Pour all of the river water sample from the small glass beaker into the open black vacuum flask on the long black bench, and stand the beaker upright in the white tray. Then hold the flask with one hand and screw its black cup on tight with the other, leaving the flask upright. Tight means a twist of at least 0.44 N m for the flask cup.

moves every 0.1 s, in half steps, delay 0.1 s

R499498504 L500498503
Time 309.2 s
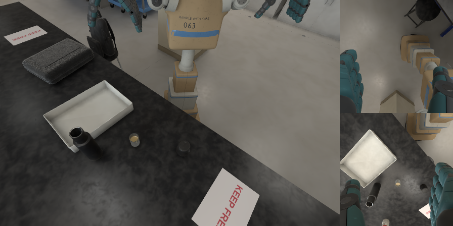C555 R452583418500600500600500509157t500404681i543593684m514593684r486593684l457593684e441516501 L639582458500600499400500491156t500597680i543407683m514407683r486407683l457407683e663520538

R499502504 L500504503
R500516503e506514495 L501516506e498516496
R500534503e506532495 L501534506e497534498
R502546504e503544495 L502546504e500544497
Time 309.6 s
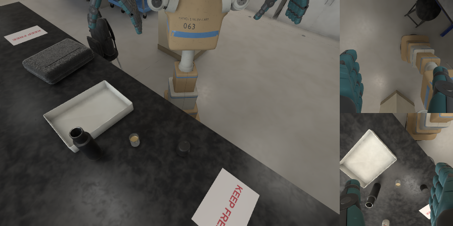C555 R452586418500600500600500509157t500404681i543593684m514593684r486593684l457593684e440517500 L639585459500600500400500491156t500597680i543407683m514407683r486407683l457407683e663522538

R500546503e501544496 L502548501e502544494
R499544504e501542496 L500544503e501540496
R499538504e502538497 L501538506e497538498
R499532504e508536496 L501532506e493534500
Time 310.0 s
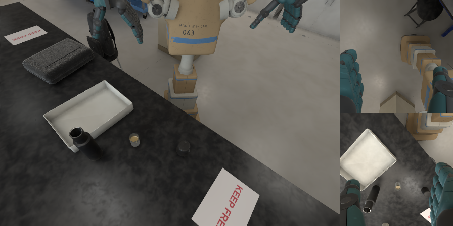C555 R452596418500600500600500509157t500404681i543593684m514593684r486593684l457593684e440527500 L639595458499600500400499491156t500597680i543407683m514407683r486407683l457407683e664532538

R499520504e512530497 L501522506e486526500
L500506503
hold
hold
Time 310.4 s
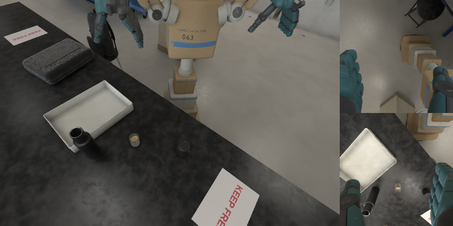C555 R452600418500600500600500509157t500404681i543593684m514593684r486593684l457593684e440534500 L639599458500600499400500491156t500597680i543407683m514407683r486407683l457407683e663539538

hold
hold
R505504496498496496500t500504500i500495500m500495500r500495500l500495500
R507506493495494494500t500510500i500490500m500490500r500490500l500490500
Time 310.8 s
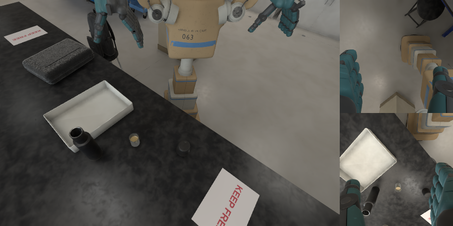C555 R452600418501600500600499510157t500404681i543593684m514593684r486593684l457593684e440533500 L639599458500600500400500491156t500597680i543407683m514407683r486407683l457407683e663538538

R505504496496496495500t500511500i500489500m500489500r500489500l500489500
Rt500510499i500489499m500489499r500489499l500489499
R500498503t500509499i500489500m500489500r500489500l500489500
Rt500510499i500489500m500489500r500489500l500489500
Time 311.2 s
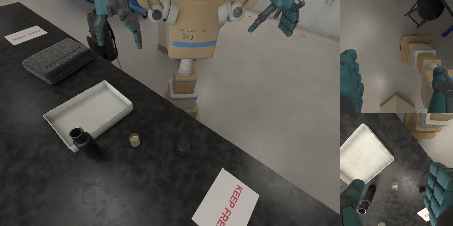C555 R453601416504600498599496512138t500416681i543579684m514579684r486579684l457579684e439534500 L639599458500600500400500491156t500597680i543407683m514407683r486407683l457407683e663538538

Rt500510499i500488500m500488500r500488500l500488500
Rt500511500i500489500m500489500r500489500l500489500
R501496506t500511500i500489500m500489500r500489500l500489500
R500496507t500511500i500489500m500489500r500489500l500489500
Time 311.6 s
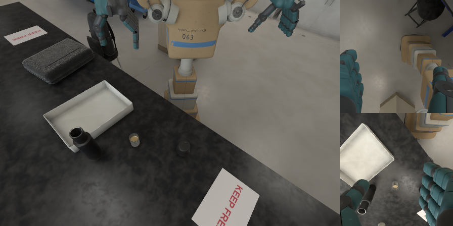C555 R453601416504600498599497512117t500425681i543568684m514568684r486568684l457568684e439534500 L639599458500600500400500491156t500597680i543407683m514407683r486407683l457407683e663538538

Rt500511500i500489500m500489500r500489500l500489500
Rt500511500i500490500m500490500r500490500l500490500
Rt500511500i500495500m500495500r500495500l500495500
Rt500501500i500499500m500499500r500499500l500499500
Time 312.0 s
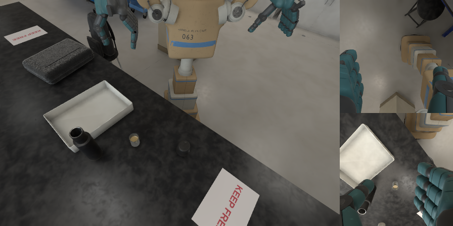C555 R453601417504600498599497512091t500438681i543554684m514554684r486554684l457554684e438535500 L639599458500600500400500491156t500597680i543407683m514407683r486407683l457407683e663538538

Rt500501500i500499500m500499500r500499500l500499500
R500498503498498499500t500504500i500498500m500498500r500498500l500498500
R503500500498496496500t500508500i500497500m500497500r500497500l500497500
R505506496496494495500t500501500i500499500m500499500r500499500l500499500
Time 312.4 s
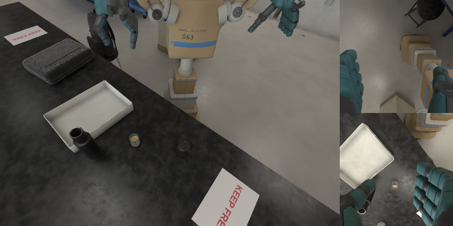C555 R453601416504600498599496513086t500441681i543552684m514552684r486552684l457552684e438535501 L639599458500600500400500491156t500597680i543407683m514407683r486407683l457407683e663538538

R507512490494490491500t500500499
R512518484492486487500t500501500
R515522479489484485500
R517524476486480482500t500502500
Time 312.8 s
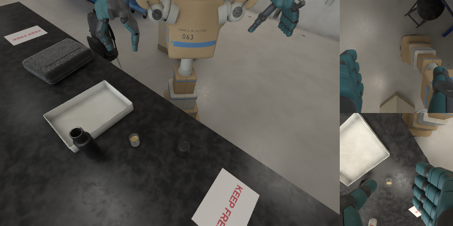C555 R455605413512599494597489522082t500443680i543551684m514551684r486551684l457551684e435537500 L639599458500600499400499491156t500597680i543407683m514407683r486407683l457407683e663538538

R521524471482478480500
R526526467480476476500
R530528465477476474500
R532526462473476473500
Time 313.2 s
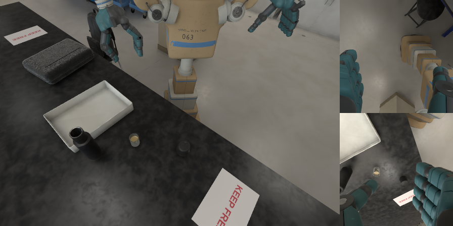C555 R460611405530594485589478540081t500445680i543552684m514552684r486552684l457552684e428544498 L639599458500600499400499491156t500597680i543407683m514407683r486407683l457407683e663538538

R535524458468476472500
R536520457464476472500
R537518455459478471500
R538514454457482471500
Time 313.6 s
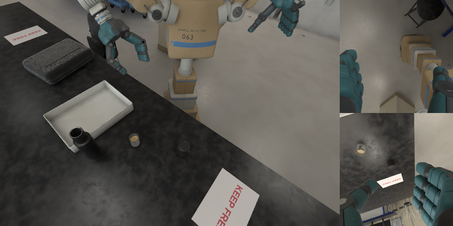C555 R468617395552580471575474561081t500445680i543552684m514552684r486552684l457552684e418556496 L639599458500600499400499491156t500597680i543407683m514407683r486407683l457407683e663538538

R535508451454486472500e457580491
R529504452451490472500e460588494
R525500451448494473500e460596494
R517498453449502476500
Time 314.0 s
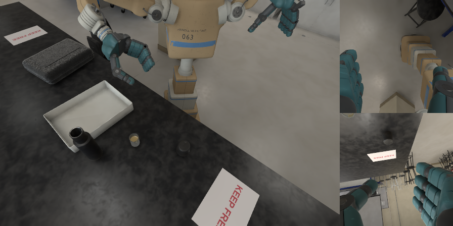C555 R475619383569555453564484575081t500445680i543552684m514552684r486552684l457552684e408573494 L639599458500600499400500491156t500597680i543407683m514407683r486407683l457407683e663538538

R510496455449508478500
R501496457450514481500 L504498505
R492500460453520483500
R481504462456526486500
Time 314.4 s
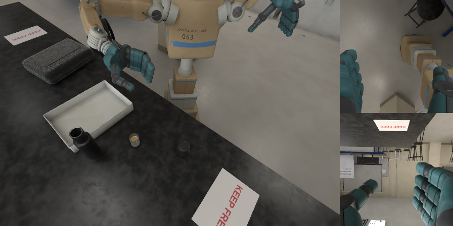C555 R476618372571523433568503573081t500445680i543552684m514552684r486552684l457552684e402595494 L639599458500600499400500491156t500597680i543407683m514407683r486407683l457407683e663538538

R473510466459532488500
R467516471467536491500
R460526476474538496500
R457534481480540498500
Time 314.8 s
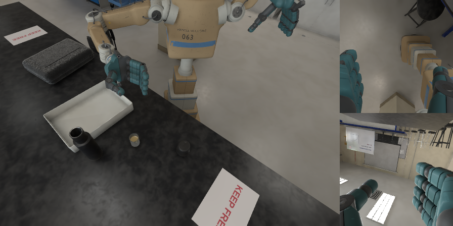C555 R469622363553498415584515552081t500445680i543552684m514552684r486552684l457552684e403620495 L639599458500600499400500491156t500597680i543407683m514407683r486407683l457407683e663538538

R457544489486542500500
R457552494493542503500
R458562500501540506500
R461568506508538506500
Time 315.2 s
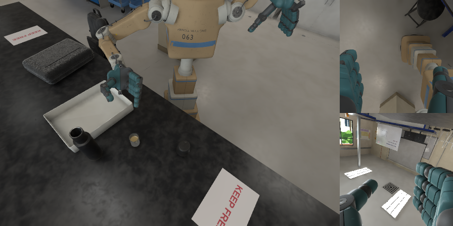C555 R459633359525490404595521522081t500445680i543552684m514552684r486552684l457552684e409644498 L639599458500600500400500491156t500597680i543407683m514407683r486407683l457407683e663538538

R469572512513536507500
R475576514517532504500
R483576510521528498500
R488578506525526489500
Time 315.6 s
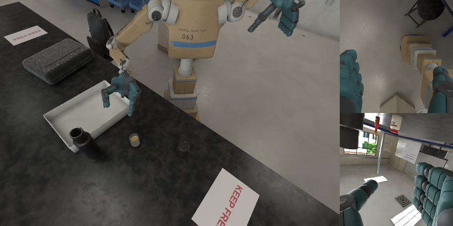C555 R453647361502499400597523502081t500445680i543552684m514552684r486552684l457552684e419661502 L639599459500600500400500491156t500597680i543407683m514407683r486407683l457407683e663538538

R499574504529522484500
R511574505531518481500
R521570508531514481500
R528564513529508484500
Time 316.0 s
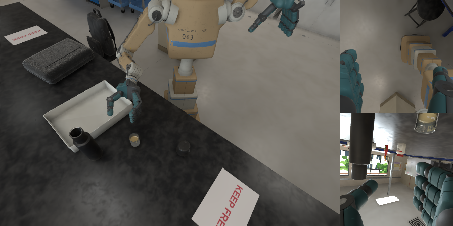C555 R453668362485523404599512488081t500445680i543552684m514552684r486552684l457552684e432675500 L639599458500600500400500491156t500597680i543407683m514407683r486407683l457407683e663538538

R534558514528504485500
R536552516525502486500
R536542516523500489500
R534534514519498491500
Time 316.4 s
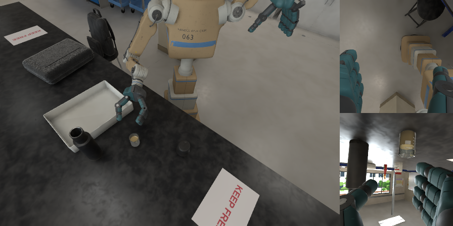C555 R460681365486543411599504486081t500445680i543552684m514552684r486552684l457552684e443682497 L639599458500600499400500491156t500597680i543407683m514407683r486407683l457407683e663538538

R529526511516498492500
R522520511512498494500
R514510508508498496500
R507502505
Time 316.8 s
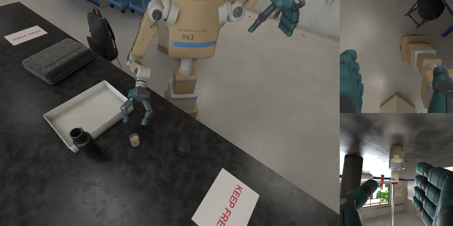C555 R466687368489552416599501488081t500445680i543552684m514552684r486552684l457552684e449685495 L639599458500600500400500491156t500597680i543407683m514407683r486407683l457407683e663538538

hold
hold
hold
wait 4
R497508490
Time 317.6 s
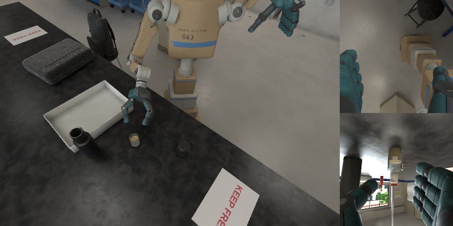C555 R467687368490553416599500488081t500445680i543552684m514552684r486552684l457552684e449685494 L639599458500600500400499491156t500597680i543407683m514407683r486407683l457407683e663538538

R495522477
R494532467
R495536462
R495536462
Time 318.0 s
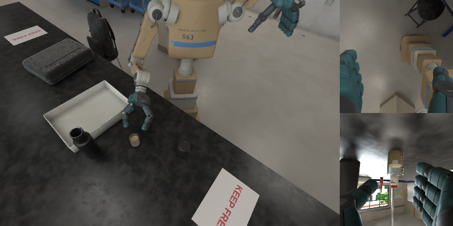C555 R466693362490553416599500488081t500445680i543552684m514552684r486552684l457552684e451685492 L639599458500600499400500491156t500597680i543407683m514407683r486407683l457407683e663538538

R494532464
R495526469
R497522473
R498518479
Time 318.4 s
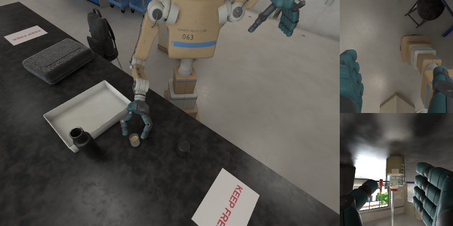C555 R465700354490553416599500488081t500445680i543552684m514552684r486552684l457552684e455686488 L639599458500600499400499491156t500597680i543407683m514407683r486407683l457407683e663539538

R498514486
R497504493
hold
hold
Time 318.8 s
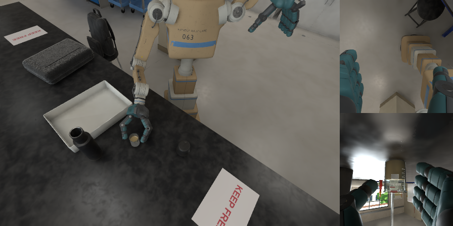C555 R464703351490553416599500488081t500445680i543552684m514552684r486552684l457552684e456686485 L639599458500600500400500491156t500597680i543407683m514407683r486407683l457407683e663539538

hold
Rt500503500i500497500m500497500r500497500l500497500
Rt500508500i500492500m500492500r500492500l500492500
Rt500512500i500488500m500488500r500488500l500488500
Rt500512500i500488500m500488500r500488500l500488500
Rt500512500i500488500m500488500r500488500l500488500
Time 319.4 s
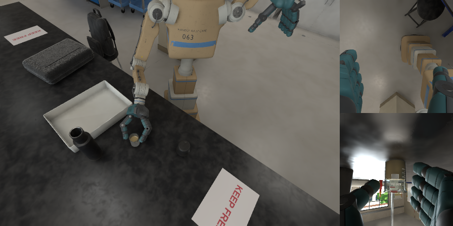C555 R464703351490553416599500488066t500451680i543543684m514543684r486543684l457543684e456686485 L639599458500600500400499491156t500597680i543407683m514407683r486407683l457407683e663539538

Rt500512500i500488500m500488500r500488500l500488500
Rt500511500i500494500m500494500r500494500l500494500
Rt500505500i500495500m500495500r500495500l500495500
Rt500507498i500497499m500497499r500497499l500497499
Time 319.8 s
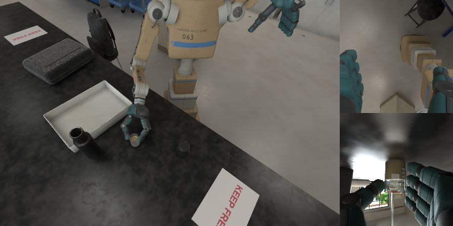C555 R464703351490553416599500488046t500461681i543533684m514533684r486533684l457533684e456686485 L639599458500600500400500491156t500597680i543407683m514407683r486407683l457407683e663539538

Rt500515496i500493498m500493498r500493498l500493498
Rt500520494i500492497m500491497r500491497l500492497
Rt500518495m500492498r500492498
Rt500519495i500491498m500491498r500491498l500491498
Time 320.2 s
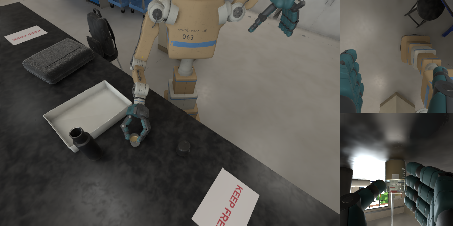C555 R464703351490553416599500488044t500462680i543532684m514532684r486532684l457532684e456686485 L639599458500600500400500491156t500597680i543407683m514407683r486407683l457407683e663539538

Rt500518495
hold
hold
R500488503
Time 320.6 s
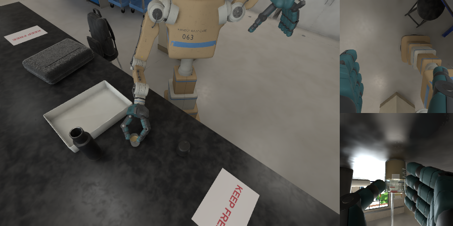C555 R464703351490553416599500488044t500462680i543532684m514532684r486532684l457532684e456686485 L639599458500600500400500491156t500597680i543407683m514407683r486407683l457407683e663539538

R500476503
R499466502
R497460500
R497452500500502500500
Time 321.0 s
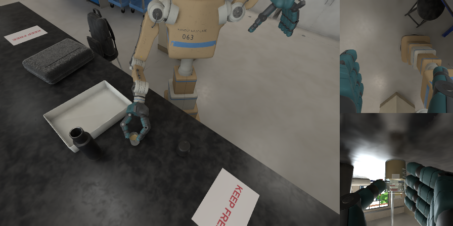C555 R464699351490553416599500488044t500462680i543532684m514532684r486532684l457532684e455685484 L639599458500600500400500491156t500597680i543407683m514407683r486407683l457407683e663539538

R497444500500504500500
R495436497498506499500
R493432495498510499500
R487426493500514500500
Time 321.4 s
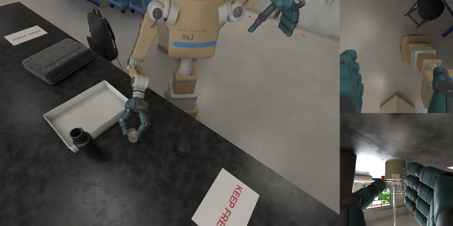C555 R463687350487553416599500485044t500462680i543532684m514532684r486532684l457532684e452682480 L639599458500600500400500491156t500597680i543407683m514407683r486407683l457407683e663539538

R484418491500518500500
R479414488500522500500
R474412484500526500500
R471416482500530500500
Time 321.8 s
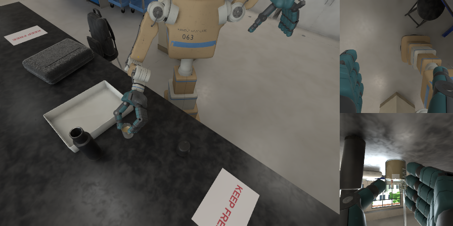C555 R459670347475553419596500471044t500462680i543532684m514532684r486532684l457532684e451677469 L639599458500600500400500491156t500597680i543407683m514407683r486407683l457407683e663539538

R467424481500530500500
R461436479500530500500
R456444479500530500500
R451454479500528500500
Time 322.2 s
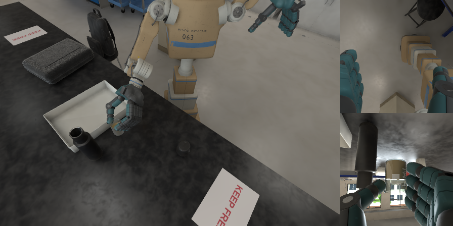C555 R451655343458554427587500450044t500462680i543532684m514532684r486532684l457532684e454668455 L639599458500600500400500491156t500597680i543407683m514407683r486407683l457407683e664539538

R446460479500528500500
R445466478498528499500
R447468477500528497500
R452474478501526491500
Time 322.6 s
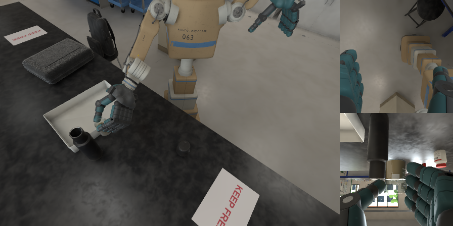C555 R439648337444555437574499433044t500462680i543532684m514532684r486532684l457532684e455659444 L639599458500600499400500491156t500597680i543407683m514407683r486407683l457407683e664539538

R461478479502524487500t500517496i500492498l500492498
R470482486503522482500
R478484489502518480500
R484486491501514478500
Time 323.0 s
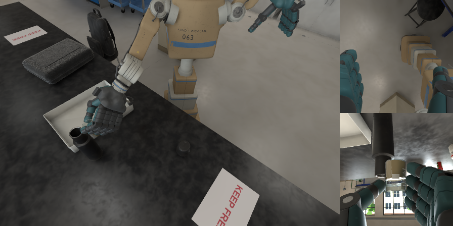C555 R432645333440561448562494422044t500462680i543532684m514532684r486532684l457532684e456648436 L639599458500600499400500491156t500597680i543407683m514407683r486407683l457407683e664539538

R487488493501514478500
R489488495500512480500
R491488496500510480500
R490490497500510480500
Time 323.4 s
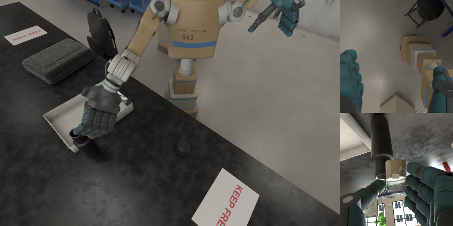C555 R429643331446572456550485415044t500462680i543532684m514532684r486532684l457532684e455638431 L639599458500600499400500491156t500597680i543407683m514407683r486407683l457407683e664539538

R491490499498510482500
R493492500497510483500
R493492500499508484500
R493492500499506487500
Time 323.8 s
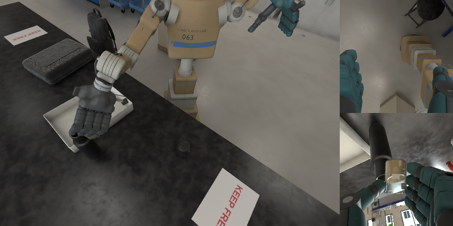C555 R427642330453578459541478411044t500462680i543532684m514532684r486532684l457532684e454631429 L639599458500600500400500491156t500597680i543407683m514407683r486407683l457407683e664539538

R493490500498508489500
R493492500498506489500
R494492501498506489500
R496494502500506490500
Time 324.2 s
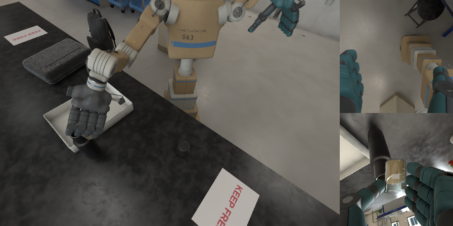C555 R425641329458582461534474410044t500462680i543532684m514532684r486532684l457532684e453627428 L639599458500600500400500491156t500597680i543407683m514407683r486407683l457407683e664539538

R497494500499504492500
R499494502497504493500
R498494503499504494500
R498494503
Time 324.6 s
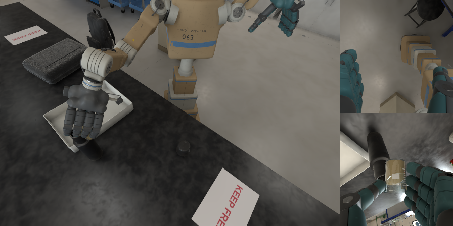C555 R424641328462584462529471409044t500462680i543532684m514532684r486532684l457532684e452624427 L639599458500600500400500491156t500597680i543407683m514407683r486407683l457407683e664539538

R498494503500502497500
hold
R502494504498500499500
hold
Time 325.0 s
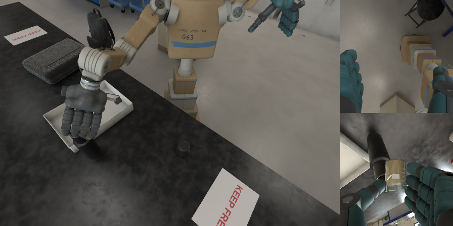C555 R424641328463585462527471408044t500462680i543532684m514532684r486532684l457532684e452622427 L639599458500600500400500491156t500597680i543407683m514407683r486407683l457407683e664539538

hold
hold
hold
hold
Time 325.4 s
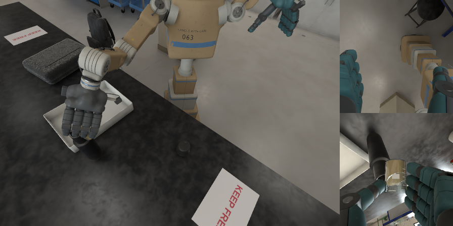C555 R424641328463585462527471408044t500462680i543532684m514532684r486532684l457532684e452622427 L639599458500600500400500491156t500597680i543407683m514407683r486407683l457407683e664539538

R503494507
hold
hold
R502496504
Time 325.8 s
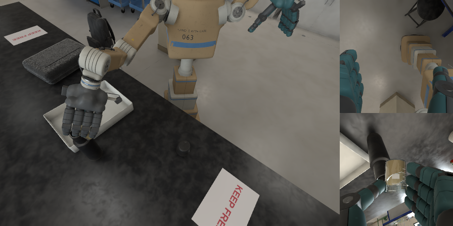C555 R424641329463585462527471408044t500462680i543532684m514532684r486532684l457532684e452623427 L639599458500600500400500491156t500597680i543407683m514407683r486407683l457407683e664539538

hold
hold
hold
hold
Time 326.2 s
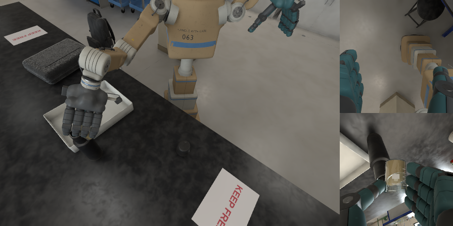C555 R424641329463585462527471408044t500462680i543532684m514532684r486532684l457532684e452623427 L639599458500600500400500491156t500597680i543407683m514407683r486407683l457407683e664539538

R499500504497504493500
R496504502497508488500
R492506501496512482500
R490504500495514479500
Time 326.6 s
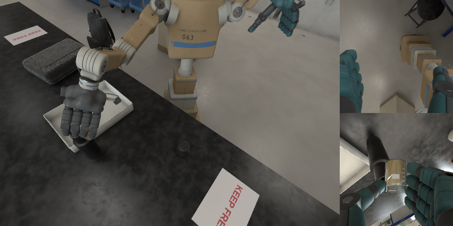C555 R423642328466586462522468408044t500462680i543532684m514532684r486532684l457532684e451622427 L639599458500600500400500491156t500597680i543407683m514407683r486407683l457407683e664539538

R489504502494514478500
R490502503492512477500
R492502504492512477500
R492500504491514479500
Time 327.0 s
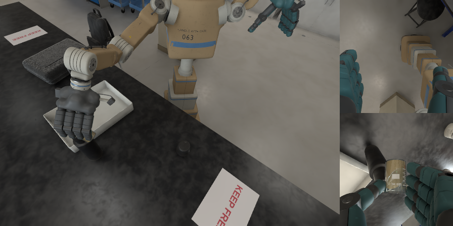C555 R421644328477589460506461408044t500462680i543532684m514532684r486532684l457532684e448619428 L639599458500600500400500491156t500597680i543407683m514407683r486407683l457407683e664539538

R495500504491514479500
R496498502491514479500
R496498502491514479500
R498498503491512479500
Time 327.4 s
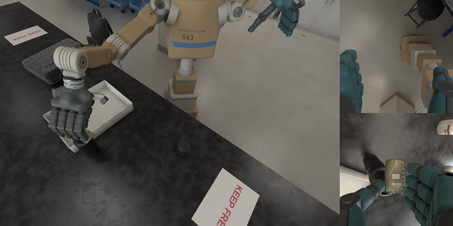C555 R420645327487589457489455411044t500462680i543532684m514532684r486532684l457532684e444618431 L639599458500600500400500491156t500597680i543407683m514407683r486407683l457407683e664539538

R498498503490512480500
R498498503490514480500
R498496503488514479500
R497494505488512479500
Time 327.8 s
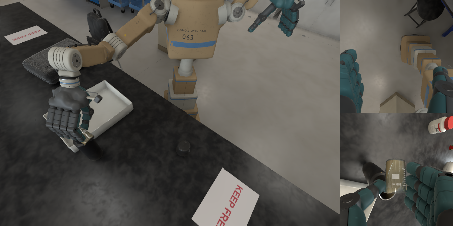C555 R419646327495587451473452417044t500462680i543532684m514532684r486532684l457532684e440619434 L638599458500600500400500491156t500597680i543407683m514407683r486407683l457407683e664539538

R497496505487512481500
R495496507487512481500
R495496507487508481500
R494494508486506482500
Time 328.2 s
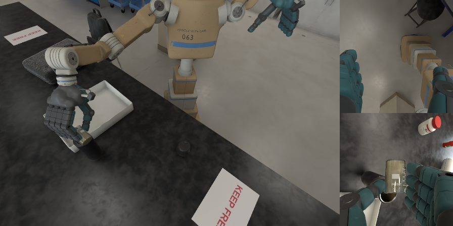C555 R418646327503582443459449425044t500462680i543532684m514532684r486532684l457532684e434622439 L638599458500600500400500491156t500597680i543407683m514407683r486407683l457407683e664539538

R496496509486504482500
R494496508487504481500
R494496508485504480500
R493496510484504481500
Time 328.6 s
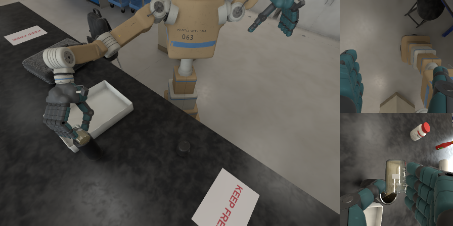C555 R416646328511575435449448432044t500462680i543532684m514532684r486532684l457532684e428625446 L638599458500600500400500491156t500597680i543407683m514407683r486407683l457407683e664539538

R495496511486506482500
R495494511486506482500
R493496510482506480500
R492498511480506476500
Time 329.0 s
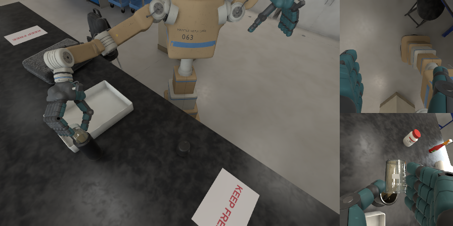C555 R415645329518565426439448440044t500462680i543532684m514532684r486532684l457532684e422628454 L639599458500600500400500491156t500597680i543407683m514407683r486407683l457407683e664539538

R492498511481504479500
R493496513483504483500
R497496508488504486500
R501496506493502493500
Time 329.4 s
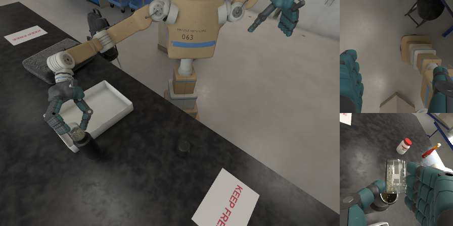C555 R413646331523551417429451450044t500462680i543532684m514532684r486532684l457532684e416630463 L638599458500600500400500491156t500597680i543407683m514407683r486407683l457407683e664539538

R502496504
hold
hold
hold
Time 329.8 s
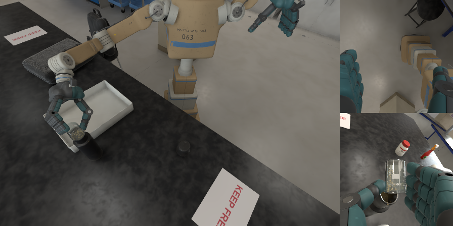C555 R413646331524549416428451451044t500462680i543532684m514532684r486532684l457532684e415631465 L639599458500600500400500491156t500597680i543407683m514407683r486407683l457407683e664539538

hold
hold
hold
hold
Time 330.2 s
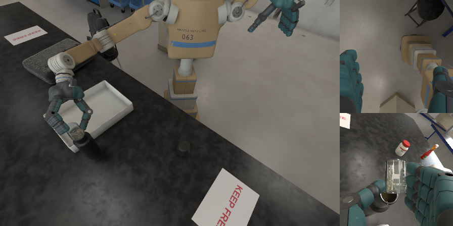C555 R412646331524549416428451451044t500462680i543532684m514532684r486532684l457532684e415631465 L638599458500600500400500491156t500597680i543407683m514407683r486407683l457407683e664539538

hold
R505494503
hold
hold
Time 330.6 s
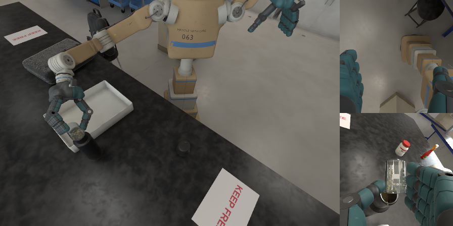C555 R413646331524549416428451451044t500462680i543532684m514532684r486532684l457532684e415631465 L639599458500600500400500491156t500597680i543407683m514407683r486407683l457407683e664539538

R503496502
hold
hold
hold
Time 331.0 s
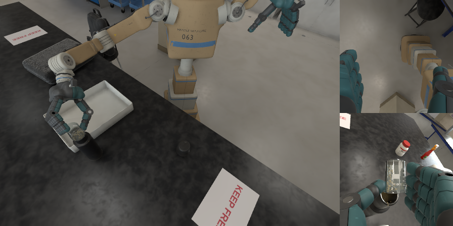C555 R413646330524549416428451451044t500462680i543532684m514532684r486532684l457532684e416631465 L639599458500600500400500491156t500597680i543407683m514407683r486407683l457407683e664539538

hold
hold
hold
hold
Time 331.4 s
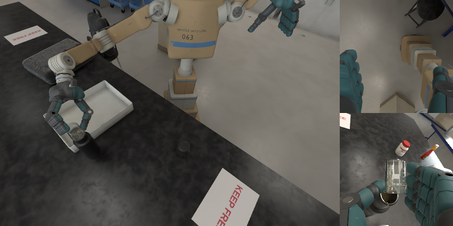C555 R413646331524549416428451451044t500462680i543532684m514532684r486532684l457532684e416631465 L639599458500600500400500491156t500597680i543407683m514407683r486407683l457407683e664539538

hold
hold
hold
hold
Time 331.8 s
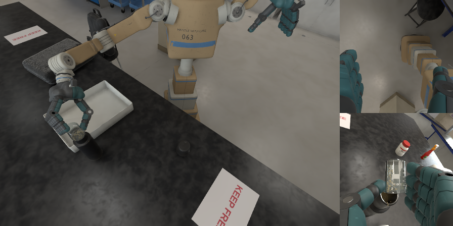C555 R413646331524549416428451451044t500462680i543532684m514532684r486532684l457532684e416631465 L639599458500600500400500491156t500597680i543407683m514407683r486407683l457407683e664539538

hold
hold
hold
hold
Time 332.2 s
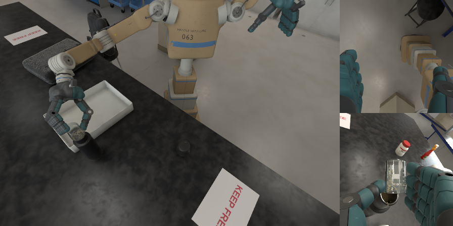C555 R413646331524549416428451451044t500462680i543532684m514532684r486532684l457532684e416631465 L639599458500600500400500491156t500597680i543407683m514407683r486407683l457407683e664539538

hold
hold
hold
hold
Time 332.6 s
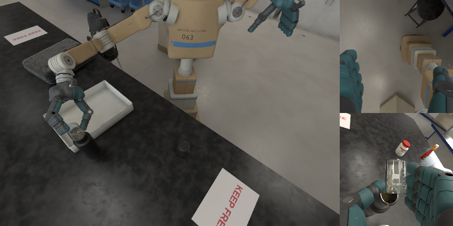C555 R413646331524549416428451451044t500462680i543532684m514532684r486532684l457532684e416631465 L639599458500600500400500491156t500597680i543407683m514407683r486407683l457407683e664539538

hold
hold
hold
hold
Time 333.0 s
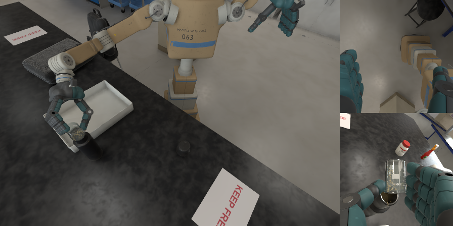C555 R413646331524549416428451451044t500462680i543532684m514532684r486532684l457532684e416631465 L639599458500600500400500491156t500597680i543407683m514407683r486407683l457407683e664539538

hold
hold
hold
hold
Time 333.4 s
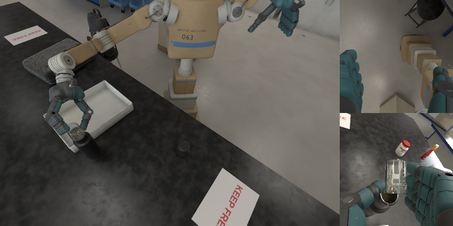C555 R413646331524549416428451451044t500462680i543532684m514532684r486532684l457532684e416631465 L639599458500600500400500491156t500597680i543407683m514407683r486407683l457407683e664539538

hold
hold
hold
hold
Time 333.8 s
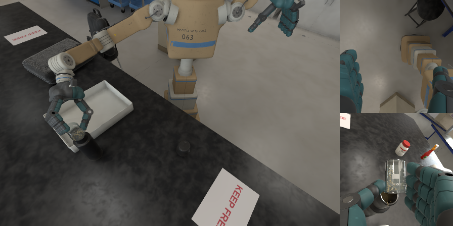C555 R413646331524549416428451451044t500462680i543532684m514532684r486532684l457532684e416631465 L639599458500600500400500491156t500597680i543407683m514407683r486407683l457407683e664539538

R503494502505498506500
R508492499511496513500
R513490495515494520500
R515490493520494527500
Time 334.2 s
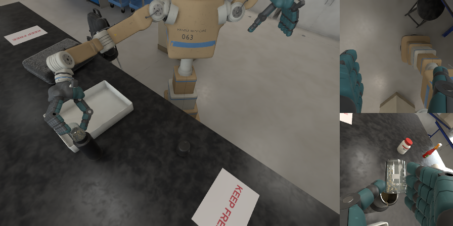C555 R414645330523555420432450446044t500462680i543532684m514532684r486532684l457532684e417630462 L638599458500600499400500491156t500597680i543407683m514407683r486407683l457407683e664539538

R516488492527492531500
R517488493529492535500
R520486492529490538500
R519484494528490540500
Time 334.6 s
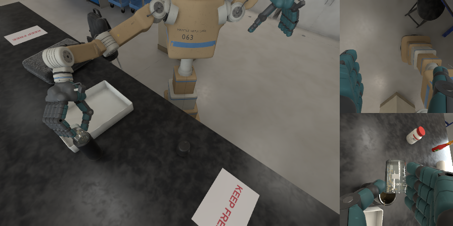C555 R416645328512574434449447432044t500462680i543532684m514532684r486532684l457532684e425626449 L639599458500600500400500491156t500597680i543407683m514407683r486407683l457407683e664539538

R518482498525486540500
R515480503524480539500
R511470505522478535500
R507460507519478536500
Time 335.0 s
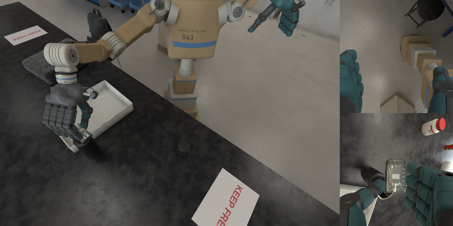C555 R419641327497586450473451417044t500462680i543532684m514532684r486532684l457532684e437619435 L639599458500600500400500491156t500597680i543407683m514407683r486407683l457407683e664539538

R490456525512476538500
R471456543505474538500
R455462556499474539500
R453470559498472540500
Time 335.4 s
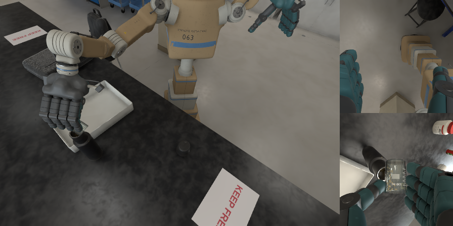C555 R415633332481587454503454411044t500462680i543532684m514532684r486532684l457532684e440615433 L639599458500600500400500491156t500597680i543407683m514407683r486407683l457407683e664539538

R454484558501470540500
R458496556501470540500
R459520554499472539500
R458542556499472539500
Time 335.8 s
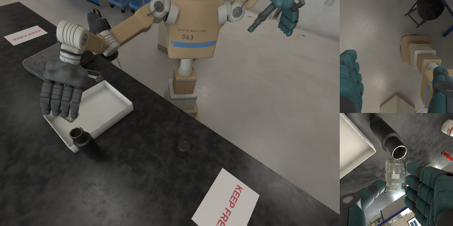C555 R405631344467579448536460416044t500462680i543532684m514532684r486532684l457532684e427622445 L638599458500600500400500491156t500597680i543407683m514407683r486407683l457407683e664539538

R458566556502472538500
R460582555500472537500
R464594550500474534500
R469600547501476530500
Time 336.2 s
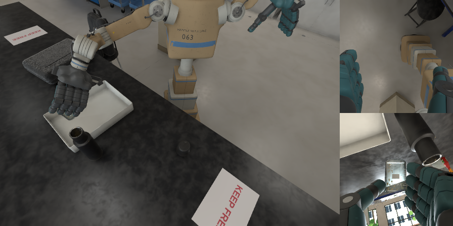C555 R395646356457568440562474426044t500462680i543532684m514532684r486532684l457532684e413629469 L638599458499600500400499491156t500597680i543407683m514407683r486407683l457407683e664539538

R470602542502478528500
R470602542500478527500
R472600539500480524500
R477598533499484522500
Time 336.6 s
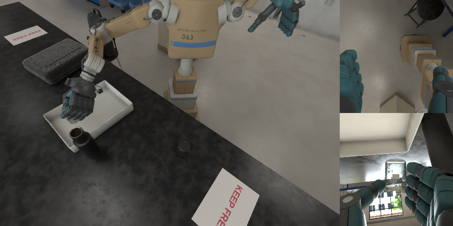C555 R388669364454558433578490438044t500462680i543532684m514532684r486532684l457532684e407634488 L639599458500600500400499491156t500597680i543407683m514407683r486407683l457407683e664539538

R485590524500490514500
R492582514500494507500
R497572508499498504500
R501562506
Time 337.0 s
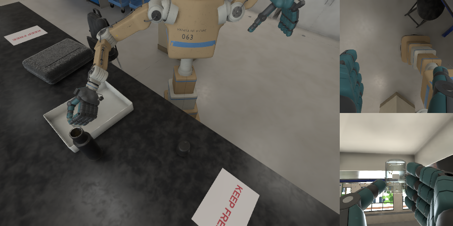C555 R385689368454554429583497444044t500462680i543532684m514532684r486532684l457532684e410646497 L639599458500600500400500491156t500597680i543407683m514407683r486407683l457407683e664539538

R502550504500500500500
R502540504
R502528504
R503520502
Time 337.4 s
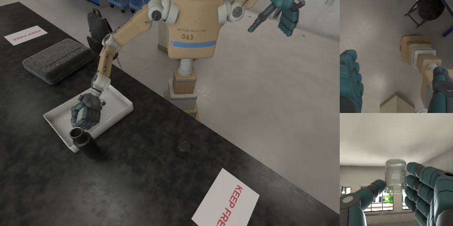C555 R385700369454554429583498444044t500462680i543532684m514532684r486532684l457532684e416655497 L639599458500600499400500491156t500597680i543407683m514407683r486407683l457407683e664539538

R502508501
hold
hold
hold
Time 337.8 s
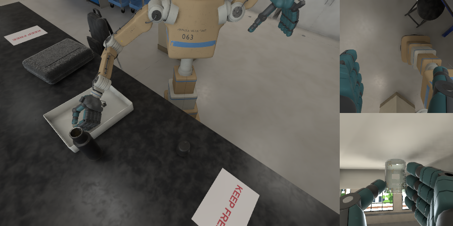C555 R385702369454553429583498444044t500462680i543532684m514532684r486532684l457532684e417657497 L639599459500600500400500491156t500597680i543407683m514407683r486407683l457407683e663539538

hold
Rt500508499i500496499m500495499r500495499l500496499
Rt500499500i500499500m500499500r500499500l500499500
R500496503i500501500m500501500r500501500l500501500
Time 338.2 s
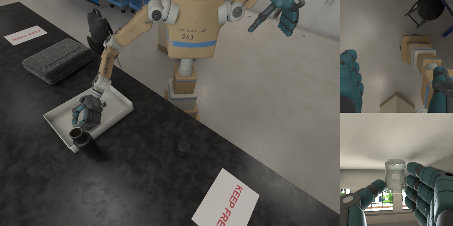C555 R385702369454553429583498444044t500462680i543532684m514532684r486532684l457532684e417657497 L639599459500600500400500491156t500597680i543407683m514407683r486407683l457407683e663538538

Rt500499500i500502500m500502500r500502500l500502500
Rt500499500i500503500m500503500r500503500l500503500
Rt500498500i500503500m500503500r500503500l500503500
Rt500491500i500509500m500510500r500511500l500509500
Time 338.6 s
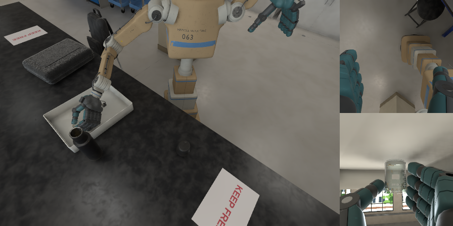C555 R385703368454554429583498444049t500460680i543535684m514535684r486535684l457535684e417657497 L639599458500600500400500491156t500597680i543407683m514407683r486407683l457407683e663538538

Rt500486500i500514500m500514500r500516500l500514500
Rt500482500i500518500m500518500r500518500l500518500
Rt500480500i500518500m500518500r500518500l500518500
Rt500482500i500516500m500516500r500516500l500516500
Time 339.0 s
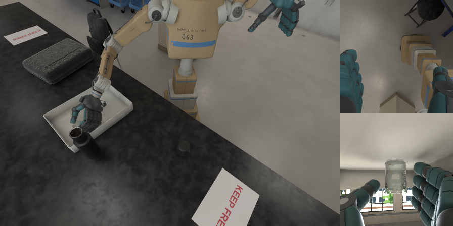C555 R385702369454554429583498444077t500448681i543550684m514550684r486550684l457550684e417657497 L639599458500600500400500491156t500597680i543407683m514407683r486407683l457407683e663539538

Rt500488499
Ri500506499m500506499r500506499l500506499
hold
Rt500499500
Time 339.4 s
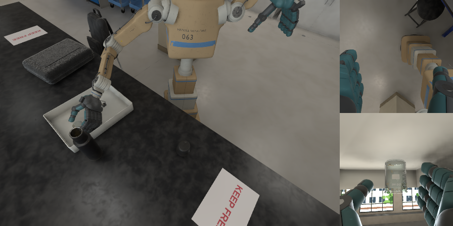C555 R385702369454554429583498444103t500434680i543563684m514563684r486563684l457563684e417657497 L639599458500600500400500491156t500597680i543407683m514407683r486407683l457407683e663538538

hold
R502494504
hold
R504484505
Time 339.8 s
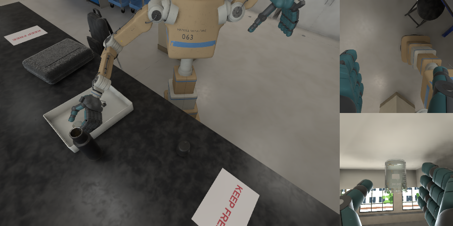C555 R385702369454554429583498444104t500434680i543563683m514563683r486563683l457563683e417657497 L639599458500600500400500491156t500597680i543407683m514407683r486407683l457407683e663538538

R507470510
R510452520
R515434528
R527416527503498500500
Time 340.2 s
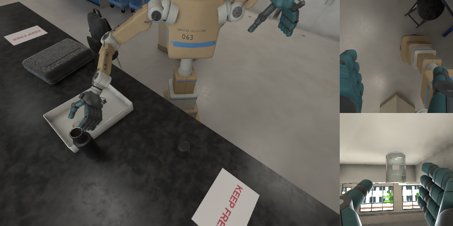C555 R386697371454554429583498444104t500434680i543563683m514563683r486563683l457563683e414653499 L639599458500600500400500491156t500597680i543407683m514407683r486407683l457407683e663539538

R545404523506496499500
R566406508508490499500
R589416490511486498500
R603432476512482497500
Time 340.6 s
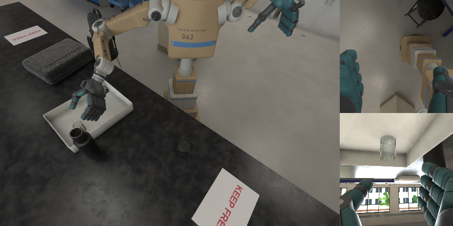C555 R398677374458557429586499448104t500434680i543563683m514563683r486563683l457563683e405635501 L639599459500600500400500491156t500597680i543407683m514407683r486407683l457407683e663538538

R611446469512480497500
R614456468512478497500
R617466471511476495500
R620478473508476496500
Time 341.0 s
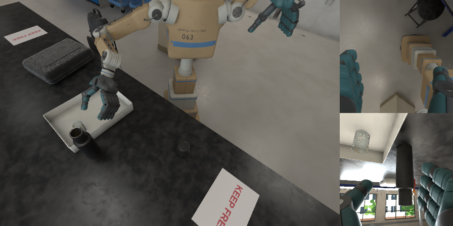C555 R421667367470565430592501462104t500434680i543563683m514563683r486563683l457563683e409638489 L639599458500600500400500491156t500597680i543407683m514407683r486407683l457407683e663538538

R623488472507476497500
R623496472505474496500
R623502475505472496500
R618510479504474498500
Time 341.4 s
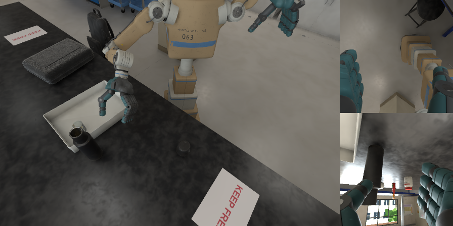C555 R448666360485569429598500480104t500434680i543563683m514563683r486563683l457563683e422654474 L639599458500600499400500491156t500597680i543407683m514407683r486407683l457407683e663538538

R619516482502474497500
R619522485501472498500
R617524488501472498500
R617528491500472497500
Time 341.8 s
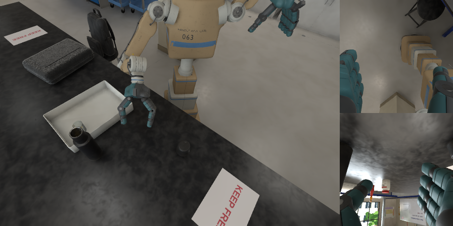C555 R474670355501571429600500501104t500434680i543563683m514563683r486563683l457563683e442668464 L639599458500600500400500491156t500597680i543407683m514407683r486407683l457407683e663538538

R618530493498472499500
R614530495498472499500
R607528498497472498500
R595526502497474498500
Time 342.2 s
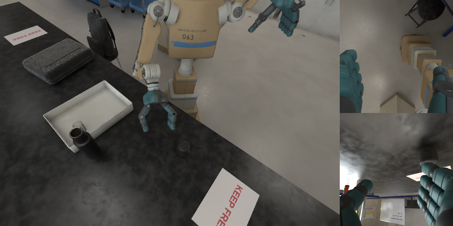C555 R500677353516570431598499522104t500434680i543563683m514563683r486563683l457563683e464678461 L639599458500600500400500491156t500597680i543407683m514407683r486407683l457407683e663538538

R583524505497478498500
R573518505496482499500
R560516506497484500500
R548510505498486499500
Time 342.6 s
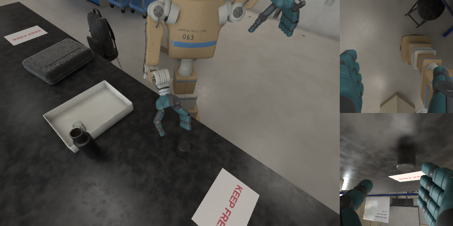C555 R518683353527569432593500537104t500434680i543563683m514563683r486563683l457563683e480683463 L639599458500600500400500491156t500597680i543407683m514407683r486407683l457407683e663539538

R536508504498488499500
R521504505
R507500505
hold
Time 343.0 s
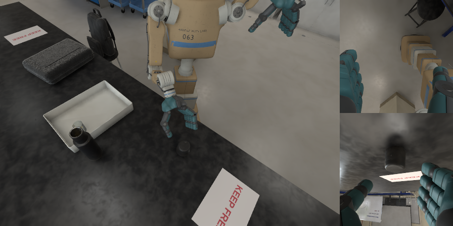C555 R526685354531568434590500543104t500434680i543563683m514563683r486563683l457563683e487684464 L639599458500600500400499491156t500597680i543407683m514407683r486407683l457407683e663538538

hold
hold
hold
R496496499
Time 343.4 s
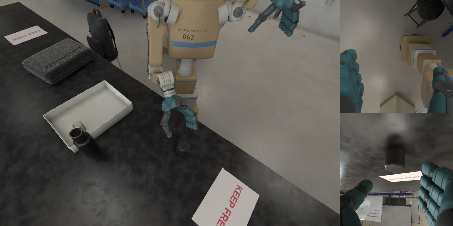C555 R526685354532568434590500543104t500434680i543563683m514563683r486563683l457563683e487684464 L639599458499600500400499491156t500597680i543407683m514407683r486407683l457407683e663538538

R493498500
hold
hold
hold
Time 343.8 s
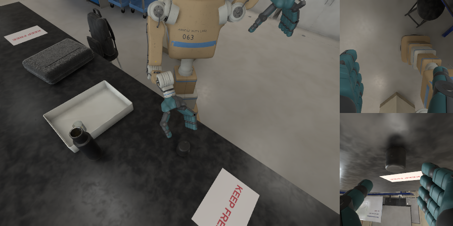C555 R525685353532568434590500543104t500434680i543563683m514563683r486563683l457563683e486684464 L639599458499600500400499491156t500597680i543407683m514407683r486407683l457407683e663539538

hold
hold
hold
hold
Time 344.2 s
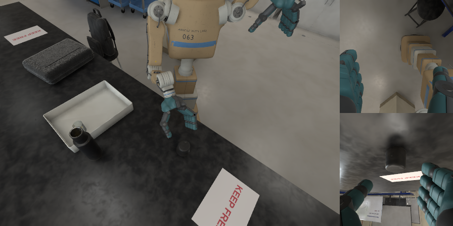C555 R525685353532568434590500543104t500434680i543563683m514563683r486563683l457563683e486684464 L639599458499600500400499491156t500597680i543407683m514407683r486407683l457407683e663539538

R496496502
hold
hold
hold
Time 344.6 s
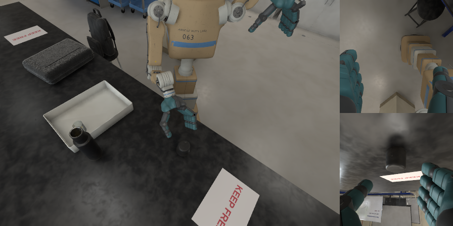C555 R525685353532568434590500543104t500434680i543563683m514563683r486563683l457563683e486684464 L639599458499600500400499491156t500597680i543407683m514407683r486407683l457407683e663539538

hold
hold
hold
hold
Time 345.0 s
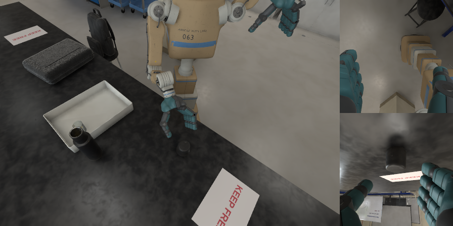C555 R525685353532568434590500543104t500434680i543563683m514563683r486563683l457563683e486684464 L639599458499600500400499491156t500597680i543407683m514407683r486407683l457407683e663539538

hold
hold
hold
hold
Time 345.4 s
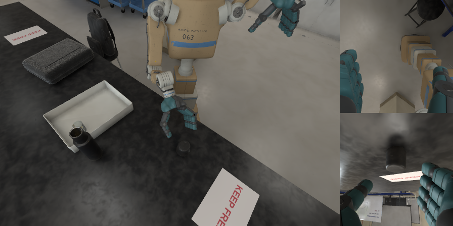C555 R525685353532568434590500543104t500434680i543563683m514563683r486563683l457563683e486684464 L639599458499600500400499491156t500597680i543407683m514407683r486407683l457407683e663539538

hold
hold
hold
hold
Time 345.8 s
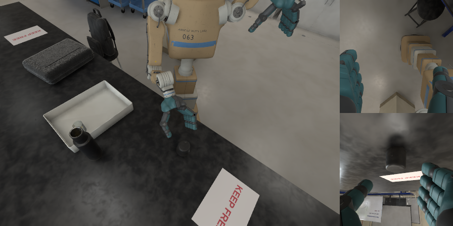C555 R525685353532568434590500543104t500434680i543563683m514563683r486563683l457563683e486684464 L639599458499600500400499491156t500597680i543407683m514407683r486407683l457407683e663539538

hold
hold
hold
hold
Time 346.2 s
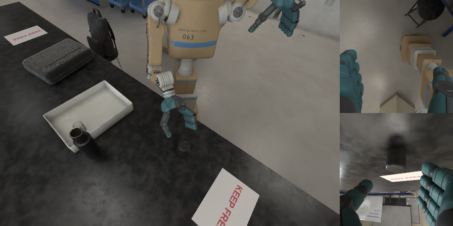C555 R525685353532568434590500543104t500434680i543563683m514563683r486563683l457563683e486684464 L639599458499600500400499491156t500597680i543407683m514407683r486407683l457407683e663539538

hold
hold
hold
hold
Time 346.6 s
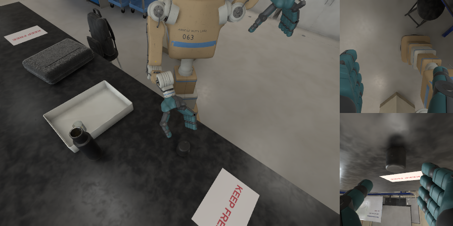C555 R525685353532568434590500543104t500434680i543563683m514563683r486563683l457563683e486684464 L639599458499600500400499491156t500597680i543407683m514407683r486407683l457407683e663539538

hold
hold
R505512493
R510526483498498499500
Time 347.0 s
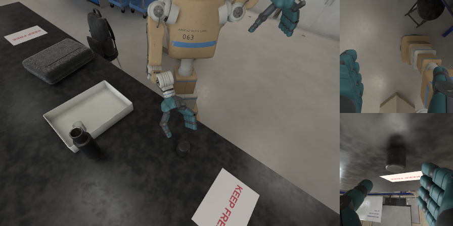C555 R525685353532568434590500543104t500434680i543563683m514563683r486563683l457563683e486684464 L639599458499600500400499491156t500597680i543407683m514407683r486407683l457407683e663539538

R514540473
R516544467
R516544467
R515542472
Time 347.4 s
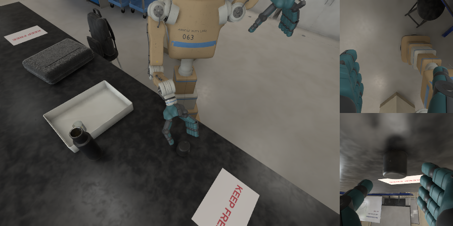C555 R529694346532568434590500544104t500434680i543563683m514563683r486563683l457563683e489683463 L639599458500600499400499491156t500597680i543407683m514407683r486407683l457407683e663538538

R512536477
R510530480
R507522483
R504516488
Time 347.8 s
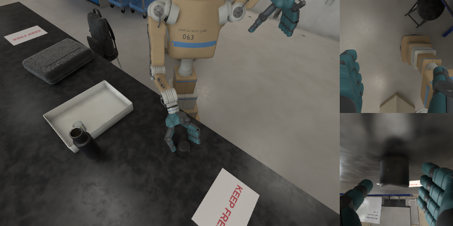C555 R532702341533568434590500544104t500434680i543563683m514563683r486563683l457563683e492682461 L639599458500600499400499491156t500597680i543407683m514407683r486407683l457407683e663539538

R501508496
R500500500
hold
hold
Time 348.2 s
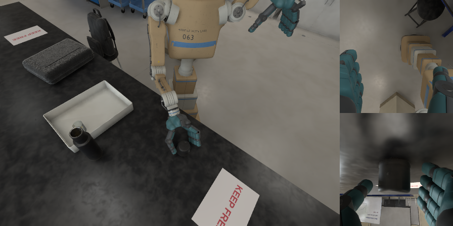C555 R533705339533568434590500544104t500434680i543563683m514563683r486563683l457563683e492682460 L639599458499600500400499491156t500597680i543407683m514407683r486407683l457407683e663539538

Rt500504500i500497500m500497500r500497500l500497500
Rt500509500i500491500m500491500r500491500l500491500
Rt500513500i500487500m500487500r500487500l500487500
Rt500513500i500487500m500487500r500487500l500487500
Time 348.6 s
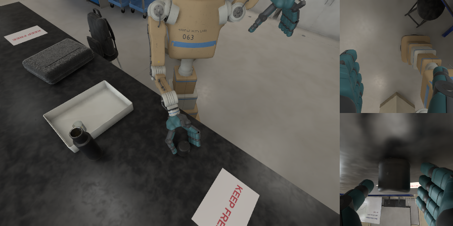C555 R533705339533568434590500544095t500438680i543559683m514559683r486559683l457559683e492682460 L639599458499600500400499491156t500597680i543407683m514407683r486407683l457407683e663539538

Rt500512500i500488500m500488500r500488500l500488500
Rt500512500i500488500m500488500r500488500l500488500
Rt500507500i500496500m500496500r500496500l500496500
Rt500506500i500498500m500498500r500498500l500498500
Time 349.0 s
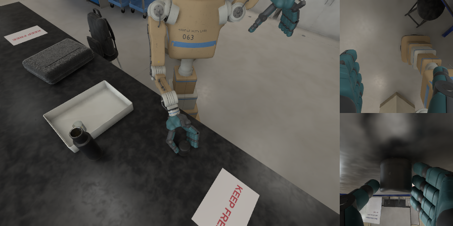C555 R533705339533568434590500544069t500450680i543544683m514544683r486544683l457544683e492682460 L639599458499600500400499491156t500597680i543407683m514407683r486407683l457407683e663539538

Rt500515498i500496499m500496499r500496499l500496499
Rt500523496i500491499m500491499r500491499l500491499
Rt500524495m500490499
Rt500525494i500488498m500487498r500488498l500488498
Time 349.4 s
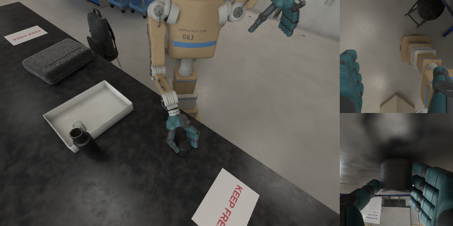C555 R533705339533568434590500544066t500453680i543544683m514544683r486544683l457544683e492682460 L639599458499600500400499491156t500597680i543407683m514407683r486407683l457407683e663539538

Rt500524495r500487498
hold
hold
hold
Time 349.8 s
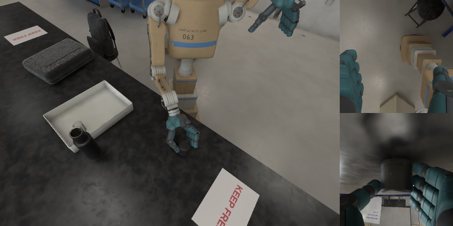C555 R533704339533568434590500544065t500454680i543544683m514545683r486544683l457544683e492682460 L639599458499600500400499491156t500597680i543407683m514407683r486407683l457407683e663539538

R498476503
R496454502
R494428501500502500500
R492416501500508500500
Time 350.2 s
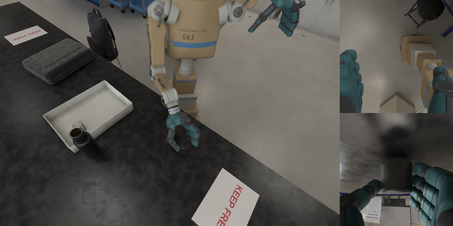C555 R532698339532568434590500544065t500454680i543544683m514545683r486544683l457544683e492681459 L639599458499600500400499491156t500597680i543407683m514407683r486407683l457407683e663539538

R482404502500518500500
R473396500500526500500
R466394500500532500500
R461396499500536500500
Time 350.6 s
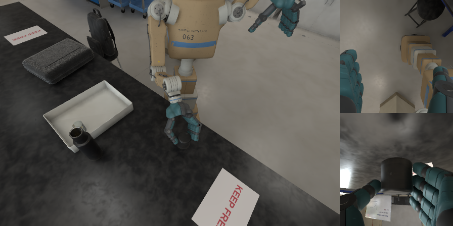C555 R528678339522568430595500530065t500454680i543544683m514545683r486544683l457544683e493677453 L639599458499600500400499491156t500597680i543407683m514407683r486407683l457407683e663539538

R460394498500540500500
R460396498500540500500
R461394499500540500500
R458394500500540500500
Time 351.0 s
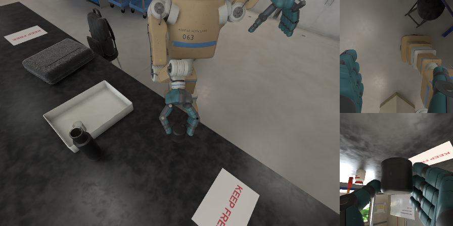C555 R521659339504568426600500506065t500454680i543544683m514545683r486544683l457544683e496669444 L639599458499600500400499491156t500597680i543407683m514407683r486407683l457407683e663539538

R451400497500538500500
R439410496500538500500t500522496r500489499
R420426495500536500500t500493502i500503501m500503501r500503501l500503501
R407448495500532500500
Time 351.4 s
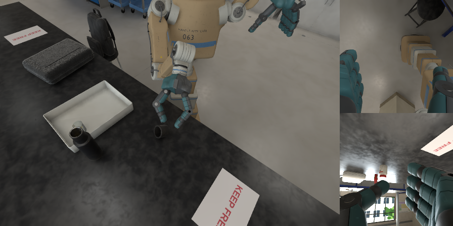C555 R508637337481568429597499474035t500472676i543533682m514533682r486533682l457533682e496655433 L639599458499600500400499491156t500597680i543407683m514407683r486407683l457407683e663539538

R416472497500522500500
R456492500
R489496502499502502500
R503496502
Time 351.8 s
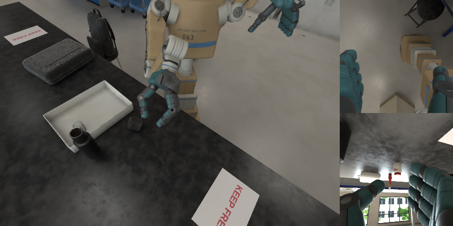C555 R494632337472568432592500462054t500460680i543539683m514539683r486539683l457539683e488649428 L639599458500600500400500491156t500597680i543407683m514407683r486407683l457407683e664539538

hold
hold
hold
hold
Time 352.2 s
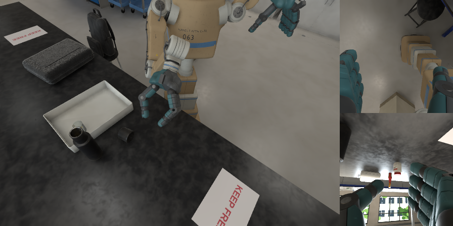C555 R495632337472568432592500462055t500459680i543539683m514539683r486539683l457539683e489649428 L639599458499600499400499491156t500597680i543407683m514407683r486407683l457407683e664539538

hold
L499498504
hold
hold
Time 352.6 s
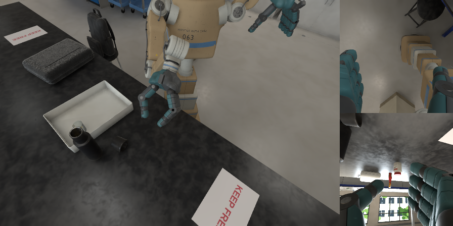C555 R495632337472568432592500462055t500459680i543539683m514539683r486539683l457539683e489649428 L639599458499600500400499491156t500597680i543407683m514407683r486407683l457407683e664539538

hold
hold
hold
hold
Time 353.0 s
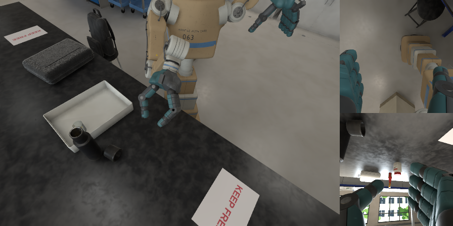C555 R495632337472568432592500462055t500459680i543539683m514539683r486539683l457539683e489649428 L639599458499600500400499491156t500597680i543407683m514407683r486407683l457407683e664539538

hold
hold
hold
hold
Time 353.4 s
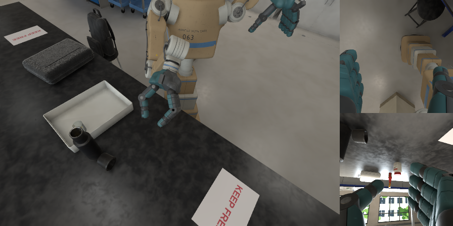C555 R495632337472568432592500462055t500459680i543539683m514539683r486539683l457539683e489649428 L639599458499600500400499491156t500597680i543407683m514407683r486407683l457407683e664539538

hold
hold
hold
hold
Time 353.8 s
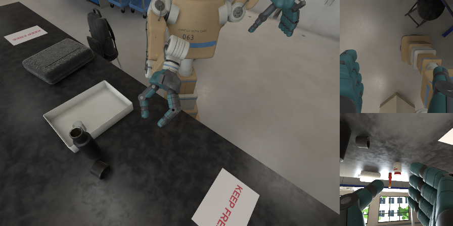C555 R495632337472568432592500462055t500459680i543539683m514539683r486539683l457539683e489649428 L639599458499600500400499491156t500597680i543407683m514407683r486407683l457407683e664539538

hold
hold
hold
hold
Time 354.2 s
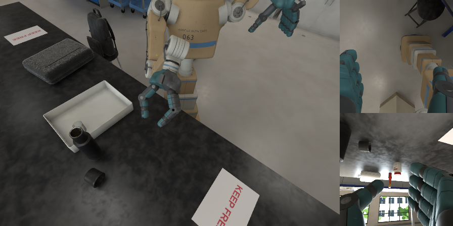C555 R495632337472568432592500462055t500459680i543539683m514539683r486539683l457539683e489649428 L639599458499600500400499491156t500597680i543407683m514407683r486407683l457407683e664539538

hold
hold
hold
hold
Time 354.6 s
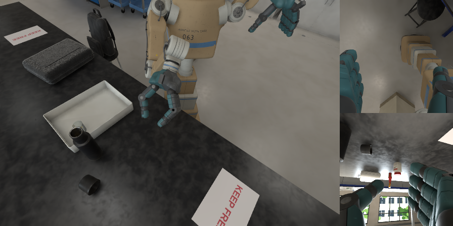C555 R495632337472568432592500462055t500459680i543539683m514539683r486539683l457539683e489649428 L639599458499600500400499491156t500597680i543407683m514407683r486407683l457407683e664539538

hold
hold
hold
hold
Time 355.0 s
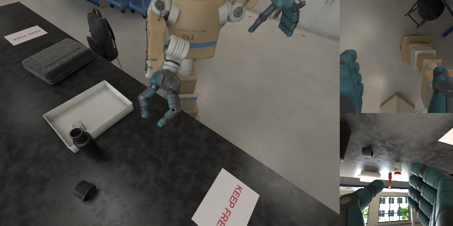C555 R495632337472568432592500462055t500459680i543539683m514539683r486539683l457539683e489649428 L639599458499600500400499491156t500597680i543407683m514407683r486407683l457407683e664539538

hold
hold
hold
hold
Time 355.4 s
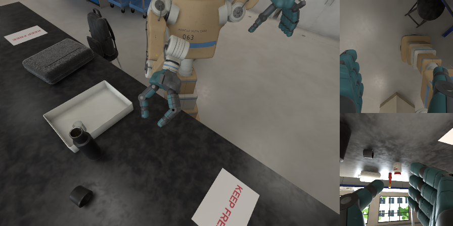C555 R495632337472568432592500462055t500459680i543539683m514539683r486539683l457539683e489649428 L639599458499600500400499491156t500597680i543407683m514407683r486407683l457407683e664539538

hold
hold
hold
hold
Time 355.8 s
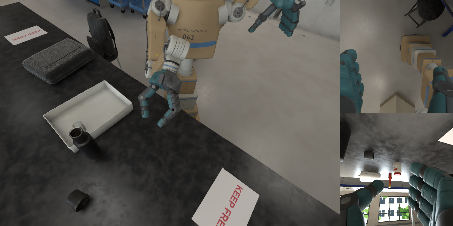C555 R495632337472568432592500462055t500459680i543539683m514539683r486539683l457539683e489649428 L639599458499600500400499491156t500597680i543407683m514407683r486407683l457407683e664539538

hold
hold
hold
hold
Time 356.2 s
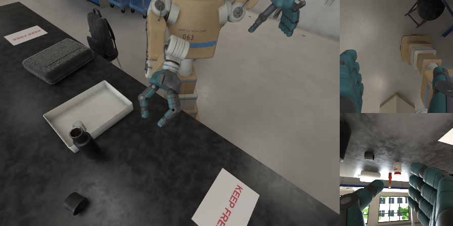C555 R495632337472568432592500462055t500459680i543539683m514539683r486539683l457539683e489649428 L639599458499600500400499491156t500597680i543407683m514407683r486407683l457407683e664539538

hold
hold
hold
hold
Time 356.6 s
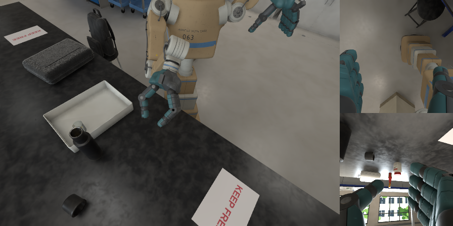C555 R495632337472568432592500462055t500459680i543539683m514539683r486539683l457539683e489649428 L639599458499600500400499491156t500597680i543407683m514407683r486407683l457407683e664539538

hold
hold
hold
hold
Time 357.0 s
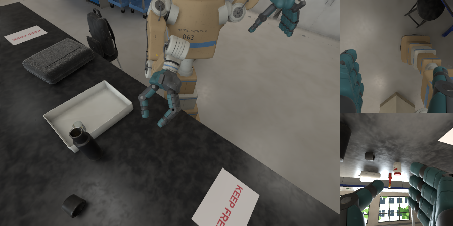C555 R495632337472568432592500462055t500459680i543539683m514539683r486539683l457539683e489649428 L639599458499600500400499491156t500597680i543407683m514407683r486407683l457407683e664539538

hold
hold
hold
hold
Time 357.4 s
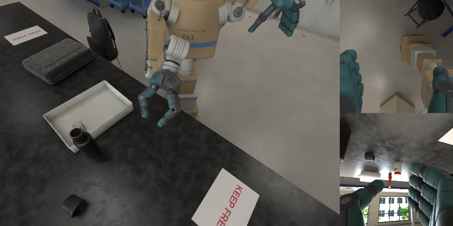C555 R495632337472568432592500462055t500459680i543539683m514539683r486539683l457539683e489649428 L639599458499600500400499491156t500597680i543407683m514407683r486407683l457407683e664539538

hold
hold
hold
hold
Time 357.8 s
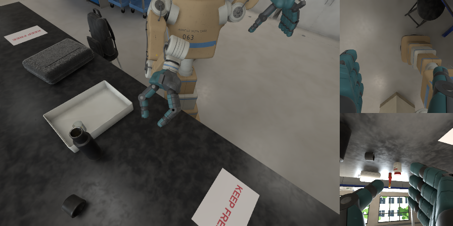C555 R495632337472568432592500462055t500459680i543539683m514539683r486539683l457539683e489649428 L639599458499600500400499491156t500597680i543407683m514407683r486407683l457407683e664539538

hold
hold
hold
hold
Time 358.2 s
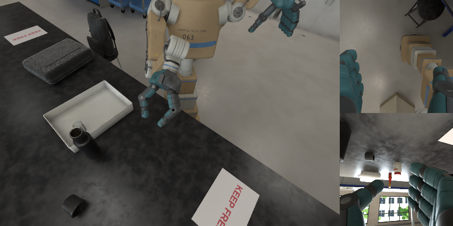C555 R495632337472568432592500462055t500459680i543539683m514539683r486539683l457539683e489649428 L639599458499600500400499491156t500597680i543407683m514407683r486407683l457407683e664539538

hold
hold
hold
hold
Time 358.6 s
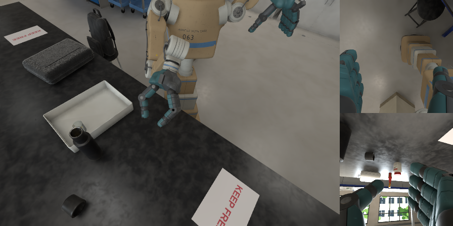C555 R495632337472568432592500462055t500459680i543539683m514539683r486539683l457539683e489649428 L639599458499600500400499491156t500597680i543407683m514407683r486407683l457407683e664539538

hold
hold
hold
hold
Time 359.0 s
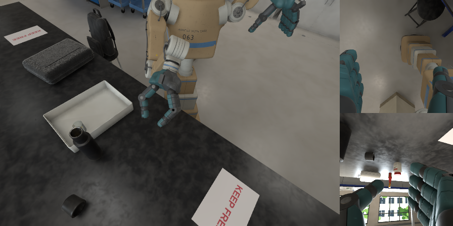C555 R495632337472568432592500462055t500459680i543539683m514539683r486539683l457539683e489649428 L639599458499600500400499491156t500597680i543407683m514407683r486407683l457407683e664539538

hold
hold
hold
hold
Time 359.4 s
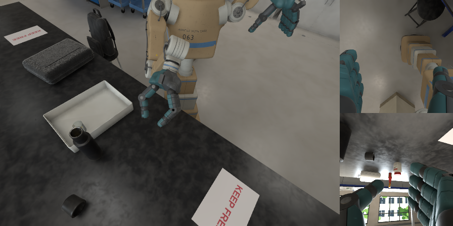C555 R495632337472568432592500462055t500459680i543539683m514539683r486539683l457539683e489649428 L639599458499600500400499491156t500597680i543407683m514407683r486407683l457407683e664539538

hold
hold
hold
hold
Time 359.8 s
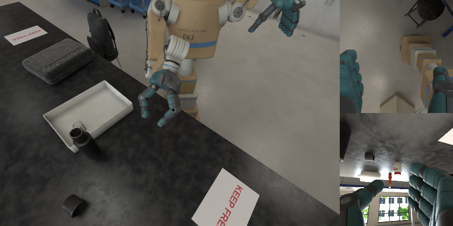C555 R495632337472568432592500462055t500459680i543539683m514539683r486539683l457539683e489649428 L639599458499600500400499491156t500597680i543407683m514407683r486407683l457407683e664539538

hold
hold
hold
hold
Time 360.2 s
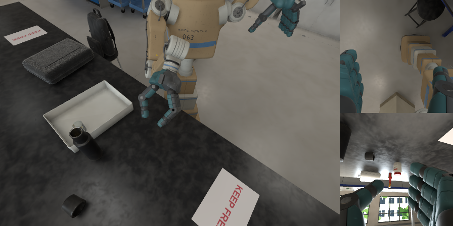C555 R495632337472568432592500462055t500459680i543539683m514539683r486539683l457539683e489649428 L639599458499600500400499491156t500597680i543407683m514407683r486407683l457407683e664539538

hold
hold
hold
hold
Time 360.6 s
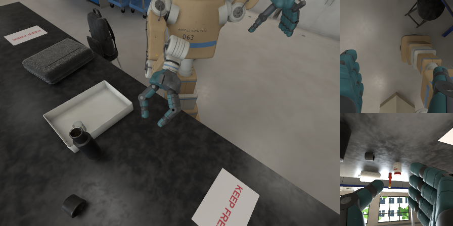C555 R495632337472568432592500462055t500459680i543539683m514539683r486539683l457539683e489649428 L639599458499600500400499491156t500597680i543407683m514407683r486407683l457407683e664539538

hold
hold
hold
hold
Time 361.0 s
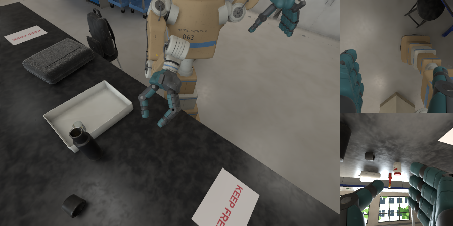C555 R495632337472568432592500462055t500459680i543539683m514539683r486539683l457539683e489649428 L639599458499600500400499491156t500597680i543407683m514407683r486407683l457407683e664539538

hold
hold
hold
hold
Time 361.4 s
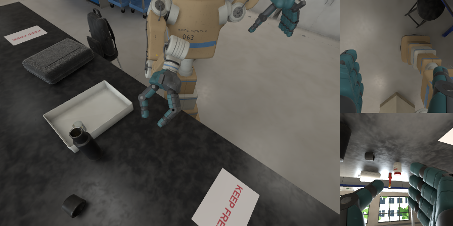C555 R495632337472568432592500462055t500459680i543539683m514539683r486539683l457539683e489649428 L639599458499600500400499491156t500597680i543407683m514407683r486407683l457407683e664539538

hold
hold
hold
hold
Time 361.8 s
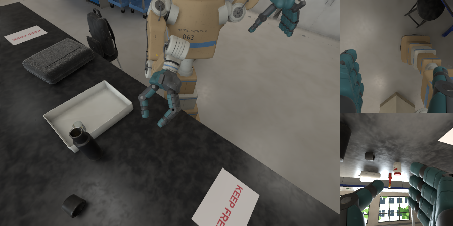C555 R495632337472568432592500462055t500459680i543539683m514539683r486539683l457539683e489649428 L639599458499600500400499491156t500597680i543407683m514407683r486407683l457407683e664539538

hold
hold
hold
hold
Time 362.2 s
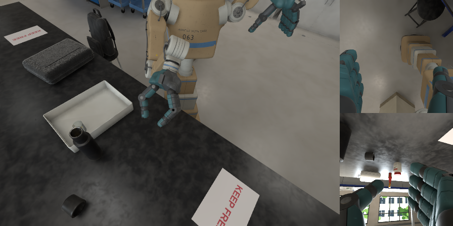C555 R495632337472568432592500462055t500459680i543539683m514539683r486539683l457539683e489649428 L639599458499600500400499491156t500597680i543407683m514407683r486407683l457407683e664539538

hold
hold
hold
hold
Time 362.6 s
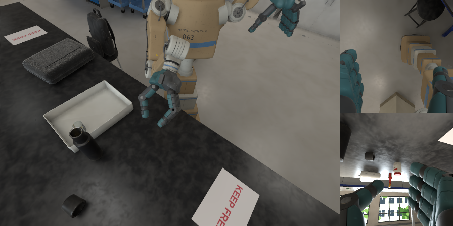C555 R495632337472568432592500462055t500459680i543539683m514539683r486539683l457539683e489649428 L639599458499600500400499491156t500597680i543407683m514407683r486407683l457407683e664539538

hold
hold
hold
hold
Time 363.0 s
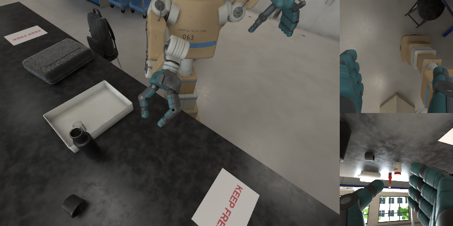C555 R495632337472568432592500462055t500459680i543539683m514539683r486539683l457539683e489649428 L639599458499600500400499491156t500597680i543407683m514407683r486407683l457407683e664539538

hold
hold
hold
hold
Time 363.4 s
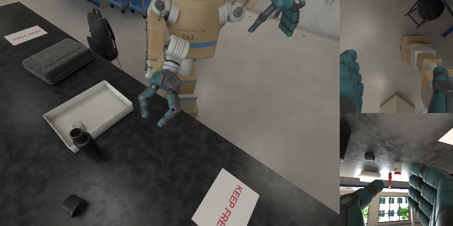C555 R495632337472568432592500462055t500459680i543539683m514539683r486539683l457539683e489649428 L639599458499600500400499491156t500597680i543407683m514407683r486407683l457407683e664539538

hold
hold
hold
hold
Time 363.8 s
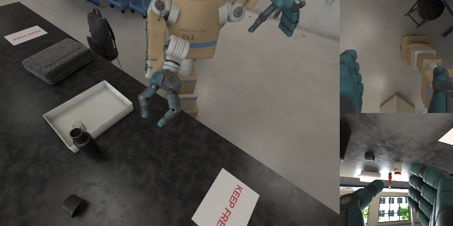C555 R495632337472568432592500462055t500459680i543539683m514539683r486539683l457539683e489649428 L639599458499600500400499491156t500597680i543407683m514407683r486407683l457407683e664539538

hold
hold
hold
hold
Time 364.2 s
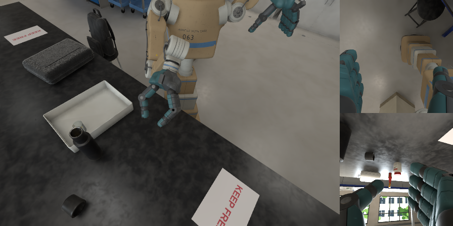C555 R495632337472568432592500462055t500459680i543539683m514539683r486539683l457539683e489649428 L639599458499600500400499491156t500597680i543407683m514407683r486407683l457407683e664539538

hold
hold
hold
hold
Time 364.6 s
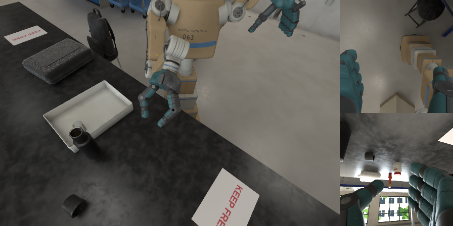C555 R495632337472568432592500462055t500459680i543539683m514539683r486539683l457539683e489649428 L639599458499600500400499491156t500597680i543407683m514407683r486407683l457407683e664539538

hold
hold
hold
hold
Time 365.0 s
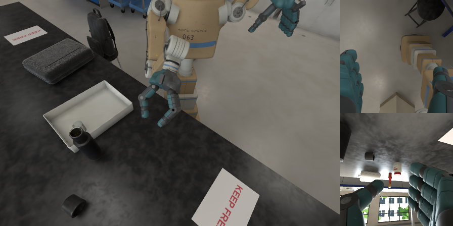C555 R495632337472568432592500462055t500459680i543539683m514539683r486539683l457539683e489649428 L639599458499600500400499491156t500597680i543407683m514407683r486407683l457407683e664539538

hold
hold
hold
hold
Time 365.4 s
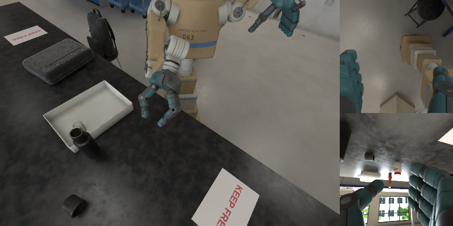C555 R495632337472568432592500462055t500459680i543539683m514539683r486539683l457539683e489649428 L639599458499600500400499491156t500597680i543407683m514407683r486407683l457407683e664539538

hold
hold
hold
hold
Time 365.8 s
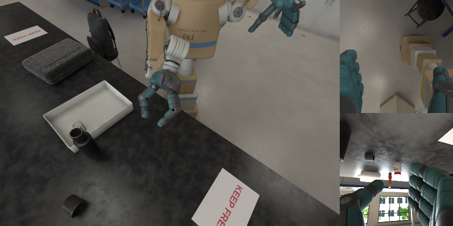C555 R495632337472568432592500462055t500459680i543539683m514539683r486539683l457539683e489649428 L639599458499600500400499491156t500597680i543407683m514407683r486407683l457407683e664539538

hold
hold
hold
hold
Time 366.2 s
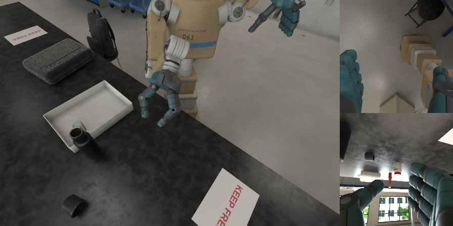C555 R495632337472568432592500462055t500459680i543539683m514539683r486539683l457539683e489649428 L639599458499600500400499491156t500597680i543407683m514407683r486407683l457407683e664539538

hold
hold
hold
hold
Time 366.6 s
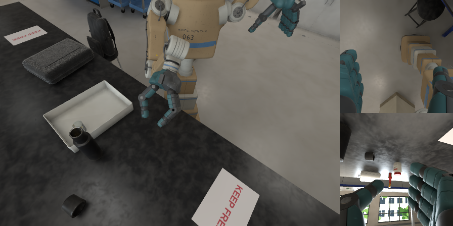C555 R495632337472568432592500462055t500459680i543539683m514539683r486539683l457539683e489649428 L639599458499600500400499491156t500597680i543407683m514407683r486407683l457407683e664539538

hold
hold
hold
hold
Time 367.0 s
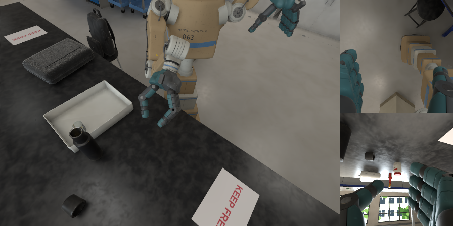C555 R495632337472568432592500462055t500459680i543539683m514539683r486539683l457539683e489649428 L639599458499600500400499491156t500597680i543407683m514407683r486407683l457407683e664539538

hold
hold
hold
hold
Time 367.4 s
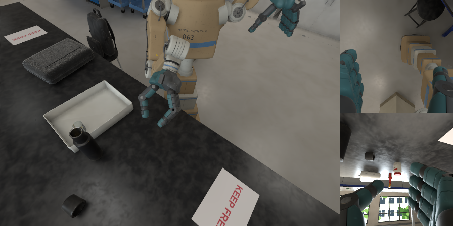C555 R495632337472568432592500462055t500459680i543539683m514539683r486539683l457539683e489649428 L639599458499600500400499491156t500597680i543407683m514407683r486407683l457407683e664539538

hold
hold
hold
hold
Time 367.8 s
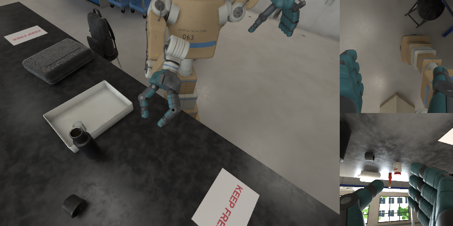C555 R495632337472568432592500462055t500459680i543539683m514539683r486539683l457539683e489649428 L639599458499600500400499491156t500597680i543407683m514407683r486407683l457407683e664539538

hold
hold
hold
hold
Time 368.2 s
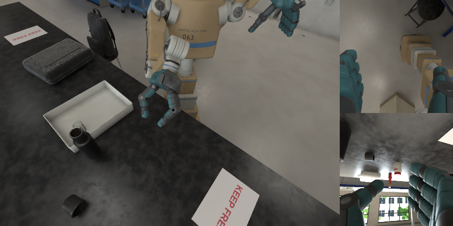C555 R495632337472568432592500462055t500459680i543539683m514539683r486539683l457539683e489649428 L639599458499600500400499491156t500597680i543407683m514407683r486407683l457407683e664539538

hold
hold
hold
hold
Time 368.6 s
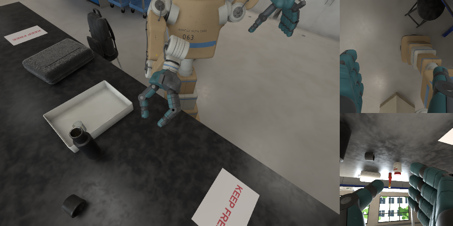C555 R495632337472568432592500462055t500459680i543539683m514539683r486539683l457539683e489649428 L639599458499600500400499491156t500597680i543407683m514407683r486407683l457407683e664539538

hold
hold
hold
hold
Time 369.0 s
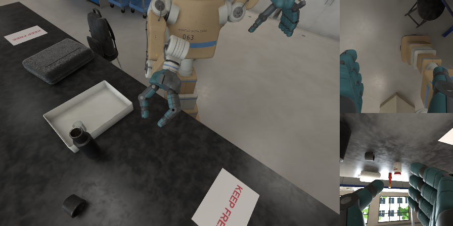C555 R495632337472568432592500462055t500459680i543539683m514539683r486539683l457539683e489649428 L639599458499600500400499491156t500597680i543407683m514407683r486407683l457407683e664539538

hold
hold
hold
hold
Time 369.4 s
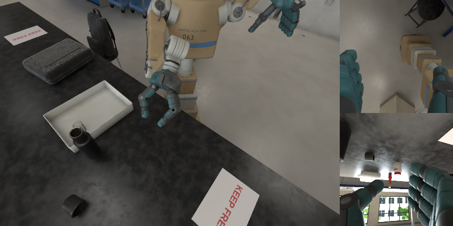C555 R495632337472568432592500462055t500459680i543539683m514539683r486539683l457539683e489649428 L639599458499600500400499491156t500597680i543407683m514407683r486407683l457407683e664539538

hold
hold
hold
hold
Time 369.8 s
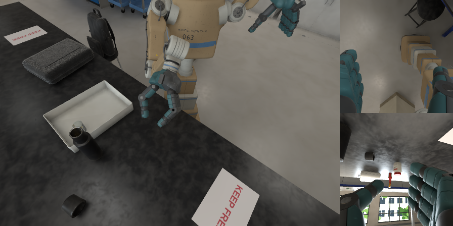C555 R495632337472568432592500462055t500459680i543539683m514539683r486539683l457539683e489649428 L639599458499600500400499491156t500597680i543407683m514407683r486407683l457407683e664539538

hold
hold
hold
hold
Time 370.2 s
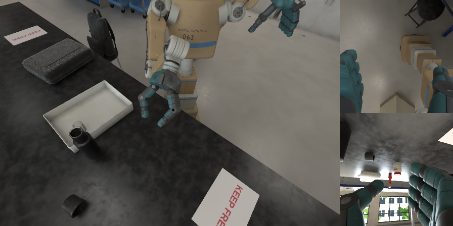C555 R495632337472568432592500462055t500459680i543539683m514539683r486539683l457539683e489649428 L639599458499600500400499491156t500597680i543407683m514407683r486407683l457407683e664539538

hold
hold
hold
hold
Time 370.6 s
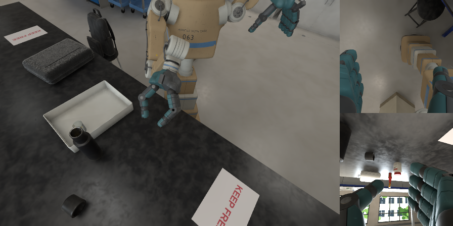C555 R495632337472568432592500462055t500459680i543539683m514539683r486539683l457539683e489649428 L639599458499600500400499491156t500597680i543407683m514407683r486407683l457407683e664539538

hold
hold
hold
hold
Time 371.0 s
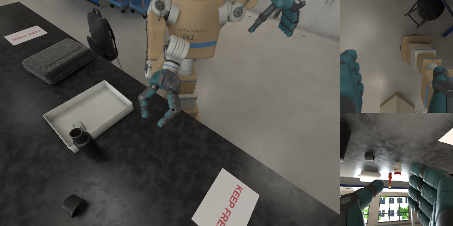C555 R495632337472568432592500462055t500459680i543539683m514539683r486539683l457539683e489649428 L639599458499600500400499491156t500597680i543407683m514407683r486407683l457407683e664539538

hold
hold
hold
hold
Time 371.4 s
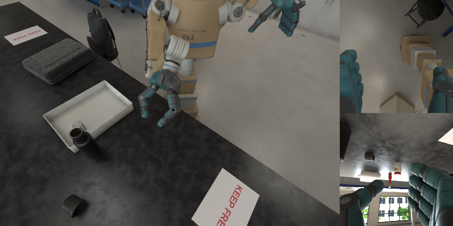C555 R495632337472568432592500462055t500459680i543539683m514539683r486539683l457539683e489649428 L639599458499600500400499491156t500597680i543407683m514407683r486407683l457407683e664539538

hold
hold
hold
hold
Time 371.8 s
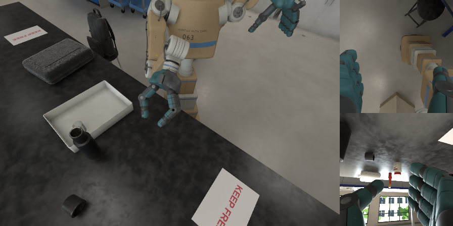C555 R495632337472568432592500462055t500459680i543539683m514539683r486539683l457539683e489649428 L639599458499600500400499491156t500597680i543407683m514407683r486407683l457407683e664539538

hold
hold
hold
hold
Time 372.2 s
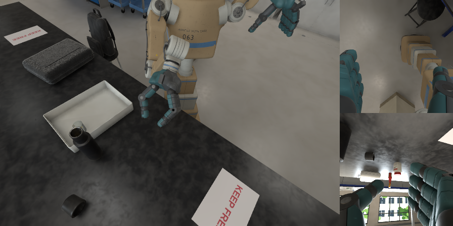C555 R495632337472568432592500462055t500459680i543539683m514539683r486539683l457539683e489649428 L639599458499600500400499491156t500597680i543407683m514407683r486407683l457407683e664539538

hold
hold
hold
hold
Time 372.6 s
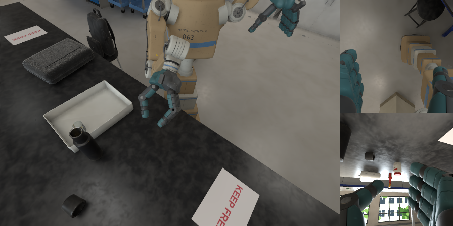C555 R495632337472568432592500462055t500459680i543539683m514539683r486539683l457539683e489649428 L639599458499600500400499491156t500597680i543407683m514407683r486407683l457407683e664539538

hold
hold
hold
hold
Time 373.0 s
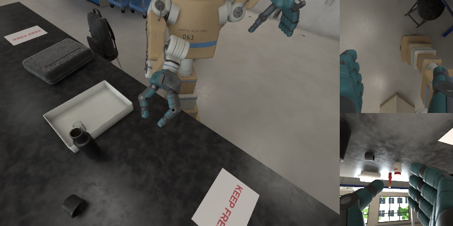C555 R495632337472568432592500462055t500459680i543539683m514539683r486539683l457539683e489649428 L639599458499600500400499491156t500597680i543407683m514407683r486407683l457407683e664539538

hold
hold
hold
hold
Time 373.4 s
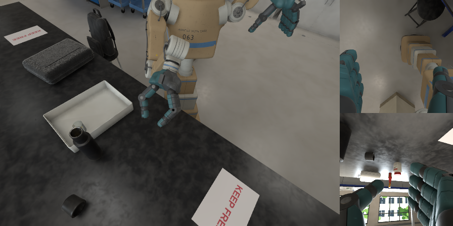C555 R495632337472568432592500462055t500459680i543539683m514539683r486539683l457539683e489649428 L639599458499600500400499491156t500597680i543407683m514407683r486407683l457407683e664539538

hold
hold
hold
hold
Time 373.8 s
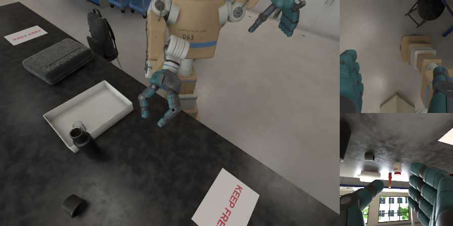C555 R495632337472568432592500462055t500459680i543539683m514539683r486539683l457539683e489649428 L639599458499600500400499491156t500597680i543407683m514407683r486407683l457407683e664539538

hold
hold
hold
hold
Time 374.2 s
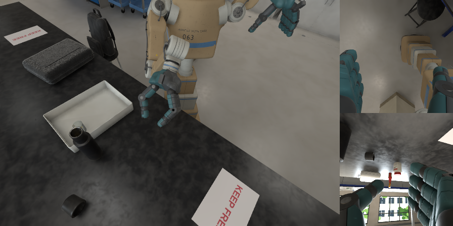C555 R495632337472568432592500462055t500459680i543539683m514539683r486539683l457539683e489649428 L639599458499600500400499491156t500597680i543407683m514407683r486407683l457407683e664539538

hold
hold
hold
hold
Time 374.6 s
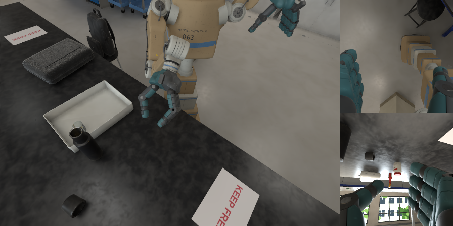C555 R495632337472568432592500462055t500459680i543539683m514539683r486539683l457539683e489649428 L639599458499600500400499491156t500597680i543407683m514407683r486407683l457407683e664539538

hold
hold
hold
hold
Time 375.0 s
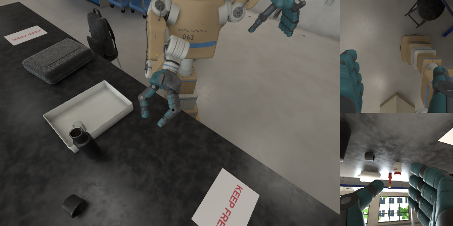C555 R495632337472568432592500462055t500459680i543539683m514539683r486539683l457539683e489649428 L639599458499600500400499491156t500597680i543407683m514407683r486407683l457407683e664539538

hold
hold
hold
hold
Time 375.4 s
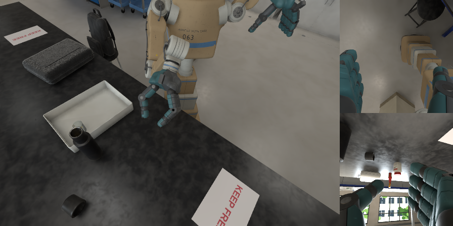C555 R495632337472568432592500462055t500459680i543539683m514539683r486539683l457539683e489649428 L639599458499600500400499491156t500597680i543407683m514407683r486407683l457407683e664539538

hold
hold
hold
hold
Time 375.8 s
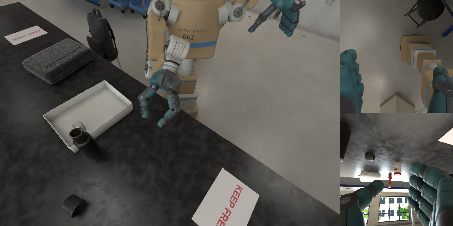C555 R495632337472568432592500462055t500459680i543539683m514539683r486539683l457539683e489649428 L639599458499600500400499491156t500597680i543407683m514407683r486407683l457407683e664539538

R497496500498502499500t500498500
R494496491496508492500t500493500i500507500m500507500r500507500l500507500
R490496480492514484500t500487500i500512500m500512500r500512500l500512500
R485494470487520476500t500483500i500517500m500517500r500517500l500517500
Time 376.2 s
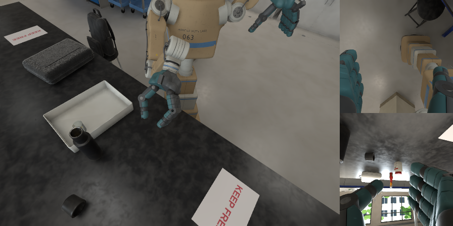C555 R495632335471567432591496458060t500456680i543542683m514542683r486542683l457542683e489649428 L639599458499600499400499491156t500597680i543407683m514407683r486407683l457407683e664539538

R484494461482526470500t500480500i500518500m500518500r500518500l500518500
R478496455480530463500t500479500i500519500m500519500r500519500l500519500
R475498453479534460500t500479500i500519500m500519500r500519500l500519500
R473498451479534458500t500480500i500519500m500519500r500519500l500519500
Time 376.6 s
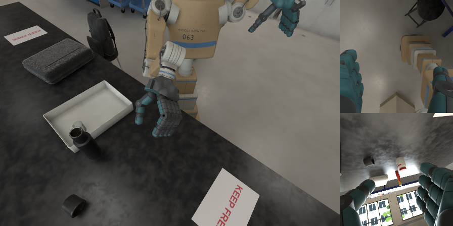C555 R491632325472565429576470442101t500436680i543563683m514563683r486563683l457563683e486646427 L639599458499600499400499491156t500597680i543407683m514407683r486407683l457407683e664539538

R472498453477534456500t500480500
R471500457477532456500t500480500i500517500m500517500r500517500l500517500
R470502459477532456500t500484501i500515500m500515500r500515500l500515500
R469504461478532455500
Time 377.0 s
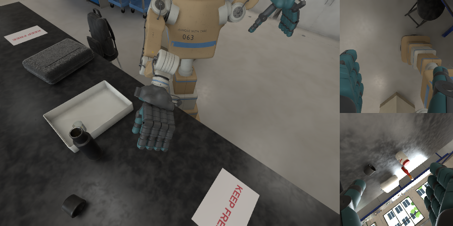C555 R485632315473562426544440433144t500414681i543584684m514584684r486584684l457584684e482642425 L639599458499600499400499491156t500597680i543407683m514407683r486407683l457407683e664539538

R469508461478532455500
R467508464480530456500t500495499i500503500m500503500r500503500l500503500
R466512466479530453500
R464512467479530453500
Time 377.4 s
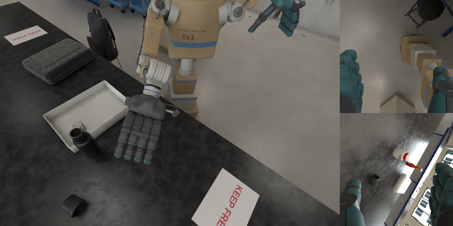C555 R479634306474559424505422438157t500405681i543593683m514593683r486593683l457593683e479639424 L639599458499600499400499491156t500597680i543407683m514407683r486407683l457407683e664539538

R462516468479530453500
R462516470479530453500
R460518474479530453500
R460518476479530453500
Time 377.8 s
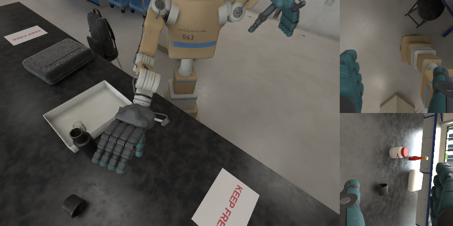C555 R471638298475556421463419454157t500403680i543593683m514593683r486593683l457593683e475637424 L639599458500600499400499491156t500597680i543407683m514407683r486407683l457407683e664539538

R461520479479530453500
R457522481479528453500
R457522481481528454500
R456524483481528452500
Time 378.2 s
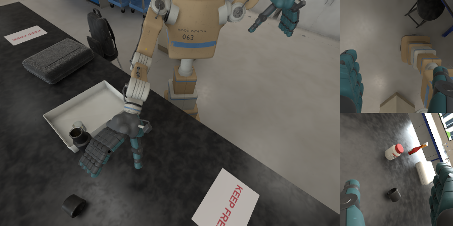C555 R463643292476552418429433478157t500403680i543593683m514593683r486593683l457593683e472636424 L639599458500600499400499491156t500597680i543407683m514407683r486407683l457407683e664539538

R456522486481528452500
R454524489481528452500
R455522490479526453500
R455522495481526454500
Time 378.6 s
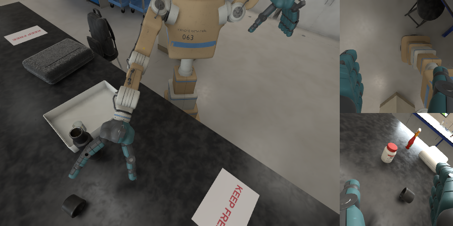C555 R454648289476549416409458501157t500403680i543593683m514593683r486593683l457593683e468635425 L639599458500600499400499491156t500597680i543407683m514407683r486407683l457407683e664539538

R456520496481524457500
R461516496484522461500
R466516500486518468500
R470510501488516472500
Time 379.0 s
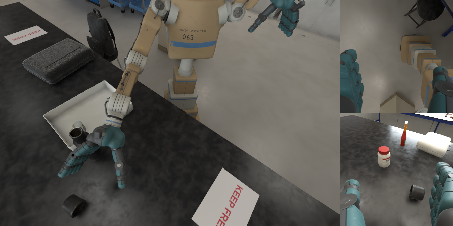C555 R444654286476545414403494524157t500403680i543593683m514593683r486593683l457593683e465635426 L639599458500600499400500491156t500597680i543407683m514407683r486407683l457407683e664539538

R474510501490514476500
R480504503491510481500
R487504505492508487500
hold
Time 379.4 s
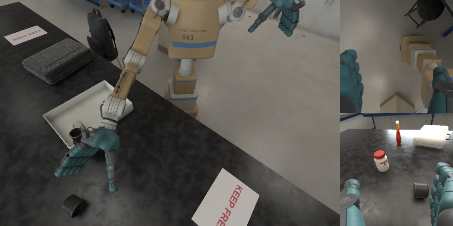C555 R439657286475543413406512533157t500403680i543593683m514593683r486593683l457593683e464634426 L639599458500600500400500491156t500597680i543407683m514407683r486407683l457407683e664539538

R500498507500502497500
hold
hold
hold
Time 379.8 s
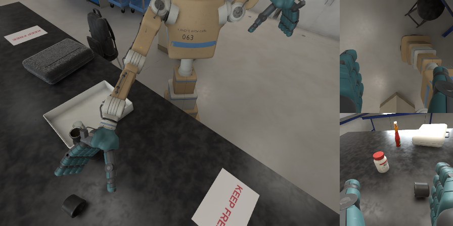C555 R438657286475543413407515534157t500403680i543593683m514593683r486593683l457593683e463635426 L639599458500600500400500491156t500597680i543407683m514407683r486407683l457407683e664539538

hold
hold
R504494508
hold
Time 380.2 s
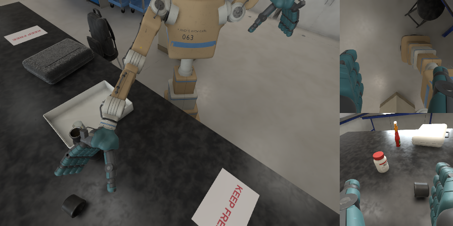C555 R438657286475543413407515534157t500403680i543593683m514593683r486593683l457593683e463635426 L639599458500600500400500491156t500597680i543407683m514407683r486407683l457407683e664539538

hold
hold
hold
hold
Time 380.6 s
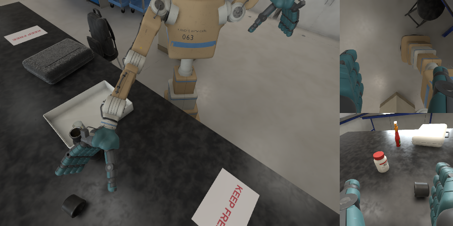C555 R439657286475543413407515534157t500403680i543593683m514593683r486593683l457593683e463635426 L639599458500600500400500491156t500597680i543407683m514407683r486407683l457407683e664539538

L501502506
Re507494493 L501506506e487496493
L502508504e487500493
Re506500492 L502510504e487502493
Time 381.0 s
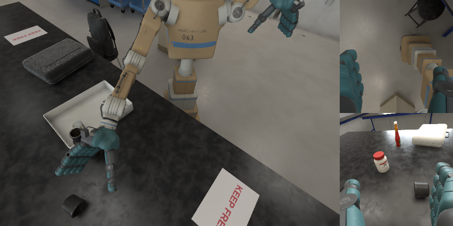C555 R439657286475543413407515534157t500403680i543593683m514593683r486593683l457593683e463636426 L639601458500600499400500491156t500597680i543407683m514407683r486407683l457407683e664540538

Re506500492 L501512506e487504493
R500494507e506502492 L501516506e487508493
Re504504491 L501520506e489510492
Re504506491 L501522506e490514493
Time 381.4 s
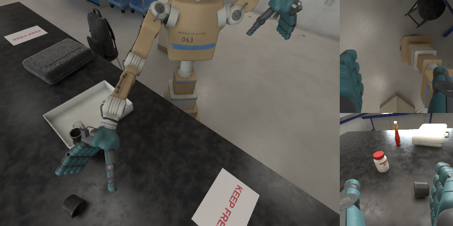C555 R439657286475543413407515534157t500403680i543593683m514593683r486593683l457593683e463639426 L639604458500600500400500491156t500597680i543407683m514407683r486407683l457407683e664543538

Re505508489 L501524506e490518493
Re505510489 L502526504e489520492
Re505510489 L502530504e489522492
Re505512489 L501532506e491526491
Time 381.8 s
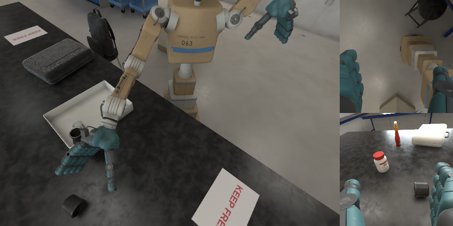C555 R439657286475543413407515534157t500403680i543593683m514593683r486593683l457593683e462643426 L639610458500600499400500491156t500597680i543407683m514407683r486407683l457407683e665549538

Re505512489 L501534506e493528493
Re505514489 L503536507e493530493
Re504514488 L502538504e491532491
Re505514486 L502540504e491534491
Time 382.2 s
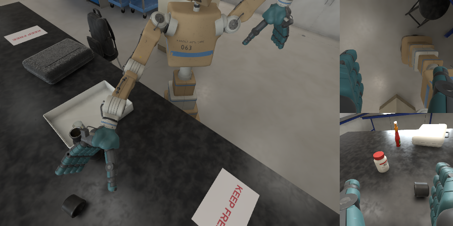C555 R439657286475543413407515534157t500403680i543593683m514593683r486593683l457593683e461648425 L639618458500600500400500491156t500597680i543407683m514407683r486407683l457407683e666558538

R501494506e507514487 L501540506e493536493
Re507514487 L501540506e496536492
Re507514487 L501542506e497536490
Re507514487 L501544506e500538490
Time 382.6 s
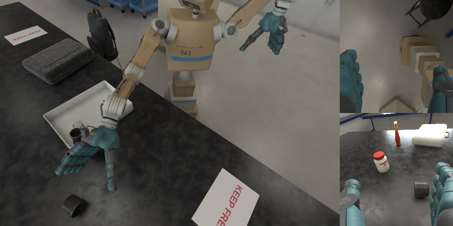C555 R439657287475543413407515534157t500403680i543593683m514593683r486593683l457593683e461653423 L639628458500600499400500491156t500597680i543407683m514407683r486407683l457407683e667568537

Re507512487 L501546506e501540488
Re507512487 L504544505e503540490
Re507512487 L504540505e500538490
Re507512487 L501538506e497538490
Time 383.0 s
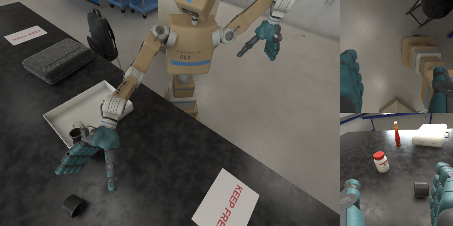C555 R439657286475543413407515534157t500403680i543593683m514593683r486593683l457593683e460657421 L639638458500600500400500491156t500597680i543407683m514407683r486407683l457407683e670579536

Re507512487 L501540506e497538490
Re507512487 L501540506e500538490
R499496504e508512489 L502540504e501540488
Re509512487 L502540504e500540490
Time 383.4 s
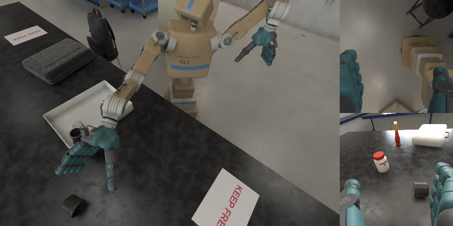C555 R439656286475542413407515534157t500403680i543593683m514593683r486593683l457593683e460662420 L639647458500600499400500491156t500597680i543407683m514407683r486407683l457407683e672591534

Re509512487 L503540507e501542488
Re509512487 L503540507e504546488
Re509512487 L503540507e504546488
R501498506e509512487 L501540506e501544488
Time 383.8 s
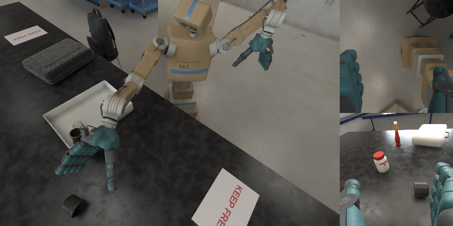C555 R439657286475543413407515534157t500403680i543593683m514593683r486593683l457593683e460666417 L639656458500600500400500491156t500597680i543407683m514407683r486407683l457407683e675603532

Re511512488 L501538506e501542488
Re511510488 L501534506e501542488
Re511508488 L504532505e501542488
Re510506490 L503532507e504540488
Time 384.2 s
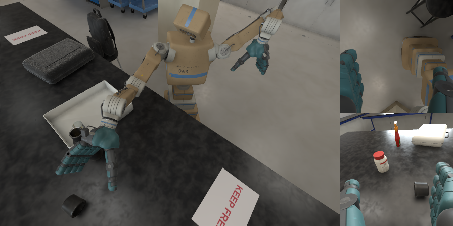C555 R439657286475543413407515534157t500403680i543593683m514593683r486593683l457593683e461669415 L639664458500600499400500491156t500597680i543407683m514407683r486407683l457407683e677615530

R499496504e511504491 L501530506e507534487
Re510504493 L501526506e507530487
Re510504493 L503524507e507530487
R499500504e510504493 L504522505e505526489
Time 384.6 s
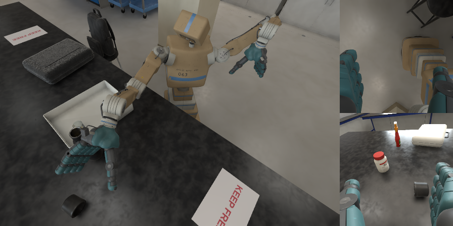C555 R439657286475543413407515534157t500403680i543593683m514593683r486593683l457593683e461672414 L639670458500600499400500491156t500597680i543407683m514407683r486407683l457407683e680625527

Re510502493 L504518505e504522488
R499498504 L503516507e504518491
L503514507e503514492
L503510507e502510494
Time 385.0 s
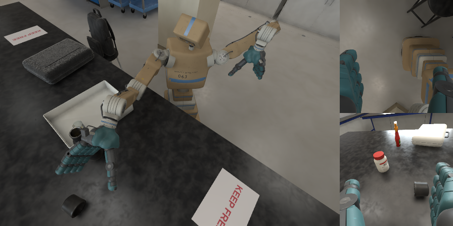C555 R439657286475543413407515534157t500403680i543593683m514593683r486593683l457593683e462673413 L639674458500600500400500491156t500597680i543407683m514407683r486407683l457407683e683632525

R499500504 L503508507e499506494
hold
hold
hold
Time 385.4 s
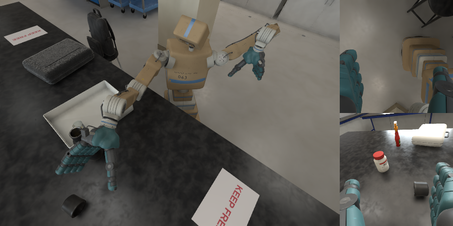C555 R439657286475543413407514534157t500403680i543593683m514593683r486593683l457593683e462674413 L639675458500600500400500491156t500597680i543407683m514407683r486407683l457407683e684635523

hold
hold
R498512489496496502500
R495526472494494505500
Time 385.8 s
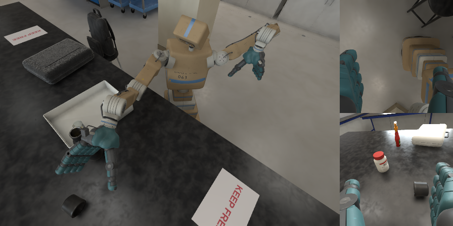C555 R439657286475542413407514534157t500403680i543593683m514593683r486593683l457593683e462674413 L639675458500600500400500491156t500597680i543407683m514407683r486407683l457407683e684635523

R491540461490492507500
R490546456484492508500
R484554457483492510500
R482558460482494512500
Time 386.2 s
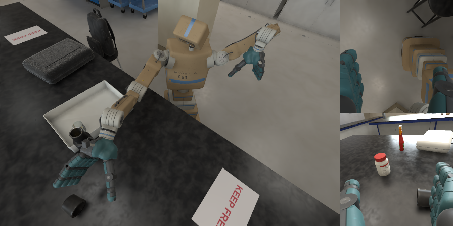C555 R437664278478535409405512528157t500403680i543593683m514593683r486593683l457593683e463676412 L639675458500600500400500491156t500597680i543407683m514407683r486407683l457407683e684636523

R482554470480496510500
R484552478483498510500
R482544487486498510500
R485534494487500508500
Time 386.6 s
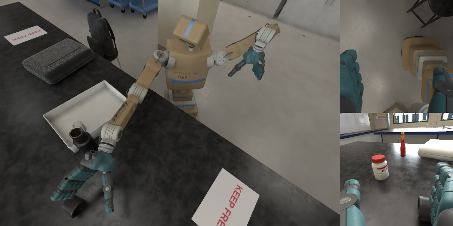C555 R432678268479521404403506523157t500403680i543593683m514593683r486593683l457593683e464680412 L639675458500600500400500491156t500597680i543407683m514407683r486407683l457407683e684636523

R489526502489500505500
R493518507493502503500e517474497
R495510511e517472497
Re510484500
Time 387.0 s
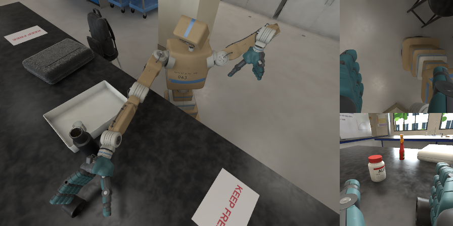C555 R429684266479514403403504522157t500403680i543593683m514593683r486593683l457593683e466677411 L639675458500600500400500491156t500597680i543407683m514407683r486407683l457407683e684636523

hold
R502496514500500500500
hold
hold
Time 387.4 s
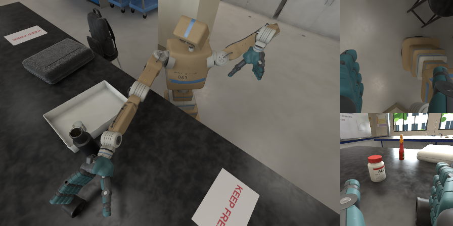C555 R429684266478514403403504522157t500403680i543593683m514593683r486593683l457593683e467675411 L639675458500600500400500491156t500597680i543407683m514407683r486407683l457407683e684635524

hold
hold
hold
hold
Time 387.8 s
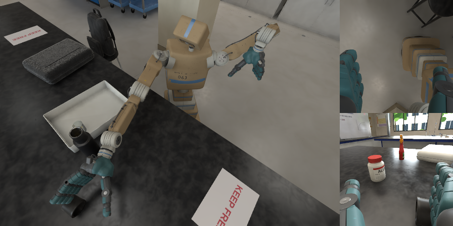C555 R429684266478514403403504522157t500403680i543593683m514593683r486593683l457593683e467675411 L639675458500600500400500491156t500597680i543407683m514407683r486407683l457407683e684635524

hold
hold
hold
hold
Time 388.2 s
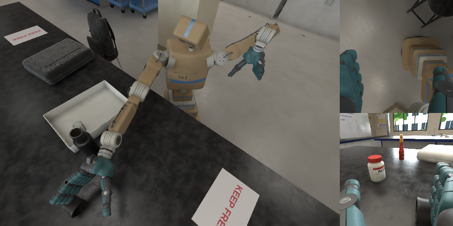C555 R429684266478514403403504522157t500403680i543593683m514593683r486593683l457593683e467675411 L639675458500600500400500491156t500597680i543407683m514407683r486407683l457407683e684636524

hold
hold
hold
hold
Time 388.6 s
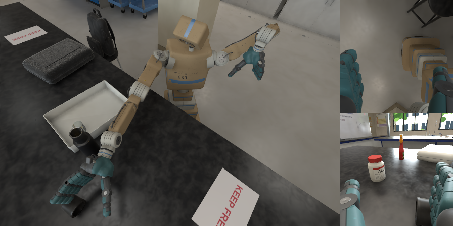C555 R429684266478514403403504522157t500403680i543593683m514593683r486593683l457593683e467675411 L639675458500600500400500491156t500597680i543407683m514407683r486407683l457407683e684636524

hold
hold
hold
hold
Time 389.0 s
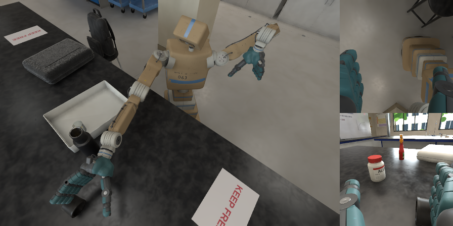C555 R429684266478514403403504522157t500403680i543593683m514593683r486593683l457593683e467675411 L639675458500600500400500491156t500597680i543407683m514407683r486407683l457407683e684636524

hold
hold
hold
hold
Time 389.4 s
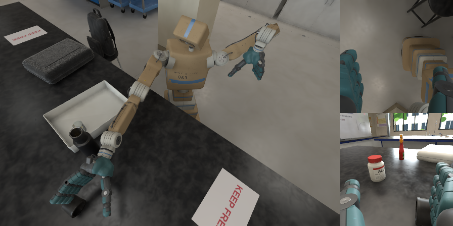C555 R429684266478514403403504522157t500403680i543593683m514593683r486593683l457593683e467675411 L639675458500600500400500491156t500597680i543407683m514407683r486407683l457407683e684636524

hold
hold
hold
hold
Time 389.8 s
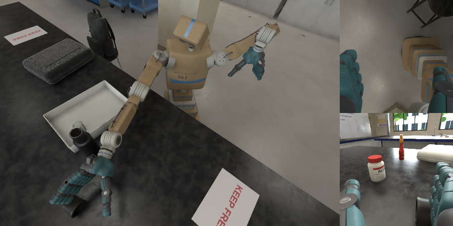C555 R429684266478514403403504522157t500403680i543593683m514593683r486593683l457593683e467675411 L639675458500600500400500491156t500597680i543407683m514407683r486407683l457407683e684636524

hold
hold
hold
hold
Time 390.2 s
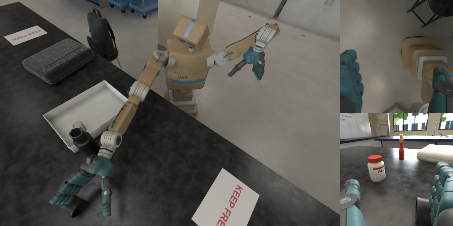C555 R429684266478514403403504522157t500403680i543593683m514593683r486593683l457593683e467675411 L639675458500600500400500491156t500597680i543407683m514407683r486407683l457407683e684636524

hold
hold
hold
hold
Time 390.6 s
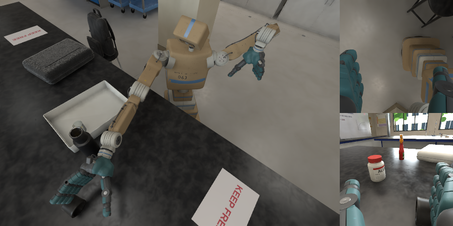C555 R429684266478514403403504522157t500403680i543593683m514593683r486593683l457593683e467675411 L639675458500600500400500491156t500597680i543407683m514407683r486407683l457407683e684636524

hold
hold
hold
hold
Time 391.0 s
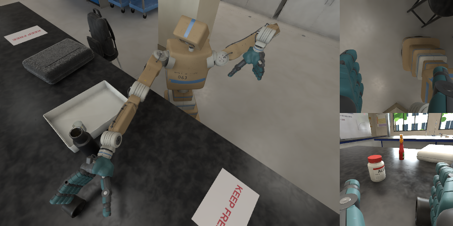C555 R429684266478514403403504522157t500403680i543593683m514593683r486593683l457593683e467675411 L639675458500600500400500491156t500597680i543407683m514407683r486407683l457407683e684636524

hold
hold
hold
hold
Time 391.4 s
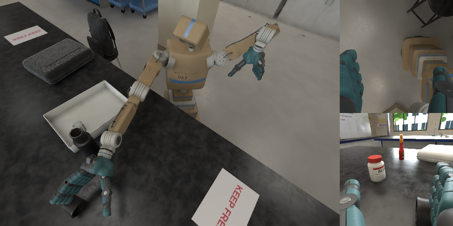C555 R429684266478514403403504522157t500403680i543593683m514593683r486593683l457593683e467675411 L639675458500600500400500491156t500597680i543407683m514407683r486407683l457407683e684636524

hold
hold
hold
hold
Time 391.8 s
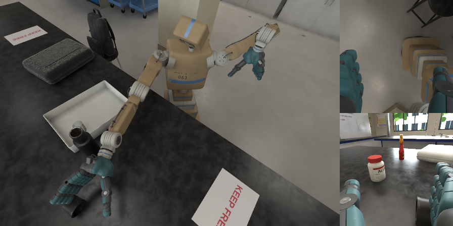C555 R429684266478514403403504522157t500403680i543593683m514593683r486593683l457593683e467675411 L639675458500600500400500491156t500597680i543407683m514407683r486407683l457407683e684636524

hold
hold
hold
hold
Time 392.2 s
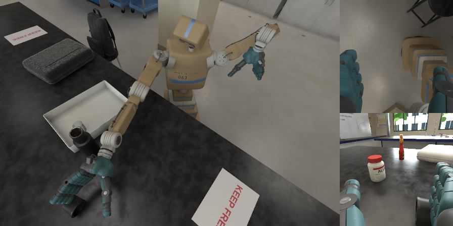C555 R429684266478514403403504522157t500403680i543593683m514593683r486593683l457593683e467675411 L639675458500600500400500491156t500597680i543407683m514407683r486407683l457407683e684636524

hold
hold
hold
hold
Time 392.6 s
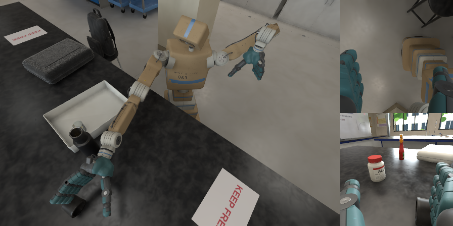C555 R429684266478514403403504522157t500403680i543593683m514593683r486593683l457593683e467675411 L639675458500600500400500491156t500597680i543407683m514407683r486407683l457407683e684636524

hold
hold
hold
hold
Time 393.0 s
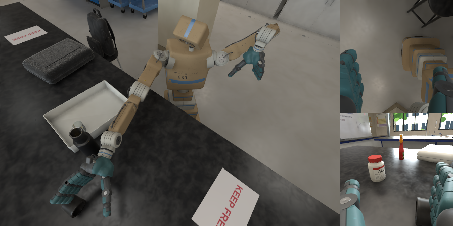C555 R429684266478514403403504522157t500403680i543593683m514593683r486593683l457593683e467675411 L639675458500600500400500491156t500597680i543407683m514407683r486407683l457407683e684636524

hold
hold
hold
hold
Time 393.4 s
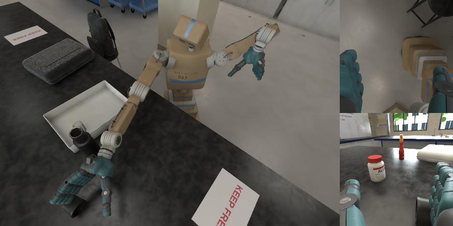C555 R429684266478514403403504522157t500403680i543593683m514593683r486593683l457593683e467675411 L639675458500600500400500491156t500597680i543407683m514407683r486407683l457407683e684636524

hold
hold
hold
hold
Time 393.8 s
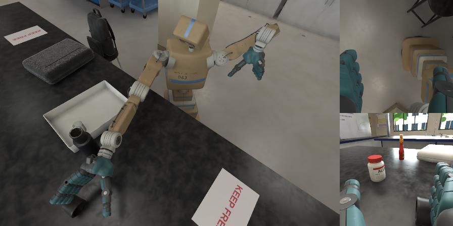C555 R429684266478514403403504522157t500403680i543593683m514593683r486593683l457593683e467675411 L639675458500600500400500491156t500597680i543407683m514407683r486407683l457407683e684636524

hold
R502506514e497522500
R504514515501500498500e496534499
R502518514503500500500e497524500
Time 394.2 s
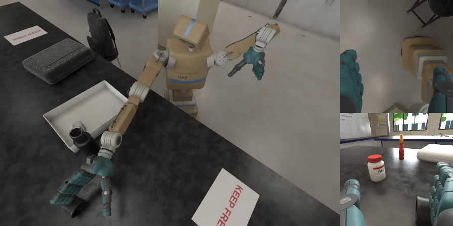C555 R429684266478514403403505522157t500403680i543593683m514593683r486593683l457593683e466676411 L639675458500600500400500491156t500597680i543407683m514407683r486407683l457407683e684636523

R502514514504500498500
R504506515509500494500
R508500520514500490500e503484500
R512498531526500484500e492496504
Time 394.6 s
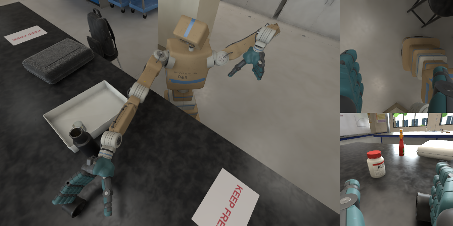C555 R430687267479519404403506523157t500403680i543593683m514593683r486593683l457593683e466678411 L639675458500600500400500491156t500597680i543407683m514407683r486407683l457407683e684636523

R516496543535500478500
R524494559541500473500
R530484571540498472500
R533462578534498477500
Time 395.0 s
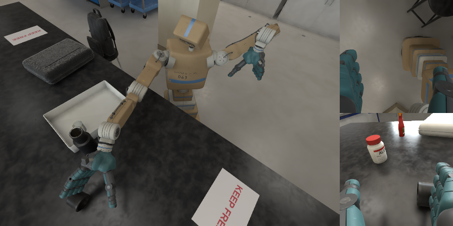C555 R434687276483546413405515526157t500403680i543593683m514593683r486593683l457593683e463676412 L639676458500600500400500491156t500597680i543407683m514407683r486407683l457407683e684636523

R533446580526498484500
R529436570517498490500
R525436555509498494500
R516446536
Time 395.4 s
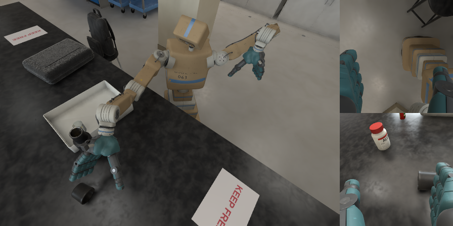C555 R440676290489561422406520529157t500403680i543593683m514593683r486593683l457593683e459676414 L639675458500600500400500491156t500597680i543407683m514407683r486407683l457407683e684635523

R510462524
R505478513
R503490507501500498500
hold
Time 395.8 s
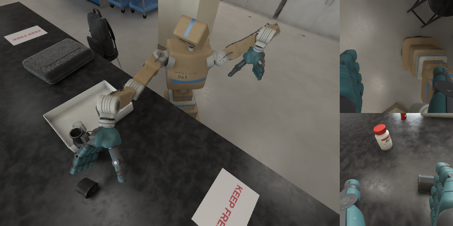C555 R442670294490562422407521529157t500403680i543593683m514593683r486593683l457593683e458674414 L639675458500600500400500491156t500597680i543407683m514407683r486407683l457407683e684635523

hold
hold
hold
R499498502
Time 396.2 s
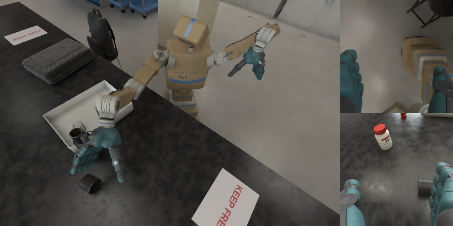C555 R443670294490562423407521529157t500403680i543593683m514593683r486593683l457593683e459674414 L639675458500600500400500491156t500597680i543407683m514407683r486407683l457407683e684636523

hold
hold
hold
hold
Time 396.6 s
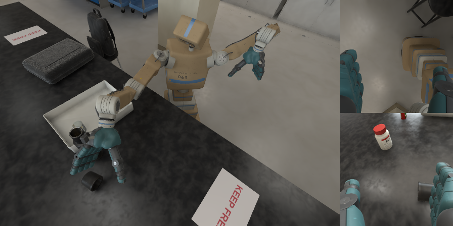C555 R442670294490562423407521529157t500403680i543593683m514593683r486593683l457593683e459673414 L639675458500600500400500491156t500597680i543407683m514407683r486407683l457407683e684636523

hold
hold
hold
hold
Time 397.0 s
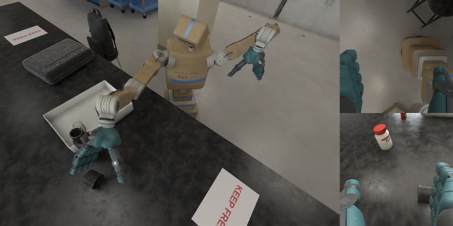C555 R442670294490562422407521529157t500403680i543593683m514593683r486593683l457593683e459673414 L639675458500600500400500491156t500597680i543407683m514407683r486407683l457407683e684636523

hold
hold
hold
hold
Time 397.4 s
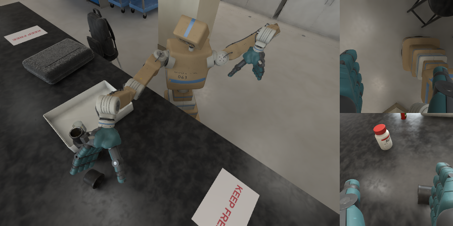C555 R442670294490562422407521529157t500403680i543593683m514593683r486593683l457593683e459673414 L639675458500600500400500491156t500597680i543407683m514407683r486407683l457407683e684636523

hold
hold
hold
hold
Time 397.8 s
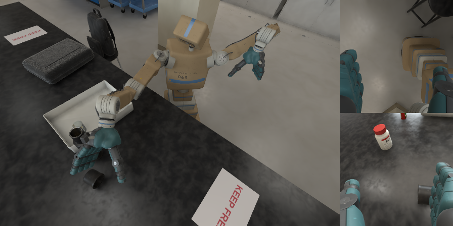C555 R442670294490562422407521529157t500403680i543593683m514593683r486593683l457593683e459673414 L639675458500600500400500491156t500597680i543407683m514407683r486407683l457407683e684636523

hold
hold
hold
hold
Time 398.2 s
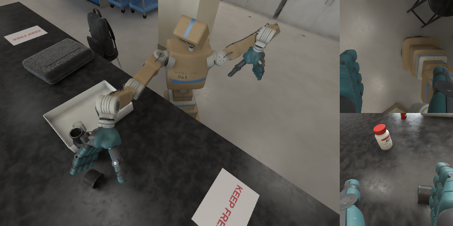C555 R442670294490562422407521529157t500403680i543593683m514593683r486593683l457593683e459673414 L639675458500600500400500491156t500597680i543407683m514407683r486407683l457407683e684636523

hold
hold
hold
hold
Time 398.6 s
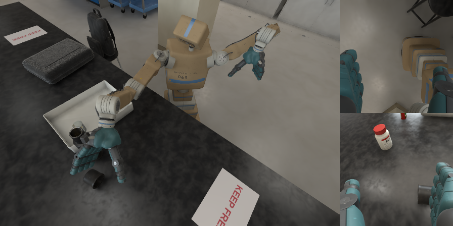C555 R442670294490562422407521529157t500403680i543593683m514593683r486593683l457593683e459673414 L639675458500600500400500491156t500597680i543407683m514407683r486407683l457407683e684636523

hold
hold
hold
hold
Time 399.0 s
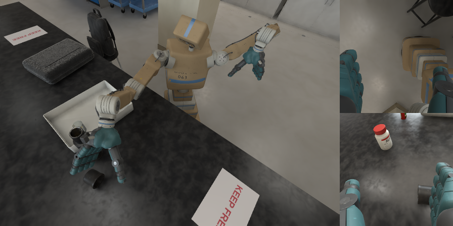C555 R442670294490562422407521529157t500403680i543593683m514593683r486593683l457593683e459673414 L639675458500600500400500491156t500597680i543407683m514407683r486407683l457407683e684636523

hold
hold
hold
hold
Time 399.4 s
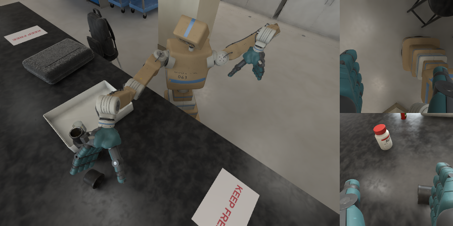C555 R442670294490562422407521529157t500403680i543593683m514593683r486593683l457593683e459673414 L639675458500600500400500491156t500597680i543407683m514407683r486407683l457407683e684636523

hold
R495498489494500505500
R490500473486500510500
R484508461482500512500
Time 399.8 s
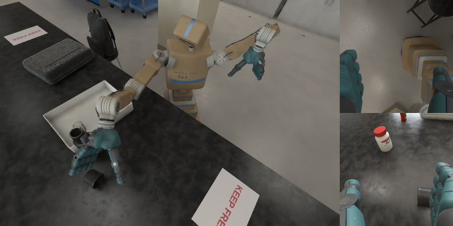C555 R442670291488560421406519528157t500403680i543593683m514593683r486593683l457593683e459674414 L639675458500600500400500491156t500597680i543407683m514407683r486407683l457407683e684636523

R477514456479500512500
R476524461481500509500
R479532468488500506500
R485536480
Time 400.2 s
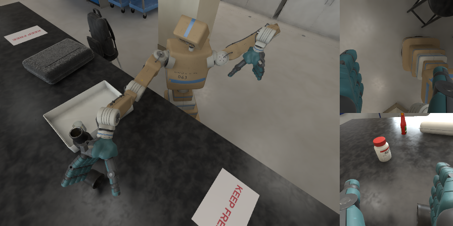C555 R438674283485549414405516526157t500403680i543593683m514593683r486593683l457593683e460677413 L639675458500600500400500491156t500597680i543407683m514407683r486407683l457407683e684636523

R493538493
R501536508505502496500
R509530521514502490500
R520516544523500485500
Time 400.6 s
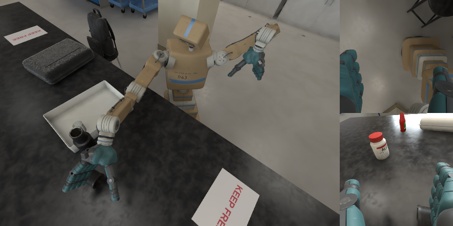C555 R436683280485550415405516526157t500403680i543593683m514593683r486593683l457593683e461678413 L639675458500600500400500491156t500597680i543407683m514407683r486407683l457407683e684636523

R531506564531500481500
R536500580537500480500
R545504591542498476500
R546500597540498475500
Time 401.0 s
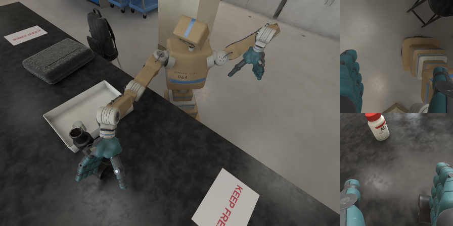C555 R443685294493570429408522531157t500403680i543593683m514593683r486593683l457593683e460677413 L639675458500600500400500491156t500597680i543407683m514407683r486407683l457407683e684635523

R548492598536500477500
R544466590528500481500
R537436578519498487500
R529416560509498494500
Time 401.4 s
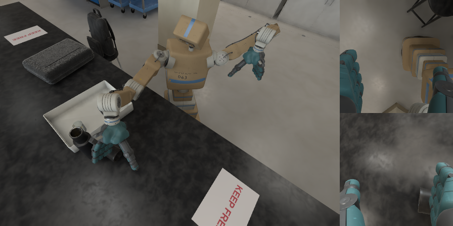C555 R453681313504584446412528537157t500403680i543593683m514593683r486593683l457593683e458675414 L639675458500600500400500491156t500597680i543407683m514407683r486407683l457407683e684635523

R520418544502498501500
R512434528499500502500
R506454516496500502500
R501476508
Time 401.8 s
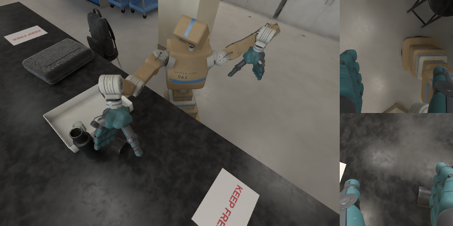C555 R457666320504585447411528537157t500403680i543593683m514593683r486593683l457593683e459667415 L639675458500600500400500491156t500597680i543407683m514407683r486407683l457407683e684635523

hold
hold
hold
hold
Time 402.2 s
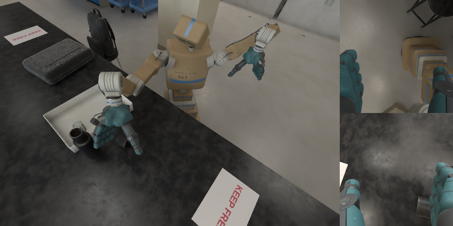C555 R457664321504584446411527537157t500403680i543593683m514593683r486593683l457593683e459666415 L639675458500600500400500491156t500597680i543407683m514407683r486407683l457407683e684635523

hold
hold
hold
hold
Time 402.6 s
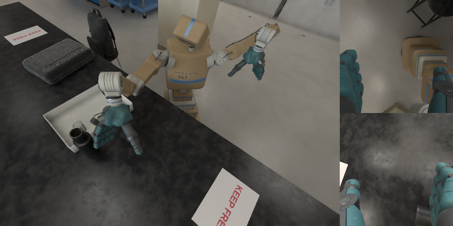C555 R457664321504584446411527537157t500403680i543593683m514593683r486593683l457593683e459666415 L639675458500600500400500491156t500597680i543407683m514407683r486407683l457407683e684635523

hold
R500498503 L503498507
L503496507
Re506496499 L501492506e491480506
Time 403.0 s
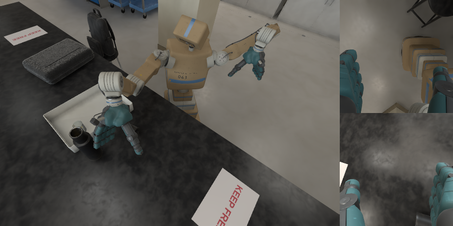C555 R457664320504584446411527537157t500403680i543593683m514593683r486593683l457593683e459666415 L639675458500600500400500491156t500597680i543407683m514407683r486407683l457407683e684636523

L501488506e490474507
R499498504e503494500 L503484507e489470509
Re503496500 L503484507e485466511
Re502494501 L501480506e483460513
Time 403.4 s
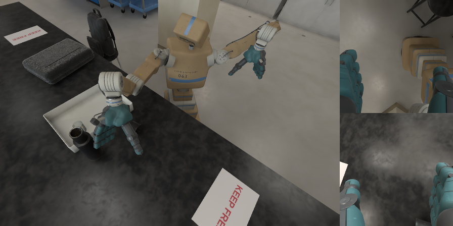C555 R457664321504584446411527537157t500403680i543593683m514593683r486593683l457593683e458666415 L639673458500600500400499491156t500597680i543407683m514407683r486407683l457407683e683632525

Re503492502 L501476506e482456514
Re503492502 L501474506e480452515
Re503492502 L501472506e478448514
Re502490504 L502470504e478446514
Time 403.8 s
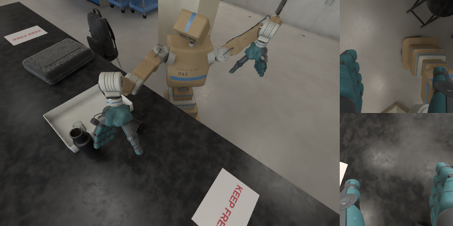C555 R457664321504584446411527537157t500403680i543593683m514593683r486593683l457593683e457665416 L639668459499600500400499491156t500597680i543407683m514407683r486407683l457407683e681624527

R500498503e502490504 L502466504e478442514
Re500490503 L501464506e476440513
R500498503e501488506 L501462506e476438513
Re501486506 L501462506e477436511
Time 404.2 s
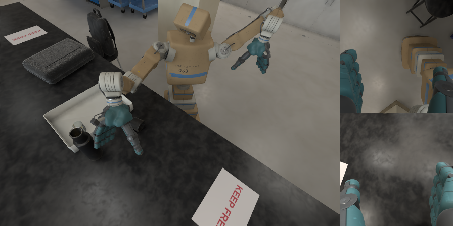C555 R457664321504584446411527537157t500403680i543593683m514593683r486593683l457593683e456663418 L639660459499600500400499491156t500597680i543407683m514407683r486407683l457407683e677614531

Re501486506 L501458506e475434511
Re501486506 L502458504e474434509
Re503486507 L502456504e474434509
Re503484507 L500454503e474434509
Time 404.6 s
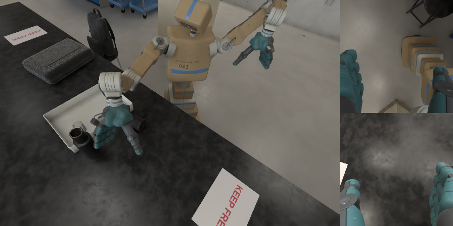C555 R457665321504584446411528537157t500403680i543593683m514593683r486593683l457593683e454661420 L639651459500600500400500491156t500597680i543407683m514407683r486407683l457407683e674601533

R500498503e504484505 L501454506e473434507
Re504484505 L501454506e474436506
Re504482505 L502452504e474436506
R500496503e504482505 L502454504e476436503
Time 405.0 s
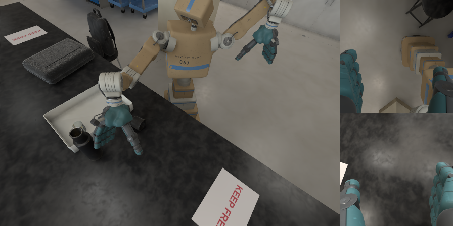C555 R457665321504584446411527537157t500403680i543593683m514593683r486593683l457593683e453658422 L639643459499600500400499491156t500597680i543407683m514407683r486407683l457407683e670589536

Re505482506 L499456504e479438502
Re505482506 L499456504e480440500
Re505482506 L502456504e481442499
Re505482506 L502458504e482444497
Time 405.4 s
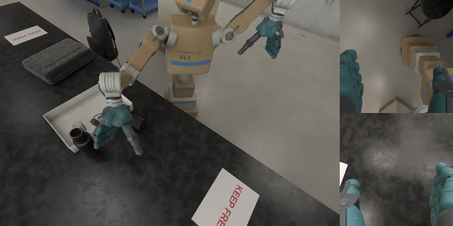C555 R457665321504584446411528537157t500403680i543593683m514593683r486593683l457593683e453655424 L639632459499600500400499491156t500597680i543407683m514407683r486407683l457407683e667577537

Re507480505 L502458504e482442497
Re507480505 L502460504e484444498
R500496503e507480505 L502460504e485446497
Re507478505 L501458506e484446498
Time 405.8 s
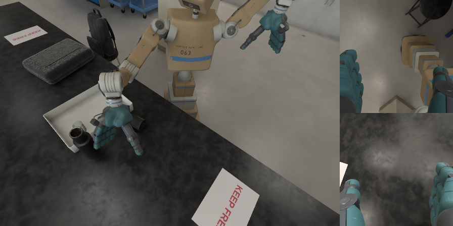C555 R457665321504584446411528537157t500403680i543593683m514593683r486593683l457593683e452652426 L639623458500600500400500491156t500597680i543407683m514407683r486407683l457407683e665567538

Re507478505 L501458506e482444497
Re507478505 L501458506e483444496
R500496503e508478506 L502460504e486446495
Re509476504 L502462504e489448495
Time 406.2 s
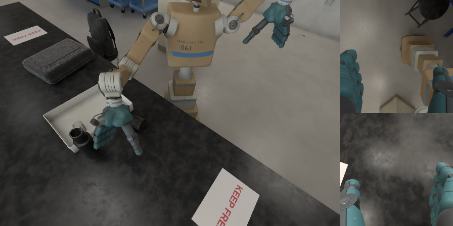C555 R457665321504584446411528537157t500403680i543593683m514593683r486593683l457593683e452648429 L639614459500600500400500491156t500597680i543407683m514407683r486407683l457407683e664557538

Re509478504 L502466504e492450494
Re509476504 L501466506e493452493
Re508478503 L501468506e492456494
Re509482501 L502472504e487460493
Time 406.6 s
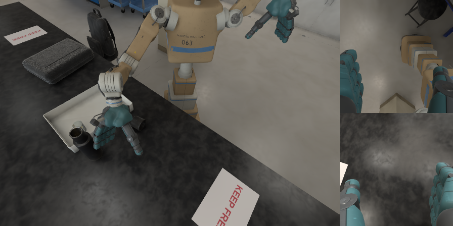C555 R457664321504584446411528537157t500403680i543593683m514593683r486593683l457593683e452644431 L639607458500600500400500491156t500597680i543407683m514407683r486407683l457407683e664548538

R500496503e510484500 L502474504e486464495
Re508484499 L501476506e486466495
Re508486499 L501478506e486470495
Re508488499 L501482506e486472495
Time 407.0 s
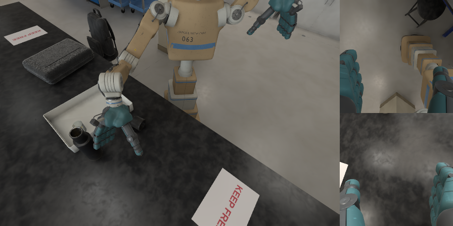C555 R457665320504584446411528537157t500403680i543593683m514593683r486593683l457593683e452641432 L639602458500600500400500491156t500597680i543407683m514407683r486407683l457407683e664543538

L502484504e487476493
L502488504e487478493
R500494503 L502490504e487482493
L501494506
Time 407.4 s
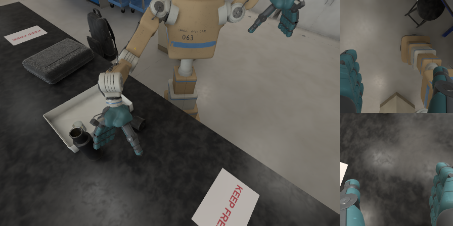C555 R457665321504584446411528537157t500403680i543593683m514593683r486593683l457593683e453640433 L639600458500600500400500491156t500597680i543407683m514407683r486407683l457407683e664540538

hold
hold
hold
hold
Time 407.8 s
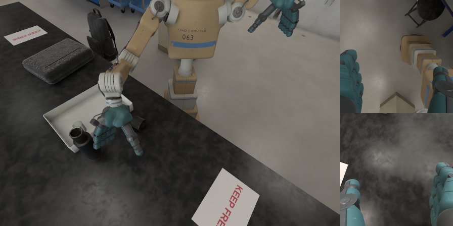C555 R457665321504584446411528537157t500403680i543593683m514593683r486593683l457593683e453640433 L639599458500600500400500491156t500597680i543407683m514407683r486407683l457407683e664539538

hold
hold
hold
hold
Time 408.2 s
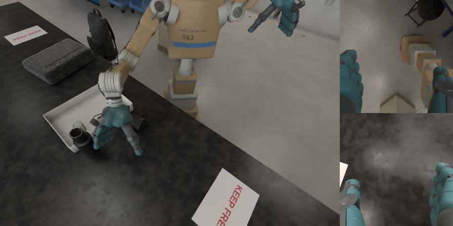C555 R457664321504584446411528537157t500403680i543593683m514593683r486593683l457593683e453640433 L639599458500600500400500491156t500597680i543407683m514407683r486407683l457407683e664539538

hold
hold
hold
hold
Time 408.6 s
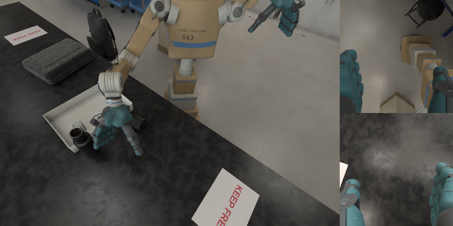C555 R457664321504584446411528537157t500403680i543593683m514593683r486593683l457593683e453640433 L639599458500600500400500491156t500597680i543407683m514407683r486407683l457407683e664539538

hold
hold
hold
hold
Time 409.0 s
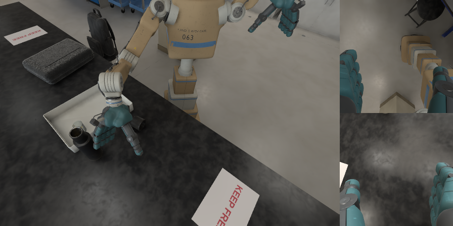C555 R457664321504584446411528537157t500403680i543593683m514593683r486593683l457593683e453640433 L639599458500600500400500491156t500597680i543407683m514407683r486407683l457407683e664539538

hold
hold
hold
hold
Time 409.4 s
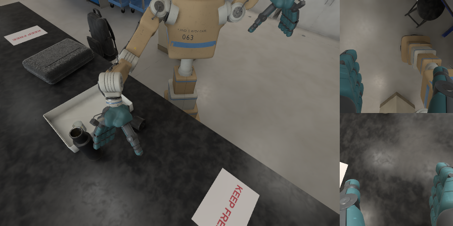C555 R457664321504584446411528537157t500403680i543593683m514593683r486593683l457593683e453640433 L639599458500600500400500491156t500597680i543407683m514407683r486407683l457407683e664539538

hold
hold
hold
hold
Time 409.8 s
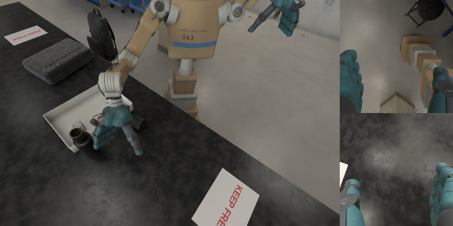C555 R457664321504584446411528537157t500403680i543593683m514593683r486593683l457593683e453640433 L639599458500600500400500491156t500597680i543407683m514407683r486407683l457407683e664539538

hold
hold
hold
hold
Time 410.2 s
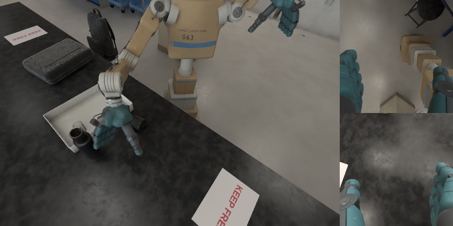C555 R457664321504584446411528537157t500403680i543593683m514593683r486593683l457593683e453640433 L639599458500600500400500491156t500597680i543407683m514407683r486407683l457407683e664539538

hold
hold
hold
hold
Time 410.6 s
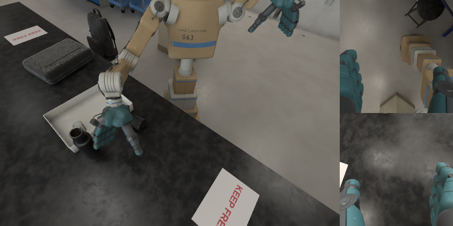C555 R457664321504584446411528537157t500403680i543593683m514593683r486593683l457593683e453640433 L639599458500600500400500491156t500597680i543407683m514407683r486407683l457407683e664539538

hold
R493484520499494502500t500505500i500496500m500496500r500496500l500496500
R488468538497486505500t500510500i500490500m500490500r500490500l500490500
R481454558496480509500t500512500i500488500m500488500r500488500l500488500
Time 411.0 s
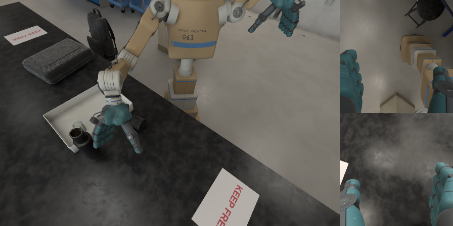C555 R456662323505584446410527534157t500405681i543591684m514591684r486591684l457591684e451640434 L639599458500600500400500491156t500597680i543407683m514407683r486407683l457407683e664539538

R479446571495476511500t500511500i500489500m500489500r500489500l500489500
R475438586493470513500t500511500i500489500m500489500r500489500l500489500
R474436595495464514500t500511500i500489500m500489500r500489500l500489500
R475440603494458518500t500510500i500489500m500489500r500489500l500489500
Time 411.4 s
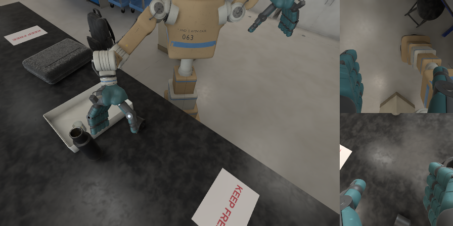C555 R452651338508582443403520514132t500419681i543577684m514577684r486577684l457577684e437640444 L639599458499600500400499491156t500597680i543407683m514407683r486407683l457407683e664539538

R479450608493452520500t500510500i500489500m500489500r500489500l500489500
R485472607493450520500t500510499i500489500m500489500r500489500l500489500
R492496600495448521500t500510499i500496500m500496500r500496500l500496500
R499528590496446519500i500496500m500496500r500496500l500496500
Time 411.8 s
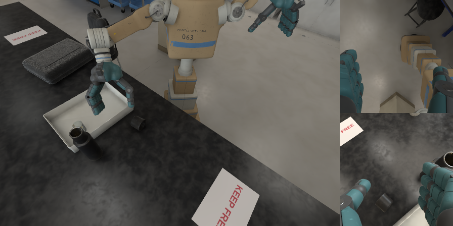C555 R448643360516580442402504479109t500430681i543564684m514564684r486564684l457564684e415629464 L639599459499600500400499491156t500597680i543407683m514407683r486407683l457407683e664539538

R505554580496446519500t500504500i500497500m500497500r500497500l500497500
R508578567496448517500t500501500i500499500m500499500r500499500l500499500
R512594555497452515500t500507501i500497500m500497500r500497500l500497500
R513598547499458512500t500502500i500500499m500500499r500500499l500500499
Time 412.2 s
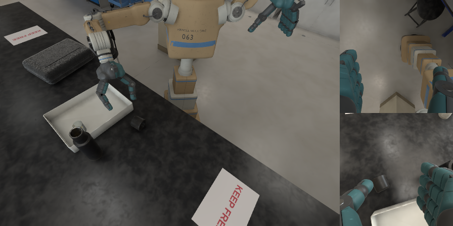C555 R450654375525581447416491447102t500434680i543562684m514562684r486562684l457562684e404617485 L639599459500600500400500491156t500597680i543407683m514407683r486407683l457407683e663538538

R514594539500462510500t500506500i500498500m500498500r500498500l500498500
R514584532500468507500t500499500i500500499m500500499r500500499l500500499
R515574528499474504500i500500501m500500501r500500501l500500501 L504498505
R513560524499478504500t500498500i500501500m500501500r500501500l500501500
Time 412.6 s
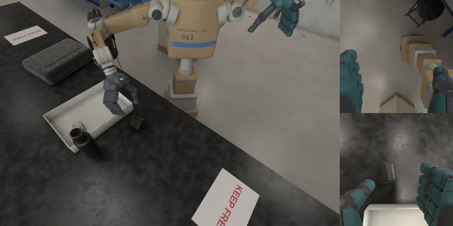C555 R453677383534582455437485424097t500438681i543560683m514560683r486560683l457560683e405627491 L639599458500600500400500491156t500597680i543407683m514407683r486407683l457407683e663538538

R510548520499482504500
R508538516500488503500
R506530512500490503500
R504514508i500499500m500499500r500499500l500499500
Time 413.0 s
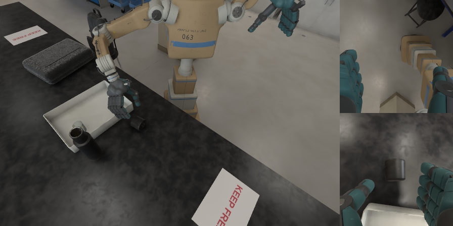C555 R455688387538583459447483417099t500437681i543561684m514561684r486561684l457561684e407638493 L639599458500600499400500491156t500597680i543407683m514407683r486407683l457407683e663539538

hold
hold
hold
hold
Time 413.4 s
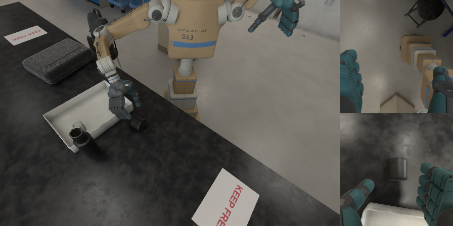C555 R455689387538583460449483416098t500437681i543561684m514561684r486561684l457561684e408640493 L639599458500600500400500491156t500597680i543407683m514407683r486407683l457407683e663539538

hold
R502494501
hold
hold
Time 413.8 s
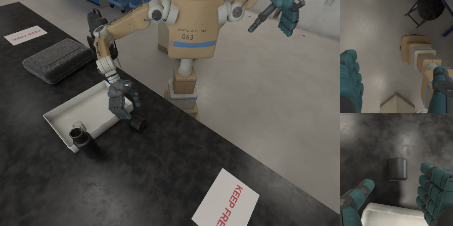C555 R455689387538583460449483416098t500437681i543561684m514561684r486561684l457561684e408640493 L639599458500600500400500491156t500597680i543407683m514407683r486407683l457407683e663539538

R503496502
hold
hold
hold
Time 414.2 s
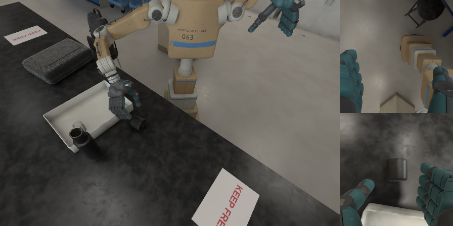C555 R456689387538583460449483416098t500437681i543561684m514561684r486561684l457561684e408640493 L639599458500600500400500491156t500597680i543407683m514407683r486407683l457407683e663539538

hold
R505510493500498500500
R509526484500494500500
R515538476502494501500
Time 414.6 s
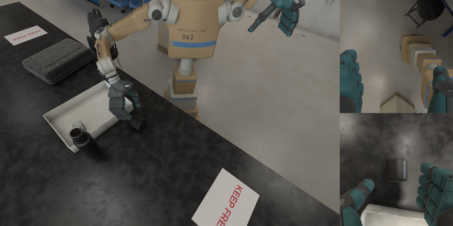C555 R456691386539583460450483415098t500437681i543561684m514561684r486561684l457561684e409642492 L639599459500600499400500491156t500597680i543407683m514407683r486407683l457407683e663539538

R520542475502496501500
R522542479500498500500
R522540484
R519532487
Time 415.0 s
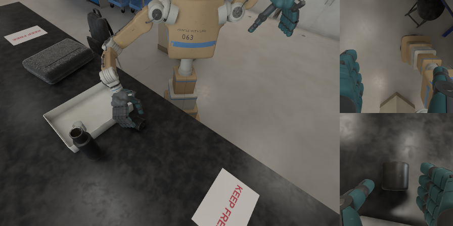C555 R460701380540583462452484413098t500437681i543561684m514561684r486561684l457561684e418655486 L639599458500600500400500491156t500597680i543407683m514407683r486407683l457407683e663539538

R515526489
R513520492
R509516494
hold
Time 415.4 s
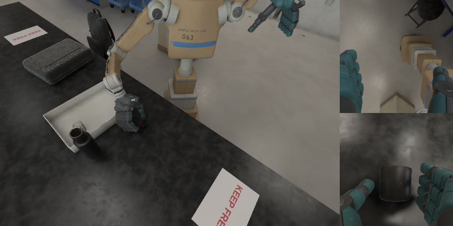C555 R463707378540583462452484414098t500437681i543561684m514561684r486561684l457561684e424662483 L639599458500600499400500491156t500597680i543407683m514407683r486407683l457407683e663539538

R502498501
hold
hold
Rt500502500i500497500m500497500r500497500l500497500
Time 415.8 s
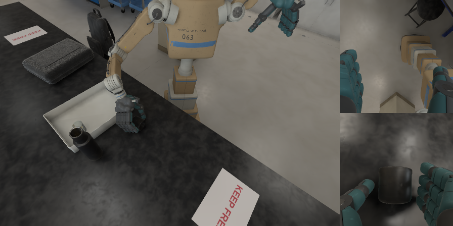C555 R463708377540583462452483414098t500437681i543561684m514561684r486561684l457561684e426663483 L639599458500600500400500491156t500597680i543407683m514407683r486407683l457407683e663539538

Rt500508500i500492500m500492500r500492500l500492500
Rt500511500i500488500m500488500r500488500l500488500
Rt500511500i500488500m500488500r500488500l500488500
Rt500511500i500488500m500488500r500488500l500488500
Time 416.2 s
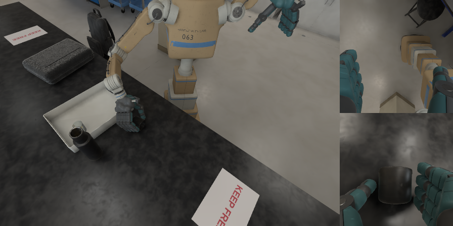C555 R463708377540583462452483414084t500443681i543552684m514552684r486552684l457552684e426663483 L639599458500600500400500491156t500597680i543407683m514407683r486407683l457407683e663539538

Rt500512500i500488500m500488500r500488500l500488500
Rt500512500i500495500m500495500r500495500l500495500
Rt500499500i500495500m500501500r500499500l500495500
Rt500504499i500498499m500498499r500498499l500498499
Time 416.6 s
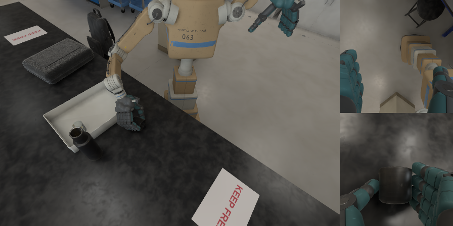C555 R463708377540583462452483414068t500450681i543543684m514543684r486543684l457543684e426663483 L639599458500600500400500491156t500597680i543407683m514407683r486407683l457407683e663539538

Rt500514498i500493499m500493499r500493499l500493499
Rt500525495i500490498m500490498r500490498l500490498
Rt500527494i500489498m500489498r500490498l500489498
Ri500489498m500489498r500489498l500489498
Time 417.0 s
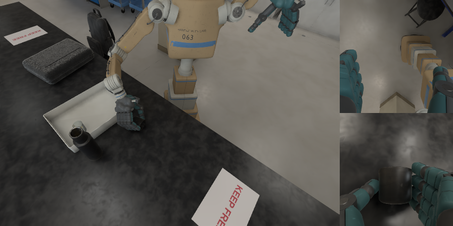C555 R463708377540583462452483414066t500451680i543542683m514542683r486542683l457542683e426663483 L639599458500600500400500491156t500597680i543407683m514407683r486407683l457407683e663539538

Rm500488498
Rr500488498
hold
hold
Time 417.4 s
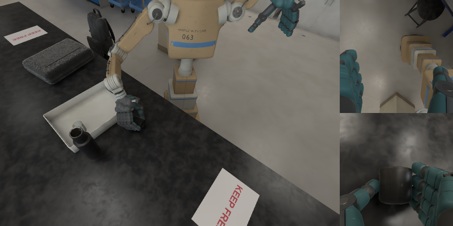C555 R463708377540583462452483414065t500451680i543542683m514542683r486542683l457542683e426663483 L639599458500600500400500491156t500597680i543407683m514407683r486407683l457407683e663539538

hold
R500482503
R500464503
R502448501499498502500
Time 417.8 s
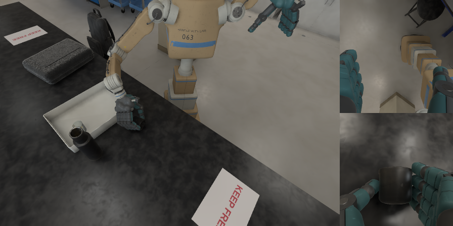C555 R463706377540583462452484414065t500451680i543542683m514542683r486542683l457542683e425663483 L639599458500600500400500491156t500597680i543407683m514407683r486407683l457407683e663539538

R500438500499498504500
R497424498497492510500
R493420493496486517500
R488426489493482524500
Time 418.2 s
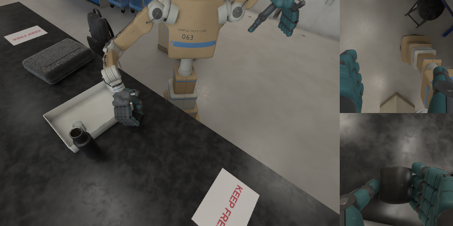C555 R463692376537585462457480412065t500451680i543542683m514542683r486542683l457542683e421656480 L639599458500600500400500491156t500597680i543407683m514407683r486407683l457407683e663539538

R485434487491480530500
R486438485491478533500
R484438484491478533500
R484440484491478533500
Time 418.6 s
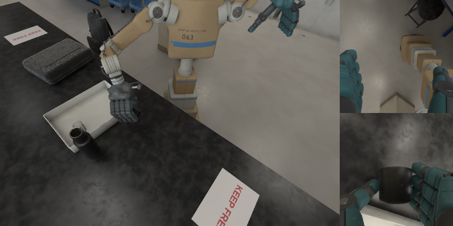C555 R459679373523589462477467408065t500451680i543542683m514542683r486542683l457542683e420649472 L639599458500600500400500491156t500597680i543407683m514407683r486407683l457407683e663539538

R485442487491478533500
R487442488491478533500
R485440487491478533500
R483440486490478532500
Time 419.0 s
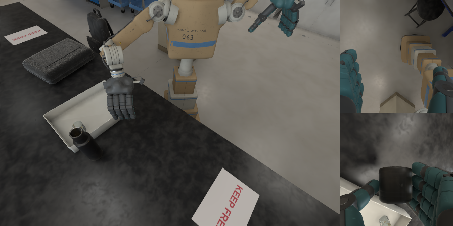C555 R455667369508591459502458409065t500451680i543542683m514542683r486542683l457542683e422645465 L639599458500600500400500491156t500597680i543407683m514407683r486407683l457407683e663539538

R485440487490478532500
R485440487491478533500
R485442487491478533500
R483442486491478533500
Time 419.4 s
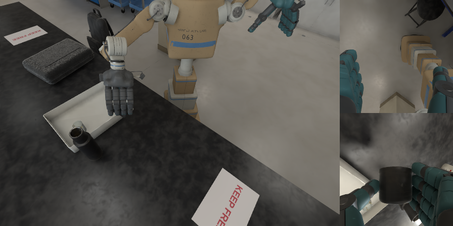C555 R451654365494588453528456415065t500451680i543542683m514542683r486542683l457542683e424642458 L639599458500600500400500491156t500597680i543407683m514407683r486407683l457407683e664539538

R482442487490480532500
R482444487490480532500
R480446486491478533500
R474452479491478533500
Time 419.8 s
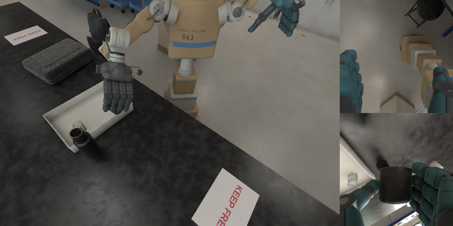C555 R447643361482582445552460424065t500451680i543542683m514542683r486542683l457542683e426639454 L639599458500600500400500491156t500597680i543407683m514407683r486407683l457407683e664539538

R465464470490478532500
R456478461490478532500
R447490454490478532500
R440500450491478530500
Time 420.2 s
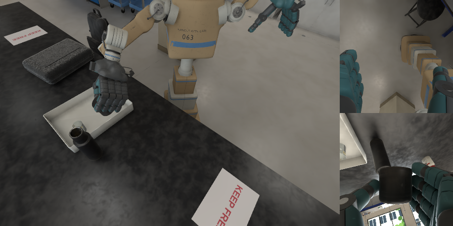C555 R438637353474573437573471437065t500451680i543542683m514542683r486542683l457542683e425637454 L639599458500600499400500491156t500597680i543407683m514407683r486407683l457407683e664539538

R438506449492480529500
R442510451491482526500
R449510454491484523500
R455508460492486521500
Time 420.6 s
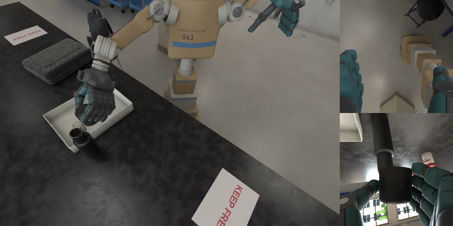C555 R425639341471564429586485451065t500451680i543542683m514542683r486542683l457542683e424638456 L639599458500600499400500491156t500597680i543407683m514407683r486407683l457407683e664539538

R460506466494486518500
R467504471494488515500
R472504477493490513500
R478504482496492509500
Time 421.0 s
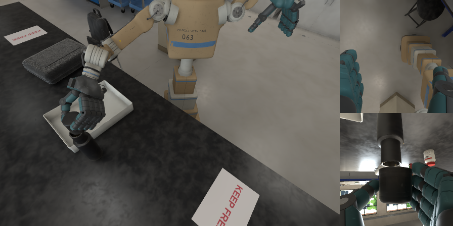C555 R416640333470558424592495460065t500451680i543542683m514542683r486542683l457542683e424639456 L639599458500600499400500491156t500597680i543407683m514407683r486407683l457407683e664539538

R483500486497494508500
R493498493497498505500
R499498502
hold
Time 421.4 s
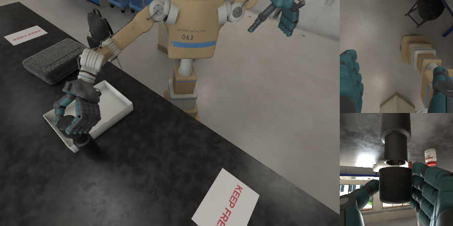C555 R412642330470555422593499463065t500451680i543542683m514542683r486542683l457542683e424639456 L639599458500600500400500491156t500597680i543407683m514407683r486407683l457407683e664539538

hold
hold
hold
hold
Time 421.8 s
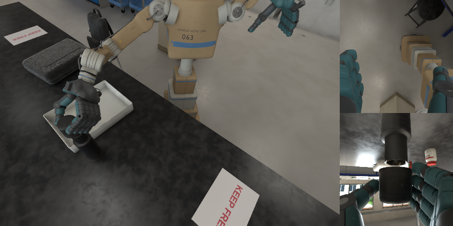C555 R412641331470555422593499463065t500451680i543542683m514542683r486542683l457542683e424639457 L639599458500600500400500491156t500597680i543407683m514407683r486407683l457407683e664539538

hold
hold
hold
hold
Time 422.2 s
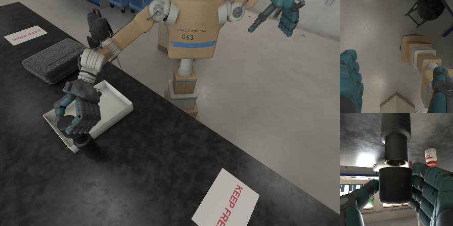C555 R412642331470555422593499463065t500451680i543542683m514542683r486542683l457542683e424639457 L639599458500600500400500491156t500597680i543407683m514407683r486407683l457407683e664539538

hold
hold
hold
hold
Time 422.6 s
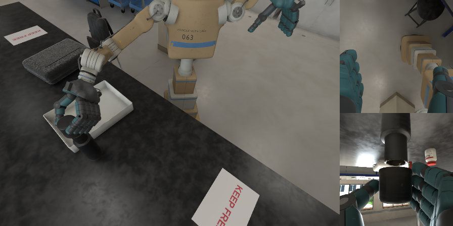C555 R412642331470555422593499463065t500451680i543542683m514542683r486542683l457542683e424639457 L639599458500600500400500491156t500597680i543407683m514407683r486407683l457407683e664539538

hold
R503500502
R505506503
R504512505
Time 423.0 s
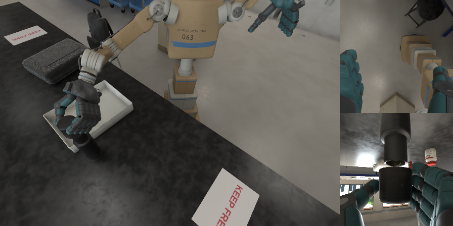C555 R412642330470555422593499463065t500451680i543542683m514542683r486542683l457542683e424639457 L639599458500600500400500491156t500597680i543407683m514407683r486407683l457407683e664539538

R504512505
R502510504
R500510503
R500510503
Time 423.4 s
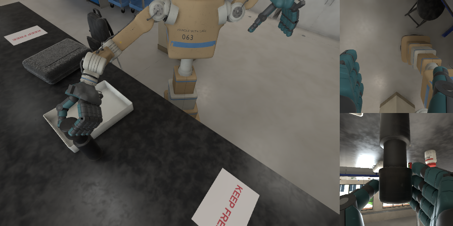C555 R413646331470555422593499463065t500451680i543542683m514542683r486542683l457542683e424641458 L639599458500600500400500491156t500597680i543407683m514407683r486407683l457407683e664539538

R502510504
R502504504
hold
hold
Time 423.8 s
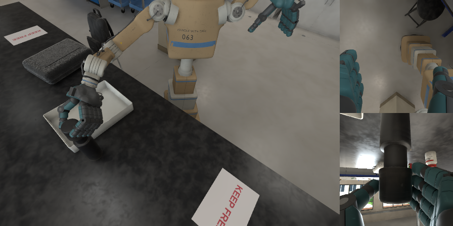C555 R413648331470555422593499463065t500451680i543542683m514542683r486542683l457542683e425643458 L639599458500600500400500491156t500597680i543407683m514407683r486407683l457407683e664539538

R502498504
R502508504
R502522504
R502530504
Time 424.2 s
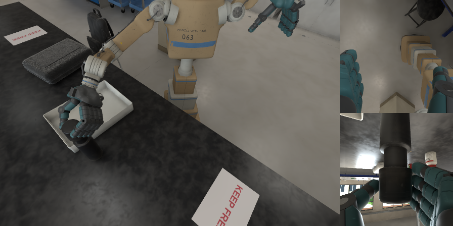C555 R413650331470555422593499463065t500451680i543542683m514542683r486542683l457542683e425643459 L639599458500600500400500491156t500597680i543407683m514407683r486407683l457407683e664539538

R503528502
R503526502
R502526504
R502516504
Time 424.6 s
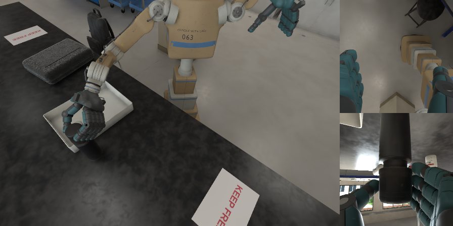C555 R413657331470555422593499463065t500451680i543542683m514542683r486542683l457542683e426647460 L639599458500600500400500491156t500597680i543407683m514407683r486407683l457407683e664539538

hold
hold
hold
Rt500514498i500494499m500493499r500493499l500494499
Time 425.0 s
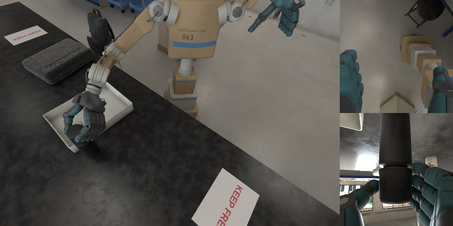C555 R413659331470555422593499463065t500451680i543542683m514542683r486542683l457542683e427648460 L639599458500600500400500491156t500597680i543407683m514407683r486407683l457407683e664539538

R500494503t500501500i500499500m500499500r500499500l500499500
Rt500499500i500501500m500501500r500501500l500501500
Rt500499500i500502500m500502500r500502500l500502500
Rt500499500i500502500m500502500r500502500l500502500
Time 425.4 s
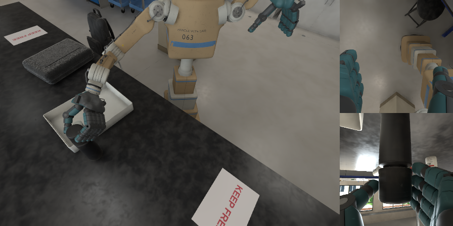C555 R413659331470555422593499463069t500449680i543543684m514543684r486543684l457543684e426648460 L639599458500600500400500491156t500597680i543407683m514407683r486407683l457407683e664539538

Rt500498500i500503500m500503500r500503500l500503500
Rt500492500i500509500m500510500r500510500l500509500
Rt500485500i500514500m500518500r500514500l500514500
Rt500483500i500518500m500519500r500518500l500518500
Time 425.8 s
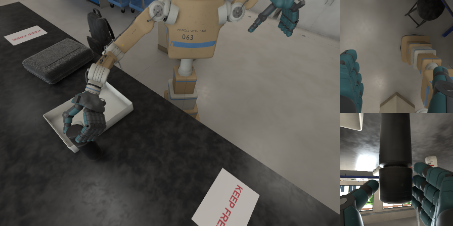C555 R413659331470555422593499463078t500446680i543549684m514549684r486549684l457549684e426648460 L639599458500600500400500491156t500597680i543407683m514407683r486407683l457407683e664539538

Rt500481500i500518500m500519500r500518500l500518500
Rt500485500i500515500m500515500r500515500l500515500
Rt500490500
hold
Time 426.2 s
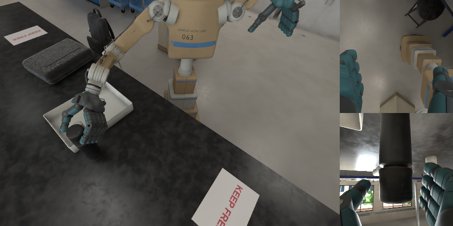C555 R413659331470555422593499463116t500428680i543570684m514570684r486570684l457570684e426648461 L639599458500600500400500491156t500597680i543407683m514407683r486407683l457407683e664539538

hold
hold
R503494502
hold
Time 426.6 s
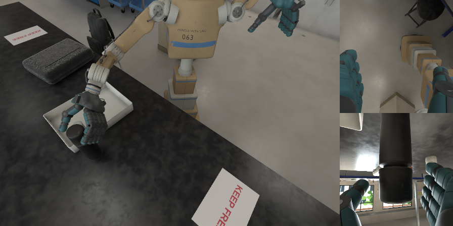C555 R413659331470555422593499463122t500425680i543572684m514572684r486572684l457572684e426648461 L639599458500600500400500491156t500597680i543407683m514407683r486407683l457407683e664539538

R502492504
R505492511
R510492524
R517492544
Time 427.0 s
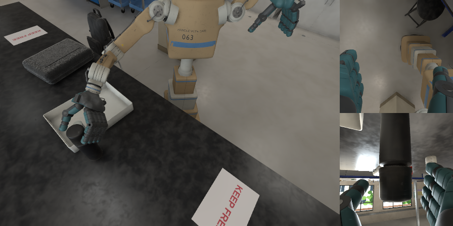C555 R413658332470555422593499463122t500425680i543572684m514572684r486572684l457572684e426648461 L639599458500600500400500491156t500597680i543407683m514407683r486407683l457407683e664539538

R525490562
R526486580
R527480596497504500500
R520466606494512501500
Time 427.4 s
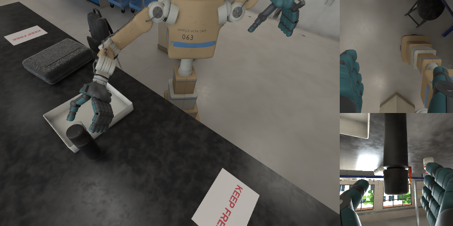C555 R418656346469554422593499463122t500425680i543572684m514572684r486572684l457572684e419647471 L639599458500600500400500491156t500597680i543407683m514407683r486407683l457407683e664539538

R505450602489524502500
R494440601483534503500
R489442601478542506500
R493460586477542511500
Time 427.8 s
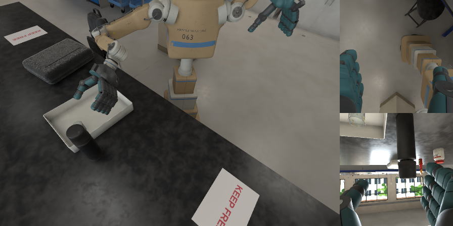C555 R419645368453545424584496446122t500425680i543572684m514572684r486572684l457572684e409636486 L639599459500600500400500491156t500597680i543407683m514407683r486407683l457407683e663539538

R499492553481536513500
R501516530482532514500
R507530515484530516500
R511546491487526515500
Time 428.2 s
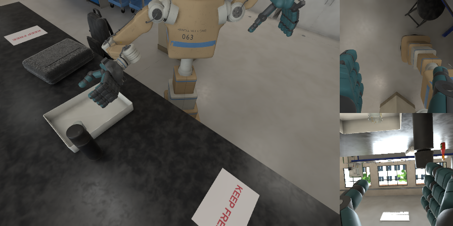C555 R418645379432529433568493427122t500425680i543572684m514572684r486572684l457572684e418655485 L639599458500600500400500491156t500597680i543407683m514407683r486407683l457407683e663538538

R518562471490520515500
R521574456491514516500
R526580440492510519500
R530586428494506518500
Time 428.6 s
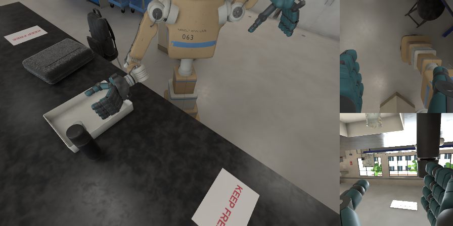C555 R420657373422518441559494420122t500425680i543572684m514572684r486572684l457572684e447680481 L639599458500600499400500491156t500597680i543407683m514407683r486407683l457407683e663539538

R532582427497502515500
R532574432496498512500
R529560439497496510500
R526552447497496508500
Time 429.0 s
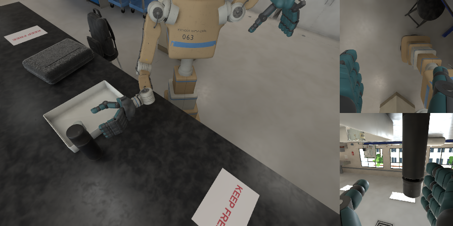C555 R426674358418507444556498418122t500425680i543572684m514572684r486572684l457572684e467686474 L639599458500600499400500491156t500597680i543407683m514407683r486407683l457407683e663539538

R523542455498496506500
R520536462499496504500
R515526472500496503500
R510516483
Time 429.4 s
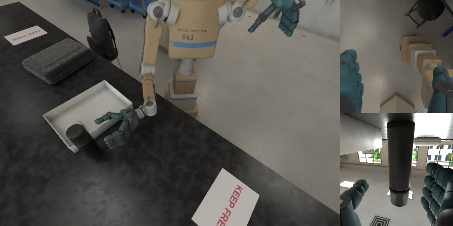C555 R431684346418501442558500418122t500425680i543572684m514572684r486572684l457572684e474684467 L639599458500600499400500491156t500597680i543407683m514407683r486407683l457407683e664539538

R505506493500498500500
hold
hold
hold
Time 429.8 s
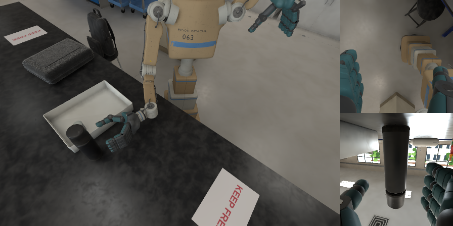C555 R432686344419500441559500419122t500425680i543572684m514572684r486572684l457572684e476683465 L639599458500600499400499491156t500597680i543407683m514407683r486407683l457407683e664539538

hold
hold
R496498502
hold
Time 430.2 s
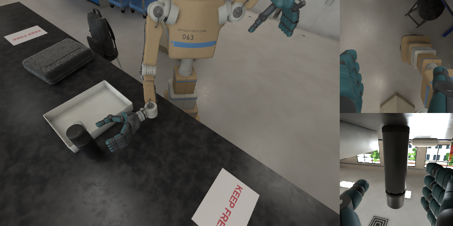C555 R432686344419500441559500419122t500425680i543572684m514572684r486572684l457572684e476683465 L639599458500600500400499491156t500597680i543407683m514407683r486407683l457407683e664539538

R496498502
hold
hold
R478496489t500501500i500499500m500499500r500499500l500499500 Lt500498500i500502500m500502500r500502500l500502500
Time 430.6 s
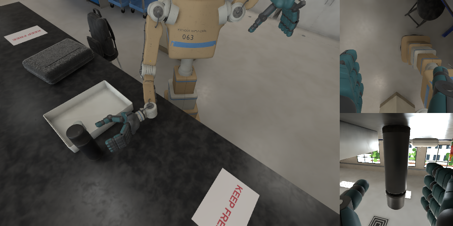C555 R432686344419500441559500419122t500425680i543572684m514572684r486572684l457572684e475683465 L639599458500600500400500491156t500597680i543407683m514407683r486407683l457407683e664539538

R457496474t500505500i500496500m500496500r500496500l500496500 Lt500492500i500507500m500507500r500507500l500507500
R437494457500502500500 Lt500488500i500512500m500512500r500512500l500512500
R423496450t500505500i500496500m500496500r500496500l500496500 Lt500489500i500512500m500512500r500512500l500512500
R419496445t500505500i500496500m500496500r500496500l500496500 Lt500490500i500511500m500511500r500511500l500511500
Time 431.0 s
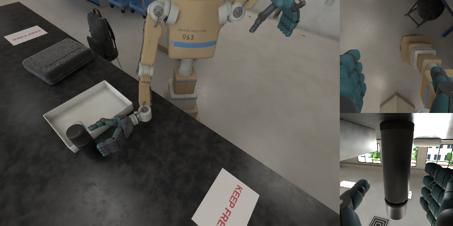C555 R424686339419500442558500419117t500427680i543570684m514570684r486570684l457570684e471679459 L639599458499600499400499491151t500590681i543413684m514413684r486413684l457413684e664539538

R423496450t500505500i500496500m500496500r500496500l500496500 Lt500490500i500511500m500511500r500511500l500511500
R434494458t500505500i500496500m500496500r500496500l500496500 Lt500490500i500511500m500511500r500511500l500511500
R447496467t500505500i500496500m500496500r500496500l500496500 Lt500490499i500511500m500511500r500511500l500511500
R461496475t500505500i500496500m500496500r500496500l500496500 Lt500491499i500511500m500511500r500511500l500511500
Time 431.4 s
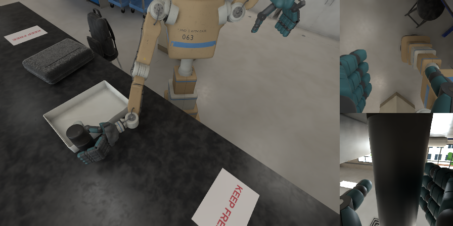C555 R406686326418499442558500418107t500432680i543565684m514565684r486565684l457565684e466667446 L639599458500600499400500491123t500577681i543429684m514429684r486429684l457429684e664539538

R471496482t500505500i500495500m500495500r500495500l500495500 Lt500491499i500504500m500504500r500504500l500504500
R486496492t500505500i500495500m500495500r500495500l500495500 Lt500492500i500504500m500504500r500504500l500504500
Rt500505500i500495500m500495500r500495500l500495500 Lt500496500i500503500m500503500r500503500l500503500
Rt500505500i500495500m500495500r500495500l500495500 Lt500500499i500499500m500499500r500499500l500499500
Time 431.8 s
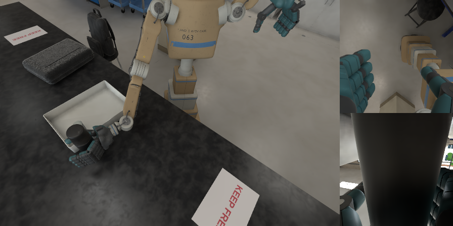C555 R400686322419500442558500419098t500437680i543560684m514560684r486560684l457560684e466658438 L639599458500600499400500491106t500568681i543436684m514436684r486436684l457436684e664539538

Rt500505500i500495500m500495500r500495500l500495500 Lt500495500i500502500m500502500r500502500l500502500
Rt500505500i500495500m500495500r500495500l500495500 Lt500498500
Rt500505500i500495500m500495500r500495500l500495500 Lt500496501i500501500m500501500r500501500l500501500
Rt500505500i500495500m500495500r500495500l500495500 Lt500491500i500504500m500504500r500504500l500504500
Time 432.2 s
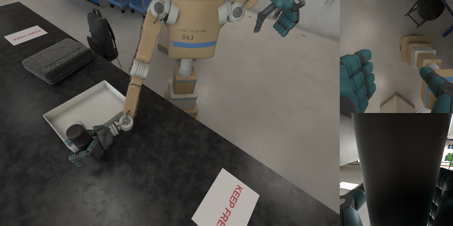C555 R400686322419500442558500419087t500441680i543555684m514555684r486555684l457555684e466658438 L639599458500600500400500491102t500566680i543438684m514438684r486438684l457438684e664539538

Rt500505500i500495500m500495500r500495500l500495500 L503496507t500498500i500501500m500501500r500501500l500501500
Rt500505500i500495500m500495500r500495500l500495500 L503496510t500501500
Rt500505500i500495500m500495500r500495500l500495500
Rt500505500i500495500m500495500r500495500l500495500
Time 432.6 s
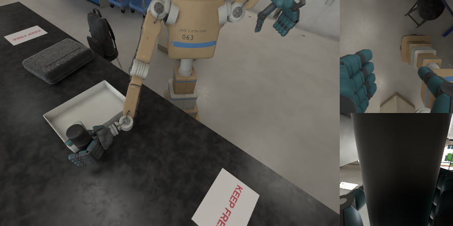C555 R400687322419500442558500419077t500446680i543549684m514549684r486549684l457549684e466658438 L639599459500600499400500491098t500563681i543439684m514439684r486439684l457439684e665540539

Rt500505500i500495500m500495500r500495500l500495500
Rt500505500i500495500m500495500r500495500l500495500
Rt500505500i500495500m500495500r500495500l500495500 L502498504
Rt500505500i500495500m500495500r500495500l500495500 L504498501497496500500
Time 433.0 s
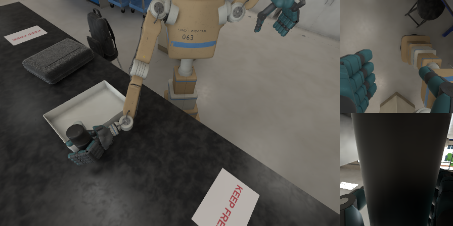C555 R400687322419500442558500419067t500451680i543543684m514543684r486543684l457543684e466658438 L639599459500600500400500491099t500564681i543439684m514439684r486439684l457439684e665540539

Rt500505500i500495500m500495500r500495500l500495500 L511494495494492501500
Rt500505500i500494500m500494500r500494500l500494500 L515492489492486504500
Rt500505500i500494500m500494500r500494500l500494500 L523490482489480505500
Rt500505500i500494500m500494500r500494500l500494500 L527490475487474505500
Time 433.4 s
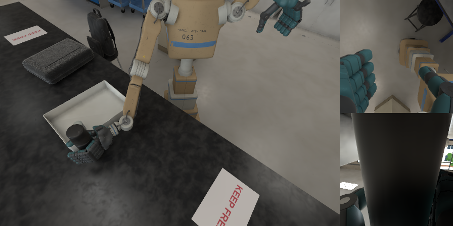C555 R400687322419500442558500419057t500455680i543538684m514538684r486538684l457538684e466658438 L641598456498600495402497483099t500564681i543439684m514439684r486439684l457439684e668543538

Rt500505500i500494500m500494500r500494500l500494500 L532488469484468508500
Rt500505500i500494500m500494500r500494500l500494500 L534488463483464510500
Rt500505500i500494500m500494500r500494500l500494500 L536488457482460512500
Rt500505500i500494500m500494500r500494500l500494500 L533490454481456516500
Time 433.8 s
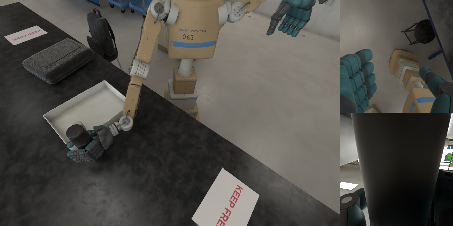C555 R401686322419500442558500419046t500459680i543531684m514531684r486531684l457531684e466658438 L647596448494599484408489463099t500564681i543439684m514439684r486439684l457439684e679553534

Rt500505500i500494500m500494500r500494500l500494500 L532490449482454519500
Rt500505500i500494500m500494500r500494500l500494500 L531494446484454523500e540564455
Rt500505500i500494500m500494500r500494500l500494500 L527496448485454524500e542574444
Rt500505500i500494500m500494500r500494500l500494500 L521498446487454525500e535574441
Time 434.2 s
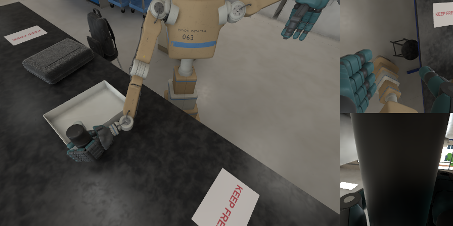C555 R401686322419500442558500419033t500465680i543523684m514523684r486523684l457523684e466658438 L654593434486594468431467435099t500564681i543439684m514439684r486439684l457439684e689567525

Rt500505500i500494500m500494500r500494500l500494500 L517500448490456525500e527568441
Rt500505500i500494500m500494500r500494500l500494500 L512500452491460526500
Rt500505500i500494500m500494500r500494500l500494500 L507502456494466525500
Rt500505500i500500499m500498500r500494500l500494500 L502502462495470521500
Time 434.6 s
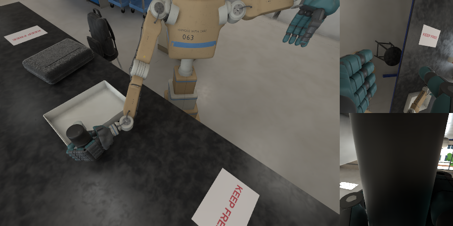C555 R401686322419500442558500419021t500470680i543517684m514517684r486517684l457517684e466658438 L657593421480588457463453420099t500564681i543439684m514439684r486439684l457439684e694580515

Rt500505500i500502500m500501500r500494500l500494500 L499502467497476518500
Rt500505500r500494500l500494500 L496500478498482513500
Rt500499500 L497498488499488509500
Rt500499500r500499500 L497498498499494504500
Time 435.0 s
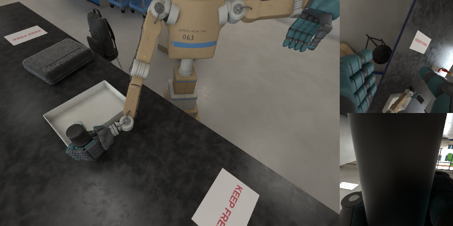C555 R401686322419500442558500419014t500474680i543514684m514514684r486514684l457514684e466658438 L657593413476585452483448416099t500564681i543439684m514439684r486439684l457439684e696589506

Rt500506498i500497499m500497499r500497499l500497499
Rt500516494i500493497m500493497r500493497l500493497 L500498507498500499500
Rt500524491i500490496m500490496r500490496l500489496
Ri500491496m500491496r500491496l500491496
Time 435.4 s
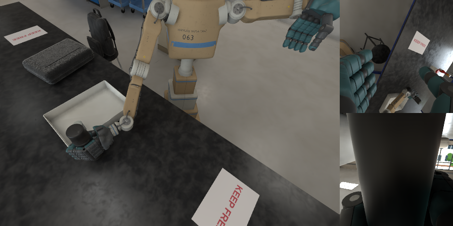C555 R401686322419500442558500419005t500480678i543511683m514511683r486511683l457511683e466658438 L657593412476584452485448416099t500564681i543439684m514439684r486439684l457439684e696590504

Rt500515494i500492497m500492497r500492497l500492497
L499500504
Rt500512496 L498500506
hold
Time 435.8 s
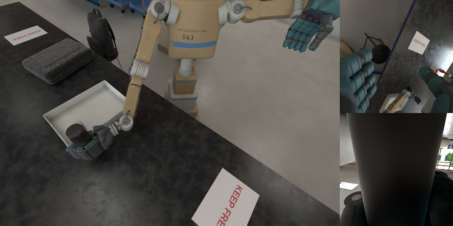C555 R401686322419500442558500419000t500485676i543508681m514508681r486508681l457508681e466658438 L657593412476584452485448416099t500564681i543439684m514439684r486439684l457439684e696590504

hold
hold
hold
R503474507 L499500494500492507500
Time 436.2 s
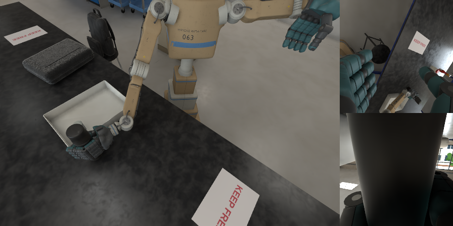C555 R401686322419500442558500419000t500485676i543508681m514508681r486508681l457508681e466658438 L657593412476584452485448416099t500564681i543439684m514439684r486439684l457439684e696589505

R511454505503498500500 L498500482501484513500
R533444502506490499500 L498502472499478519500
R560452499510482500500 L497504463500474524500
R586468497514476500500 L494506454502468528500
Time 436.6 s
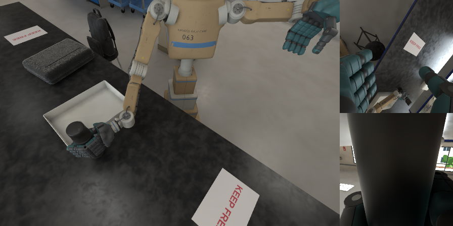C555 R404681322421502439561502421000t500485676i543508681m514508681r486508681l457508681e463663444 L656594407474582449499447415099t500564681i543439684m514439684r486439684l457439684e696593500

R603480493518470498500 L486508443504464532500
R611492489520468497500 L478510438506464533500
R611492489518468498500t500511497 L474508437507464535500
R610490490518468498500 L465508438509462536500
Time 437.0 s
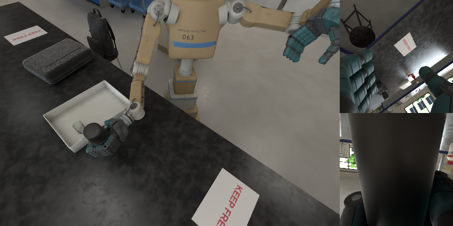C555 R425677320435512425576510436000t500485676i543508681m514508681r486508681l457508681e464671452 L653595395468577445532455417099t500564681i543439684m514439684r486439684l457439684e693604486

R612488494518466498500 L459508441510464537500
R613484497514466500500 L453508442513464537500
R612482502512466501500 L446510442514466535500
R611478506508466503500 L437512440516466536500
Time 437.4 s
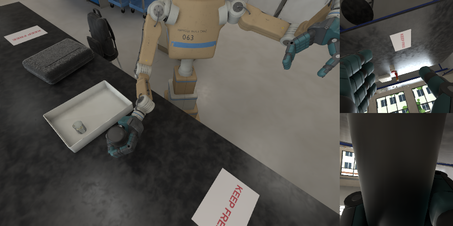C555 R453676318457523413590518460000t500484676i543508681m514508681r486508681l457508681e468675456 L644598379461573443567480428099t500564681i543439684m514439684r486439684l457439684e685612470

R609474512502464504500 L430510443517466534500
R608470518499464504500 L424508448520468534500
R604468523495466507500 L414508451521468532500
R605464528490466507500 L407508455522468531500
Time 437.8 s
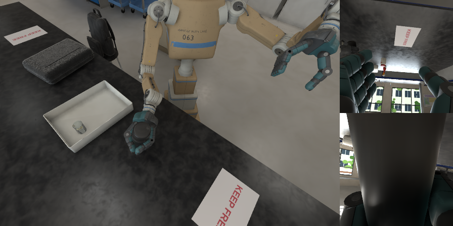C555 R477671320479523405596522484000t500484676i543508681m514508681r486508681l457508681e474680460 L628601366456571444584510446099t500564681i543439684m514439684r486439684l457439684e671619454

R602460533485466507500 L400510458524468532500
R596458537483466507500 L395508464525470530500
R592456539480466508500 L391508471526472529500
R585458536480470508500 L392506479524472525500
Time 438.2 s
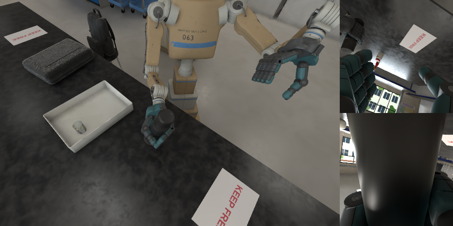C555 R499664326501511401596528504000t500484676i543508681m514508681r486508681l457508681e480685467 L606604357452571448588538472099t500564681i543439684m514439684r486439684l457439684e653623441

R579462534483472507500 L388506484525472523500
R569466530484474506500 L389506490525474520500
R560468526487478505500 L389504497524476517500
R551472522487480505500 L389504504524476517500
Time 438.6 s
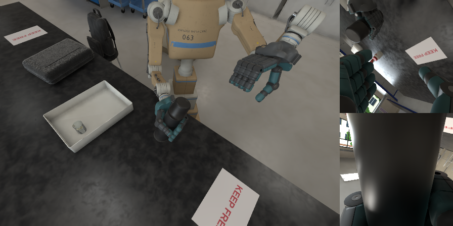C555 R513657332518499402593534516000t500484676i543508681m514508681r486508681l457508681e486688473 L585606353451573452584554496099t500564681i543439684m514439684r486439684l457439684e632624432

R543476519489484505500 L393504509524476515500
R536482516493486503500 L400504512521478512500
R528482513496490502500 L408504515519482511500
R517490507499494502500 L420502519516484509500
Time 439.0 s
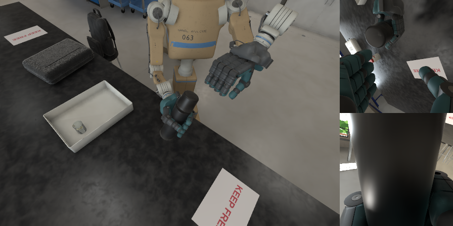C555 R523652336530491405589539524000t500484676i543508681m514508681r486508681l457508681e489689475 L559608355451576458575562524099t500564681i543439684m514439684r486439684l457439684e613623429

L433502518515486506500
L443500518511488505500
R503494502502498501500t500510497i500493497m500493497r500493497l500493497 L453500518509490504500
L464500516508492503500
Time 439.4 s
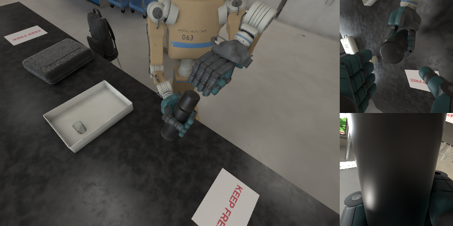C555 R525652337531490405588539525000t500484676i543508681m514508681r486508681l457508681e490689475 L544609358452578461569561538099t500564681i543439684m514439684r486439684l457439684e600622429

L472498515506494502500
L486498510
hold
hold
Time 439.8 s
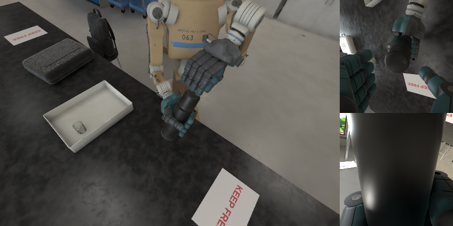C555 R525652337532490406588540526000t500484676i543508681m514508681r486508681l457508681e489689475 L538609360453580462567560543099t500564681i543439684m514439684r486439684l457439684e594622430

R502496504503500502500
hold
R500494503
hold
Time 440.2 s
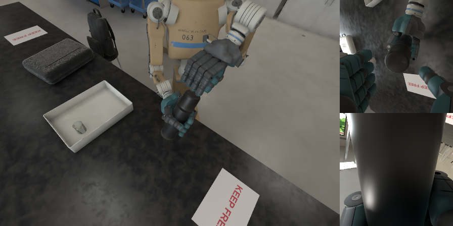C555 R525652337532492406588540526000t500484676i543508681m514508681r486508681l457508681e489689475 L538609360453579462567560543099t500564681i543439684m514439684r486439684l457439684e594622430

hold
R505494503 L505494503
R508494503
R507494505 L505494503
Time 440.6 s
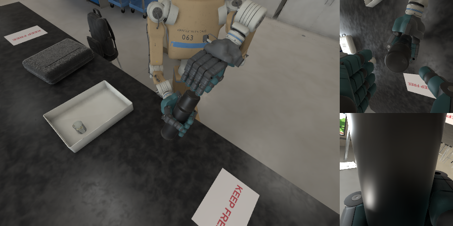C555 R525652337532491406588540526000t500484676i543508681m514508681r486508681l457508681e489689474 L539609360453579462567560543099t500564681i543439684m514439684r486439684l457439684e595622430

hold
hold
hold
hold
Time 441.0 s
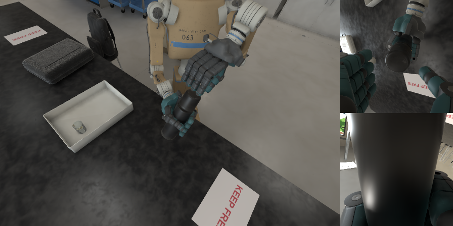C555 R525652337532491406588540526000t500484676i543508681m514508681r486508681l457508681e490689475 L539609360453579462567560543099t500564681i543439684m514439684r486439684l457439684e595621430

hold
R503494502
hold
hold
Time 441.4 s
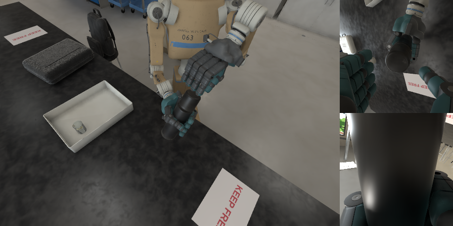C555 R525652337532491406588540526000t500484676i543508681m514508681r486508681l457508681e490689474 L539609360453579462567560543099t500564681i543439684m514439684r486439684l457439684e595621430

L500498503
L497500500507498497500t500496500i500504500m500504500r500504500l500504500
L493504500513496495500
L487508498519496491500i500504500m500504500r500504500l500504500
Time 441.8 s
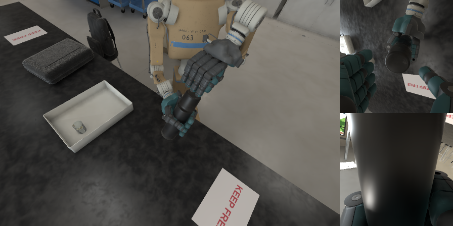C555 R525652337532491406588540526000t500484676i543508681m514508681r486508681l457508681e490689474 L538609359454581464567558546097t500563681i543440684m514440684r486440684l457440684e594620430

L484510498520496490500t500501500i500499500m500499500r500499500l500499500
L485510497521496488500t500496500i500502500m500502500r500502500l500502500
L487514498520496490500t500499500
L487524498513496492500t500497500i500501500m500501500r500501500l500501500
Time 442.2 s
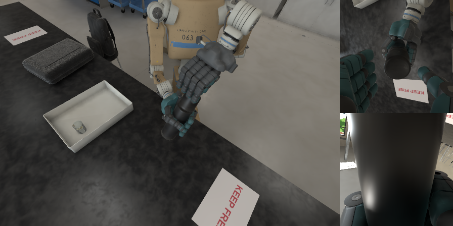C555 R525652337532491406588540526000t500484676i543508681m514508681r486508681l457508681e490689474 L534613357462590477570544556093t500561681i543443684m514443684r486443684l457443684e589609429

L485532497507498497500t500491500i500504500m500504500r500504500l500504500
L487532498503500500500t500499500i500501500m500501500r500501500l500501500
L493524500t500494500i500503500m500503500r500503500l500503500
L498510503t500502500i500499500m500499500r500499500l500499500
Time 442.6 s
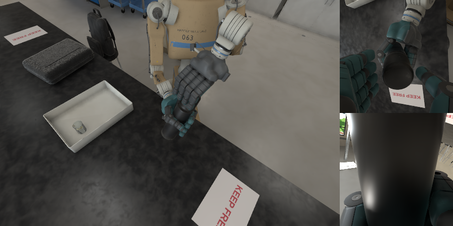C555 R525652337532492406588540526000t500484676i543508681m514508681r486508681l457508681e490689474 L531620356465592482571538559086t500557681i543445684m514445684r486445684l457445684e586606430

hold
hold
L504498505
hold
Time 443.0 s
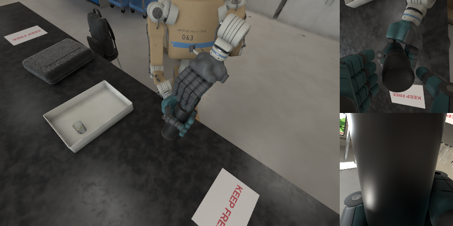C555 R525652337532491406588540526000t500484676i543508681m514508681r486508681l457508681e490689474 L531621356465592482571539559088t500558681i543445684m514445684r486445684l457445684e585607430

Lt500495500i500505500m500505500r500505500l500505500
Lt500489500i500511500m500511500r500511500l500511500
L503496507i500512500m500512500r500512500l500512500
Rt500509498 Lt500489500i500512500m500512500r500512500l500512500
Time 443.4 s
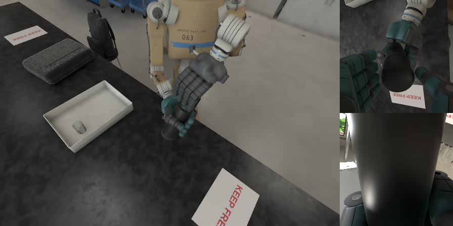C555 R525652337532491406588540526000t500484676i543508681m514508681r486508681l457508681e490689474 L531621356465592482571539559077t500553681i543451684m514451684r486451684l457451684e585607430

Lt500500499i500500499m500500499r500500499l500500499
Lt500495498i500500499m500500499r500500499l500500499
Lt500486497i500503499m500503499r500503499l500503499
Lt500477495i500508499m500508499r500508499l500508499
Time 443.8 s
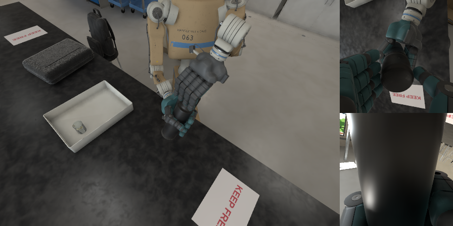C555 R525652337532492406588539526000t500484677i543508681m514508681r486508681l457508681e490689474 L531621356465592482571539559069t500550680i543455683m514455683r486455683l457455683e585607430

Lt500477496i500508499m500508499r500508499l500508499
Lt500475495i500511499m500512499r500512499l500511499
hold
Li500512498
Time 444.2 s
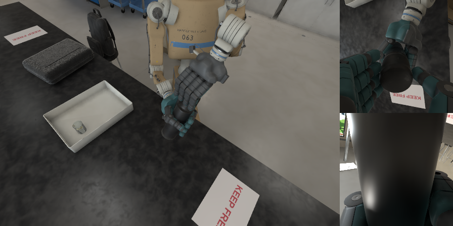C555 R525652337532492406588539527000t500484677i543508681m514508681r486508681l457508681e490689474 L531621356465592481571539559064t500546679i543457683m514457683r486457683l457457683e585607430

Li500511498r500512498l500511498
L503496507498504499500m500511498
R504496505499498504500 L501496506493520495500
R505496503500496503500 L502496504484540491500
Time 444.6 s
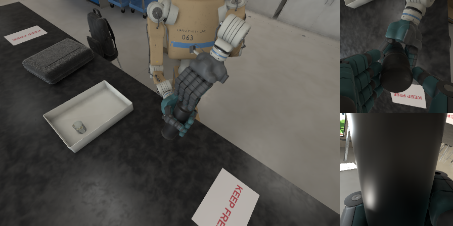C555 R525652337532492406588539527000t500484677i543508681m514508681r486508681l457508681e490689474 L531621356465592481571539558064t500546679i543457683m514457683r486457684l457457683e585608430

R505496503502494504500 L501494506477562488500
R507496505503492507500 L501494506472576485500
R507496505503490507500 L501494506468586482500
R508498506504488505500 L501494506466594483500
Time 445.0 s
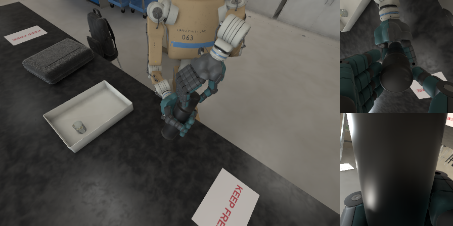C555 R526652337537495407586539533000t500483677i543508681m514508681r486507681l457507681e487688473 L531621356465592481592537510064t500547680i543457683m514457683r486457683l457457683e585607430

R508498506504488505500 L501494506464596482500
R509498504504488505500 L501494506464598482500
R509496504504488505500 L498494506464598482500
R508496503503490507500 L498494506464598484500
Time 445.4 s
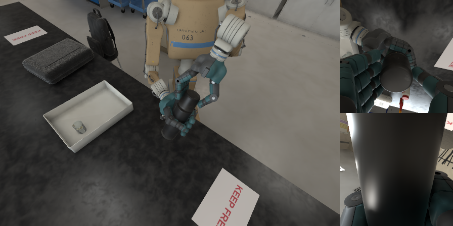C555 R527652338546498411582539542000t500483677i543507681m514507681r486507681l457507681e481687471 L531621356466592481577516439064t500547680i543457683m514457683r486457683l457457683e585607430

R508498503503490507500 L497494508464598484500
R509498504504488505500 L497494508466598483500
R509498504504488505500 L499494509468598482500
R509498501503488507500 L499494509468598482500
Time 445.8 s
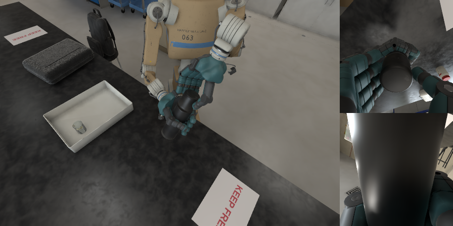C555 R528653338554502416577539550000t500484677i543507681m514507681r486507681l457507681e476685468 L531621355466592479519485403064t500547680i543457683m514457683r486457683l457457683e585608430

R509498501503488507500 L499494509468600482500
R509498501504488508500 L499496512468600482500
R508498503504488508500 L499496512470600481500
R508498503504490508500 L499496512470598481500
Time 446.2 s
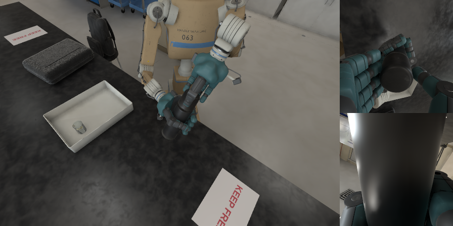C555 R529653339561506421572539558000t500484677i543507681m514507681r486507681l457507681e472683465 L531621355465591479448462423064t500546679i543457683m514457683r486457683l457457683e585609430

R509498501504488508500 L501496513470598481500
R509498501504488508500 L502496511468598480500
R506498502506488509500 L502496511469596478500
R506500502507488507500 L502496511467596477500
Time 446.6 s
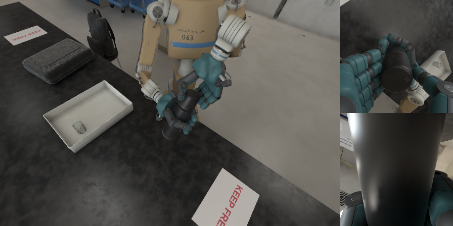C555 R531653340567508427566539565000t500484677i543507681m514507681r486507681l457507681e469681463 L531621355464591480409461487064t500546679i543457683m514457683r486457683l457457683e586608430

R506498502507488507500 L502496511466598478500
R506498502507488507500 L502496511468598480500
R505498503508488506500 L503496510468598480500
R505498503508488506500 L503496510467596481500
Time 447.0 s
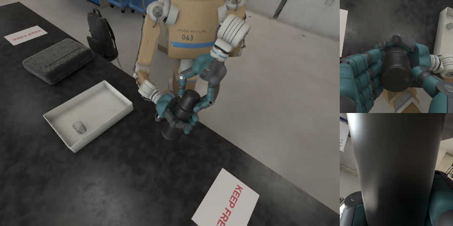C555 R531654341573512433559539571000t500484677i543507681m514507681r486507681l457507681e466678460 L531621355465592481421482559064t500546680i543457683m514457683r486457683l457457683e585608430

R505498503508488506500 L502496511465596480500
R505498503508486506500 L502496511465596480500
R505496503507488505500 L503496510471588482500
R505496503507490505500 L503496510474578484500
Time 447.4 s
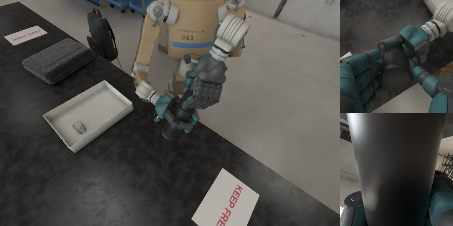C555 R532654341578516439552537577000t500484677i543507681m514507681r486507681l457507681e464675457 L530621355465592480470510595064t500546680i543457683m514457683r486457683l457457683e585608430

R505496503505490503500 L503496510479566488500
R505496503505490503500 L503496510481558489500
R505498503505490503500 L503496510484552488500
R504498505505492503500 L503498510487544491500
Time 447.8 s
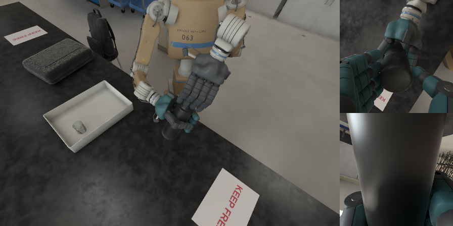C555 R533654342581518444548536580000t500484677i543507681m514507681r486507681l457507681e463673454 L531621355465591480523529593064t500546680i543457683m514457683r486457683l457457683e585608430

L503496510493528495500
hold
hold
hold
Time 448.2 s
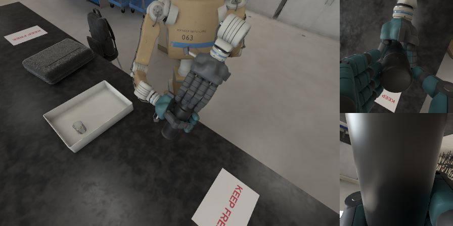C555 R533654342580518443548536580000t500485677i543507680m514507680r486507680l457507680e463673455 L531621355465591480535532588064t500546680i543457683m514457683r486457683l457457683e585608430

hold
hold
hold
hold
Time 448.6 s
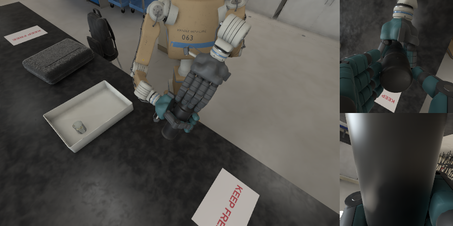C555 R533654342580518443548536580000t500485677i543507680m514507680r486507680l457507680e463673455 L531621355465592481535532588064t500546680i543457683m514457683r486457683l457457683e585608430

R503496502503494502500 L503496507498506499500t500487498i500506499m500506499r500507499l500506499
R502494501502500501500 L503496507498502499500t500499500i500501500m500501500r500501500l500501500
R500494503 L503496507498502499500t500501500i500499500m500499500r500499500l500499500
R502494504 Lt500501500i500498500m500498500r500498500l500498500
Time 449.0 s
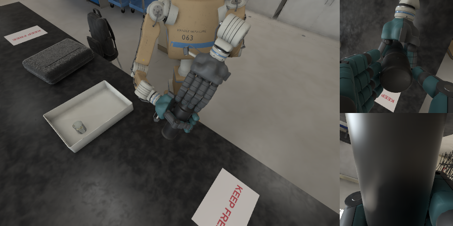C555 R532654342579518441550536579000t500485677i543507680m514507680r486507680l457507680e463674455 L530621355465591480533532589066t500548680i543456684m514456684r486456684l457456684e585608430

L504496505t500502500i500498500m500498500r500498500l500498500
L505494506499502502500t500502500i500497500m500497500r500497500l500498500
L510484510497500505500t500508500i500493500m500493500r500492500l500493500
L516470512493498507500t500514501i500488500m500488500r500485500l500488500
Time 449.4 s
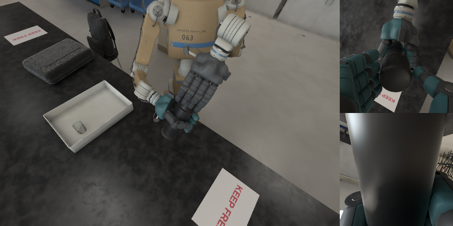C555 R532654342580518443549535580000t500485677i543507680m514507680r486507680l457507680e463673455 L531621355465591480534533588070t500549680i543454684m514454684r486454684l457454684e585608430

L526452516487496511500t500515501i500486500m500486500r500483500l500486500
L536438518481494516500r500489500
L561440511479490519500r500495500
L583450501480488520500
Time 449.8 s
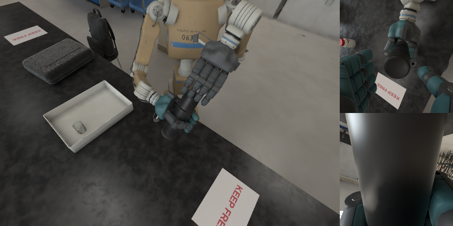C555 R532654342580518443548535580000t500485677i543507680m514507680r486507680l457507680e463673455 L537610358457584468527546584098t500563681i543439684m514439684r486439684l457439684e591614429

L597468491488490516500
R499494502499502502500 L598484487495492511500
R481496499497508500500 L590492488498494506500
R460500498498516499500 L578492494499494504500
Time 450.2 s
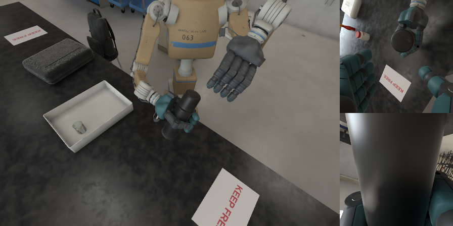C555 R532654342580518442549536579000t500485677i543507680m514507680r486507680l457507680e463673455 L557604355451576458515555582100t500564681i543439684m514439684r486439684l457439684e608620428

R436504496498524496500 L566492498498494503500
R423504494497530493500 L553492501498496503500
R407508490497536490500 L543494501499498502500
R399508487497540490500 L536496501499498502500
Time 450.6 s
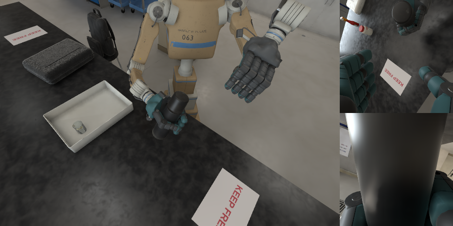C555 R517656340568513428565534568000t500485677i543507680m514507680r486507680l457507680e456675462 L569603354450574455511557582100t500565681i543439684m514439684r486439684l457439684e619621429

R392510486496544492500
R393508485494546491500 L508496503
R390508485495546489500
R393508485495546489500
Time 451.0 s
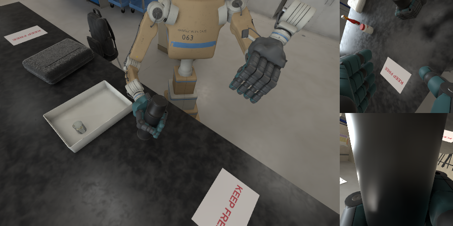C555 R493659336543506410585530542000t500485677i543506680m514506680r486506680l457506680e449677473 L573603353450574455510557581100t500565681i543439684m514439684r486439684l457439684e623621430

R402508486497544490500
R411506488496540492500
R412504486496540492500
R413506484497540490500
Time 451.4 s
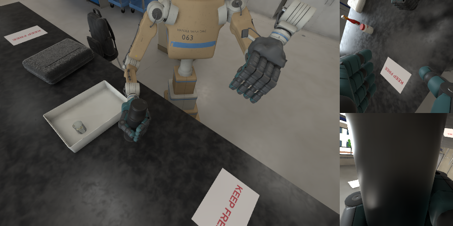C555 R470662332514501401596525514000t500485677i543506680m514506680r486506680l457506680e447678478 L573603353450574455510557581100t500565681i543439684m514439684r486439684l457439684e623621430

R410506485497540490500
R404508483497544490500
R397508483497548490500
R395506482495548489500
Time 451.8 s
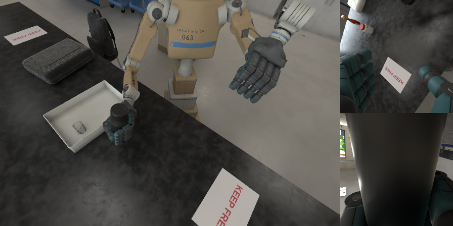C555 R448665329485499401597517485000t500485677i543506680m514506680r486506680l457506680e448678476 L573603353450574455510557581100t500565681i543439684m514439684r486439684l457439684e623621430

R395506482495548489500
R395504482497548488500
R395504482497548488500
R397504483498548489500
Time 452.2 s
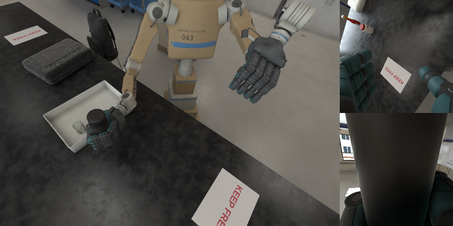C555 R425667324453497412588508453000t500485677i543506680m514506680r486506680l457506680e451676468 L573603353450574455510557581100t500565681i543439684m514439684r486439684l457439684e623621430

R404508486498544489500
R418518488497538490500
R437530492497530493500
R467544498501518496500
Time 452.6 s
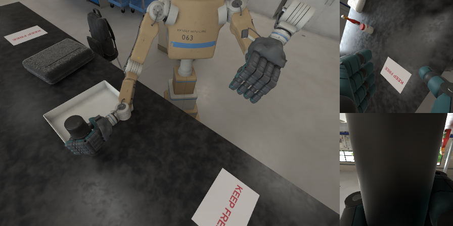C555 R404672321430498429571501430000t500485677i543506680m514506680r486506680l457506680e455668453 L573603353450574455510557581100t500565681i543439684m514439684r486439684l457439684e623621430

R489550505502508497500
R500546507
R504534505
R504522505
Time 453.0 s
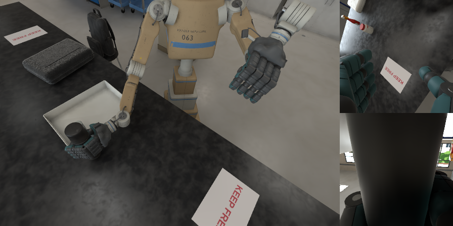C555 R401683321426498433567500426000t500485677i543506680m514506680r486506680l457506680e460665447 L573603353450574455510557581100t500565681i543439684m514439684r486439684l457439684e623621430

R503514507
R503502507
R504500508
R504500508
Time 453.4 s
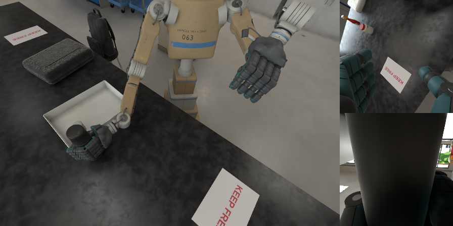C555 R401686320426499433567500426000t500485677i543506680m514506680r486506680l457506680e461663445 L573603354450574455510557581100t500565681i543439684m514439684r486439684l457439684e623621430

hold
hold
hold
hold
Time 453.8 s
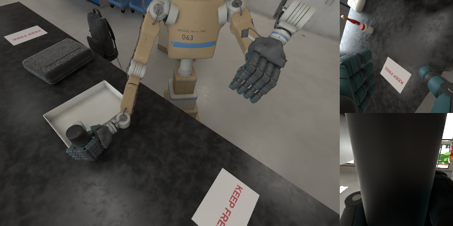C555 R401686320426500432568500426000t500485677i543506680m514506680r486506680l457506680e461663445 L573603353450574455511557581100t500565681i543439684m514439684r486439684l457439684e623621430

hold
hold
R506500509498502499500t500504499i500497499m500497499r500497499l500498499
Rt500499500i500501500m500501500r500501500l500501500
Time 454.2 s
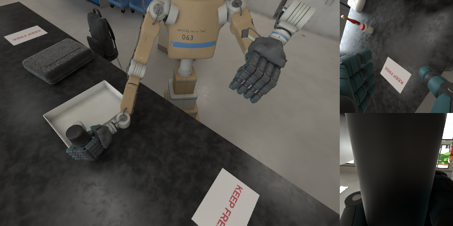C555 R401686320426500432568500426000t500485677i543506680m514506680r486506680l457506680e461663445 L573603353450574455510557581100t500565681i543439684m514439684r486439684l457439684e623621430

R506500509
Rt500499500i500502500m500502500r500502500l500502500
Rt500499500i500502500m500502500r500502500l500502500
Rt500498500i500503500m500503500r500503500l500503500
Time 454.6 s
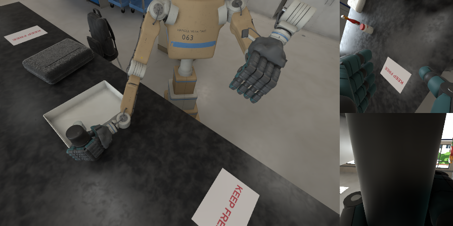C555 R401686320426500433567500426002t500482678i543509681m514509681r486509681l457509681e462663444 L573603353450574455510557581100t500565681i543439684m514439684r486439684l457439684e623621430

Rt500488502i500511501m500511501r500511501l500511501
Rt500478502i500522502m500522502r500522502l500522502
Rt500469502i500521502m500521502r500521502l500521502
Rt500469501i500520502m500520502r500520502l500520502
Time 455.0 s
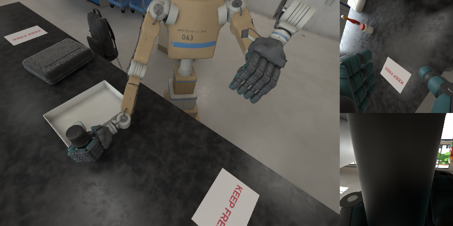C555 R401687320426500433567500426028t500470679i543524682m514524682r486524682l457524682e462663444 L573603353450574455510557581100t500565681i543439684m514439684r486439684l457439684e623621430

R503492510500500500500i500521501m500521501r500521501l500521501
Rt500481500i500523500m500523500r500523500l500523500
Rt500483500i500523500m500523500r500523500l500523500
Rt500482500i500521500m500521500r500521500l500521500
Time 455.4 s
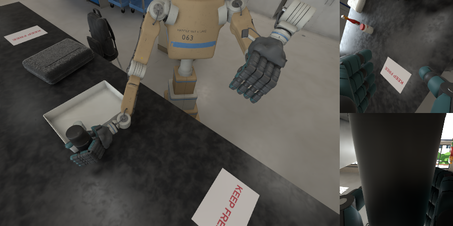C555 R401688320426500433567500426079t500444680i543549684m514549684r486549684l457549684e462663445 L573603353450574455511557581100t500565681i543439684m514439684r486439684l457439684e623621430

Rt500481500i500519500m500519500r500519500l500519500
Rt500487500
Rt500493500
hold
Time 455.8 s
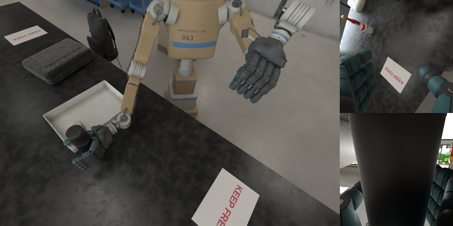C555 R401688320426500433567500426117t500427681i543570684m514570684r486570684l457570684e462663445 L573603353450574455511557581100t500565681i543439684m514439684r486439684l457439684e623621430

R503490510
R506490512i500501500m500501500r500501500l500501500
R510490514
R514490518
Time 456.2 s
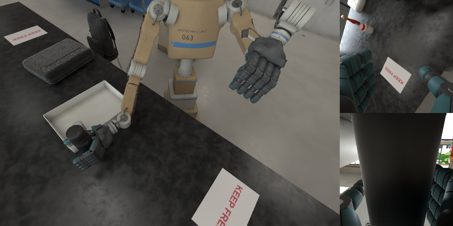C555 R402687321426500433567500426120t500426681i543571684m514571684r486571684l457571684e461664446 L573603353450574455511557581100t500565681i543439684m514439684r486439684l457439684e623621430

R518492520
R521494522
R524492525
R526492529
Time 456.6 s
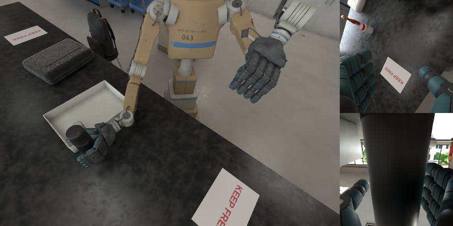C555 R405687324426501433567500426120t500426681i543571684m514571684r486571684l457571684e461668450 L573603353450574455511557581100t500565681i543439684m514439684r486439684l457439684e623621430

R529494531
R533496533
R539492535
R541488539
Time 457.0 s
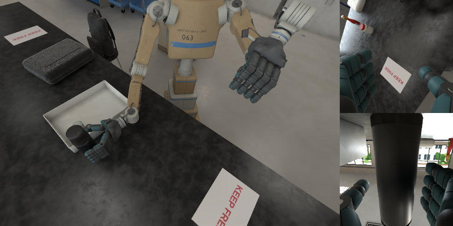C555 R411687329426501433567500426120t500426681i543571684m514571684r486571684l457571684e462674457 L573603353450574455511557581100t500565681i543439684m514439684r486439684l457439684e623621430

R543486540499500502500
R543488543
R543488543
R543488540
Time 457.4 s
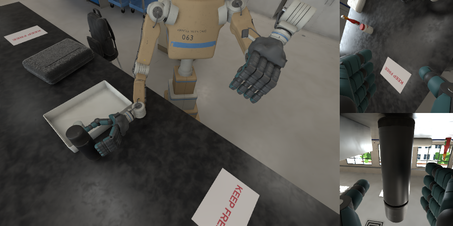C555 R420685338426501433567500426120t500426681i543571684m514571684r486571684l457571684e464681465 L573603353450574455511557582100t500565681i543439684m514439684r486439684l457439684e623621430

R543486540
R544488541
R532490530
R514492515
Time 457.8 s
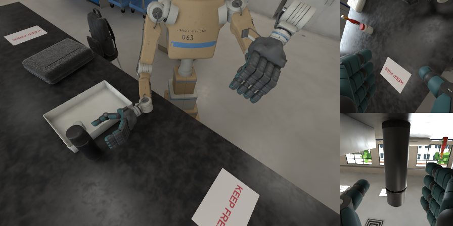C555 R430684347426501433567500426120t500426681i543571684m514571684r486571684l457571684e469686473 L573603353450574455511557582100t500565681i543439684m514439684r486439684l457439684e623621430

hold
hold
R502496501
hold
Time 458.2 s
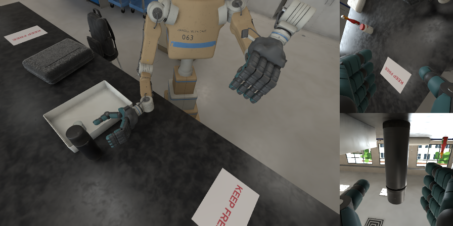C555 R431683348426500433567500426120t500426681i543571684m514571684r486571684l457571684e470687474 L572603353450574455511557581100t500565681i543439684m514439684r486439684l457439684e623621430

hold
hold
hold
hold
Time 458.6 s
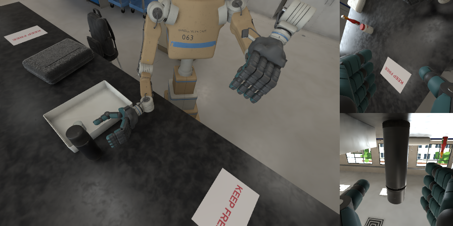C555 R431683348426500433567500426120t500426681i543571684m514571684r486571684l457571684e470687474 L573603353450574455510557581100t500565681i543439684m514439684r486439684l457439684e623621430

hold
hold
hold
hold
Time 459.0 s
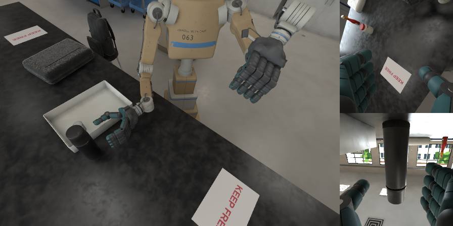C555 R431683348426500433567500426120t500426681i543571684m514571684r486571684l457571684e470687474 L573603353450574455510557581100t500565681i543439684m514439684r486439684l457439684e623621430

hold
hold
hold
hold
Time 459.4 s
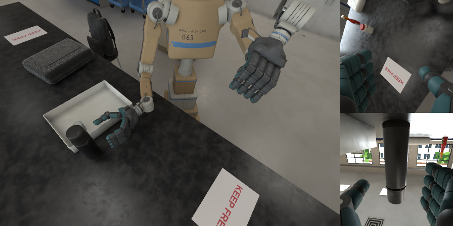C555 R431683348426500433567500426120t500426681i543571684m514571684r486571684l457571684e470687474 L573603353450574455510557581100t500565681i543439684m514439684r486439684l457439684e623621430

done
